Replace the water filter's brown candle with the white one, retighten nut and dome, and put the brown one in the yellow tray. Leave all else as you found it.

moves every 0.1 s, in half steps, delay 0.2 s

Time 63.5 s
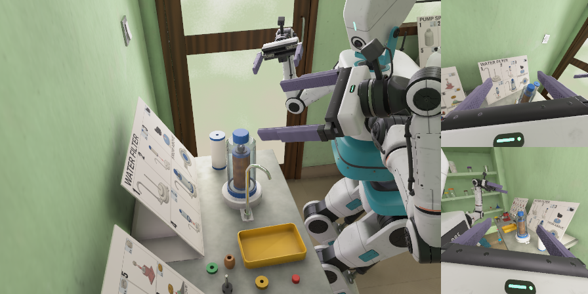C534 R540606517472508404408526529128e576673585 L521580399420534550541471586128e594630356

hold
R500496500 L500496500
R500486500e500486500 L500486500e500486500
R500472500e503472500 L500472500e500472500
R500460500e501460498 L500460500e500460500
R500452500e496452502 L500452500e500452500
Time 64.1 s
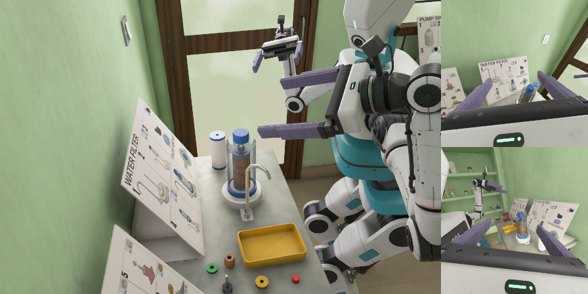C534 R540602517472508404408526529128e576670585 L521577399420534550541471586128e594627355

R500448500e492450504 L500448500e500448500
R500454500e496454502 L500454500e500454500
R500456500e499458502 L500456500e500456500
R500458500e500458500 L500458500e500458500
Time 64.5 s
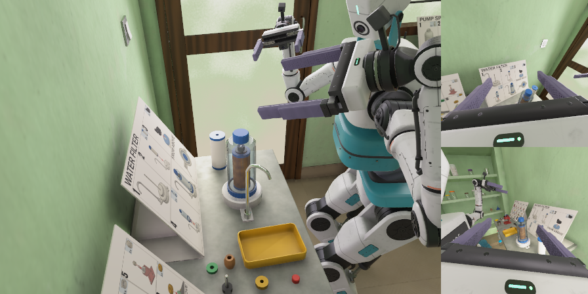C534 R540591517472508404408526529128e575660586 L521566399420534550541470586128e594616355

R500460500e501460498 L500460500e500460500
R500462500e504462498 L500462500e500462500
R500458500e500458500 L500458500e500458500
R500458500e500458500 L500458500e500458500
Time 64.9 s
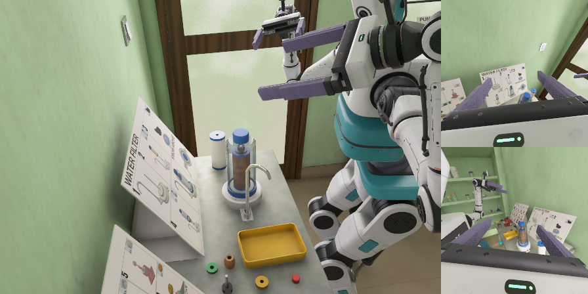C534 R540581517472508404408526529128e575651586 L521556399420534550541471586128e594607355

R500458500e500458500 L500458500e500458500
R500462500e503462500 L500460500e500462500
R500470500e508468496 L500468500e499470502
R500482500e509480494 L500482500e499484502
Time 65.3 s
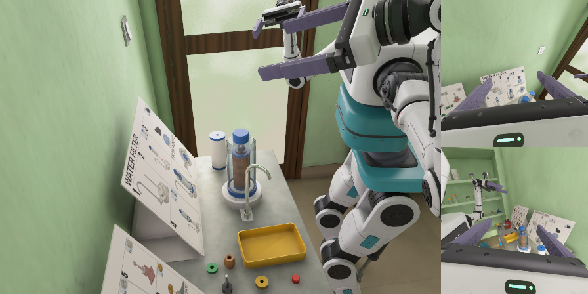C534 R540573517472508404408526529128e575641586 L521548399420534550541471586128e594598355

hold
hold
hold
hold
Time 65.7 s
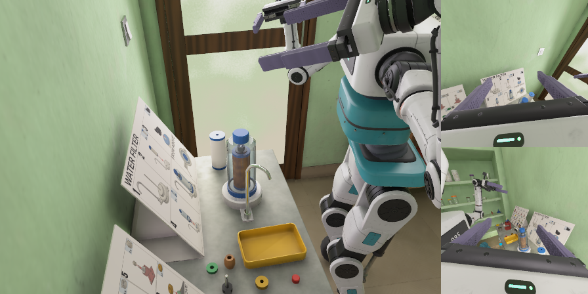C534 R540571517472508404408526529128e576639585 L521546398420534550541471586128e593596356

hold
L500500500 B500500504
B500500517
B500500533
L502500497 B500500541
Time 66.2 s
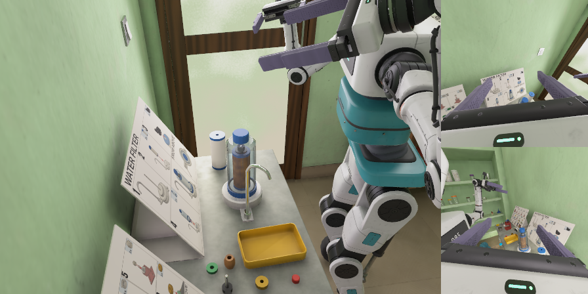C534 R540571516473508404407526528128e574639584 L522546398420534549541471587128e596596355

R500500497 B500500536
B500500521
hold
R500500503 L497500503
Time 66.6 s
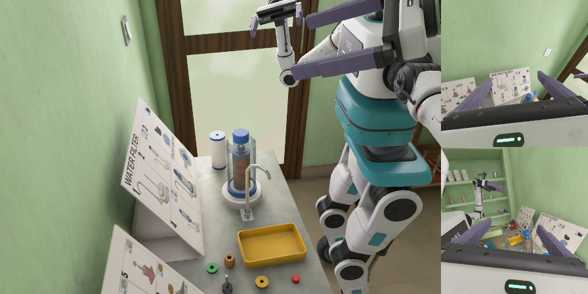C534 R537571507484508402405526518128e565639578 L533546387415533540531470590128e610596353

hold
hold
hold
E496503
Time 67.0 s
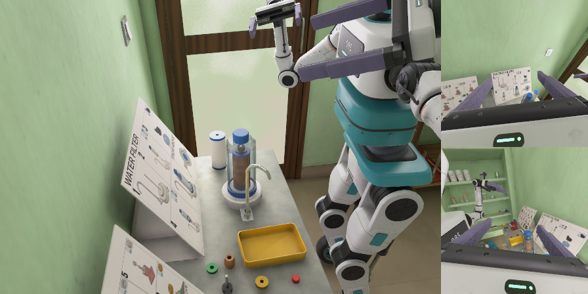C534 R537571507484508402405526517128e565639579 L533546387415534540531471590128e610596353

E477517
E448536
E425553
E420557
E438544
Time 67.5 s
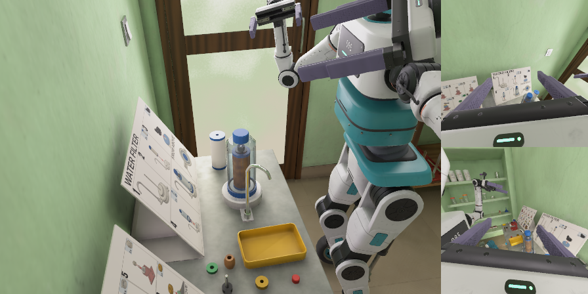C534 R537571507484508402405526517128e565639579 L533546387415534540531471590128e610596353

hold
hold
hold
hold
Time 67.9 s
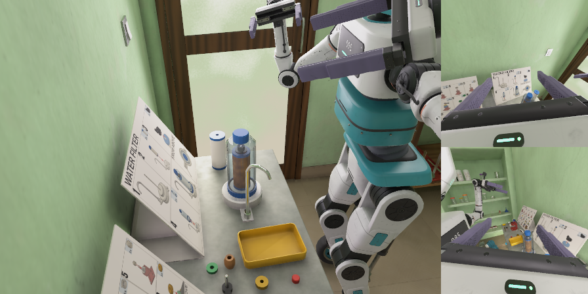C534 R537571507484508402405526517128e565639579 L533546387415534540531471590128e610596353

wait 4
L498502499
L496506499496502500500
L494512500493506502500
L492516499493508502500
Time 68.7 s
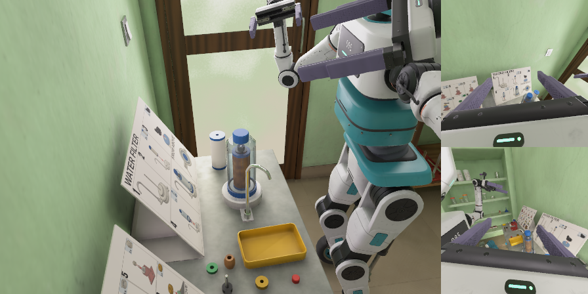C534 R537571507484508402405526517128e565639579 L533546387415534540531472591128e610596353

L487520499491508501500e489510502
L485524501487510501500e484512502
L484528502484514502500e486514503
L481532505482516502500e486514503
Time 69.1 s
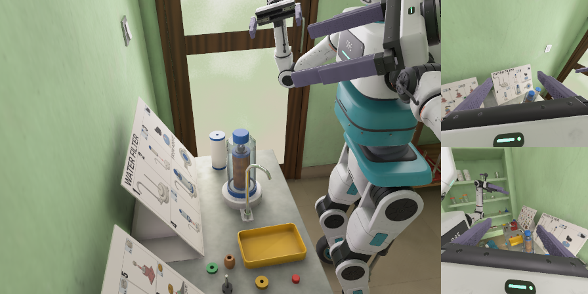C534 R537571507484508402405526517128e565639579 L531550387417536543537478590128e608598353

L477534509481518504500e483516504
L476538512479522505500e479516505
L475540516476526506500e476518506
L472542522476528508500e474518507
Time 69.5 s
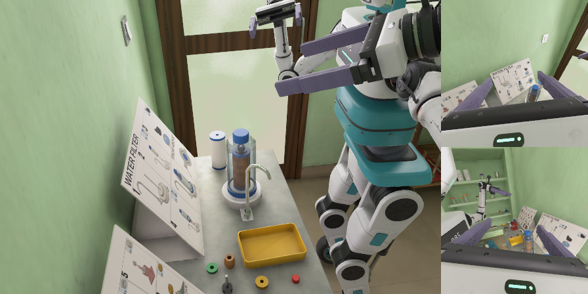C534 R537571507484508402405526517128e565639579 L526557388422540548549491587128e604602354

L470544529475530510500e464516510
L469544535472534511500e462516511
L469544542472538513500e462510511
L471546549469540514500e459510512
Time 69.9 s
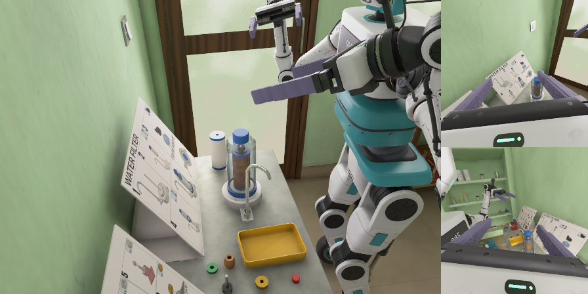C534 R537571507484508402405526517128e565639579 L520567394431545557567511573128e597605356

L472544556468544518500e454508514
L473542560467548519500e453506516
L475540565469550520500
L478540569468552522500
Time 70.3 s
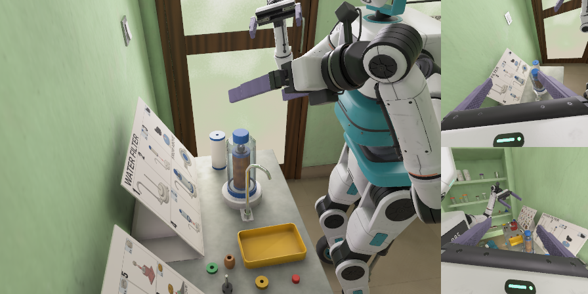C534 R537571507484508402405526518128e565639579 L514577405445552565584534543128e587606359

L481538572465554525500e450490519
L485538573465556525500e452482518
L490536571467558526500e452478520
L493534568467558526500e454474521
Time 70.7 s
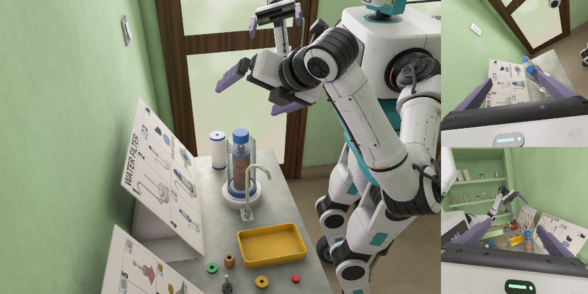C534 R537571507484508402405526518128e565639579 L509585420463562569584554497128e576604364

L495534564467558526500e455472523
L499534559467560526500e457468524
L502534552467560526500e462464522
L503532544467558524500e464458522
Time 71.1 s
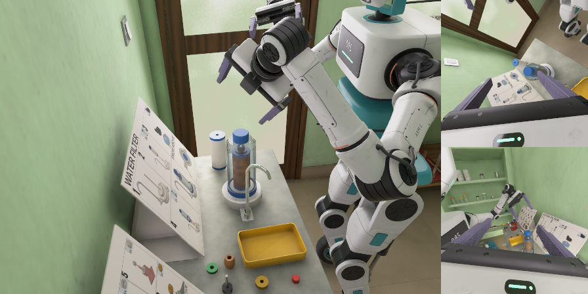C534 R537571507484508402405526517128e565639579 L508594436483576563555561443128e565597369

L503530537468556522500e468458522
L502528529469554518500e469458525
L503526520468552516500e472456522
Re501500503 L501524513469550514500e479454522
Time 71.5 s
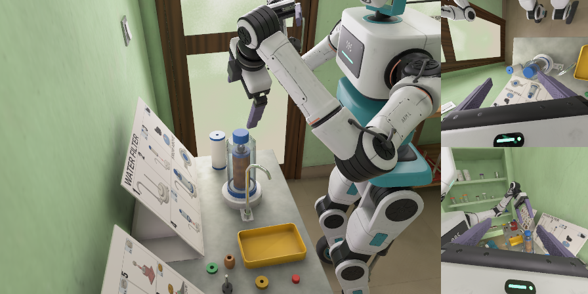C534 R537571507484508402405526517128e565639579 L509600444492586550519550416128e558588375

L502522507472546513500e484454520
L500518500472544511500e486456520
L500516494475540510500e489460517
L499512491476534506500e492464516
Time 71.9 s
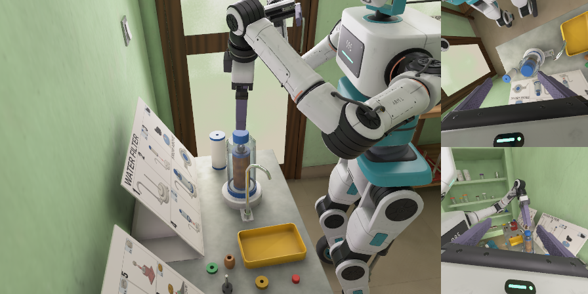C534 R537571507484508402405526517128e565639579 L509605447499595531481530406128e554578380

L498510489477532504500e494464515
L497508486480528503500e497466514
L497506486481524504500e498472512
L499504487484520502500e498478510
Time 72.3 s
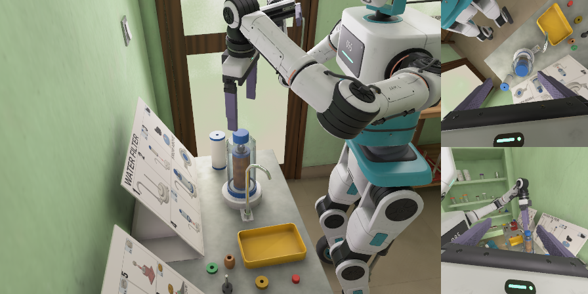C534 R537571507484508402405526517128e565639579 L509608444500599513455512411128e552570383

L498502489489516502500e499480508
L497502490491512501500e500484506
L498500493494508500500e500488504
L500500496
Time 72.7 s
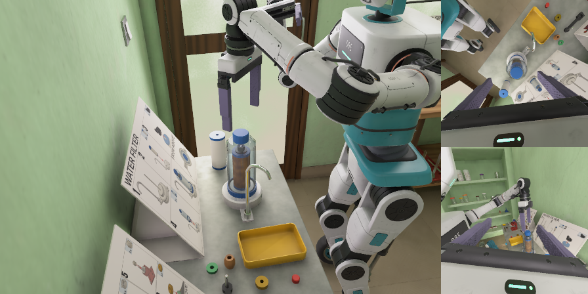C534 R537571507484508402405526517128e565639579 L508609442500600503443502418128e552566385

hold
hold
L500522500498500499460
L497544501498500499460
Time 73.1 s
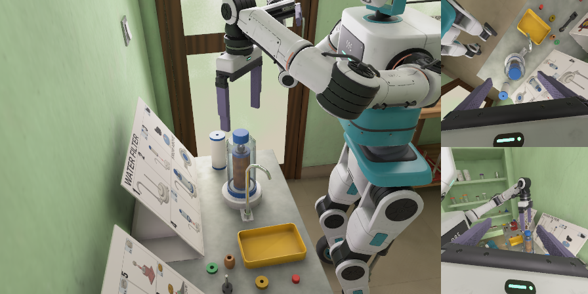C534 R537571507484508402405526517128e565639579 L508609441500600501441500419128e552566385

L496556500500500500460
L497556501499500502460
L499546502499500502464
L500534500
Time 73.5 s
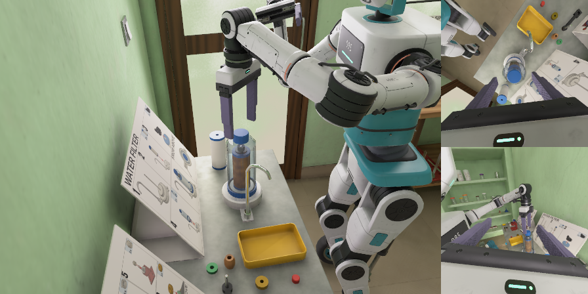C534 R537571507484508402405526517128e565639579 L507620441500600499441500419077e552570384

L500520500
L500508500500500500460
L500502500500500500460
L498502499500500500460
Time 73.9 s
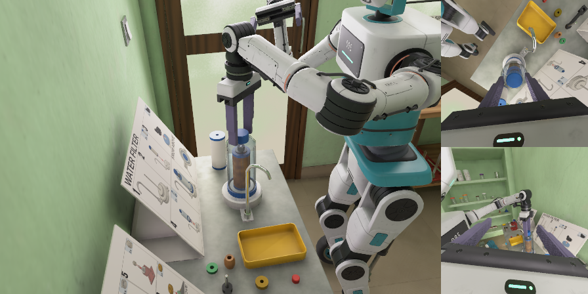C534 R537571507484508402405526517128e565639579 L507625441500600499441499419043e552573383

L500502500500500500490
L500502500500500500490
L500502500500500500490
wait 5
L500502500500460500500
L500502500500418500500e503492499
L500500500500396500500
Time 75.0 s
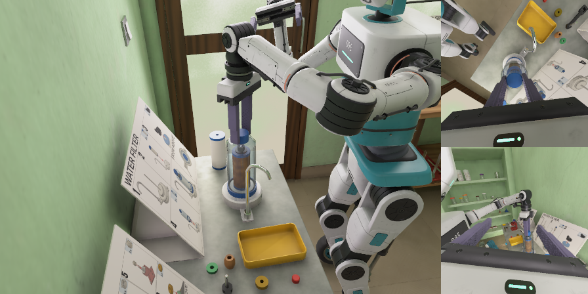C534 R537571507484508402405526517128e565639579 L507625441500600499443499418043e552573383

L500500500500390500500
L500500500500390500500
L500500500500390500500e505488498
L500500500500390500500
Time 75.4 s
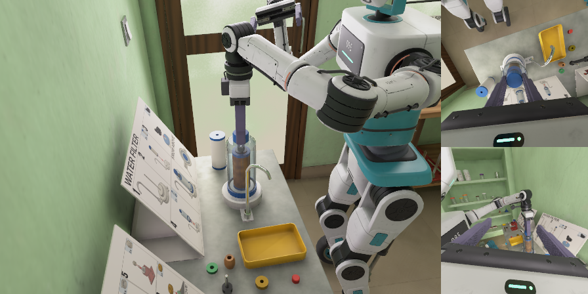C534 R537571507484508402405526517128e565639579 L507624441500600499517499401043e552571383

L500500500500390500500
L500500500500390500500
L500500500500390500500e505488498
L500500500500390500500
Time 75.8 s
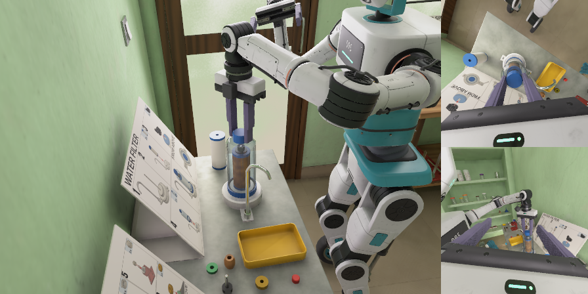C534 R537571507484508402405526517128e565639579 L507624441501600500584499446043e553569383

L500500500500390500500
L500500500500390500500
L500500500500390500500
L500500500500390500500e504486500
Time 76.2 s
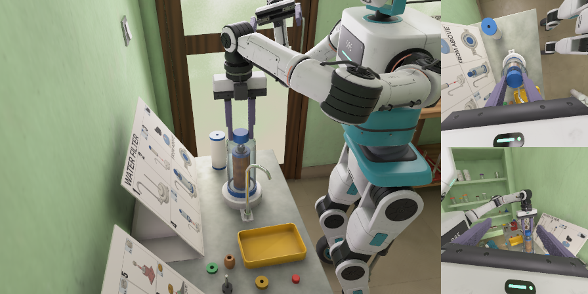C534 R537571507484508402405526517128e565639579 L507624441501600500597499526043e553567383

L500500500500390500500
L500500500500390500500
L500500500500390500500
L500500500500390500500e506484500
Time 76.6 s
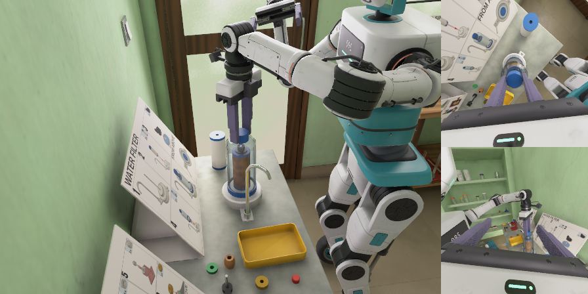C534 R537571507484508402405526517128e565639579 L507624441500600501537499593043e554564383

L500500500500390500500
L500500500500390500500
L500500500500390500500
L500500500500390500500
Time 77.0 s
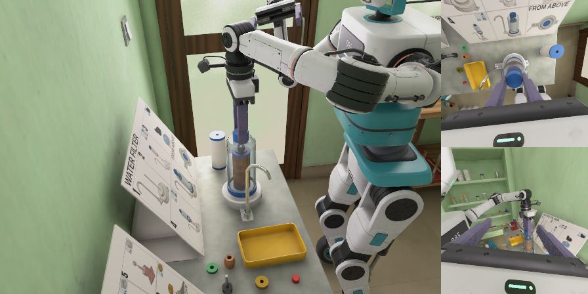C534 R537571507484508402405526517128e565639579 L507624441500600500465499594043e555562383

L500500500500390500500e505482504
L500500500500392500500
L500500500500394500500
L500500500500402500500
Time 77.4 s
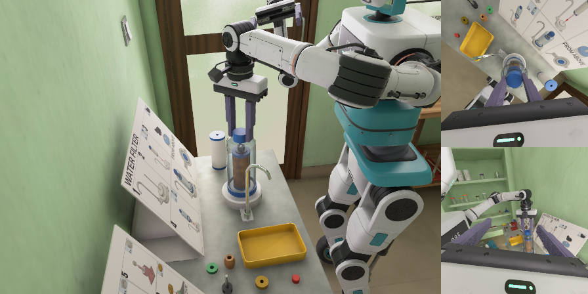C534 R537571507484508402405526517128e565639579 L507624441499600500407499538043e556558384

L500500500500420500500
L500500500500454500500
L500500500500484500500
hold
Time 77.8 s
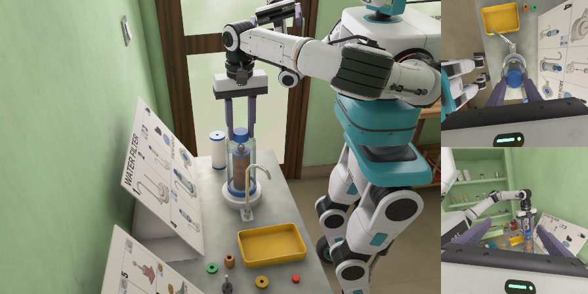C534 R537571507484508402405526517128e565639579 L507624441499600500404499472043e556557384

hold
L500500500500500500511
hold
hold
L500500500500504500500
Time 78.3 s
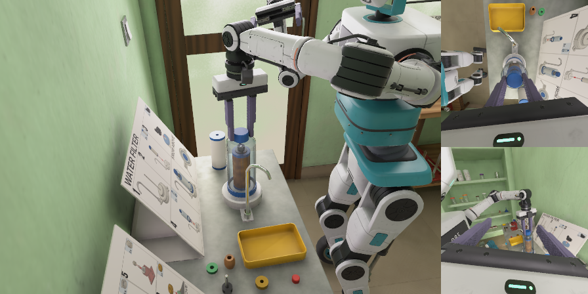C534 R537571507484508402405526517128e565639579 L507624441499600500404499471044e556557384

L500500500500528500500
L500500500500554500500
L498500499500582500500e498506499
L498500499500600500500
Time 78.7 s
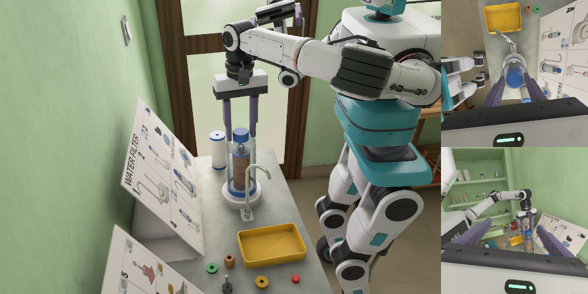C534 R537571507484508402405526517128e565639579 L507624441499600500400499491054e556558384

L500500500500608500500
L500502500500610500500
L500502500500610500500
L500500500500610500500e499508497
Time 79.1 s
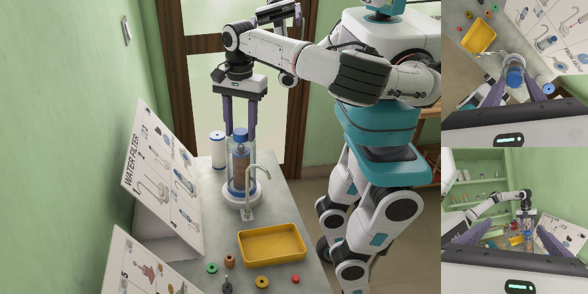C534 R537571507484508402405526517128e565639579 L507624441500600500424500565054e555560383

L500500500500610500500
L500500500500610500500
L500500500500610500500
L500500500500608500500
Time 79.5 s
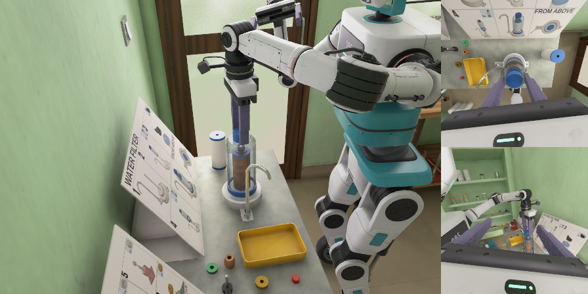C534 R537571507484508402405526517128e565639579 L507624441500600500496500600054e555563383

L500500500502608501500e499508497
L500500500500610500500
L502500501500610500500
L500500500500610500500
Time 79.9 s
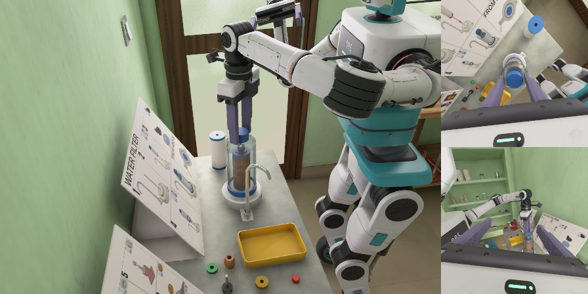C534 R537571507484508402405526517128e565639579 L507624441500600500571500570054e554565383

L500500500500610500500
L500500500500606500460e497504501
L500500500500586500460
L500500500500560500460
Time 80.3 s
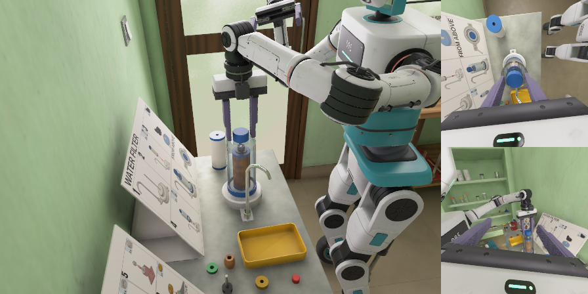C534 R537571507484508402405526517128e565639579 L507624441500600500600500496054e553568383

L500502500500532500500
L500500500500510500490
L500500500500502500490
L500500500500496500490
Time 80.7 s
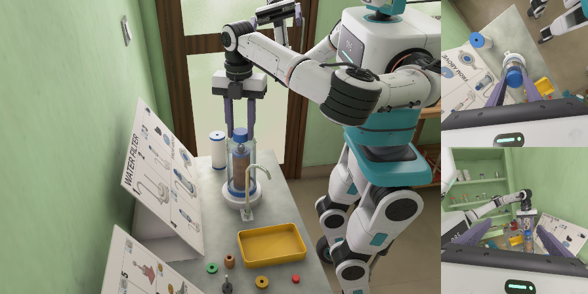C534 R537571507484508402405526517128e565639579 L507624441500600500595500468043e553568383

L500500500500472500500
L500500500500444500500
L500500500500418500500
L500500500500400500500
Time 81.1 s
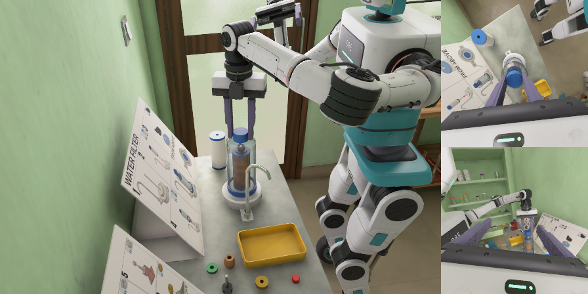C534 R537571507484508402405526517128e565639579 L507624441500600500599500488043e553568383

L500500500500392500500e504486500
L500500500500390500500
L500500500500390500500
L500500500500390500500
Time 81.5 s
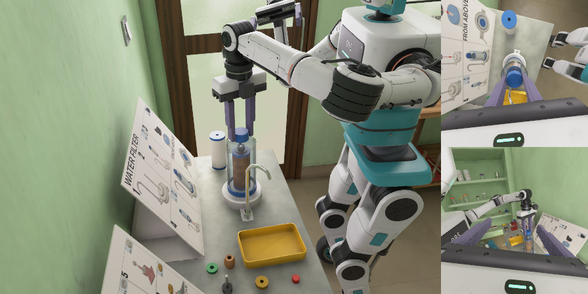C534 R537571507484508402405526517128e565639579 L507624441500600500578500562043e554566383

L500500500500390500500e506484500
L500500500500392500500
L500500500500392500500
L500500500500390500500
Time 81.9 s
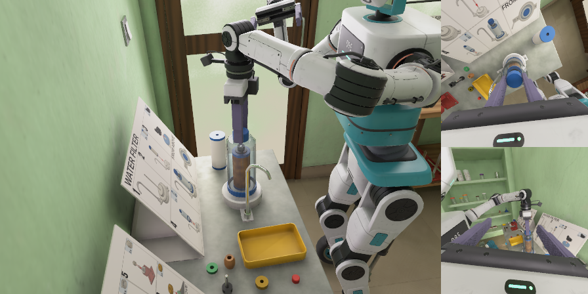C534 R537571507484508402405526517128e565639579 L507623441500600500507500600043e555563383

L500500500500390500500
L500500500500390500500e506484502
L500500500500390500500
L500500500500390500500
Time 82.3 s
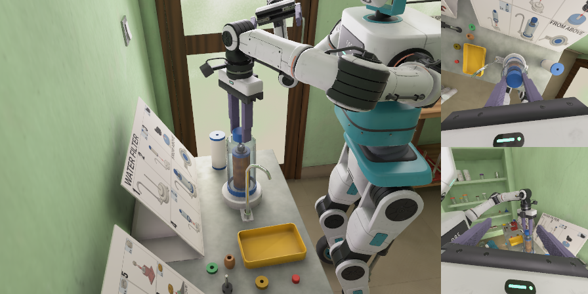C534 R537571507484508402405526517128e565639579 L507623441500600500424500565043e555560383

L500500500500390500500
L500500500500394500500
L500500500500414500500e505482504
L500500500500438500500
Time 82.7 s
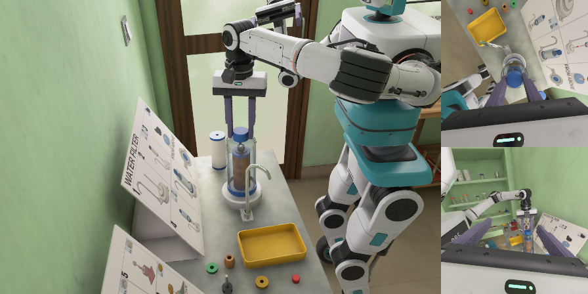C534 R537571507484508402405526517128e565639579 L507623441500600500400500499043e556558384

L500500500500468500500
L500500500500490500500
hold
hold
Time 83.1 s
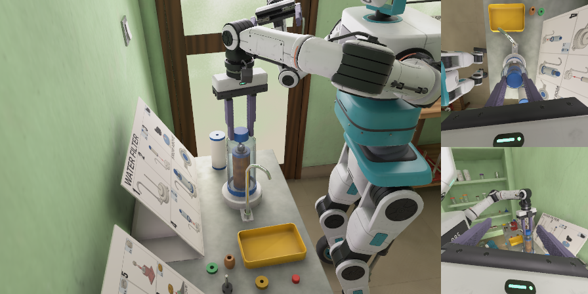C534 R537571507484508402405526517128e565639579 L507623441500600500404500471043e557556385

L500500500500500500511
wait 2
L500500500500504500500
L500500500500528500500
L500500500500554500500
L500500500500582500500
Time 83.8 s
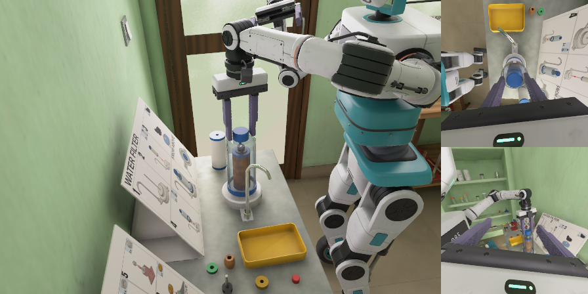C534 R537571507484508402405526517128e565639579 L507623441500600500402499479054e557556384

L498500499500600500500
L500500500500608500500
L500500500500610500500
L500500500500610500500e499508497
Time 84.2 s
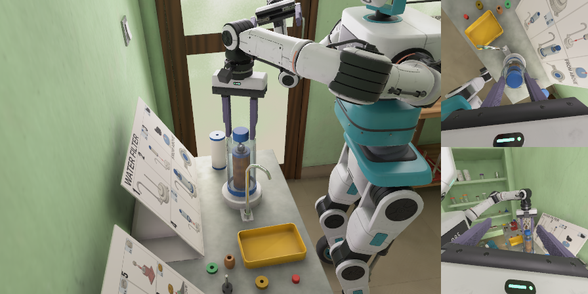C534 R537571507484508402405526517128e565639579 L507623441500600500417500556054e556559384

L500500500500610500500
L500500500500610500500
L500502500500610500500
L500500500502610501500
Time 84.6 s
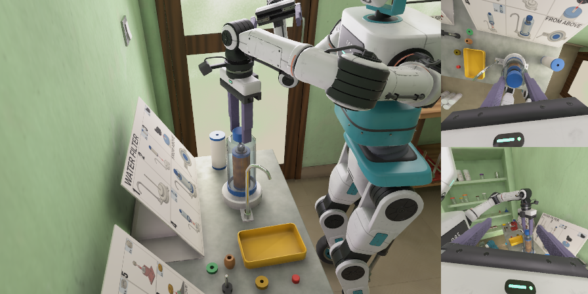C534 R537571507484508402405526517128e565639579 L507623441500600500476500597054e555562383

L500500500502610501500e499508497
L500500500500608500500
L500500500500608500500
L500500500500610500500
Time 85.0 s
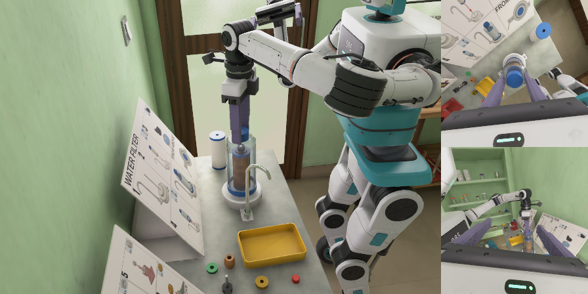C534 R537571507484508402405526517128e565639579 L507623441500600501555499584054e554564383

L500500500500610500500
L500500500500610500500e497506501
L500500500500606500460
L500500500500586500460
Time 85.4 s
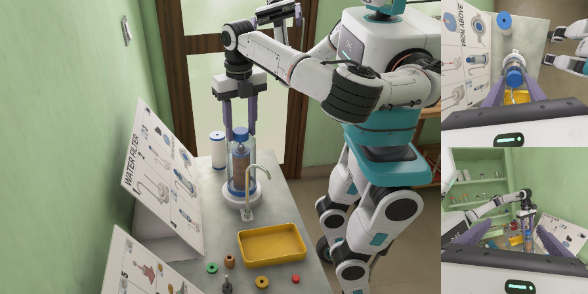C534 R537571507484508402405526517128e565639579 L507623441501600500599499516054e553567383

L500500500500562500460
L500500500500532500500
L500500500500510500490
L500500500500500500490
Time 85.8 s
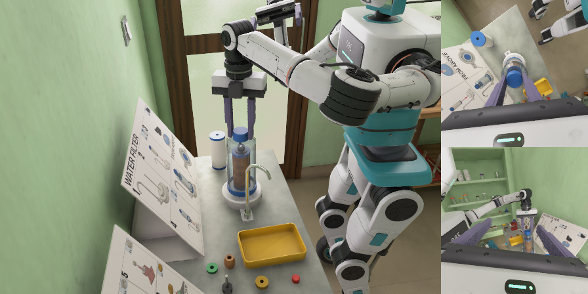C534 R537571507484508402405526517128e565639579 L507623441500600500595500468043e553568383

L500500500500496500490
L500500500500472500500
L500500500500444500500
L500498500500418500500e504488500
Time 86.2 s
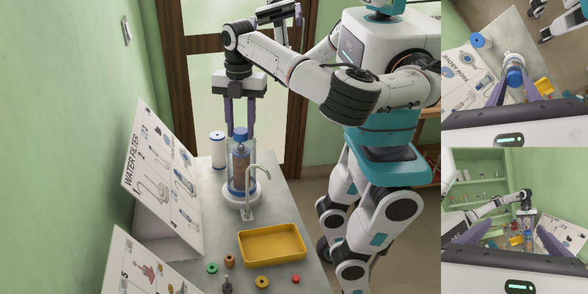C534 R537571507484508402405526517128e565639579 L507623441500600500597500476043e553568383

L500498500500400500500
L500498500500392500500
L500498500500390500500
L500498500500390500500e504484501
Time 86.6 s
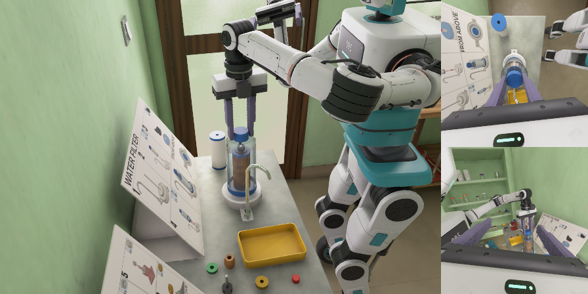C534 R537571507484508402405526517128e565639579 L507623441500600500584500554043e554566383

L500498500500390500500
L500496500500390500500
L500496500500390500500
L500496500500390500500
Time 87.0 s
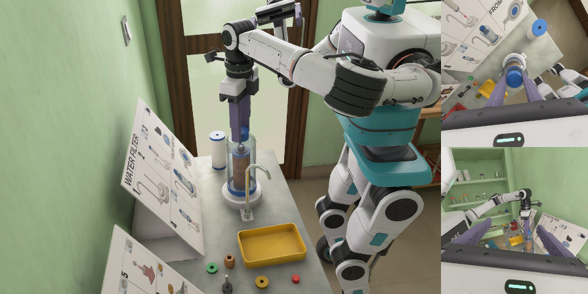C534 R537571507484508402405526517128e565639579 L507623441500600500517500599043e554564383

L500496500500390500500e506482502
L500496500500392500500
L500496500500392500500
L500494500500390500500
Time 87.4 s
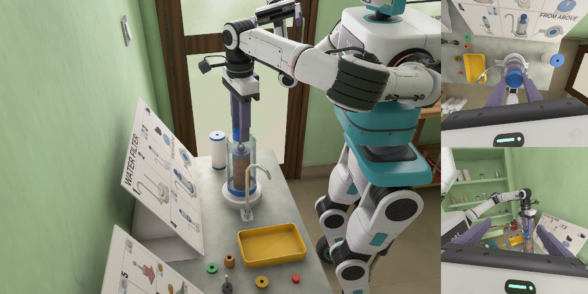C534 R537571507484508402405526517128e565639579 L507623441499600500448500585043e555561383

L500494500500390500500
L500494500500390500500e504480506
L500494500500394500500
L500494500500414500500
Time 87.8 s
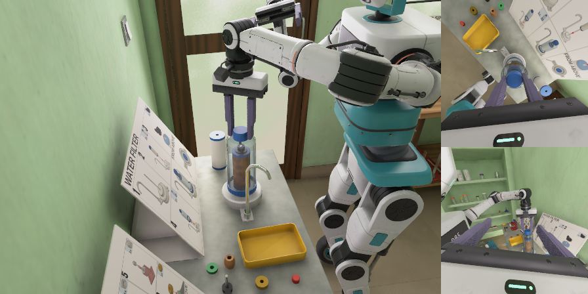C534 R537571507484508402405526517128e565639579 L507623441499600500402499519043e556558384

L500498500500438500500
L500500500500468500500
L500500500500490500500
hold
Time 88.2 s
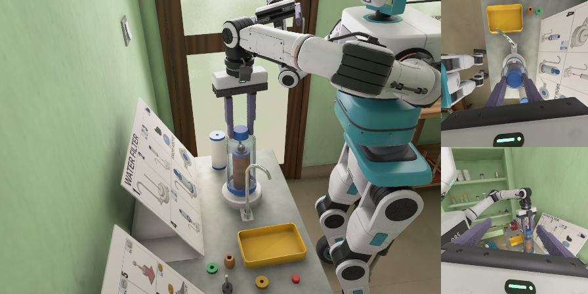C534 R537571507484508402405526517128e565639579 L507622441499600500404499471043e557556385

hold
L500474500500514500500
L500446500500530500500
L500416500500544500500
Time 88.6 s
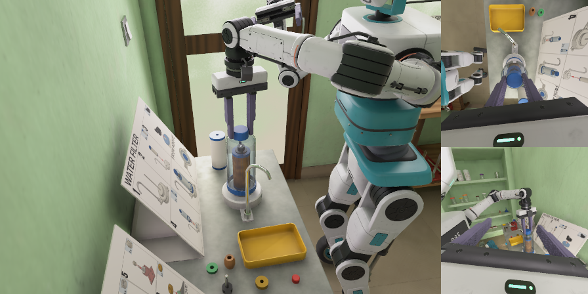C534 R537571507484508402405526517128e565639579 L507620441500600500403500475043e557555385

L502398501500554500500
L502390501500560500500e507462522
L500390500500562500500e506458528
L499394502499560502500e512450535
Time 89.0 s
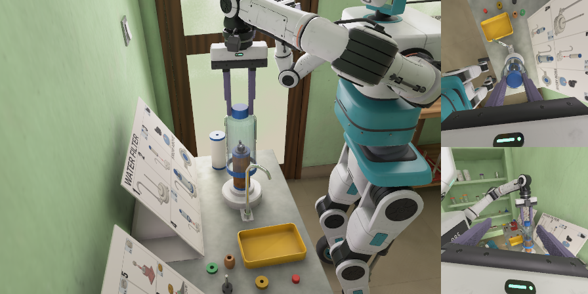C534 R537571507484508402405526517128e565639579 L507599441500600500401500513043e558549388

L503406508499558502500e522442538
L514430525499554502500e522444536
L524458543499552502500e514462531
L536484567500554500500e503480527
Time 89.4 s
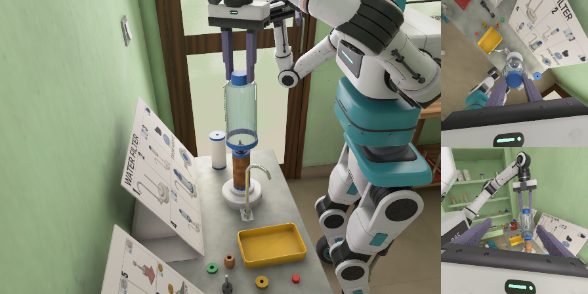C534 R537571507484508402405526517128e565639579 L509580443500600500416500554043e561538396

L546502586501560498500
L549522590500566500500
L546542580500572500500
L534568558501574498500
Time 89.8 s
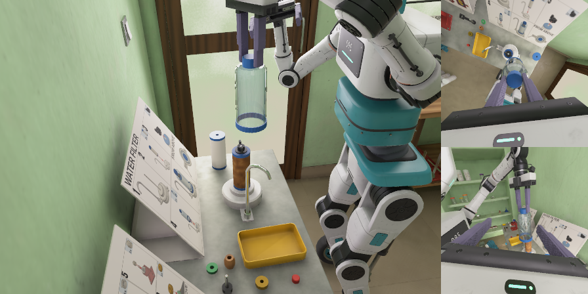C534 R537571507484508402405526517128e565639579 L518580460499600500448500586043e560535402

L521590536503572499500
L509604516503566499500
L503606503501562498500e473550481
L500608500501562498500e476550484
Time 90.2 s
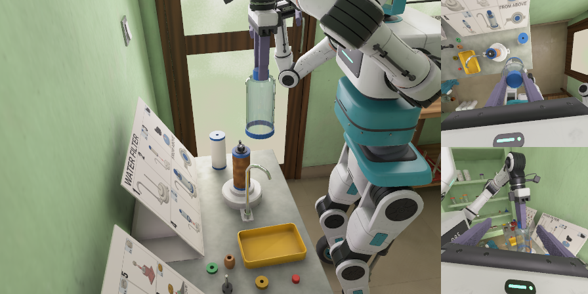C534 R537571507484508402405526517128e565639579 L523598469499600500500500600043e554543401

L500606500500560500500e476556484
L500596500500554500500e475562488
L500580500500546500500
L500556500500530500500
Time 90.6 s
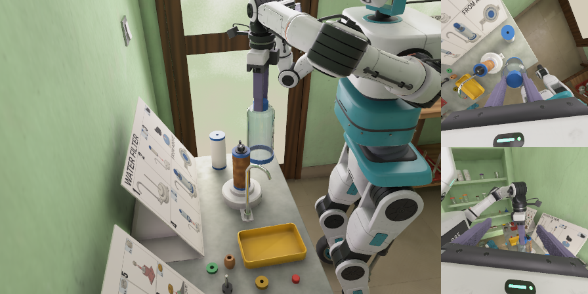C534 R537571507484508402405526517128e565639579 L523621469500600500544500590043e548555398

L502534501500514500500
L503522499
L500518500
hold
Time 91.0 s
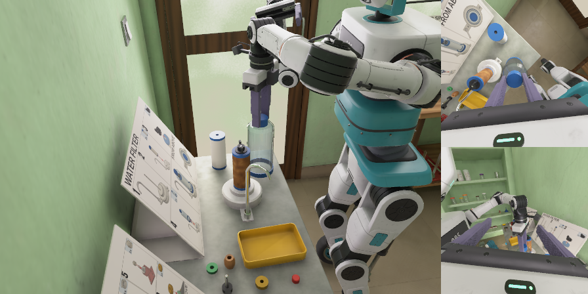C534 R537571507484508402405526517128e565639579 L524631469500600500556500583043e546561398

L500502500
hold
hold
L500500500500500500519
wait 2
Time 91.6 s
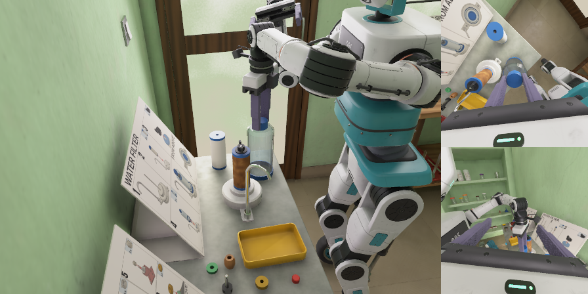C534 R537571507484508402405526517128e565639579 L523632469500600500556500583043e546561398

L500496500500502500500
L500476500500514500500
L499456497500524500500
L493454485500532500500
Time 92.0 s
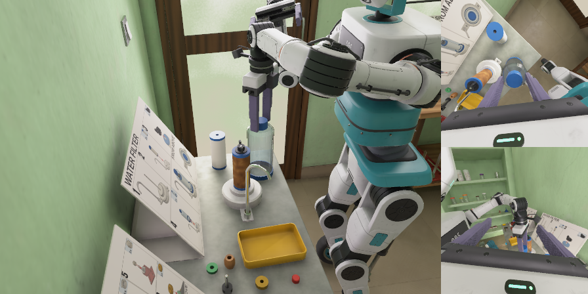C534 R537571507484508402405526517128e565639579 L524631469500600500558500582062e546561398

L484464470500536500500
L475480454500536500500
L468490443500536500500
L465496440500538500500
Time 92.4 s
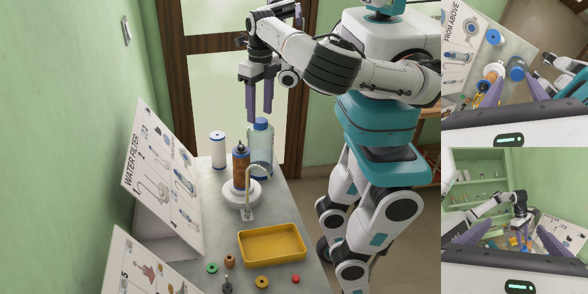C534 R537571507484508402405526517128e565639579 L521622465500600501576500565062e549560394

L466496438498538499500
L466496438498538499500
L467498440500538500492
L471506448500536500500
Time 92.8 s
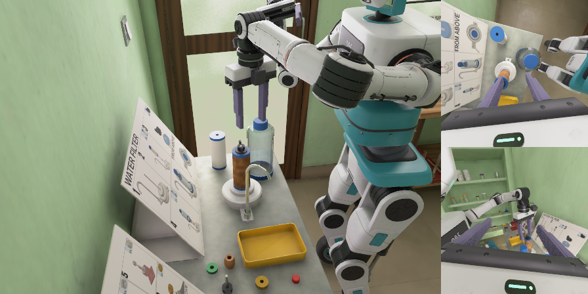C534 R537571507484508402405526517128e565639579 L514621452500600500591499541062e552564387

L477516459499534502500e508508486
L487532478499528502500
L495544492500522500500
L498546499498512499500
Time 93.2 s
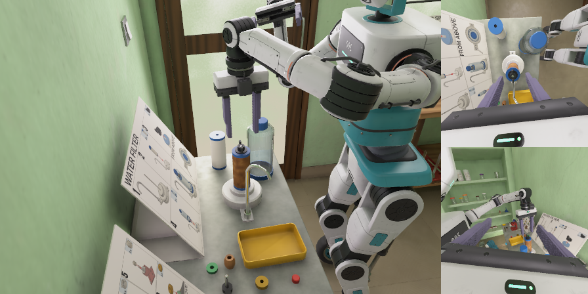C534 R537571507484508402405526517128e565639579 L508623441500600501599500516056e554567383

L499536502
L501520503
hold
hold
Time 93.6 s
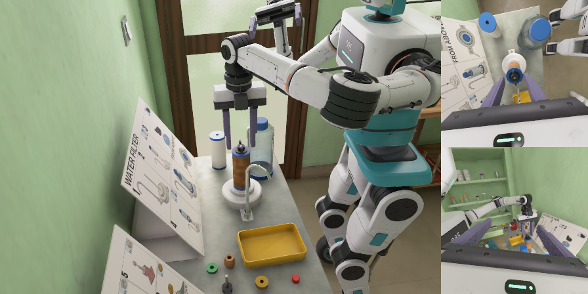C534 R537571507484508402405526517128e565639579 L507632441501600500600499508054e553570382

hold
L500500500502500501460
L500500500502500501460
L500500500500500500460
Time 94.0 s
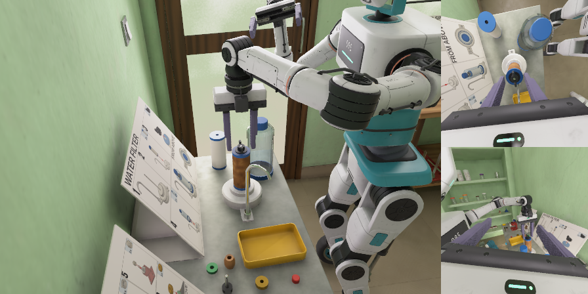C534 R537571507484508402405526517128e565639579 L507632441500600500600500508054e553570382

L500500500500494500500
L500500500500464500460
L500500500500430500471
L500500500500406500500
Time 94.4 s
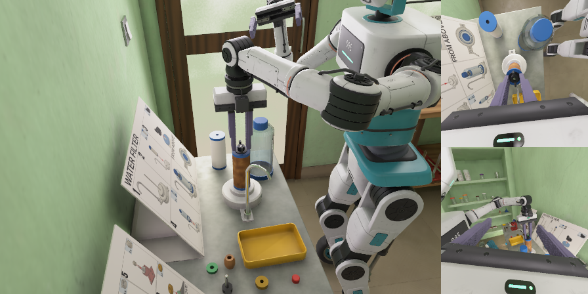C534 R537571507484508402405526517128e565639579 L507633441500600501598500519019e553570382

L500500500500398500500e501488503
L500500500500406500500
L500500500500426500523
L500500500500458500500
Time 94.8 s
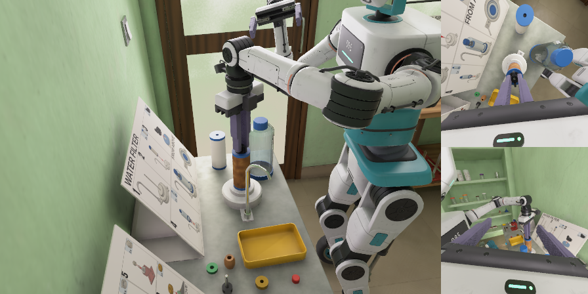C534 R537571507484508402405526517128e565639579 L507632441500600501562500579018e554568382

L500500500500484500500
hold
hold
hold
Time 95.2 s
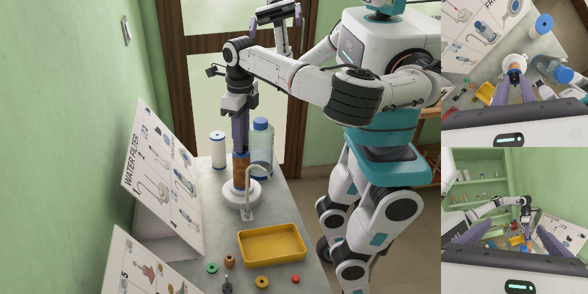C534 R537571507484508402405526517128e565639579 L507633441500600501545500589041e554568382

L504500501500502500500
L520500499500504500500
L536500501500506500500
L541500509500508500500
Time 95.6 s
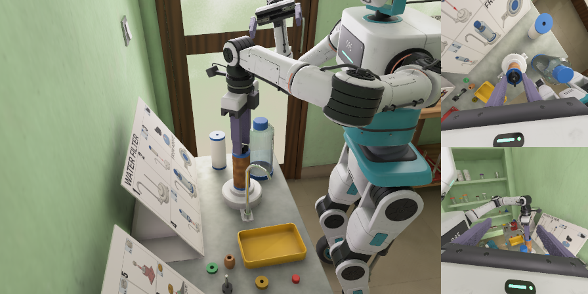C534 R537571507484508402405526517128e565639579 L509633441500600500547500588041e554568381

L536500522500508500500
L522500532501508498500
L510498540501510498500e482488525
L492498538500508500500
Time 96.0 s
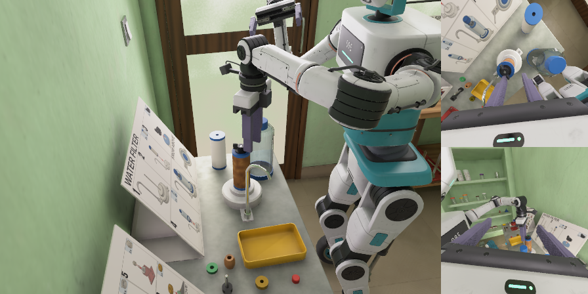C534 R537571507484508402405526517128e565639579 L516633445500600500552500586042e555568380

L476500529500508500500
L468500522501508498500
L463500518500508500500
L464500499500508500500
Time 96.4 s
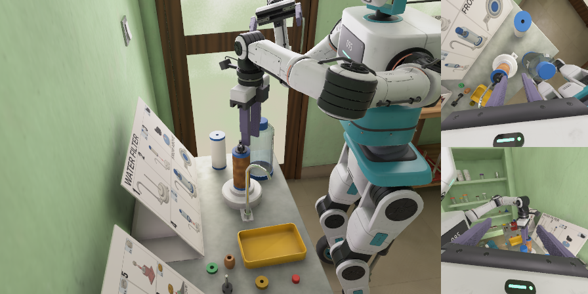C534 R537571507484508402405526517128e565639579 L513632451500600500557500582041e551567387

L467500479500508500500
L478500464501508503500
L490500458501508503500
L509500460500508500500
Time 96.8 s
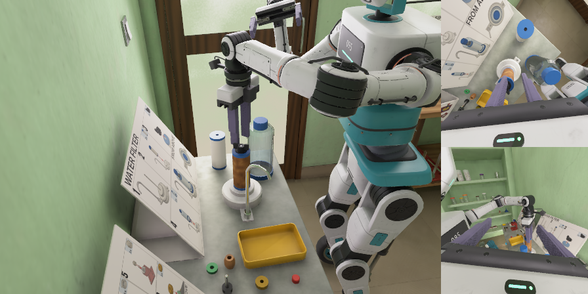C534 R537571507484508402405526517128e565639579 L506632449500600501562499579041e550568387

L527500468498508499500
L535500471497508501500
L539500476500508500500
L541500494501506498500
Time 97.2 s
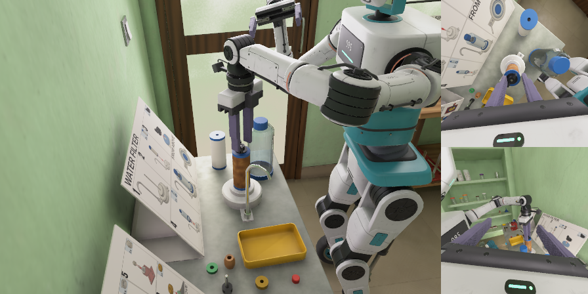C534 R537571507484508402405526517128e565639579 L510632442499600500567500575041e554568381

L537500516500506500500
L525500531498508499500
L513500539499510497500
L496498539501508498500
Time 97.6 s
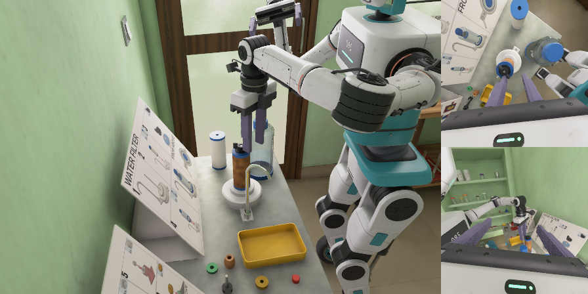C534 R537571507484508402405526517128e565639579 L517632443499600500570501571042e556568379

L479500533503508499500
L470500527502508501500e480492529
L466500521500508500500
L464498505500508500500
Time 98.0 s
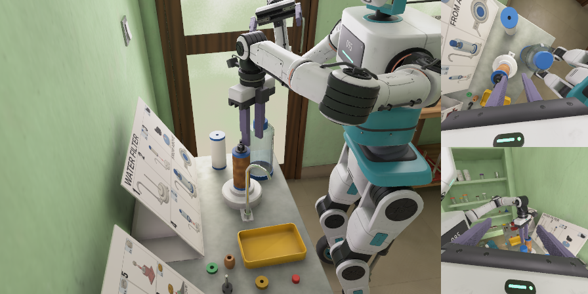C534 R537571507484508402405526517128e565639579 L514632450500600500575499567041e551567385

L465500485502508501500
L476500467501508503500
L489500457499508502500
L506500457499508502500
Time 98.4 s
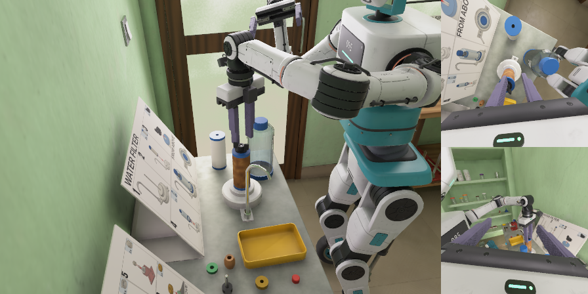C534 R537571507484508402405526517128e565639579 L507632448500600501579499561041e550568386

L518500464500506500500
L515500478498504499500
L507500492
hold
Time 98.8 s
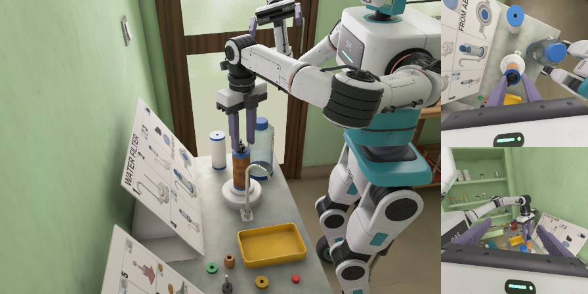C534 R537571507484508402405526517128e565639579 L510632441500600501581500558041e554569381

L503500499500500500500
hold
L500500500
hold
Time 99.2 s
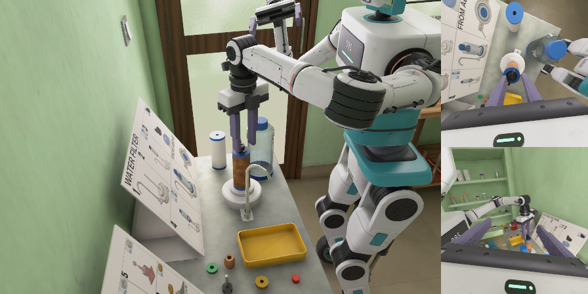C534 R537571507484508402405526517128e565639579 L510632441500600500582500558041e554569381

L503500499
L515500489500502500500
L529500481500506500500
L537498493500508500500
L539498511501508498500
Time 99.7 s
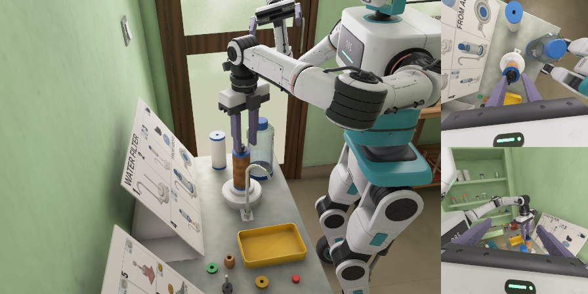C534 R537571507484508402405526517128e565639579 L512632440500600500582500557041e557569378

L528500528499508497500
L513500539499508497500
L498500540500508500500
L486500535502508501500
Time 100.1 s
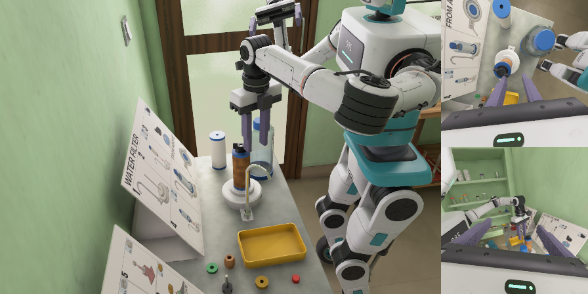C534 R537571507484508402405526517128e565639579 L518632442500600500586500552042e556569379

L477498532503508499500
L469498525501508498500
L463500507500508500500e486496520
L462500488501508503500e499496504
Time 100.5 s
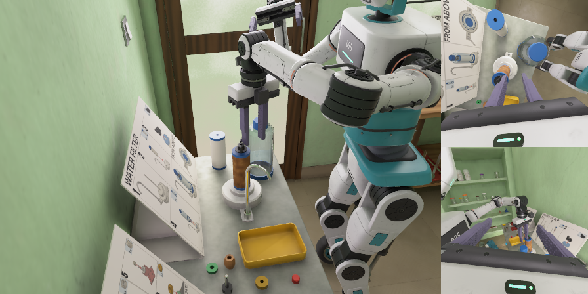C534 R537571507484508402405526517128e565639579 L515631450501600500588499547041e551568385

L473500470501508503500
L486500458499508502500
L500500455497508501500
L514500458500508500500
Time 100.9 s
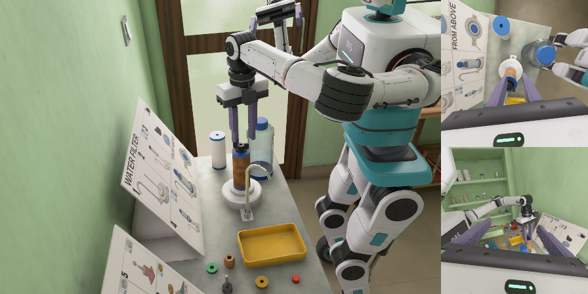C534 R537571507484508402405526517128e565639579 L509631447500600501591499541041e552568384

L523500462500506500500
L533500470500508500500
L538500489500508500500
L539500509498508499500
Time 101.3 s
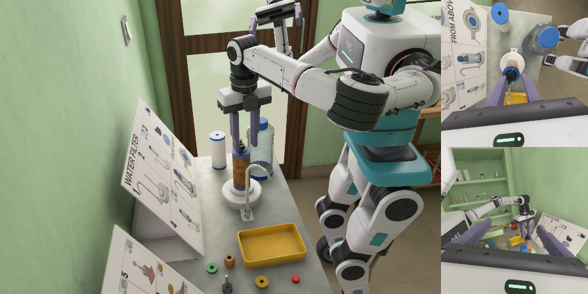C534 R537571507484508402405526517128e565639579 L512631438500600501593500536041e558570377

L530500527499508497500
L516498536501508498500
L502498539501508498500
L492500538501508498500
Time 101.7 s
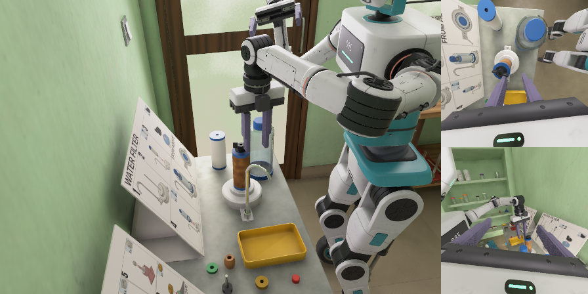C534 R537571507484508402405526517128e565639579 L518631441500600500595500530042e557569377

L480500535500508500500
L470500527500508500500
L462500509500508500500
L461500489502508501500
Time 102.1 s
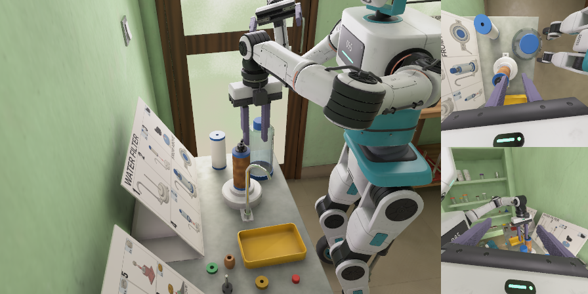C534 R537571507484508402405526517128e565639579 L516631448500600500597500524041e552569384

L471500474501508503500
L485500460499508502500e516498480
L497500456499508502500
L506500457500506500500
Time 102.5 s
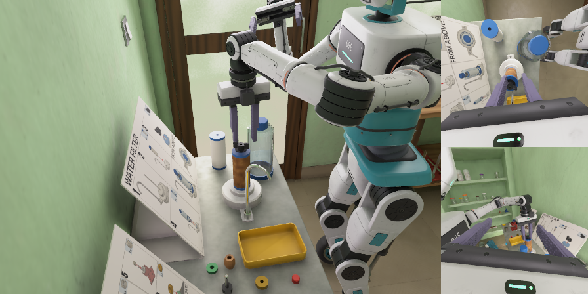C534 R537571507484508402405526517128e565639579 L510631446500600501598500518041e553569383

L517500461500508500500
L523498468498508499500
L503498486
L479500505
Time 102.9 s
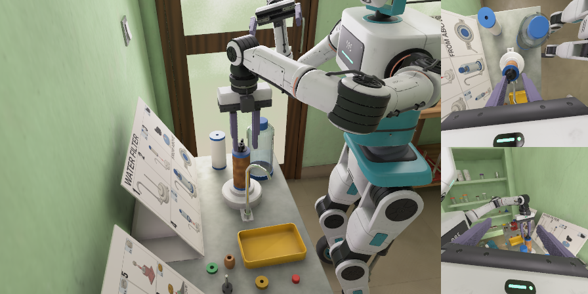C534 R537571507484508402405526517128e565639579 L512631436500600501599500512041e558570377

L474500524
L481500533500500500460
L491500524499500502460
L496500509499500502460
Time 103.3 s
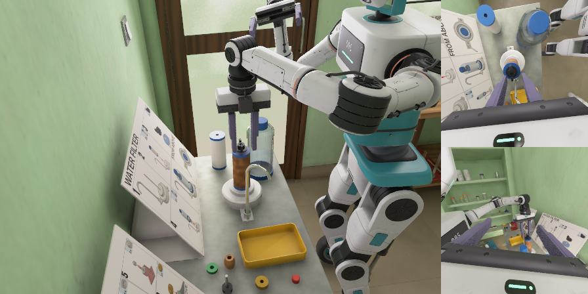C534 R537571507484508402405526517128e565639579 L508631439501600500599499511041e554570381

hold
L500500500500500500467
hold
L502500501500494500500
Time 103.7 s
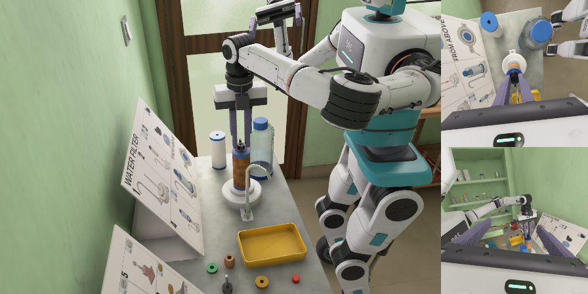C534 R537571507484508402405526517128e565639579 L507631441500600500599500511019e553570382

L502498501500460500500
L500496500501424498500
L500494500500414500500e504486500
L500494500500424500500
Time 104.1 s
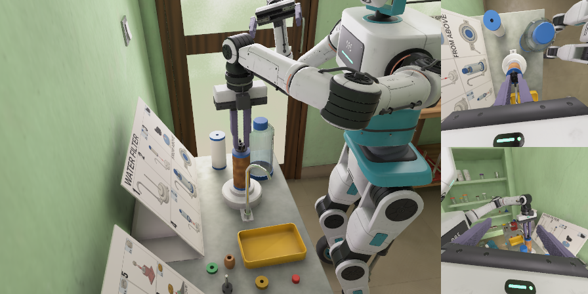C534 R537571507484508402405526517128e565639579 L507631441500600500595500532018e553569382

L500496500500454500500
L500500500500484500500
hold
hold
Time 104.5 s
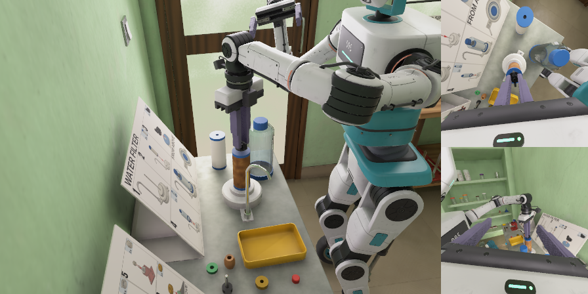C534 R537571507484508402405526517128e565639579 L507630441500600500571500570018e554567382

L497480501
L494464504500502500500
L476468517
L458484531500504500500
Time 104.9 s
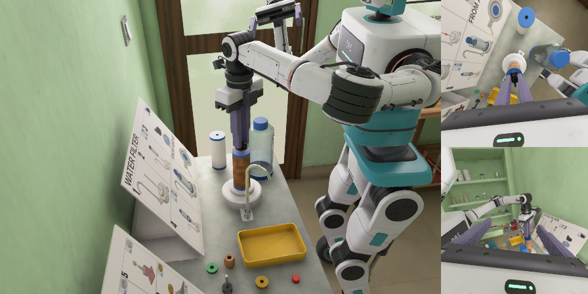C534 R537571507484508402405526517128e565639579 L507627441500600500571500570018e553566383

L438496545500504500500
L427508551499504502500
L432528549499506502500
L446550539501506503500
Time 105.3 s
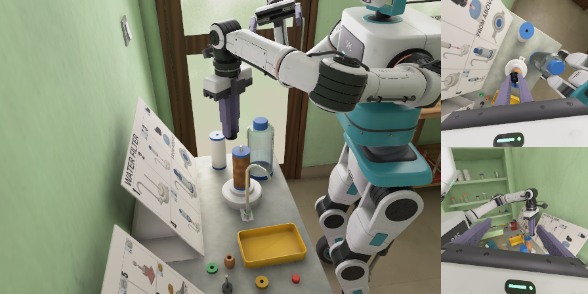C534 R537571507484508402405526518128e565639579 L497624449501600500573499568018e545565396

L465576523501506503500
L484594509
L495602502501504503500e493540497
L498602499502504501500
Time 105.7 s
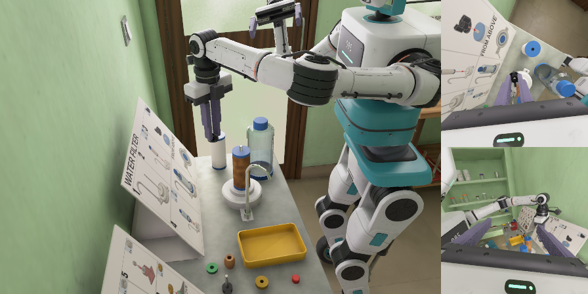C534 R537571507484508402405526518128e565639579 L487637456501600500576500565018e540573404

L500600500500506500500
L500596500
L500582500
L500566500501502503500
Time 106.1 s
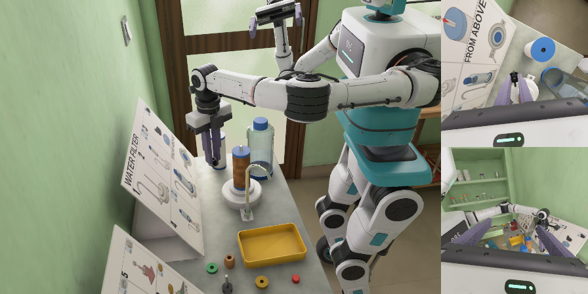C534 R537571507484508402405526517128e565639579 L487659456501600500578499562018e539582405

L500544500
L500528500
L500518500
L500516500
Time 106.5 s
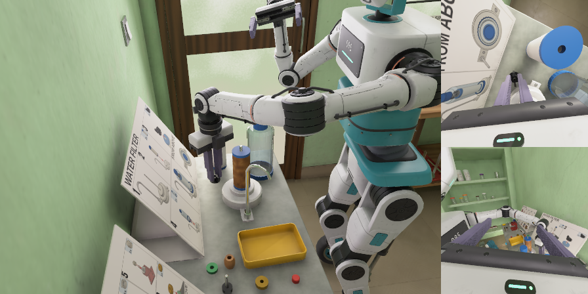C534 R537571507484508402405526517128e565639579 L487672456500600500579500561018e539588405

L500510500
hold
hold
L500500500500500500526
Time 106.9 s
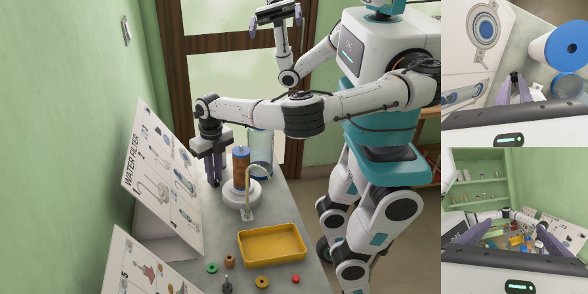C534 R537571507484508402405526517128e565639579 L487674456500600500579500561018e539589405

hold
hold
L500496500
L500476500
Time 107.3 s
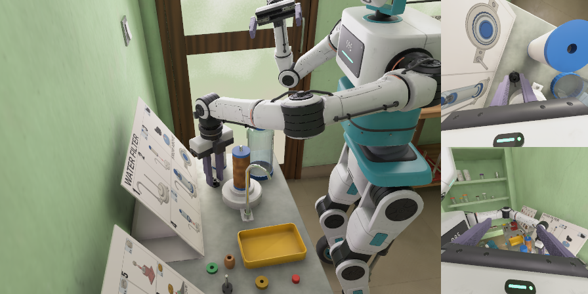C534 R537571507484508402405526517128e565639579 L487674456500600500579500561044e539589405

L500452500500498500532
L497426501500486504500
L496406500502472511500
L496396500502462516500
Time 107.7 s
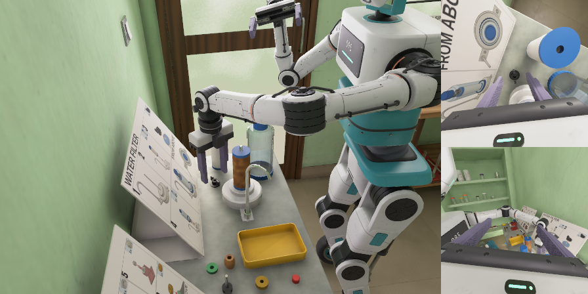C534 R537571507484508402405526517128e565639579 L486665456498600500576501565076e539584403

L496396499502456516500
L501396496504454517500e519440477
L510400491504450519500
L533416481507446522500
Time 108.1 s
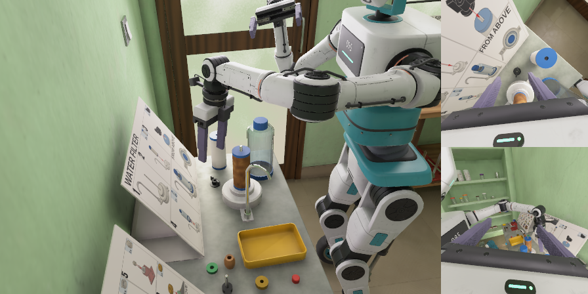C534 R537571507484508402405526517128e565639579 L486642456485599500552508585076e543572398

L556436470509446523500
L573464460511448521500
L582488454512454520500
L576504458509460516500
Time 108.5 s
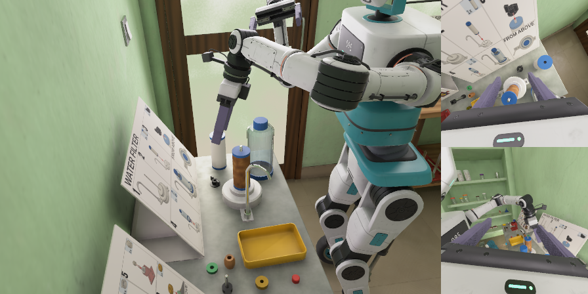C534 R537571507484508402405526517128e565639579 L497627450468595498513507599076e553564385

L561516463508468512500
L531538475506478507500
L502556484503488503500e504520491
L482562491
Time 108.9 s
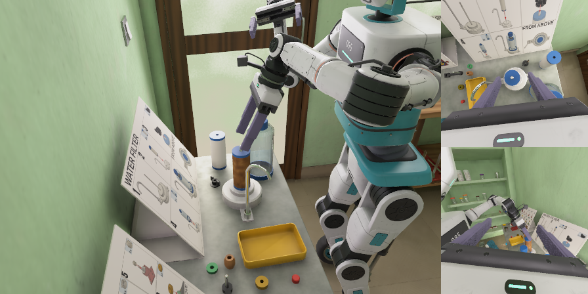C534 R537571507484508402405526517128e565639579 L509631442459591495488500599076e561566375

L476556495
L480546497
L486534497
L492518499
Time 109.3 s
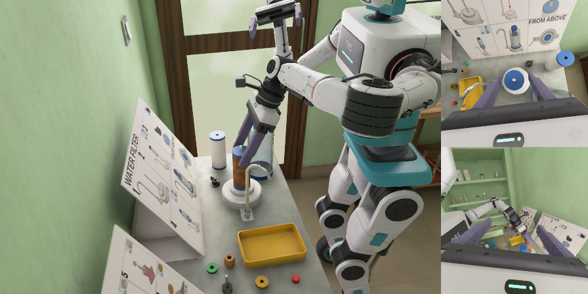C534 R537571507484508402405526517128e565639579 L505644441459591495486500599076e559571375

L497508501500500500460
L500502500500500500460
L500500500500500500460
hold
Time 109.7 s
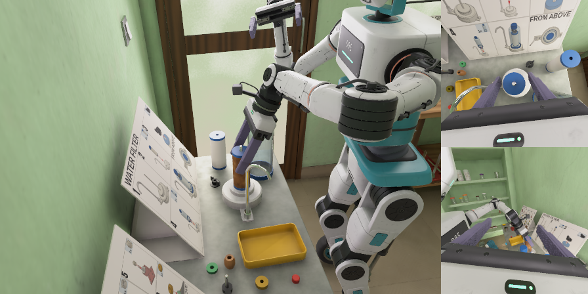C534 R537571507484508402405526517128e565639579 L504645441459591495486500599076e559572375

hold
L500500500500500500460
L500500500500500500490
L500500500500500500490
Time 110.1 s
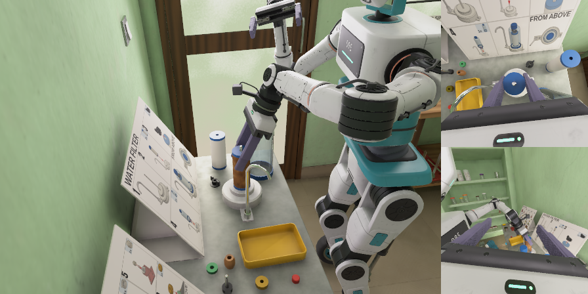C534 R537571507484508402405526517128e565639579 L504645441459591495486500599049e559572375

L500500500500500500490
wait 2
L500474500
L500446500
L500416500e512458502
L500398500
L499388502
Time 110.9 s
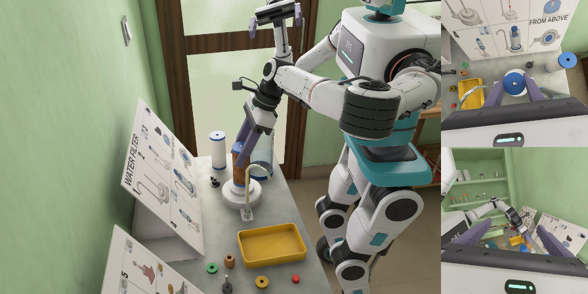C534 R537571507484508402405526517128e565639579 L504638441459591495486500599049e560568375

L500388500500498500500
L501390498500494500500
L502396494500492500500
L511420476500490500500
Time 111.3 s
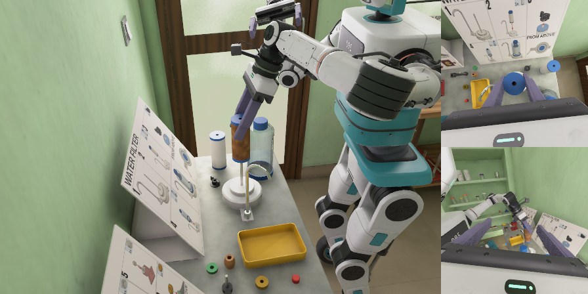C534 R537571507484508402405526517128e565639579 L504614441459591494485499599049e562558377

L520446454499490502500e533484481
L530474426499488502500e551502457
L542494407498488499500e562522444
L546502398498488499500e570534441
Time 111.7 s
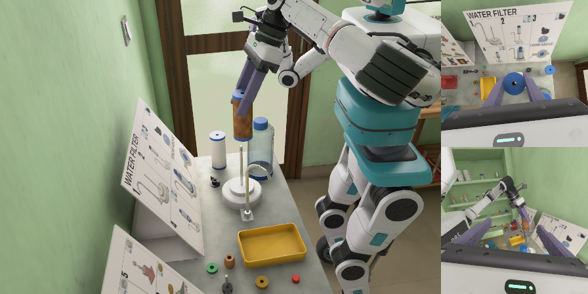C534 R537571507484508402405526517128e565639579 L507599434459591492478499598049e569555373

L546502398500488500500
L546502398500486500500
L545506399499486497500
L542526407499488497500
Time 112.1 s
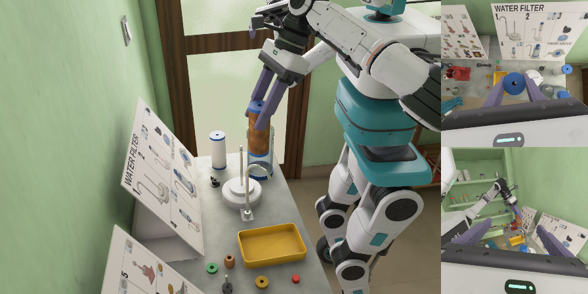C534 R537571507484508402405526517128e565639579 L517599411460591488469499595049e585564360

L538550418498490499500
L527576442498492499500
L514596469500494500500
L505606487500494500500
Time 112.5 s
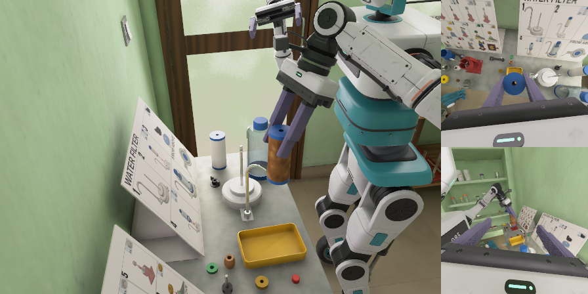C534 R537571507484508402405526517128e565639579 L525607392462591484461500592049e600577353

L501608496
L502604501
L501596503
L501572503
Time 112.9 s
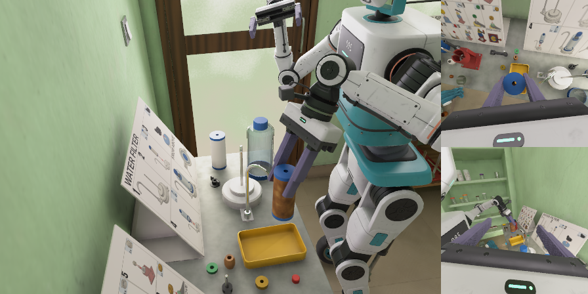C534 R537571507484508402405526517128e565639579 L526633389462591483458500591049e607584352

L500548500
L499522502
L501506503
hold
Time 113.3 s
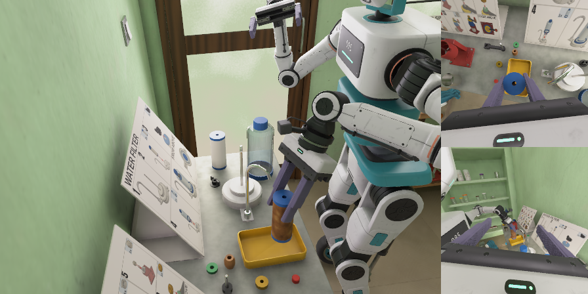C534 R537571507484508402405526517128e565639579 L526645389462591483459500591049e609586352

hold
L500518500
L498538499
L500538500
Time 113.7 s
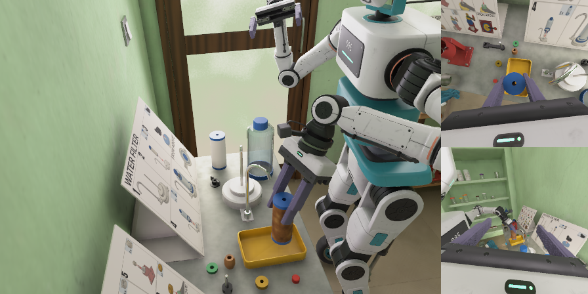C534 R537571507484508402405526517128e565639579 L526646389462591483459500591049e609586352

L500528500
L500520500
L500516500
L500508500
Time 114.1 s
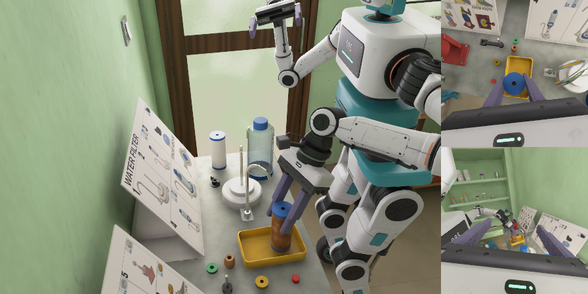C534 R537571507484508402405526517128e565639579 L526654389462591483459500591049e608586352

hold
hold
L500500500500498500527
hold
hold
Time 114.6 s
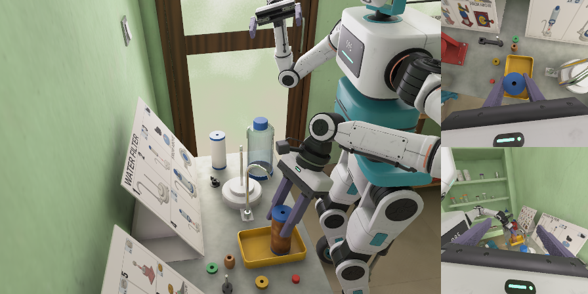C534 R537571507484508402405526517128e565639579 L526655389462591483458500591049e608586352

L500496500
L500476500
L502450501500502500500
L502422501501506498500
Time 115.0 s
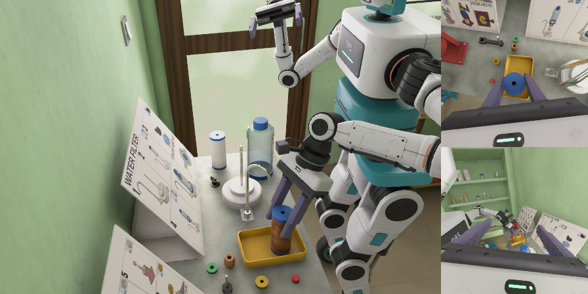C534 R537571507484508402405526517128e565639579 L526655389462591483458500591074e608586352

L499402502501510498500
L497394507499516497500
L494398517499522497500
L482422542501524498500
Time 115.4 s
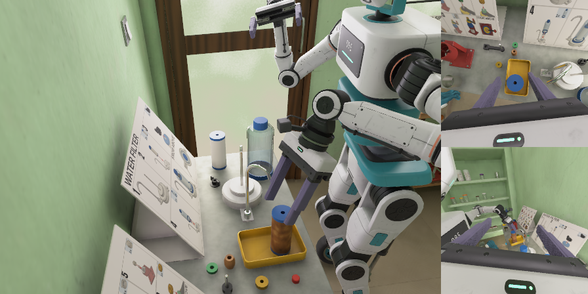C534 R537571507484508402405526517128e565639579 L526633390462591486465500594076e608585352

L469448570501524498500
L459474589499524497500e417458515
L453492600500524500500e413456525
L454500604501522503500
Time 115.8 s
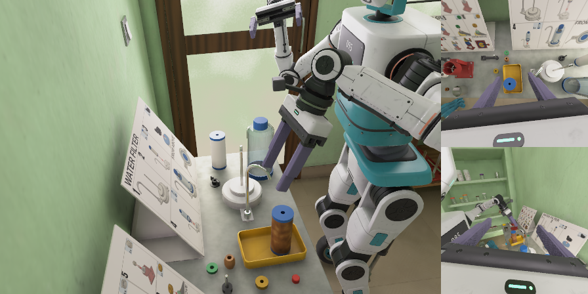C534 R537571507484508402405526517128e565639579 L521621401461592492480500598076e595578354

L455502605502522501500
L453500606502522501500
L453500606501522503500
L454500604501522503500e422476558
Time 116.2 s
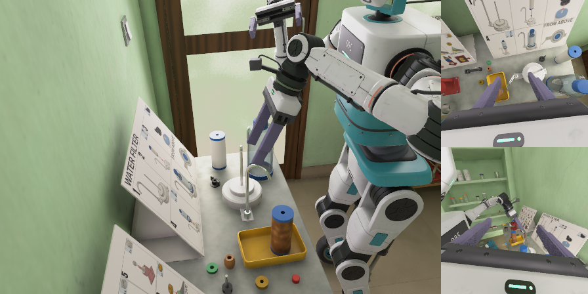C534 R537571507484508402405526518128e565639579 L512621424461592499497500600076e575570363

L456500603502522501500e426480564
L454500604501522503500e432484566
L454500604501522503500e437488570
L454500604501522503500e442490574
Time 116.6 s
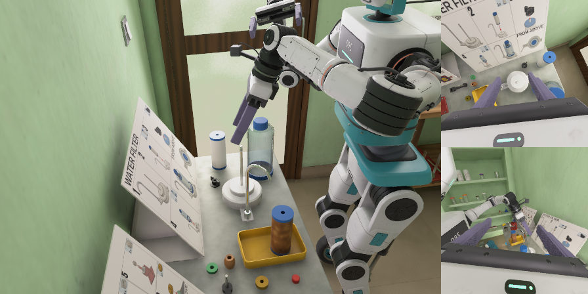C534 R537571507484508402405526518128e565639579 L502621447461592505514500599076e558566378

L455502605502522501500
L456516599501522503500
L460534588501520503500
L471560564501514503500
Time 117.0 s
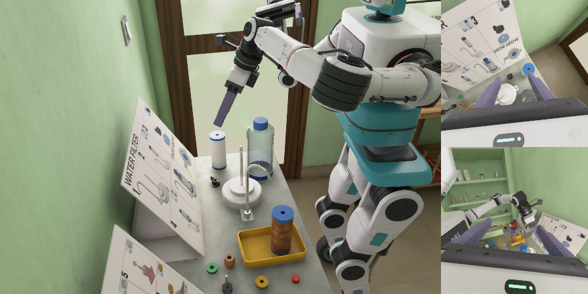C534 R537571507484508402405526518128e565639579 L492621470462592512530500595076e546565395

L481578538501508503500
L491570514
L497550501
L501526498502500501500
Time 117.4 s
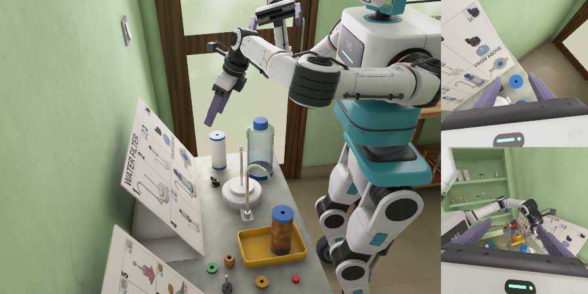C534 R537571507484508402405526517128e565639579 L487635482462591515538501592076e541572403

hold
hold
hold
L499524497500500500497
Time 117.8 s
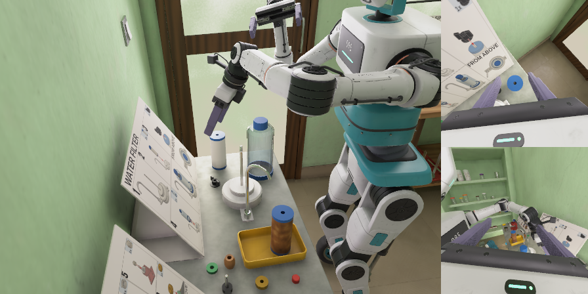C534 R537571507484508402405526517128e565639579 L487639482462591516538500592076e541574402

L499550497
L499562497
L498560499e497520503
L500550500e497518503
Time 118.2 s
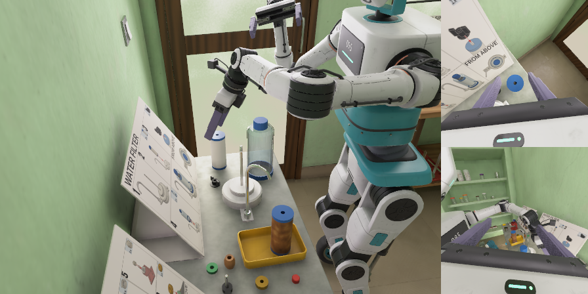C534 R537571507484508402405526517128e565639579 L487646482462591516539500592076e540578402

L500536500
L500522500
L500510500500500500460
L500500500500500500460
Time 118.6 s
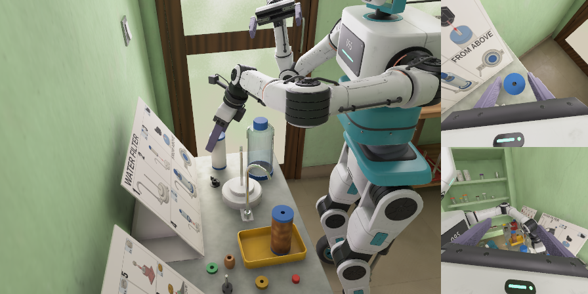C534 R537571507484508402405526517128e566639579 L487656482462591516539500592073e540582403

L500500500500500500460
L500500500500500500490
L500500500500500500490
L500500500500500500490
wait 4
L501478498500498500500
L501454498500496500500
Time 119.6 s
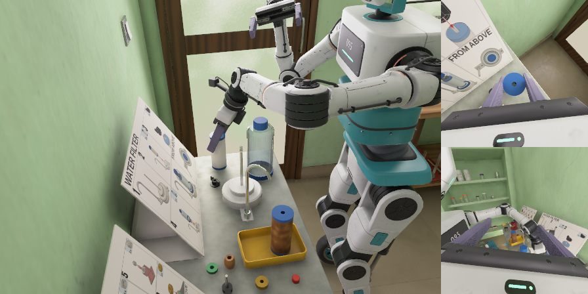C534 R537571507484508402405526517128e566639579 L487657482462591516539500592050e540582403

L498424499500494500500
L500408500500492500500
L500400500500492500500
L500398500500492500500
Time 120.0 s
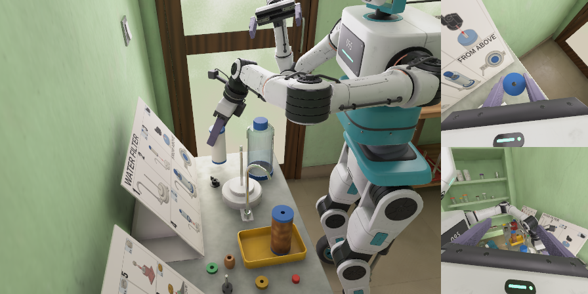C534 R537571507484508402405526517128e566639579 L486645481462591514535500594050e540575403

L499398497500492500500e509448510
L503400493500490500500e512448507
L510404480500490500500e517452496
L516410463500490500500e522456481
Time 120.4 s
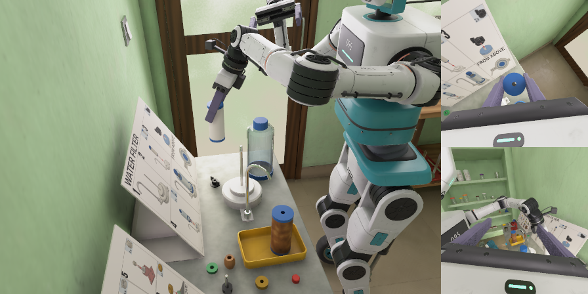C534 R537571507484508402405526517128e565639579 L487624481461591512529500596050e542564404

L525428441500488500500
L534448423500488500500
L538470412500490500500
L541486409500490500500
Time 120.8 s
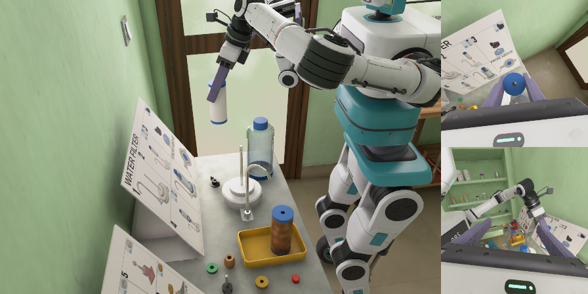C534 R537571507484508402405526517128e565639579 L491606471460591509521500598050e549557395

L541496409498490499500
L540498412498492499500
L532508429498494499500
L524518447500496500500
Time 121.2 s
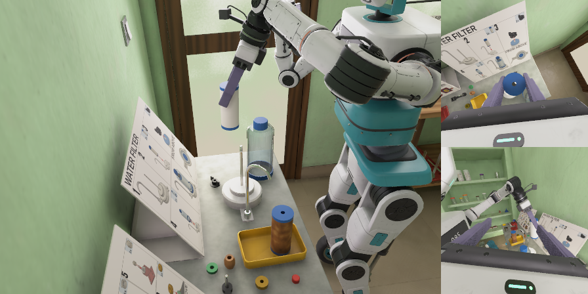C534 R537571507484508402405526517128e565639579 L500603451459591506514500599050e559559379

L513526471
L504528489499498497500
L501518498
hold
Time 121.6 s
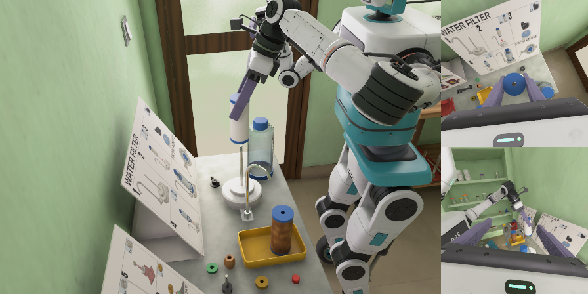C534 R537571507484508402405526517128e565639579 L504607442459591505511500599050e564563373

Le504494500
hold
hold
L500506500
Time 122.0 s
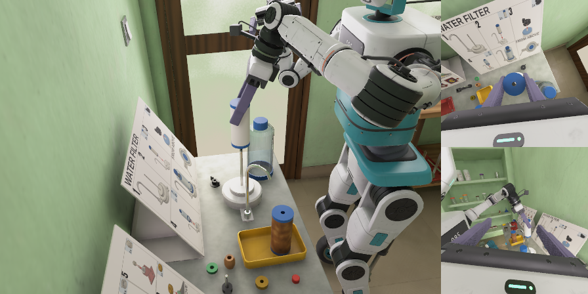C534 R537571507484508402405526517128e565639579 L504609441460591504511500599050e564563373

L500514500
L500516500
L500516500
L502522501
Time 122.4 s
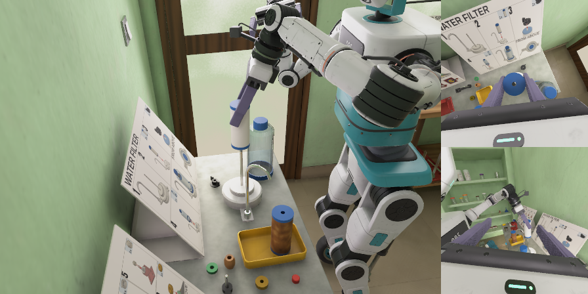C534 R537571507484508402405526517128e565639579 L504611442460591504511500599050e564564373

L502532501
L500550500
L500568500
L500580500
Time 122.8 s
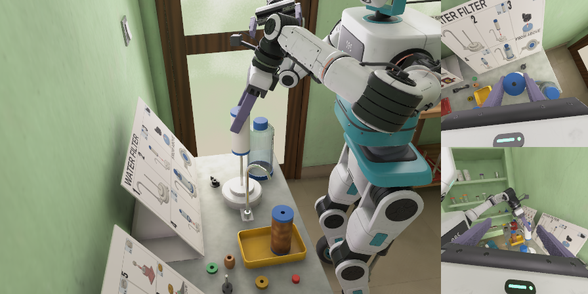C534 R537571507484508402405526517128e565639579 L504617442459591504511500599050e564567372

L500584500e498530493
L500578500e498526495
L502566501e497524497
L502548501e500516496
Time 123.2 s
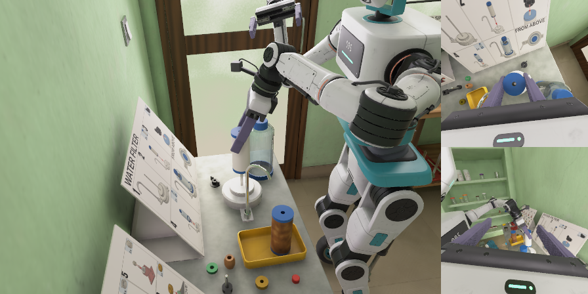C534 R537571507484508402405526517128e565639579 L504635442460591504511500599050e563574371

L502530501
L500518500
L500514500
hold
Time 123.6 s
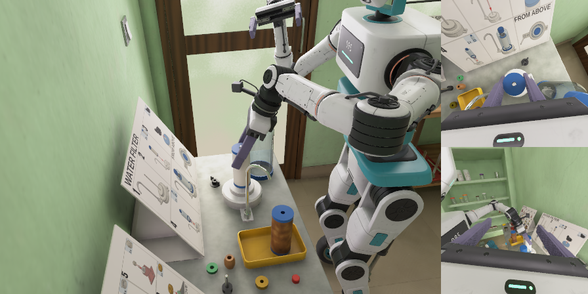C534 R537571507484508402405526517128e565639579 L504645442459591504511500599049e562577371

hold
L500502500500500500500
hold
L500498500
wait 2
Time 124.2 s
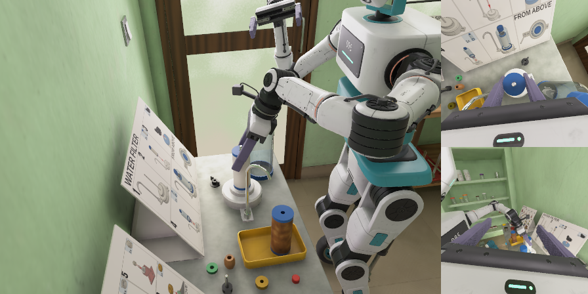C534 R537571507484508402405526517128e565639579 L504646442459591504511500599049e562577371

hold
L500500500500500500526
L500504500
hold
L502500501
L511482500498502499500
L520454497499506497500
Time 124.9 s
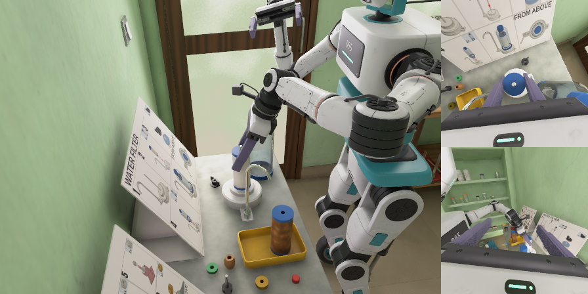C534 R537571507484508402405526517128e565639579 L504646442459591504511500599058e562577371

L531430497497508497500
L533420498496510494474
L514432508493516491500
L489452517492522488500
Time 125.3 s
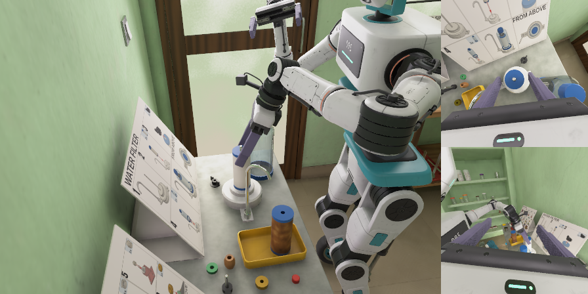C534 R537571507484508402405526517128e565639579 L509635441461592505516502599075e565572369

L463476529491528484500
L447492533491532484500e449482555
L440500535491532484500
L438502534491532486500
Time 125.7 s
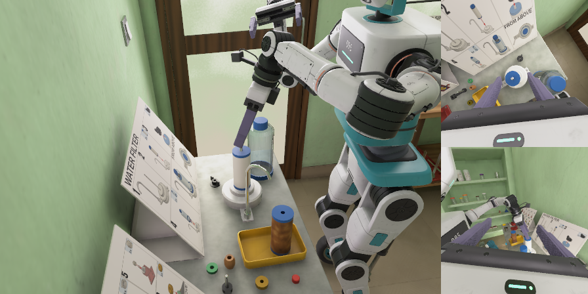C534 R537571507484508402405526518128e565639579 L503626447473596505537506593049e557568378

L442512534491534486500
L448526529491534486500
L457550524493532485500
L466572517495530485500
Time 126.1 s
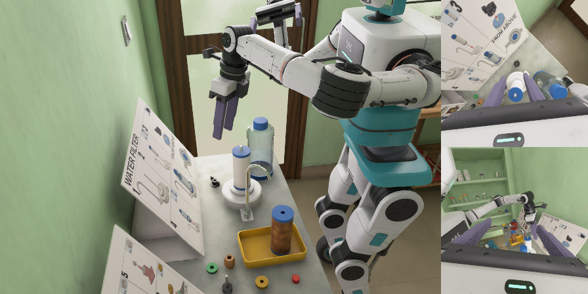C534 R537571507484508402405526518128e565639579 L492628453485599503557506582049e546568393

L482594508495528490500
L495606502497522492500
L500606500498518493500
L500600500498512495500
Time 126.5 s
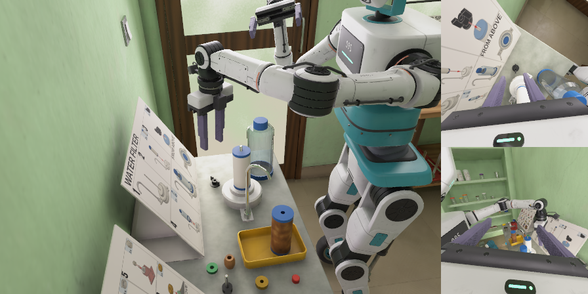C534 R537571507484508402405526518128e565639579 L486645456496600501574502567049e540578402

L503578499499506497500
L500550500
L501524498
L500508500
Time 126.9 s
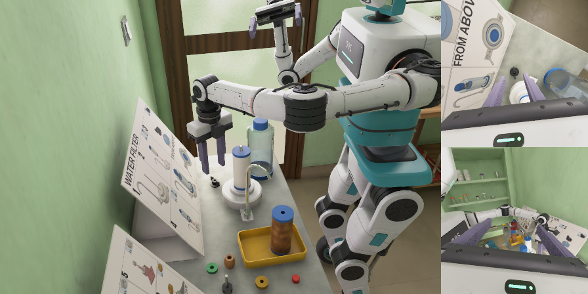C534 R537571507484508402405526517128e565639579 L487664456501600500579500561049e539586404

hold
hold
L500520500500500500488
L500540500
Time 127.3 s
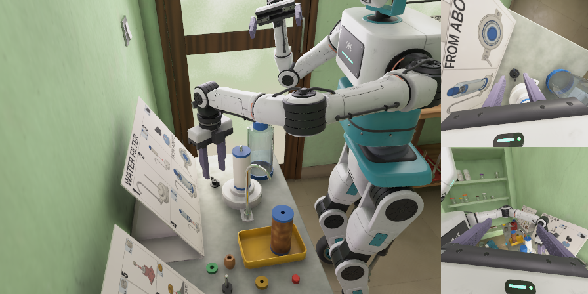C534 R537571507484508402405526517128e565639579 L487666456500600500579500562049e539587404

L501542498
L500532500
L500518500
L500508500500500500462
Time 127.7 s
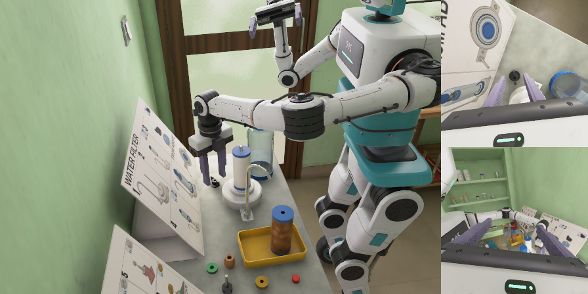C534 R537571507484508402405526517128e565639579 L487674456500600500579500561037e539591405

hold
hold
hold
L500478500499496502500
L500450500499492502500e500466494
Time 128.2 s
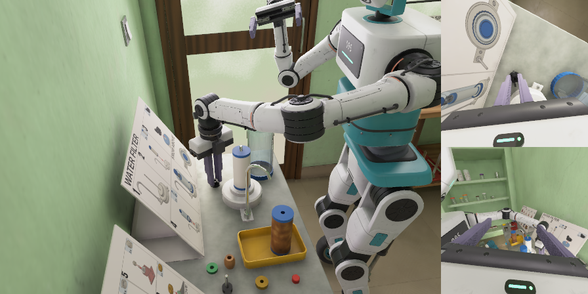C534 R537571507484508402405526517128e565639579 L487675456500600500579500561018e539591405

L500422500500488500500
L500406500501484498500
L500398500501482498500
L500396500500482500500
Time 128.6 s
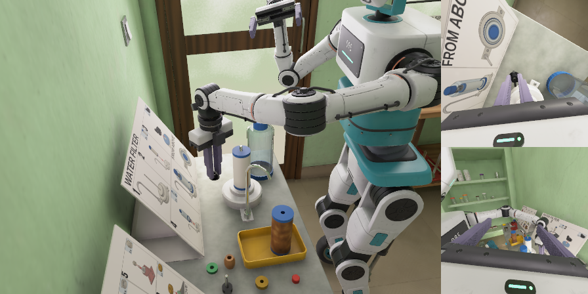C534 R537571507484508402405526517128e565639579 L486662456499600500574501567018e540583403

L502394501500482500500
L505396498501482498500
L515406489499480497500
L530420477498478499500
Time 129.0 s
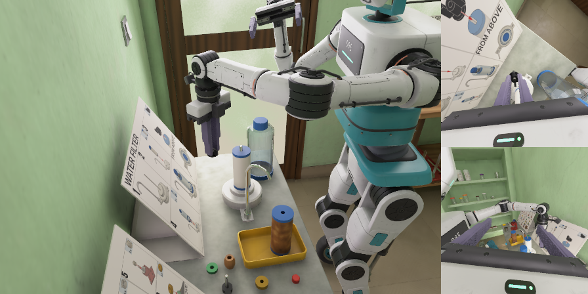C534 R537571507484508402405526517128e565639579 L487639456499600501564500577018e541572403

L556446461500478500500
L573472449500480500500
L574492447501482498500
L562502455499486497500
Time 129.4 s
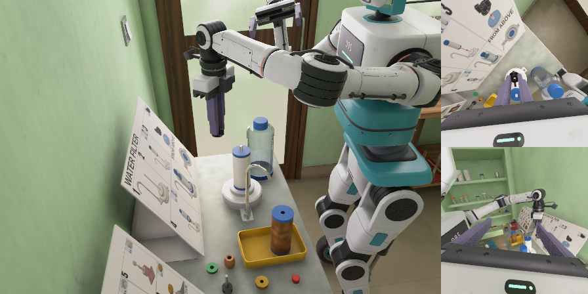C534 R537571507484508402405526517128e565639579 L498624448498600500549501587018e547566392

L540516473499492497500
L520524486e513504482
L508518495501498498500
L503506499
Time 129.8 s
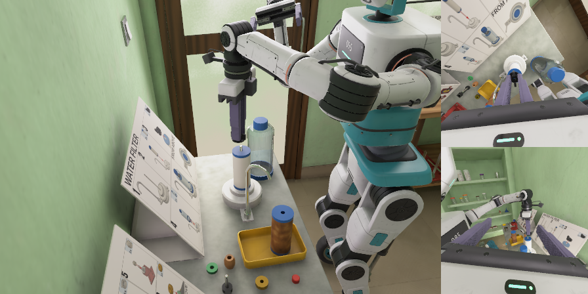C534 R537571507484508402405526517128e565639579 L507625442499600500543501590018e553567383

hold
hold
L497506501
L497510501
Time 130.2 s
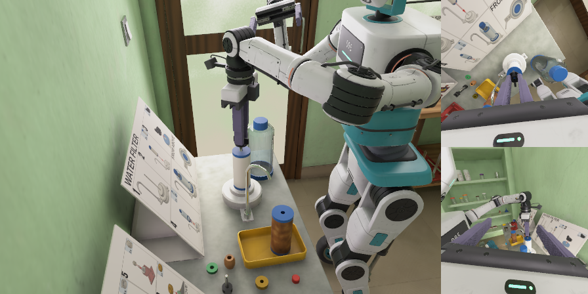C534 R537571507484508402405526517128e565639579 L508627441500600500542500591018e554567382

L497512501
L500514500
L500516500
L500518500500508500500
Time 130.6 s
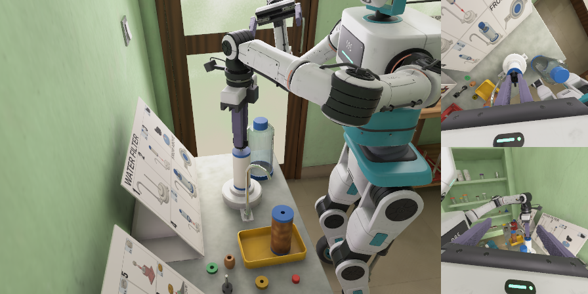C534 R537571507484508402405526517128e565639579 L507629441499600500543500590018e553568382

L500520500501542498500
L500518500501578498500
L498506499500600500500
L497502501499608502500
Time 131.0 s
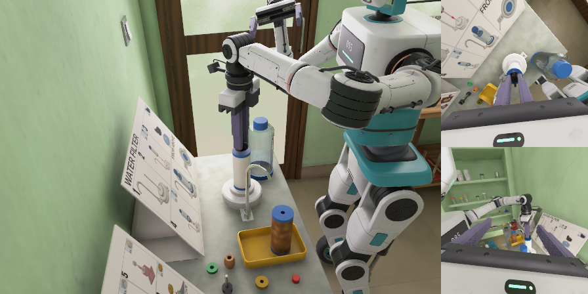C534 R537571507484508402405526517128e565639579 L507631441500600500568500574018e553570382

L497502501500610500500e501504498
L497502501500610500500
L499502502502610501500
L499500502502608501500
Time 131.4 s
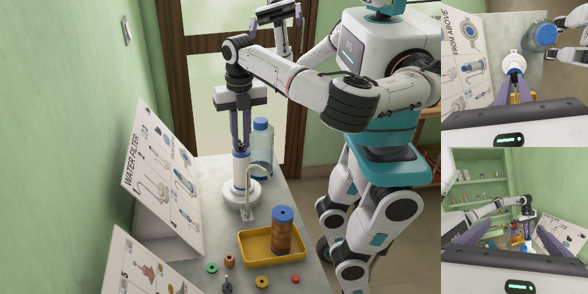C534 R537571507484508402405526517128e565639579 L507631441500600500600500501018e553572382

L499500502500598500500
L499500502500582500500
L499500502500548500500
L499500502500518500500
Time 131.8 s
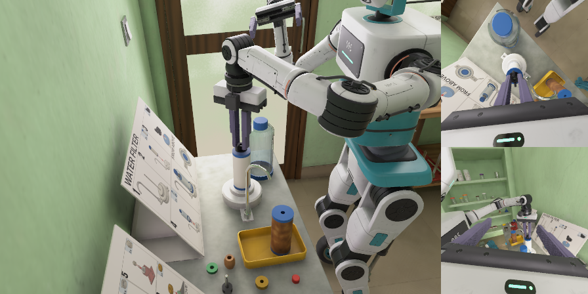C534 R537571507484508402405526517128e565639579 L507631441500600500576500434018e552574382

hold
hold
L499500502500498500524
Le503492499
hold
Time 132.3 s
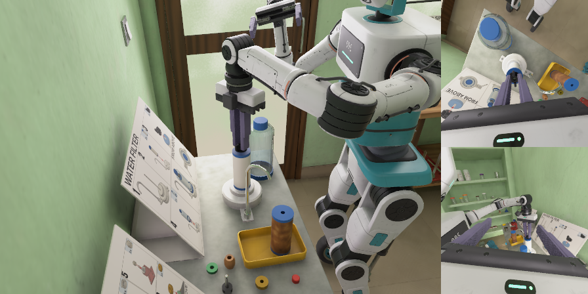C534 R537571507484508402405526517128e565639579 L507631441500600500570500429018e552574382

hold
hold
L503498499
L517498506500490500500
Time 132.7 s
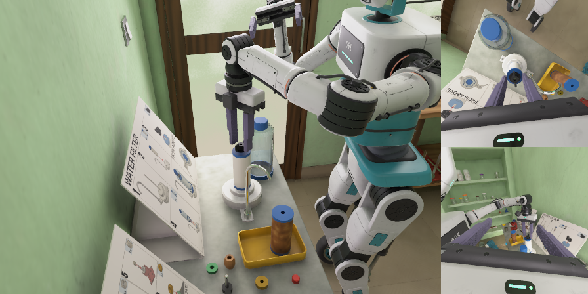C534 R537571507484508402405526517128e565639579 L507631441500600500570500429042e552573382

L534500513500482500500
L540500507500478500500
L539500498500476500500
L535500488500476500500
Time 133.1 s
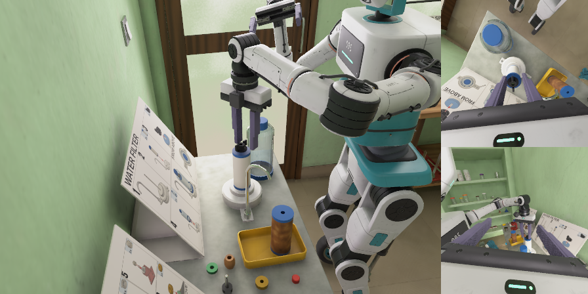C534 R537571507484508402405526517128e565639579 L514631443500600500579500439042e554573381

L528500477501478498500
L513500471501478498500
L497502469501476498500
L489502468498476499500
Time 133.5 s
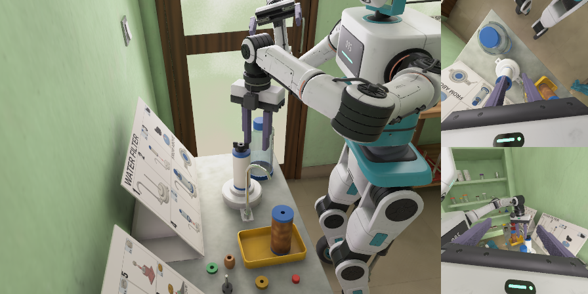C534 R537571507484508402405526517128e565639579 L519631439500600501587501452042e558573376

L486502469498476499500
L476500480500476500500
L468500494500478500500
L464500510500478500500
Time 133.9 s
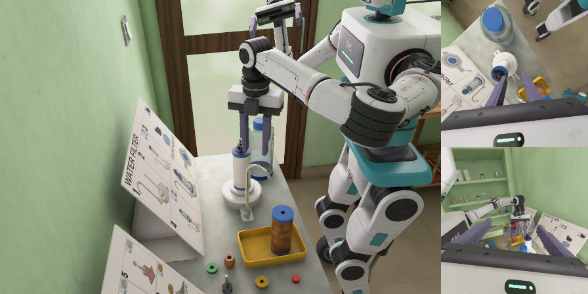C534 R537571507484508402405526517128e565639579 L515631433500600500595500468042e560574374

L466500521500476500500
L479500533500476500500
L495500541499478502500
L502500546499478502500e483488523
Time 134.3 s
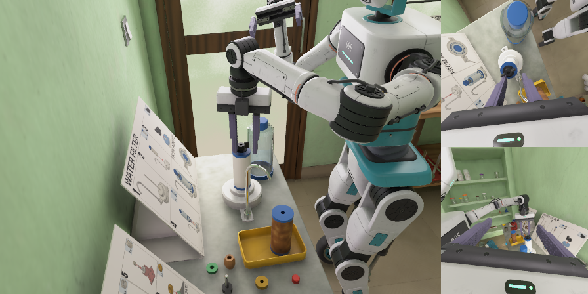C534 R537571507484508402405526517128e565639579 L509631437501600500599499485042e555573379

L504500545500478500500
L514500537502478501500
L526502527502478501500
L537500516502478501500
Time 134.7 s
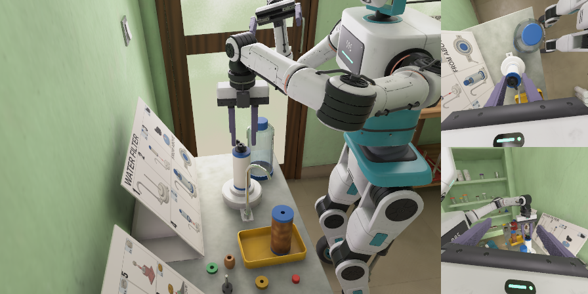C534 R537571507484508402405526517128e565639579 L510631446500600500600500503042e551571384

L539500504500478500500
L530500488500478500500
L518500475501478498500
L512500468501476498500
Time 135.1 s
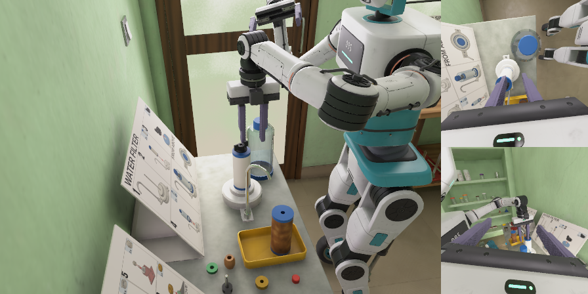C534 R537571507484508402405526517128e565639579 L517632447499600500598501519043e553571381

L508500467500476500500
L495500468500478500500
L480500473498478499500
L468502483498476499500
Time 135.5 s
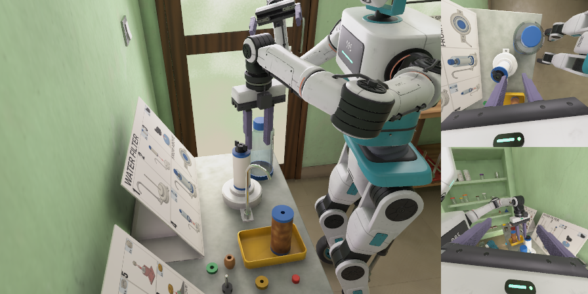C534 R537571507484508402405526517128e565639579 L519631441499600501593500536042e558571377

L462502492500476500500
L462500509500476500500
L467500526500478500500
L472500534499478502500
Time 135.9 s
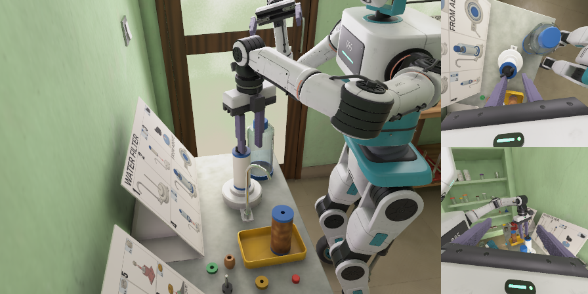C534 R537571506484508402405526517128e565639579 L512632439501600500585499552042e555571379

L474500533499480502500e477490532
L486500520500488500500e489490517
hold
L500500500
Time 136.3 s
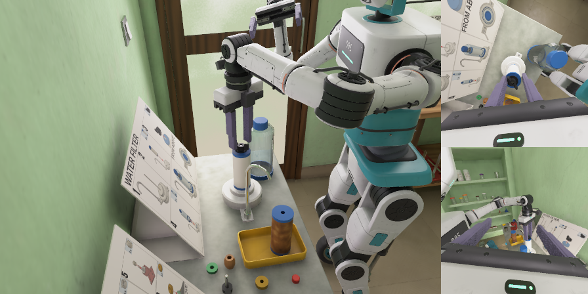C534 R537571507484508402405526517128e565639579 L507632445501600500577500563042e551570385

hold
L501500503499498502500
L502500518500490500500
L505500532500482500500
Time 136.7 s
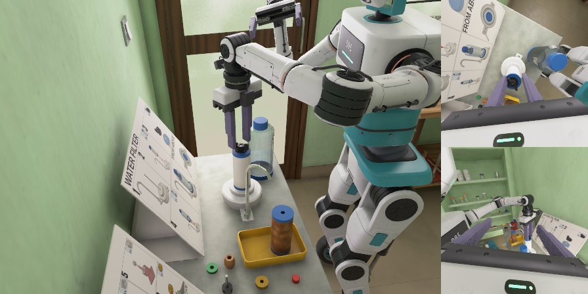C534 R537571507484508402405526517128e565639579 L507632445500600500577500564043e551570385

L514500535500478500500
L525500529500476500500
L532500512502476501500
L532500495502478501500
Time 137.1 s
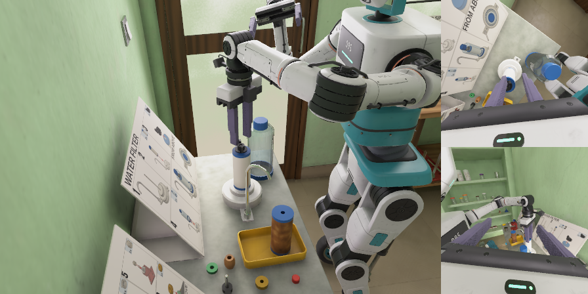C534 R537571507484508402405526517128e565639579 L509632452500600499566500575043e549569388

L527498485500478500500
L526500482499478497500
L518500475501476498500
L506500468500476500500
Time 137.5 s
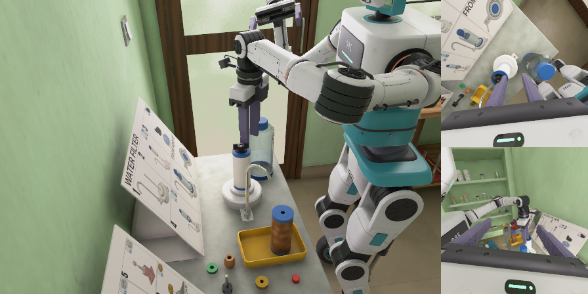C534 R537571507484508402405526517128e565639579 L516632449500600500550500586042e552568384

L490500464498476499500
L478500468499478497500
L467500481500478500500
L458502497500476500500
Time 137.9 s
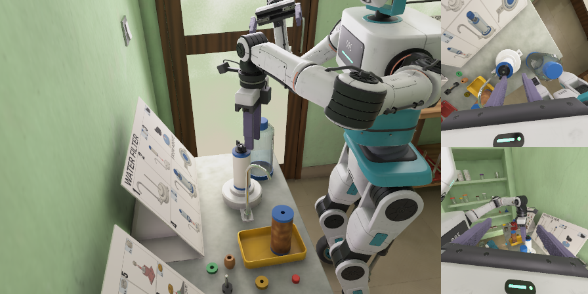C534 R537571507484508402405526517128e565639579 L514632443500600500537500593042e555569380

L457502507498476499500
L458502510499478502500
L463500518499478502500
L472500528499478502500
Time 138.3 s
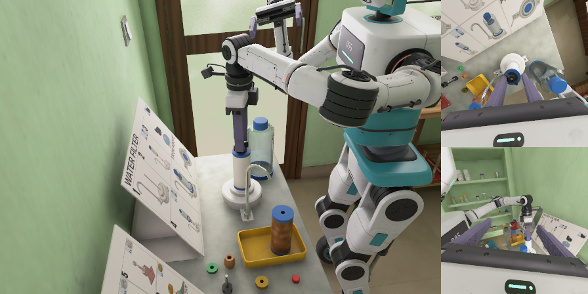C534 R537571507484508402405526517128e565639579 L505632444500600500519500598042e551569385

L484500537499478502500
L498500538500478500500
L514500531502478501500e496488511
L527500519502476501500
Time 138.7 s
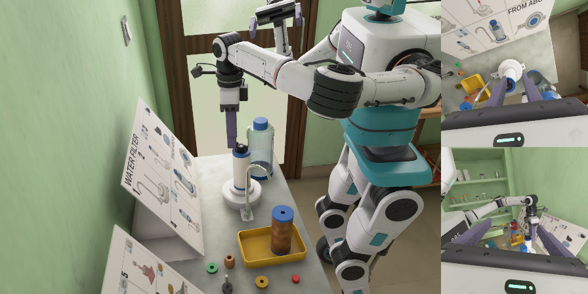C534 R537571507484508402405526517128e565639579 L502632450500600499502501600043e547568391

L531498508500476500500
L531500503500478500500
L530500494500478500500
L528500483500478500500
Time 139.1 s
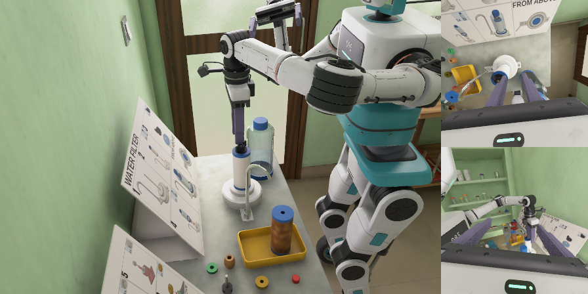C534 R537571507484508402405526517128e565639579 L508632453500600500485500599042e549566390

L518500469501476498500
L506500462501476498500
L488500463499478497500
L471500470498478499500
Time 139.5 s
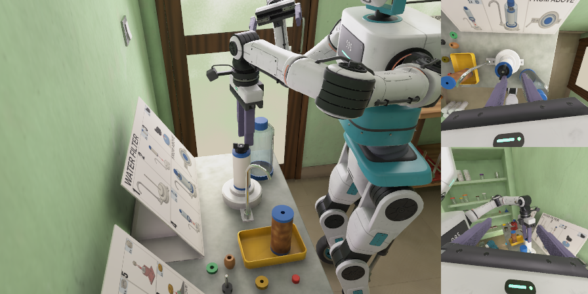C534 R537571507484508402405526517128e565639579 L511632447500600500468499595042e552566384

L464502476500476500500
L461502479500476500500
L460500487500478500500
L463500496499480502500
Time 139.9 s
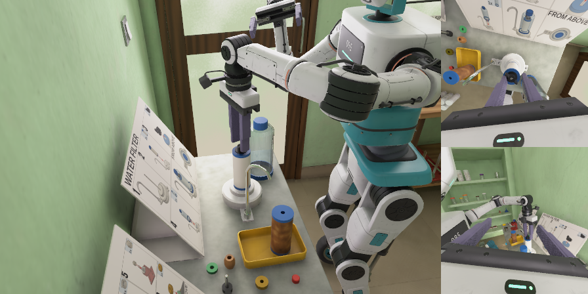C534 R537571507484508402405526517128e565639579 L505632442500600501451500587042e552567384

L490500494499488502500
L518500487
L534500494
L536500507500500500460
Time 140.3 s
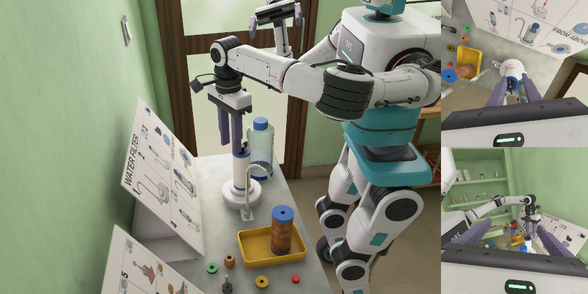C534 R537571507484508402405526517128e565639579 L502632440500600500443500582042e552567384

L524500511500498500460
L509500505500498500460
hold
L500500500500502500468
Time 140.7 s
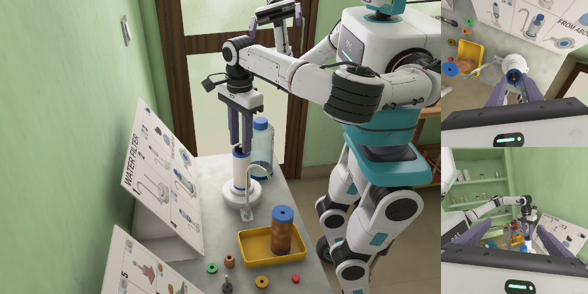C534 R537571507484508402405526517128e565639579 L507632441499600500443500582032e554567382

L499500502500502500500
hold
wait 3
L500500500500536500500
L500500500500572500500e499500502
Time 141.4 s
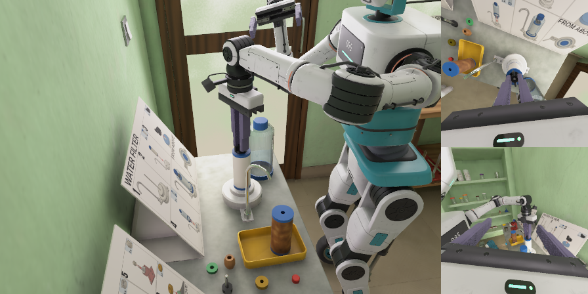C534 R537571507484508402405526517128e565639579 L507632441500600500443500582018e554567382

L499500502500590500500
L499500502500596500500
L499500502500600500500
L499500502500598500500
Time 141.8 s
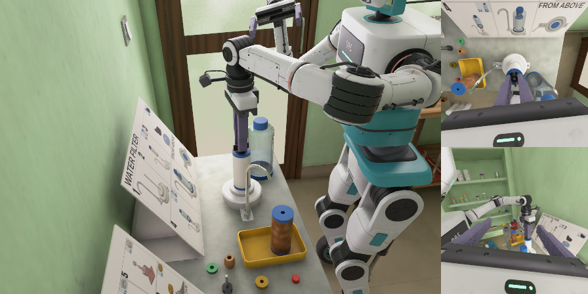C534 R537571507484508402405526517128e565639579 L507632441500600500493500600018e554568382

L499500502500586500500
L499500502500574500500
L499500502500564500500e500500500
L499500502500558500500
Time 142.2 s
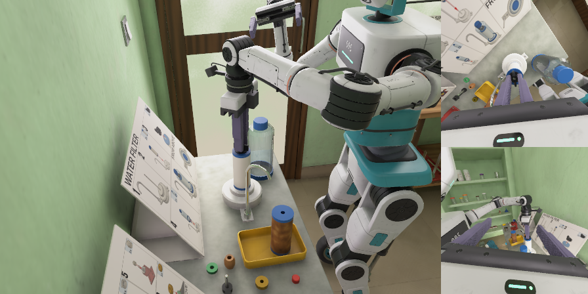C534 R537571507484508402405526517128e565639579 L507632441500600500557500582018e553570382

L500500500500558500500
L500500500500558500500
L501500498500556500500
L501500498500552500500
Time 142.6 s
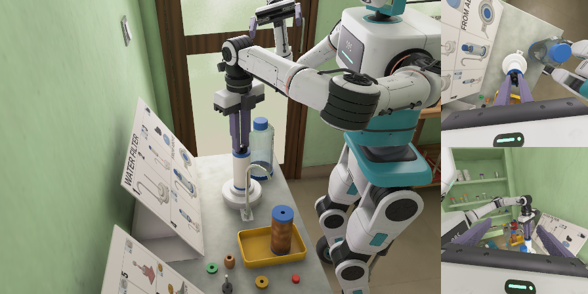C534 R537571507484508402405526517128e565639579 L507632441500600500587500550019e553571382

L500500500500532500500
hold
L500500500500504500500
hold
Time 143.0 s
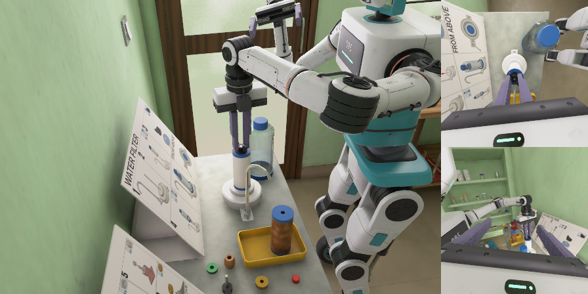C534 R537571507484508402405526517128e565639579 L507632441500600500597500523019e553572382

L500500500500506500500
L500500500500526500500
L500500500500544500500
L500500500500534500500
hold
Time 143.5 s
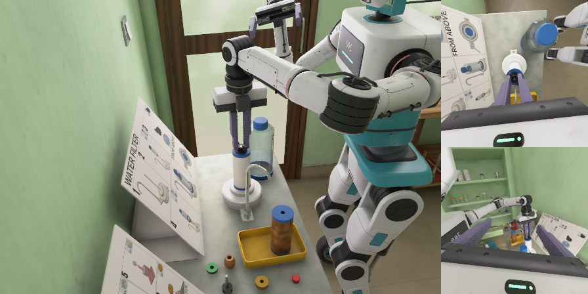C534 R537571507484508402405526517128e565639579 L507632441500600500599500512019e553572382

hold
L498500499500506500537
hold
L500500500499504502500
L500498500499502502500
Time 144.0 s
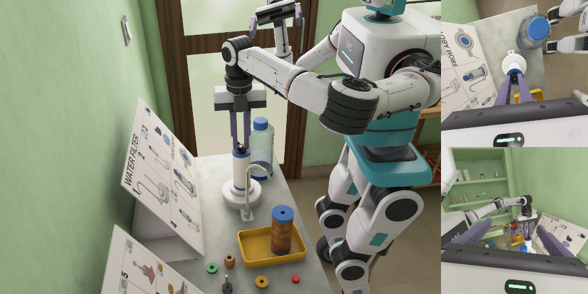C534 R537571507484508402405526517128e565639579 L507632441501600500600499503019e553572382

L500488500500490500500
L500476500500476500500
L500462500500460500500e502474505
L501456503500446500510
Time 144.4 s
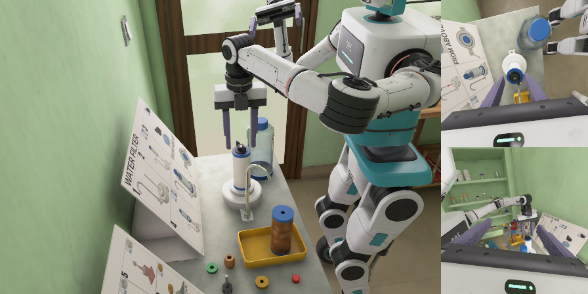C534 R537571507484508402405526517128e565639579 L507630441500600500599500511056e553571382

L509464516500438500500
L518478532500434500500
L526488544500430500500
L529496552500428500500
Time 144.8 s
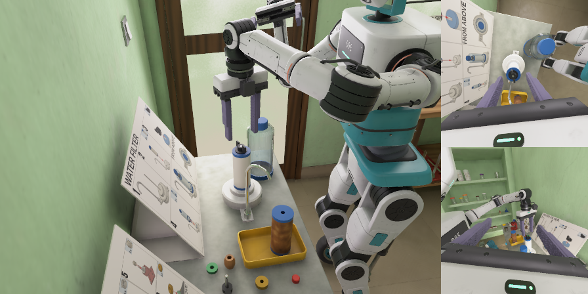C534 R537571507484508402405526517128e565639579 L509622445500600500584500554066e553566384

L532500557500426500500
L532500557501426498500e489476530
L532500557501426498500e490474532
L531500555500428500500e490476532
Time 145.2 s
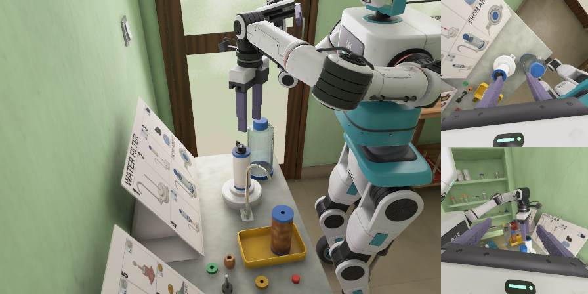C534 R537571507484508402405526517128e565639579 L517622458500600500537500593066e550562390

L528502549500436500500
L522502543500444500500
L515504527500458500500
L509506514502474501500
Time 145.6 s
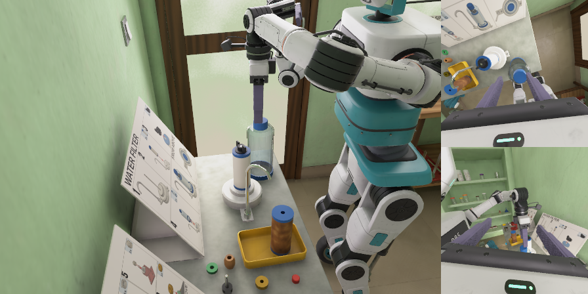C534 R537571507484508402405526517128e565639579 L522622467500600499496501600066e548557397

L504504506503488499500
hold
hold
L500500500500500500500
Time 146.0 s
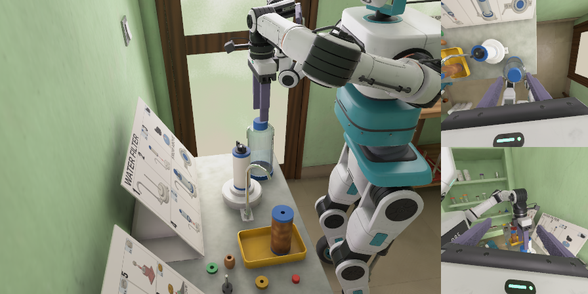C534 R537571507484508402405526517128e565639579 L523623469500600500484500599066e547557398

hold
L500504500500500500496
L500522500
L500540500
L498542499
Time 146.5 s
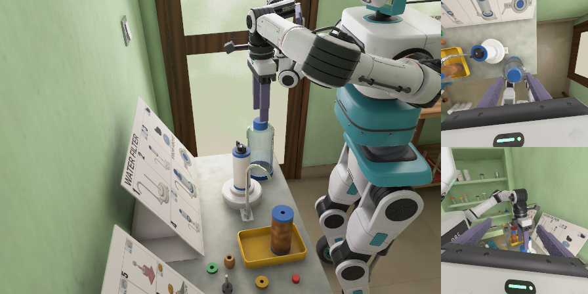C534 R537571507484508402405526517128e565639579 L523624469500600500484500599066e547558398

L498534499
L500522500
L500510500499500502460
L500502500500500500460
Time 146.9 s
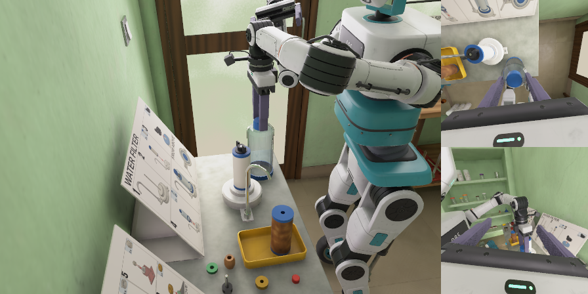C534 R537571507484508402405526517128e565639579 L523632469500600500484500599062e546561398

L500500500500500500460
L500500500500500500490
L500500500500500500490
L500500500500500500490
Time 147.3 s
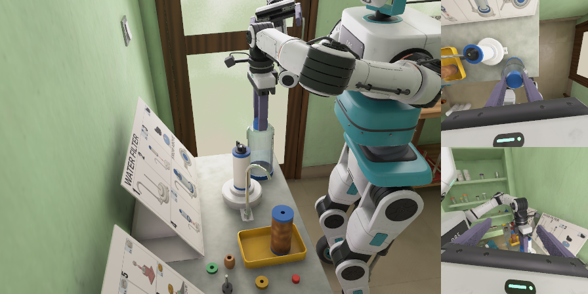C534 R537571507484508402405526517128e565639579 L523632469500600500484500599043e546561398

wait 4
L500476500500490500500
L500448500500480500500
L500420500500470500500
L502404501500462500500
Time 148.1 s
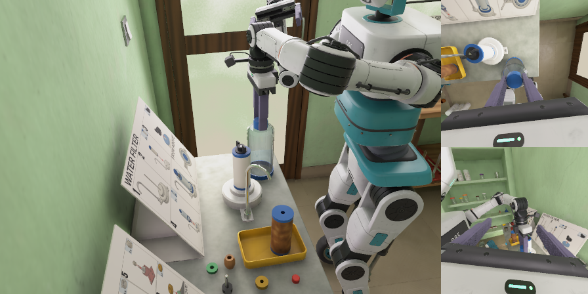C534 R537571507484508402405526517128e565639579 L523629469500600500479500598043e547559398

L500394500500460500500e523444513
L500392500500460500500e526442516
L500392500499458502500
L497394497499456502500
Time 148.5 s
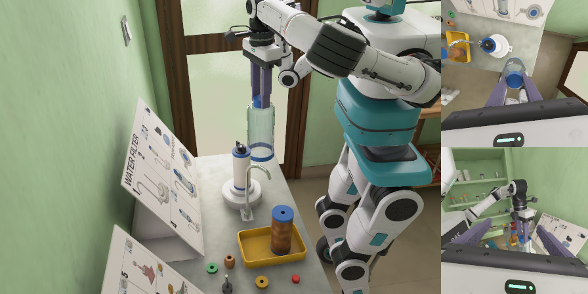C534 R537571507484508402405526517128e565639579 L523608469500600500453500588043e551547401

L491400484500454500500
L481410465500450500500
L467434440500448500500e534464494
L455460421500450500500e532474482
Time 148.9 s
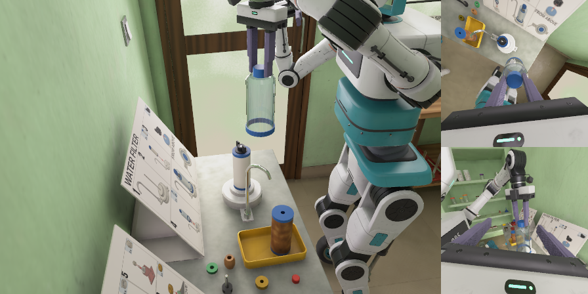C534 R537571507484508402405526517128e565639579 L522585467500600500425500567043e557538403

L450478412499454502500
L452494413497458501500
L462514432497464501500
L474534451500466500500
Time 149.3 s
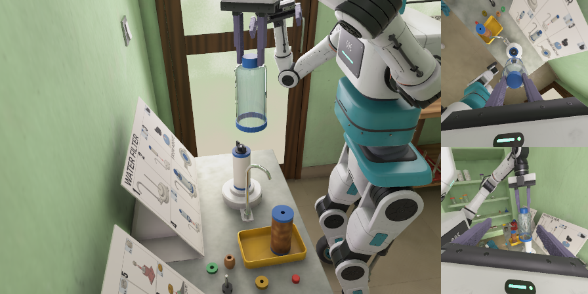C534 R537571507484508402405526517128e565639579 L512577450500600500406500535043e561536399

L486560475500464500500
L495586492500462500500
L500600500498462499500
L502602501500460500500
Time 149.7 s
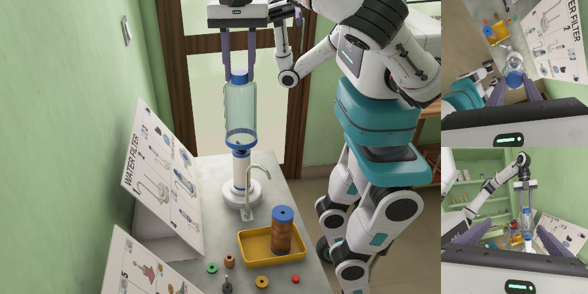C534 R537571507484508402405526517128e565639579 L507587441500600500400500508043e561540392

L502600501500460500500
L502592501500464500500
L500570500501472498500e494514493
L500546500501482498500
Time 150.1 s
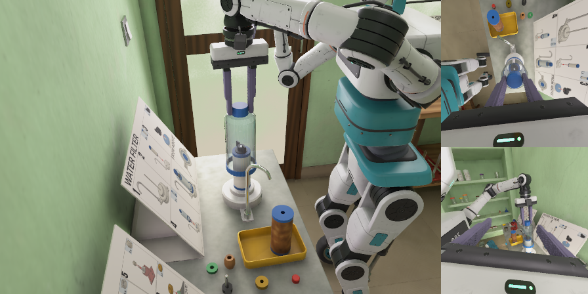C534 R537571507484508402405526517128e565639579 L507610441500600500402500478043e560547388

L502522501500490500500
hold
hold
hold
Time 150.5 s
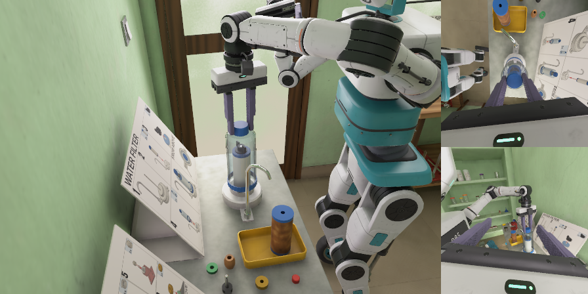C534 R537571507484508402405526517128e565639579 L507619441500600500406500466043e559548387

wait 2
L497504501
L497512501
L500514500
L500514500
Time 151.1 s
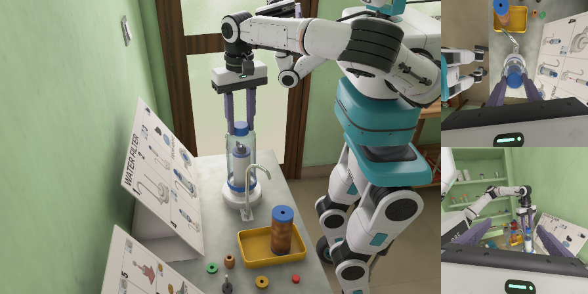C534 R537571507484508402405526517128e565639579 L507620441500600500406500466043e559548387

L500512500
L500510500
hold
hold
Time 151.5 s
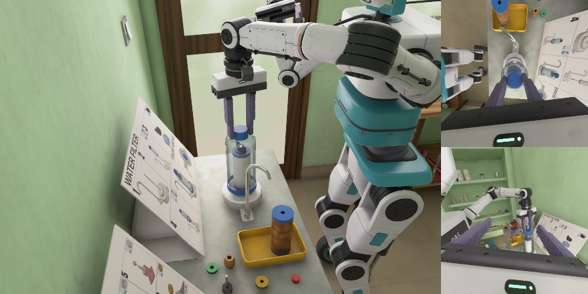C534 R537571507484508402405526517128e565639579 L507623441500600500406500466043e559549387

hold
L499502502500540500500
L499502502500582500500
L499502502500602500500
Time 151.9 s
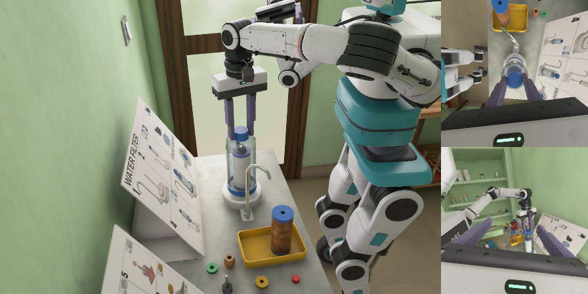C534 R537571507484508402405526517128e565639579 L507623441500600500403500477043e558550387

L499502502500608500500
L499502502500612500500e496516494
L499502502500612500500
L499502502500610500500
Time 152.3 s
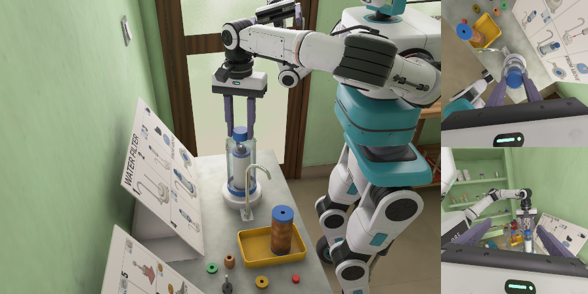C534 R537571507484508402405526517128e565639579 L507623441500600499416500554043e557554385

L502502501500610500500
L502502501500610500500e498512495
L502502501501610498500
L502502501501610498500
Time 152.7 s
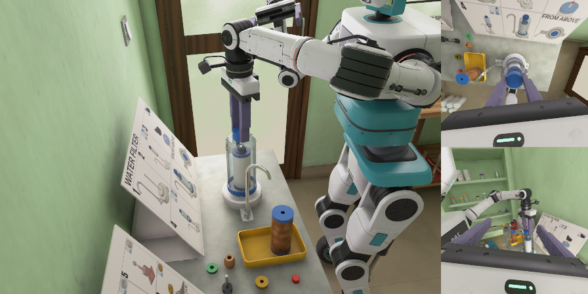C534 R537571507484508402405526517128e565639579 L507623441500600500483500599043e556557384

L502502501501610498500
L502502501500610500500e497512497
L501502498500610500500
L501502498500610500500
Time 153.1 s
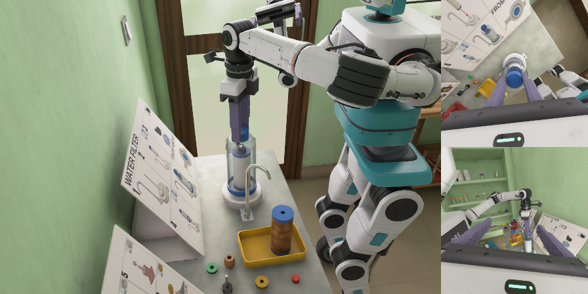C534 R537571507484508402405526517128e565639579 L507623441499600500569500572043e555560384

L501502498500608500500
L501502498500608500500e498508499
L501502498500610500500
L501502498500610500500
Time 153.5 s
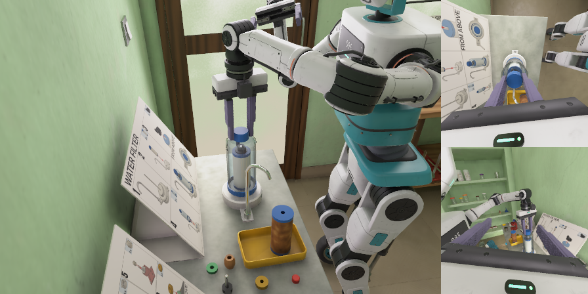C534 R537571507484508402405526517128e565639579 L507623441500600500600500498043e555563383

L499502497500610500500
L499502497500610500500e495508502
L498502499500610500500
L498502499500610500500
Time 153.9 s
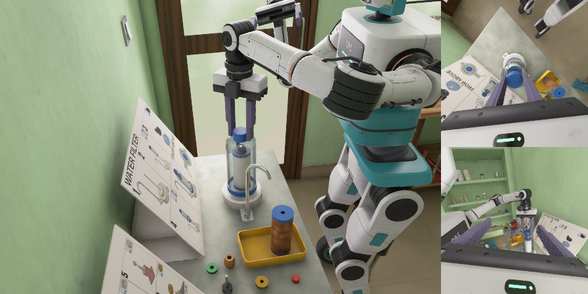C534 R537571507484508402405526517128e565639579 L508623441500600500573500432043e554566383

L498502499500610500500
L498504499500610500500e498508499
L498504499500606500500
L498502499500596500500
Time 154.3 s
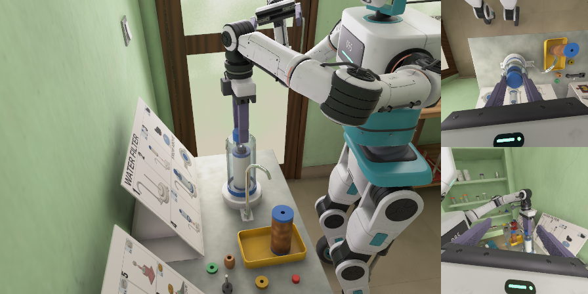C534 R537571507484508402405526517128e565639579 L508624441500600500499500400043e553568383

L498502499500580500500
L497502501500546500500
L497502501500516500500
hold
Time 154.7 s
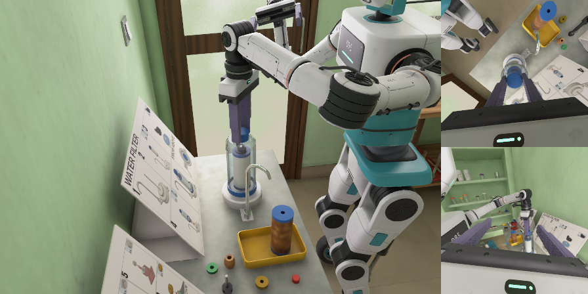C534 R537571507484508402405526517128e565639579 L508624441500600500445500416043e552570383

hold
L497502501500498500511
L497500501
hold
L497500501500494500500
L497500501500462500500e502492501
L497500501500426500500
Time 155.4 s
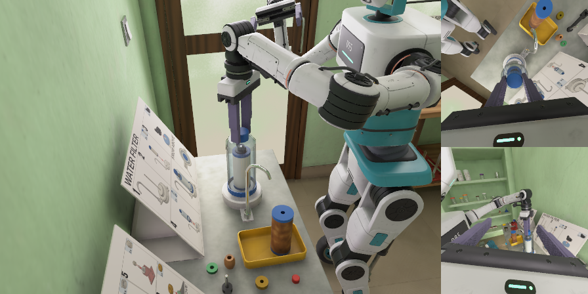C534 R537571507484508402405526517128e565639579 L508624441500600500445500417043e552570383

L499500502500404500500
L502498501500394500500
L502498501500392500500e504484500
L500500500500390500500
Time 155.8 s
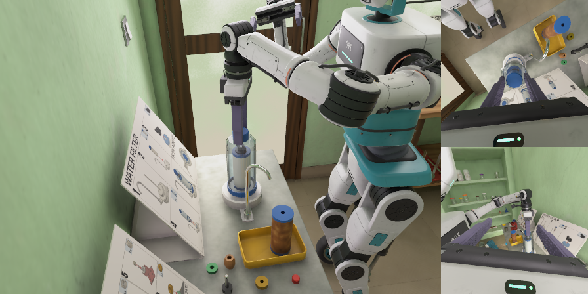C534 R537571507484508402405526517128e565639579 L507624441500600500498500400054e553568383

L499500502500390500500
L500500500500390500500
L500500500500390500500e507486498
L500500500500390500500
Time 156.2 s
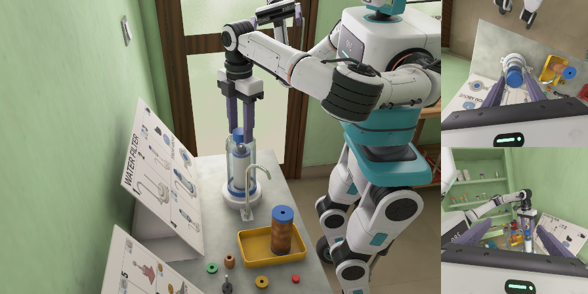C534 R537571507484508402405526517128e565639579 L507623441500600500572500431054e553566383

L500500500500390500500
L500500500500390500500
L500500500500392500500
L500500500500392500500e506484500
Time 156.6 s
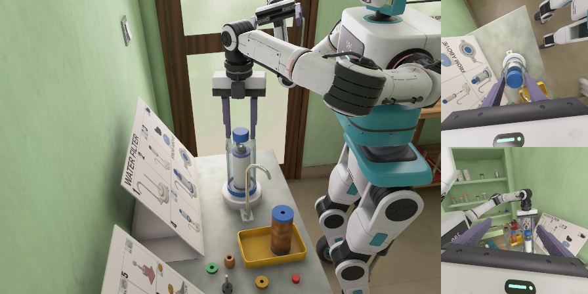C534 R537571507484508402405526517128e565639579 L507624441500600500600500507054e554563383

L500500500500390500500
L500500500500390500500
L500500500500390500500
L500500500499392502460e506482502
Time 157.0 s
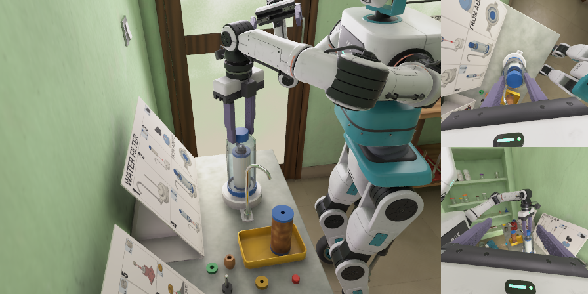C534 R537571507484508402405526517128e565639579 L507624441500600500562500578054e555560384

L500500500499406502460
L500500500500426500460
L500500500501458498460
L500500500500484500490
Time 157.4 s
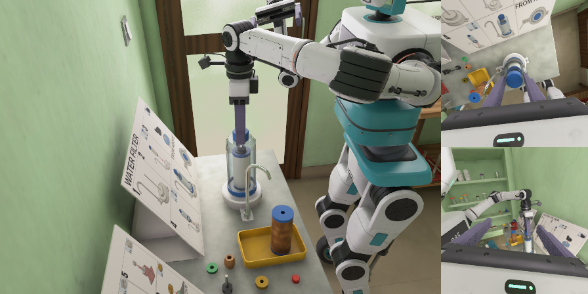C534 R537571507484508402405526517128e565639579 L507624441500600500493500600043e556558384

L500500500500498500490
L500500500500508500490
L500500500500538500500
L500500500500572500500
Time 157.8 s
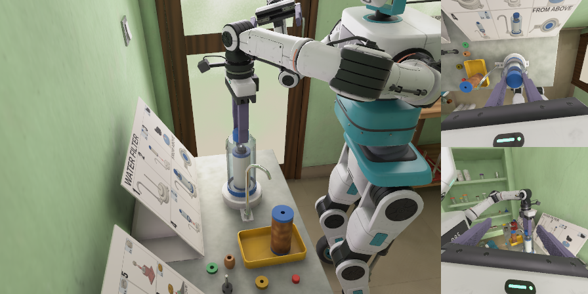C534 R537571507484508402405526517128e565639579 L507624441500600500481500598043e556557384

L500500500500594500500
L500500500500604500500e496510500
L500500500500610500500
L500500500500610500500
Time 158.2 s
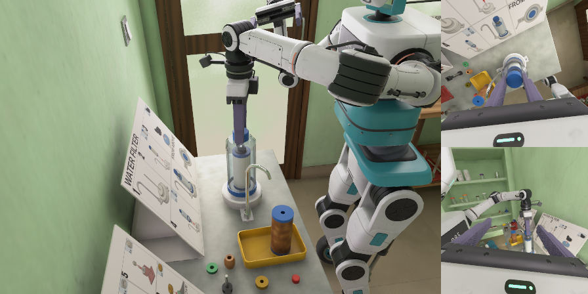C534 R537571507484508402405526517128e565639579 L507624441500600500536500593043e555560384

L500500500500610500500
L500500500500610500500e496510500
L500500500500610500500
L500500500500610500500
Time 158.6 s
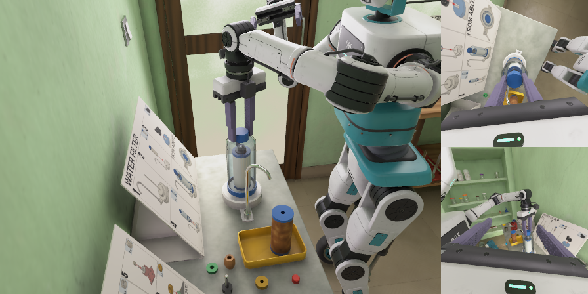C534 R537571507484508402405526517128e565639579 L507624441500600500593500536043e554563383

L500500500500610500500e497506501
L500500500500610500500
L500500500500610500500
L500500500500610500500
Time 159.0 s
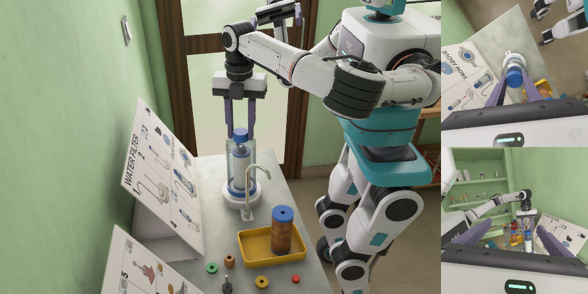C534 R537571507484508402405526517128e565639579 L507624441500600500589500455043e554565383

L500500500500608500500
L500500500500608500500e497504501
L499500502500610500500
L499502502500608500500
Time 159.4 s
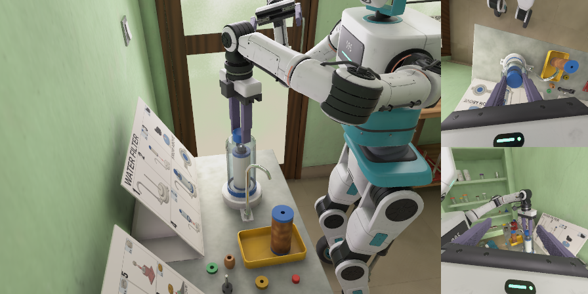C534 R537571507484508402405526517128e565639579 L507624441500600500518500402043e553568383

L499500502500594500500
L499500502500576500500
L499500502500544500500
hold
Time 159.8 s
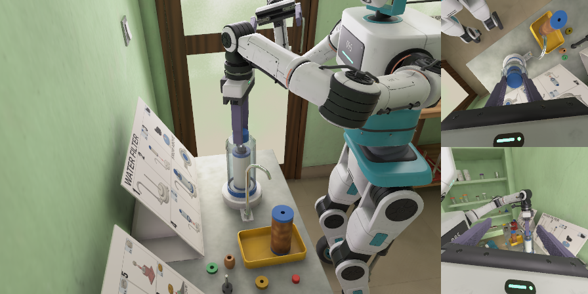C534 R537571507484508402405526517128e565639579 L507624441500600500455500411043e552570383

hold
L499500502500500500511
hold
hold
L499500502500496500500
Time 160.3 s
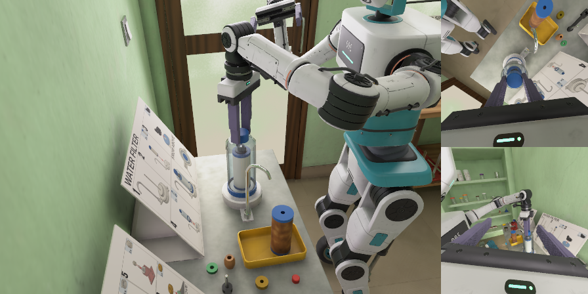C534 R537571507484508402405526517128e565639579 L507624441500600500444500417043e552570383

L500500500500480500500
L500500500500460500500e502490501
L500500500500430500500
L500500500500404500500
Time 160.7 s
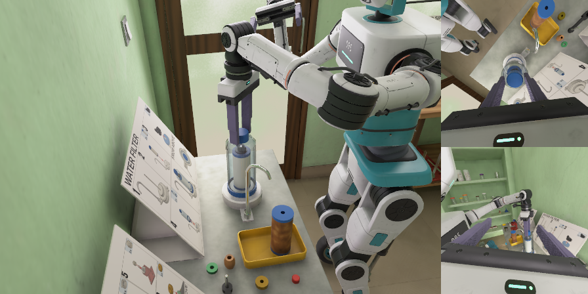C534 R537571507484508402405526517128e565639579 L507624441500600500453500412054e553569383

L501502498500392500500
L500500500500390500500e504488500
L500500500500390500500
L500500500500390500500
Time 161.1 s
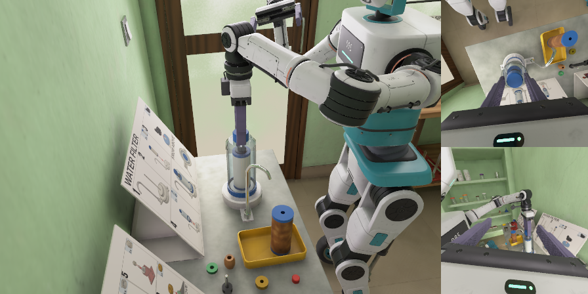C534 R537571507484508402405526517128e565639579 L507624441500600500523500403054e553567383

L500500500500390500500
L500500500500390500500e504486500
L500500500500390500500
L500500500500390500500
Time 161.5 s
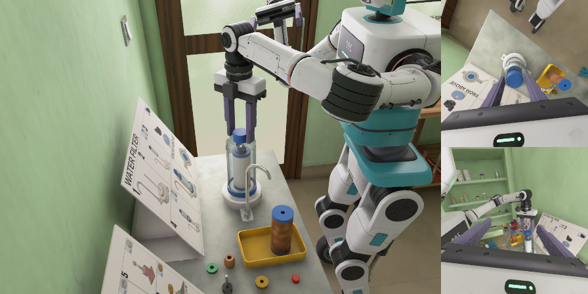C534 R537571507484508402405526517128e565639579 L507624441500600500587500451054e554565383

L500500500500390500500
L500500500500390500500e506484500
L500500500502390501500
L500498500500392500500
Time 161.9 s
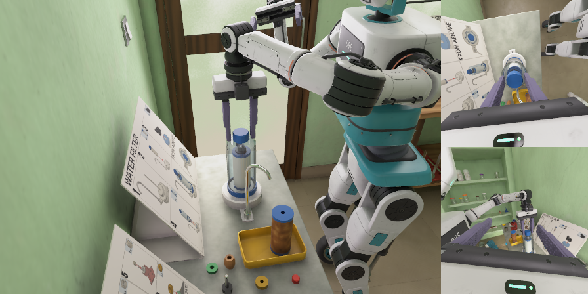C534 R537571507484508402405526517128e565639579 L507624441500600500591500541054e554563384

L500500500500392500500
L500500500500396500460e506484502
L500500500500420500460
L500498500499450502460
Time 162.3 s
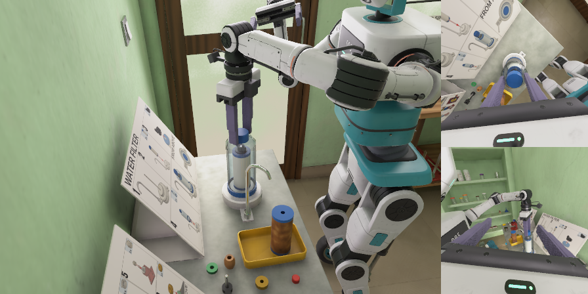C534 R537571507484508402405526517128e565639579 L507624441500600500533500594054e555560384

L500500500500476500500
L500500500
L500500500500500500490
L500500500500506500490
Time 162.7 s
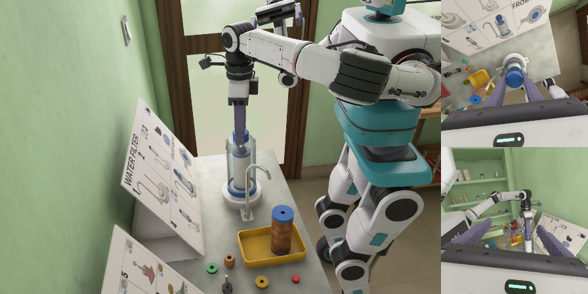C534 R537571507484508402405526517128e565639579 L507624441500600500510500600043e556559384

L500500500500532500490
L500500500500562500500
L500502500500588500500
L500502500500602500500
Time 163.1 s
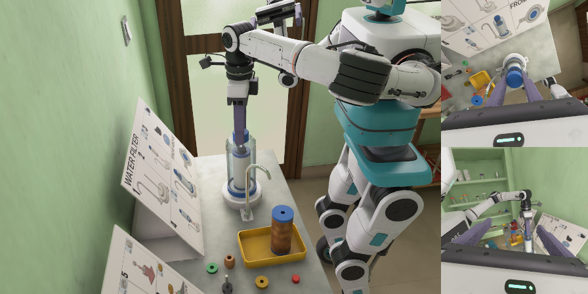C534 R537571507484508402405526517128e565639579 L507624441500600500526500596043e555560384

L500502500500608500500e496508500
L500502500500610500500
L500502500500610500500
L500502500500610500500
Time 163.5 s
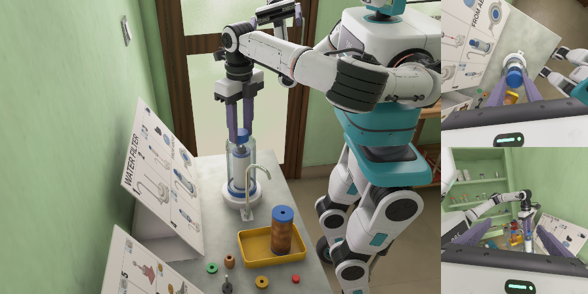C534 R537571507484508402405526517128e565639579 L507624441500600500586500551043e555562383

L500502500500610500500
L500502500500610500500e497506501
L500502500500610500500
L500502500500610500500
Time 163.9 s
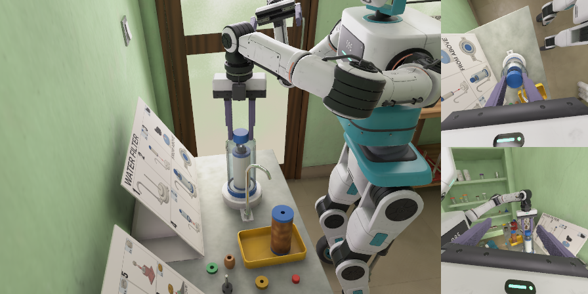C534 R537571507484508402405526517128e565639579 L507624441500600500596500471043e554565383

L500502500500610500500
L500502500500606500500
L500502500500590500500e497504501
L499502502500572500500
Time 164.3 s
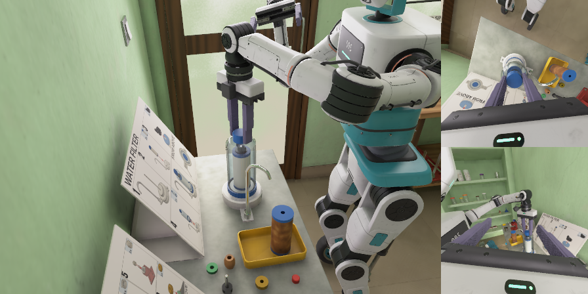C534 R537571507484508402405526517128e565639579 L507625441500600500534500406043e553568383

L499502502500572500500
L499500502500578500500
L499500502500582500500
L499500502500578500500
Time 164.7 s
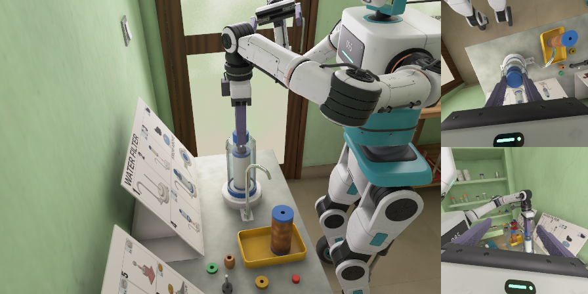C534 R537571507484508402405526517128e565639579 L507625441500600500486500401043e553569383

L500500500502552501500e500500500
L500500500500524500500
L500500500500510500500
hold
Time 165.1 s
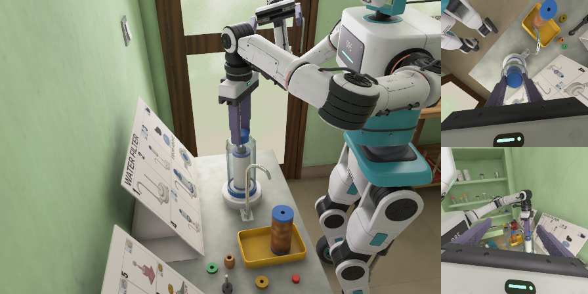C534 R537571507484508402405526517128e565639579 L507625441500600500447500415043e553570383

L500500500500506500527
L500500500500504500500
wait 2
L500496500
L500478500500500504500
L498454499503494510540
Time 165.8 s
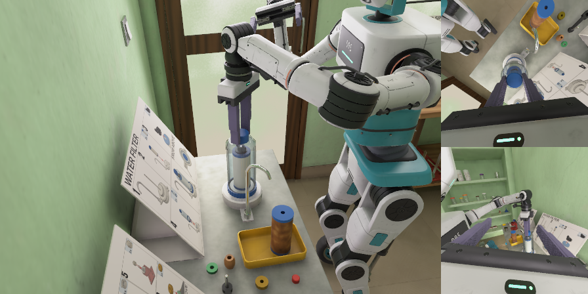C534 R537571507484508402405526517128e565639579 L507625441500600500446500416043e552570383

L502438494503484514528
L508432486504478517500
L519446473507476520500
L527464463509474521500
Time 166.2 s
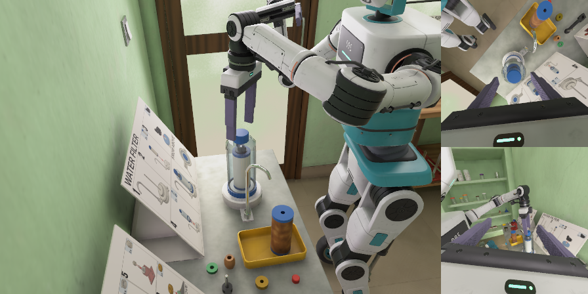C534 R537571507484508402405526517128e565639579 L508614440492600501453497412090e557565380

L531474458509472521500
L532476456507472520500
L534476455508474518500
L532476456510474519500
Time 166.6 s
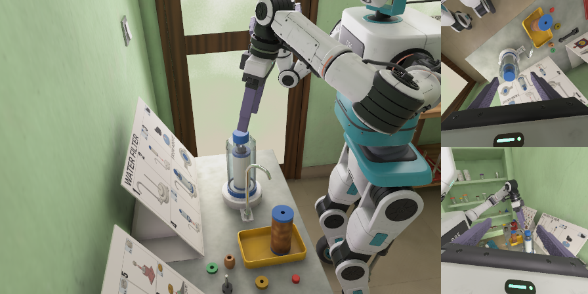C534 R537571507484508402405526517128e565639579 L513606432475597504473497404090e569566368

L527480463509478516500
L521486472506484513500
L510492485502490507500
L502498494
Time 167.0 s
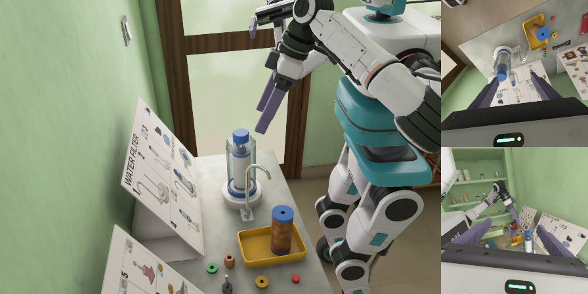C534 R537571507484508402405526517128e565639579 L520601423460591505491502400090e582570360

hold
hold
hold
hold
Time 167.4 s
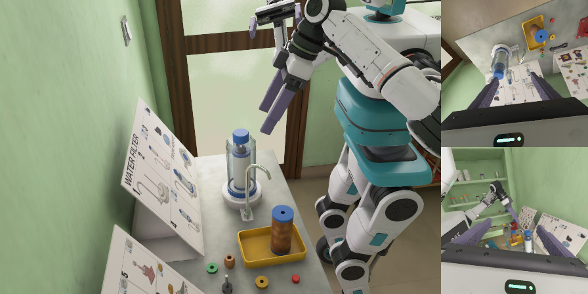C534 R537571507484508402405526517128e565639579 L520601422459591504493502400090e582570360

hold
hold
hold
hold
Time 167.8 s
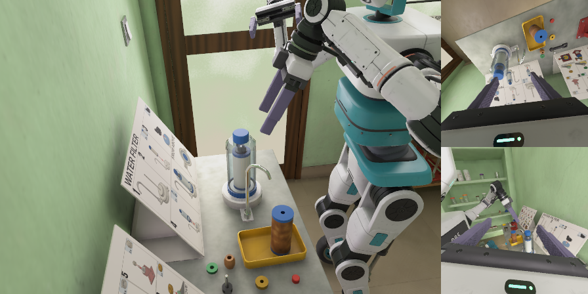C534 R537571507484508402405526517128e565639579 L521601422459591504493501400090e582570360

hold
hold
hold
hold
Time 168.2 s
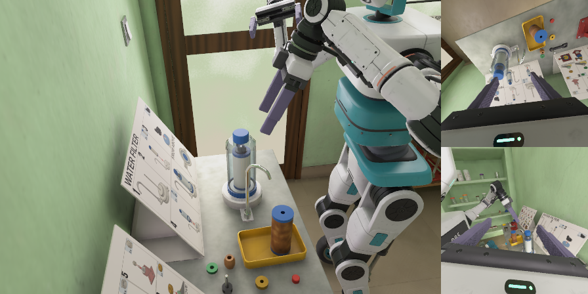C534 R537571507484508402405526517128e565639579 L521601422459591504493501400090e582570360

done
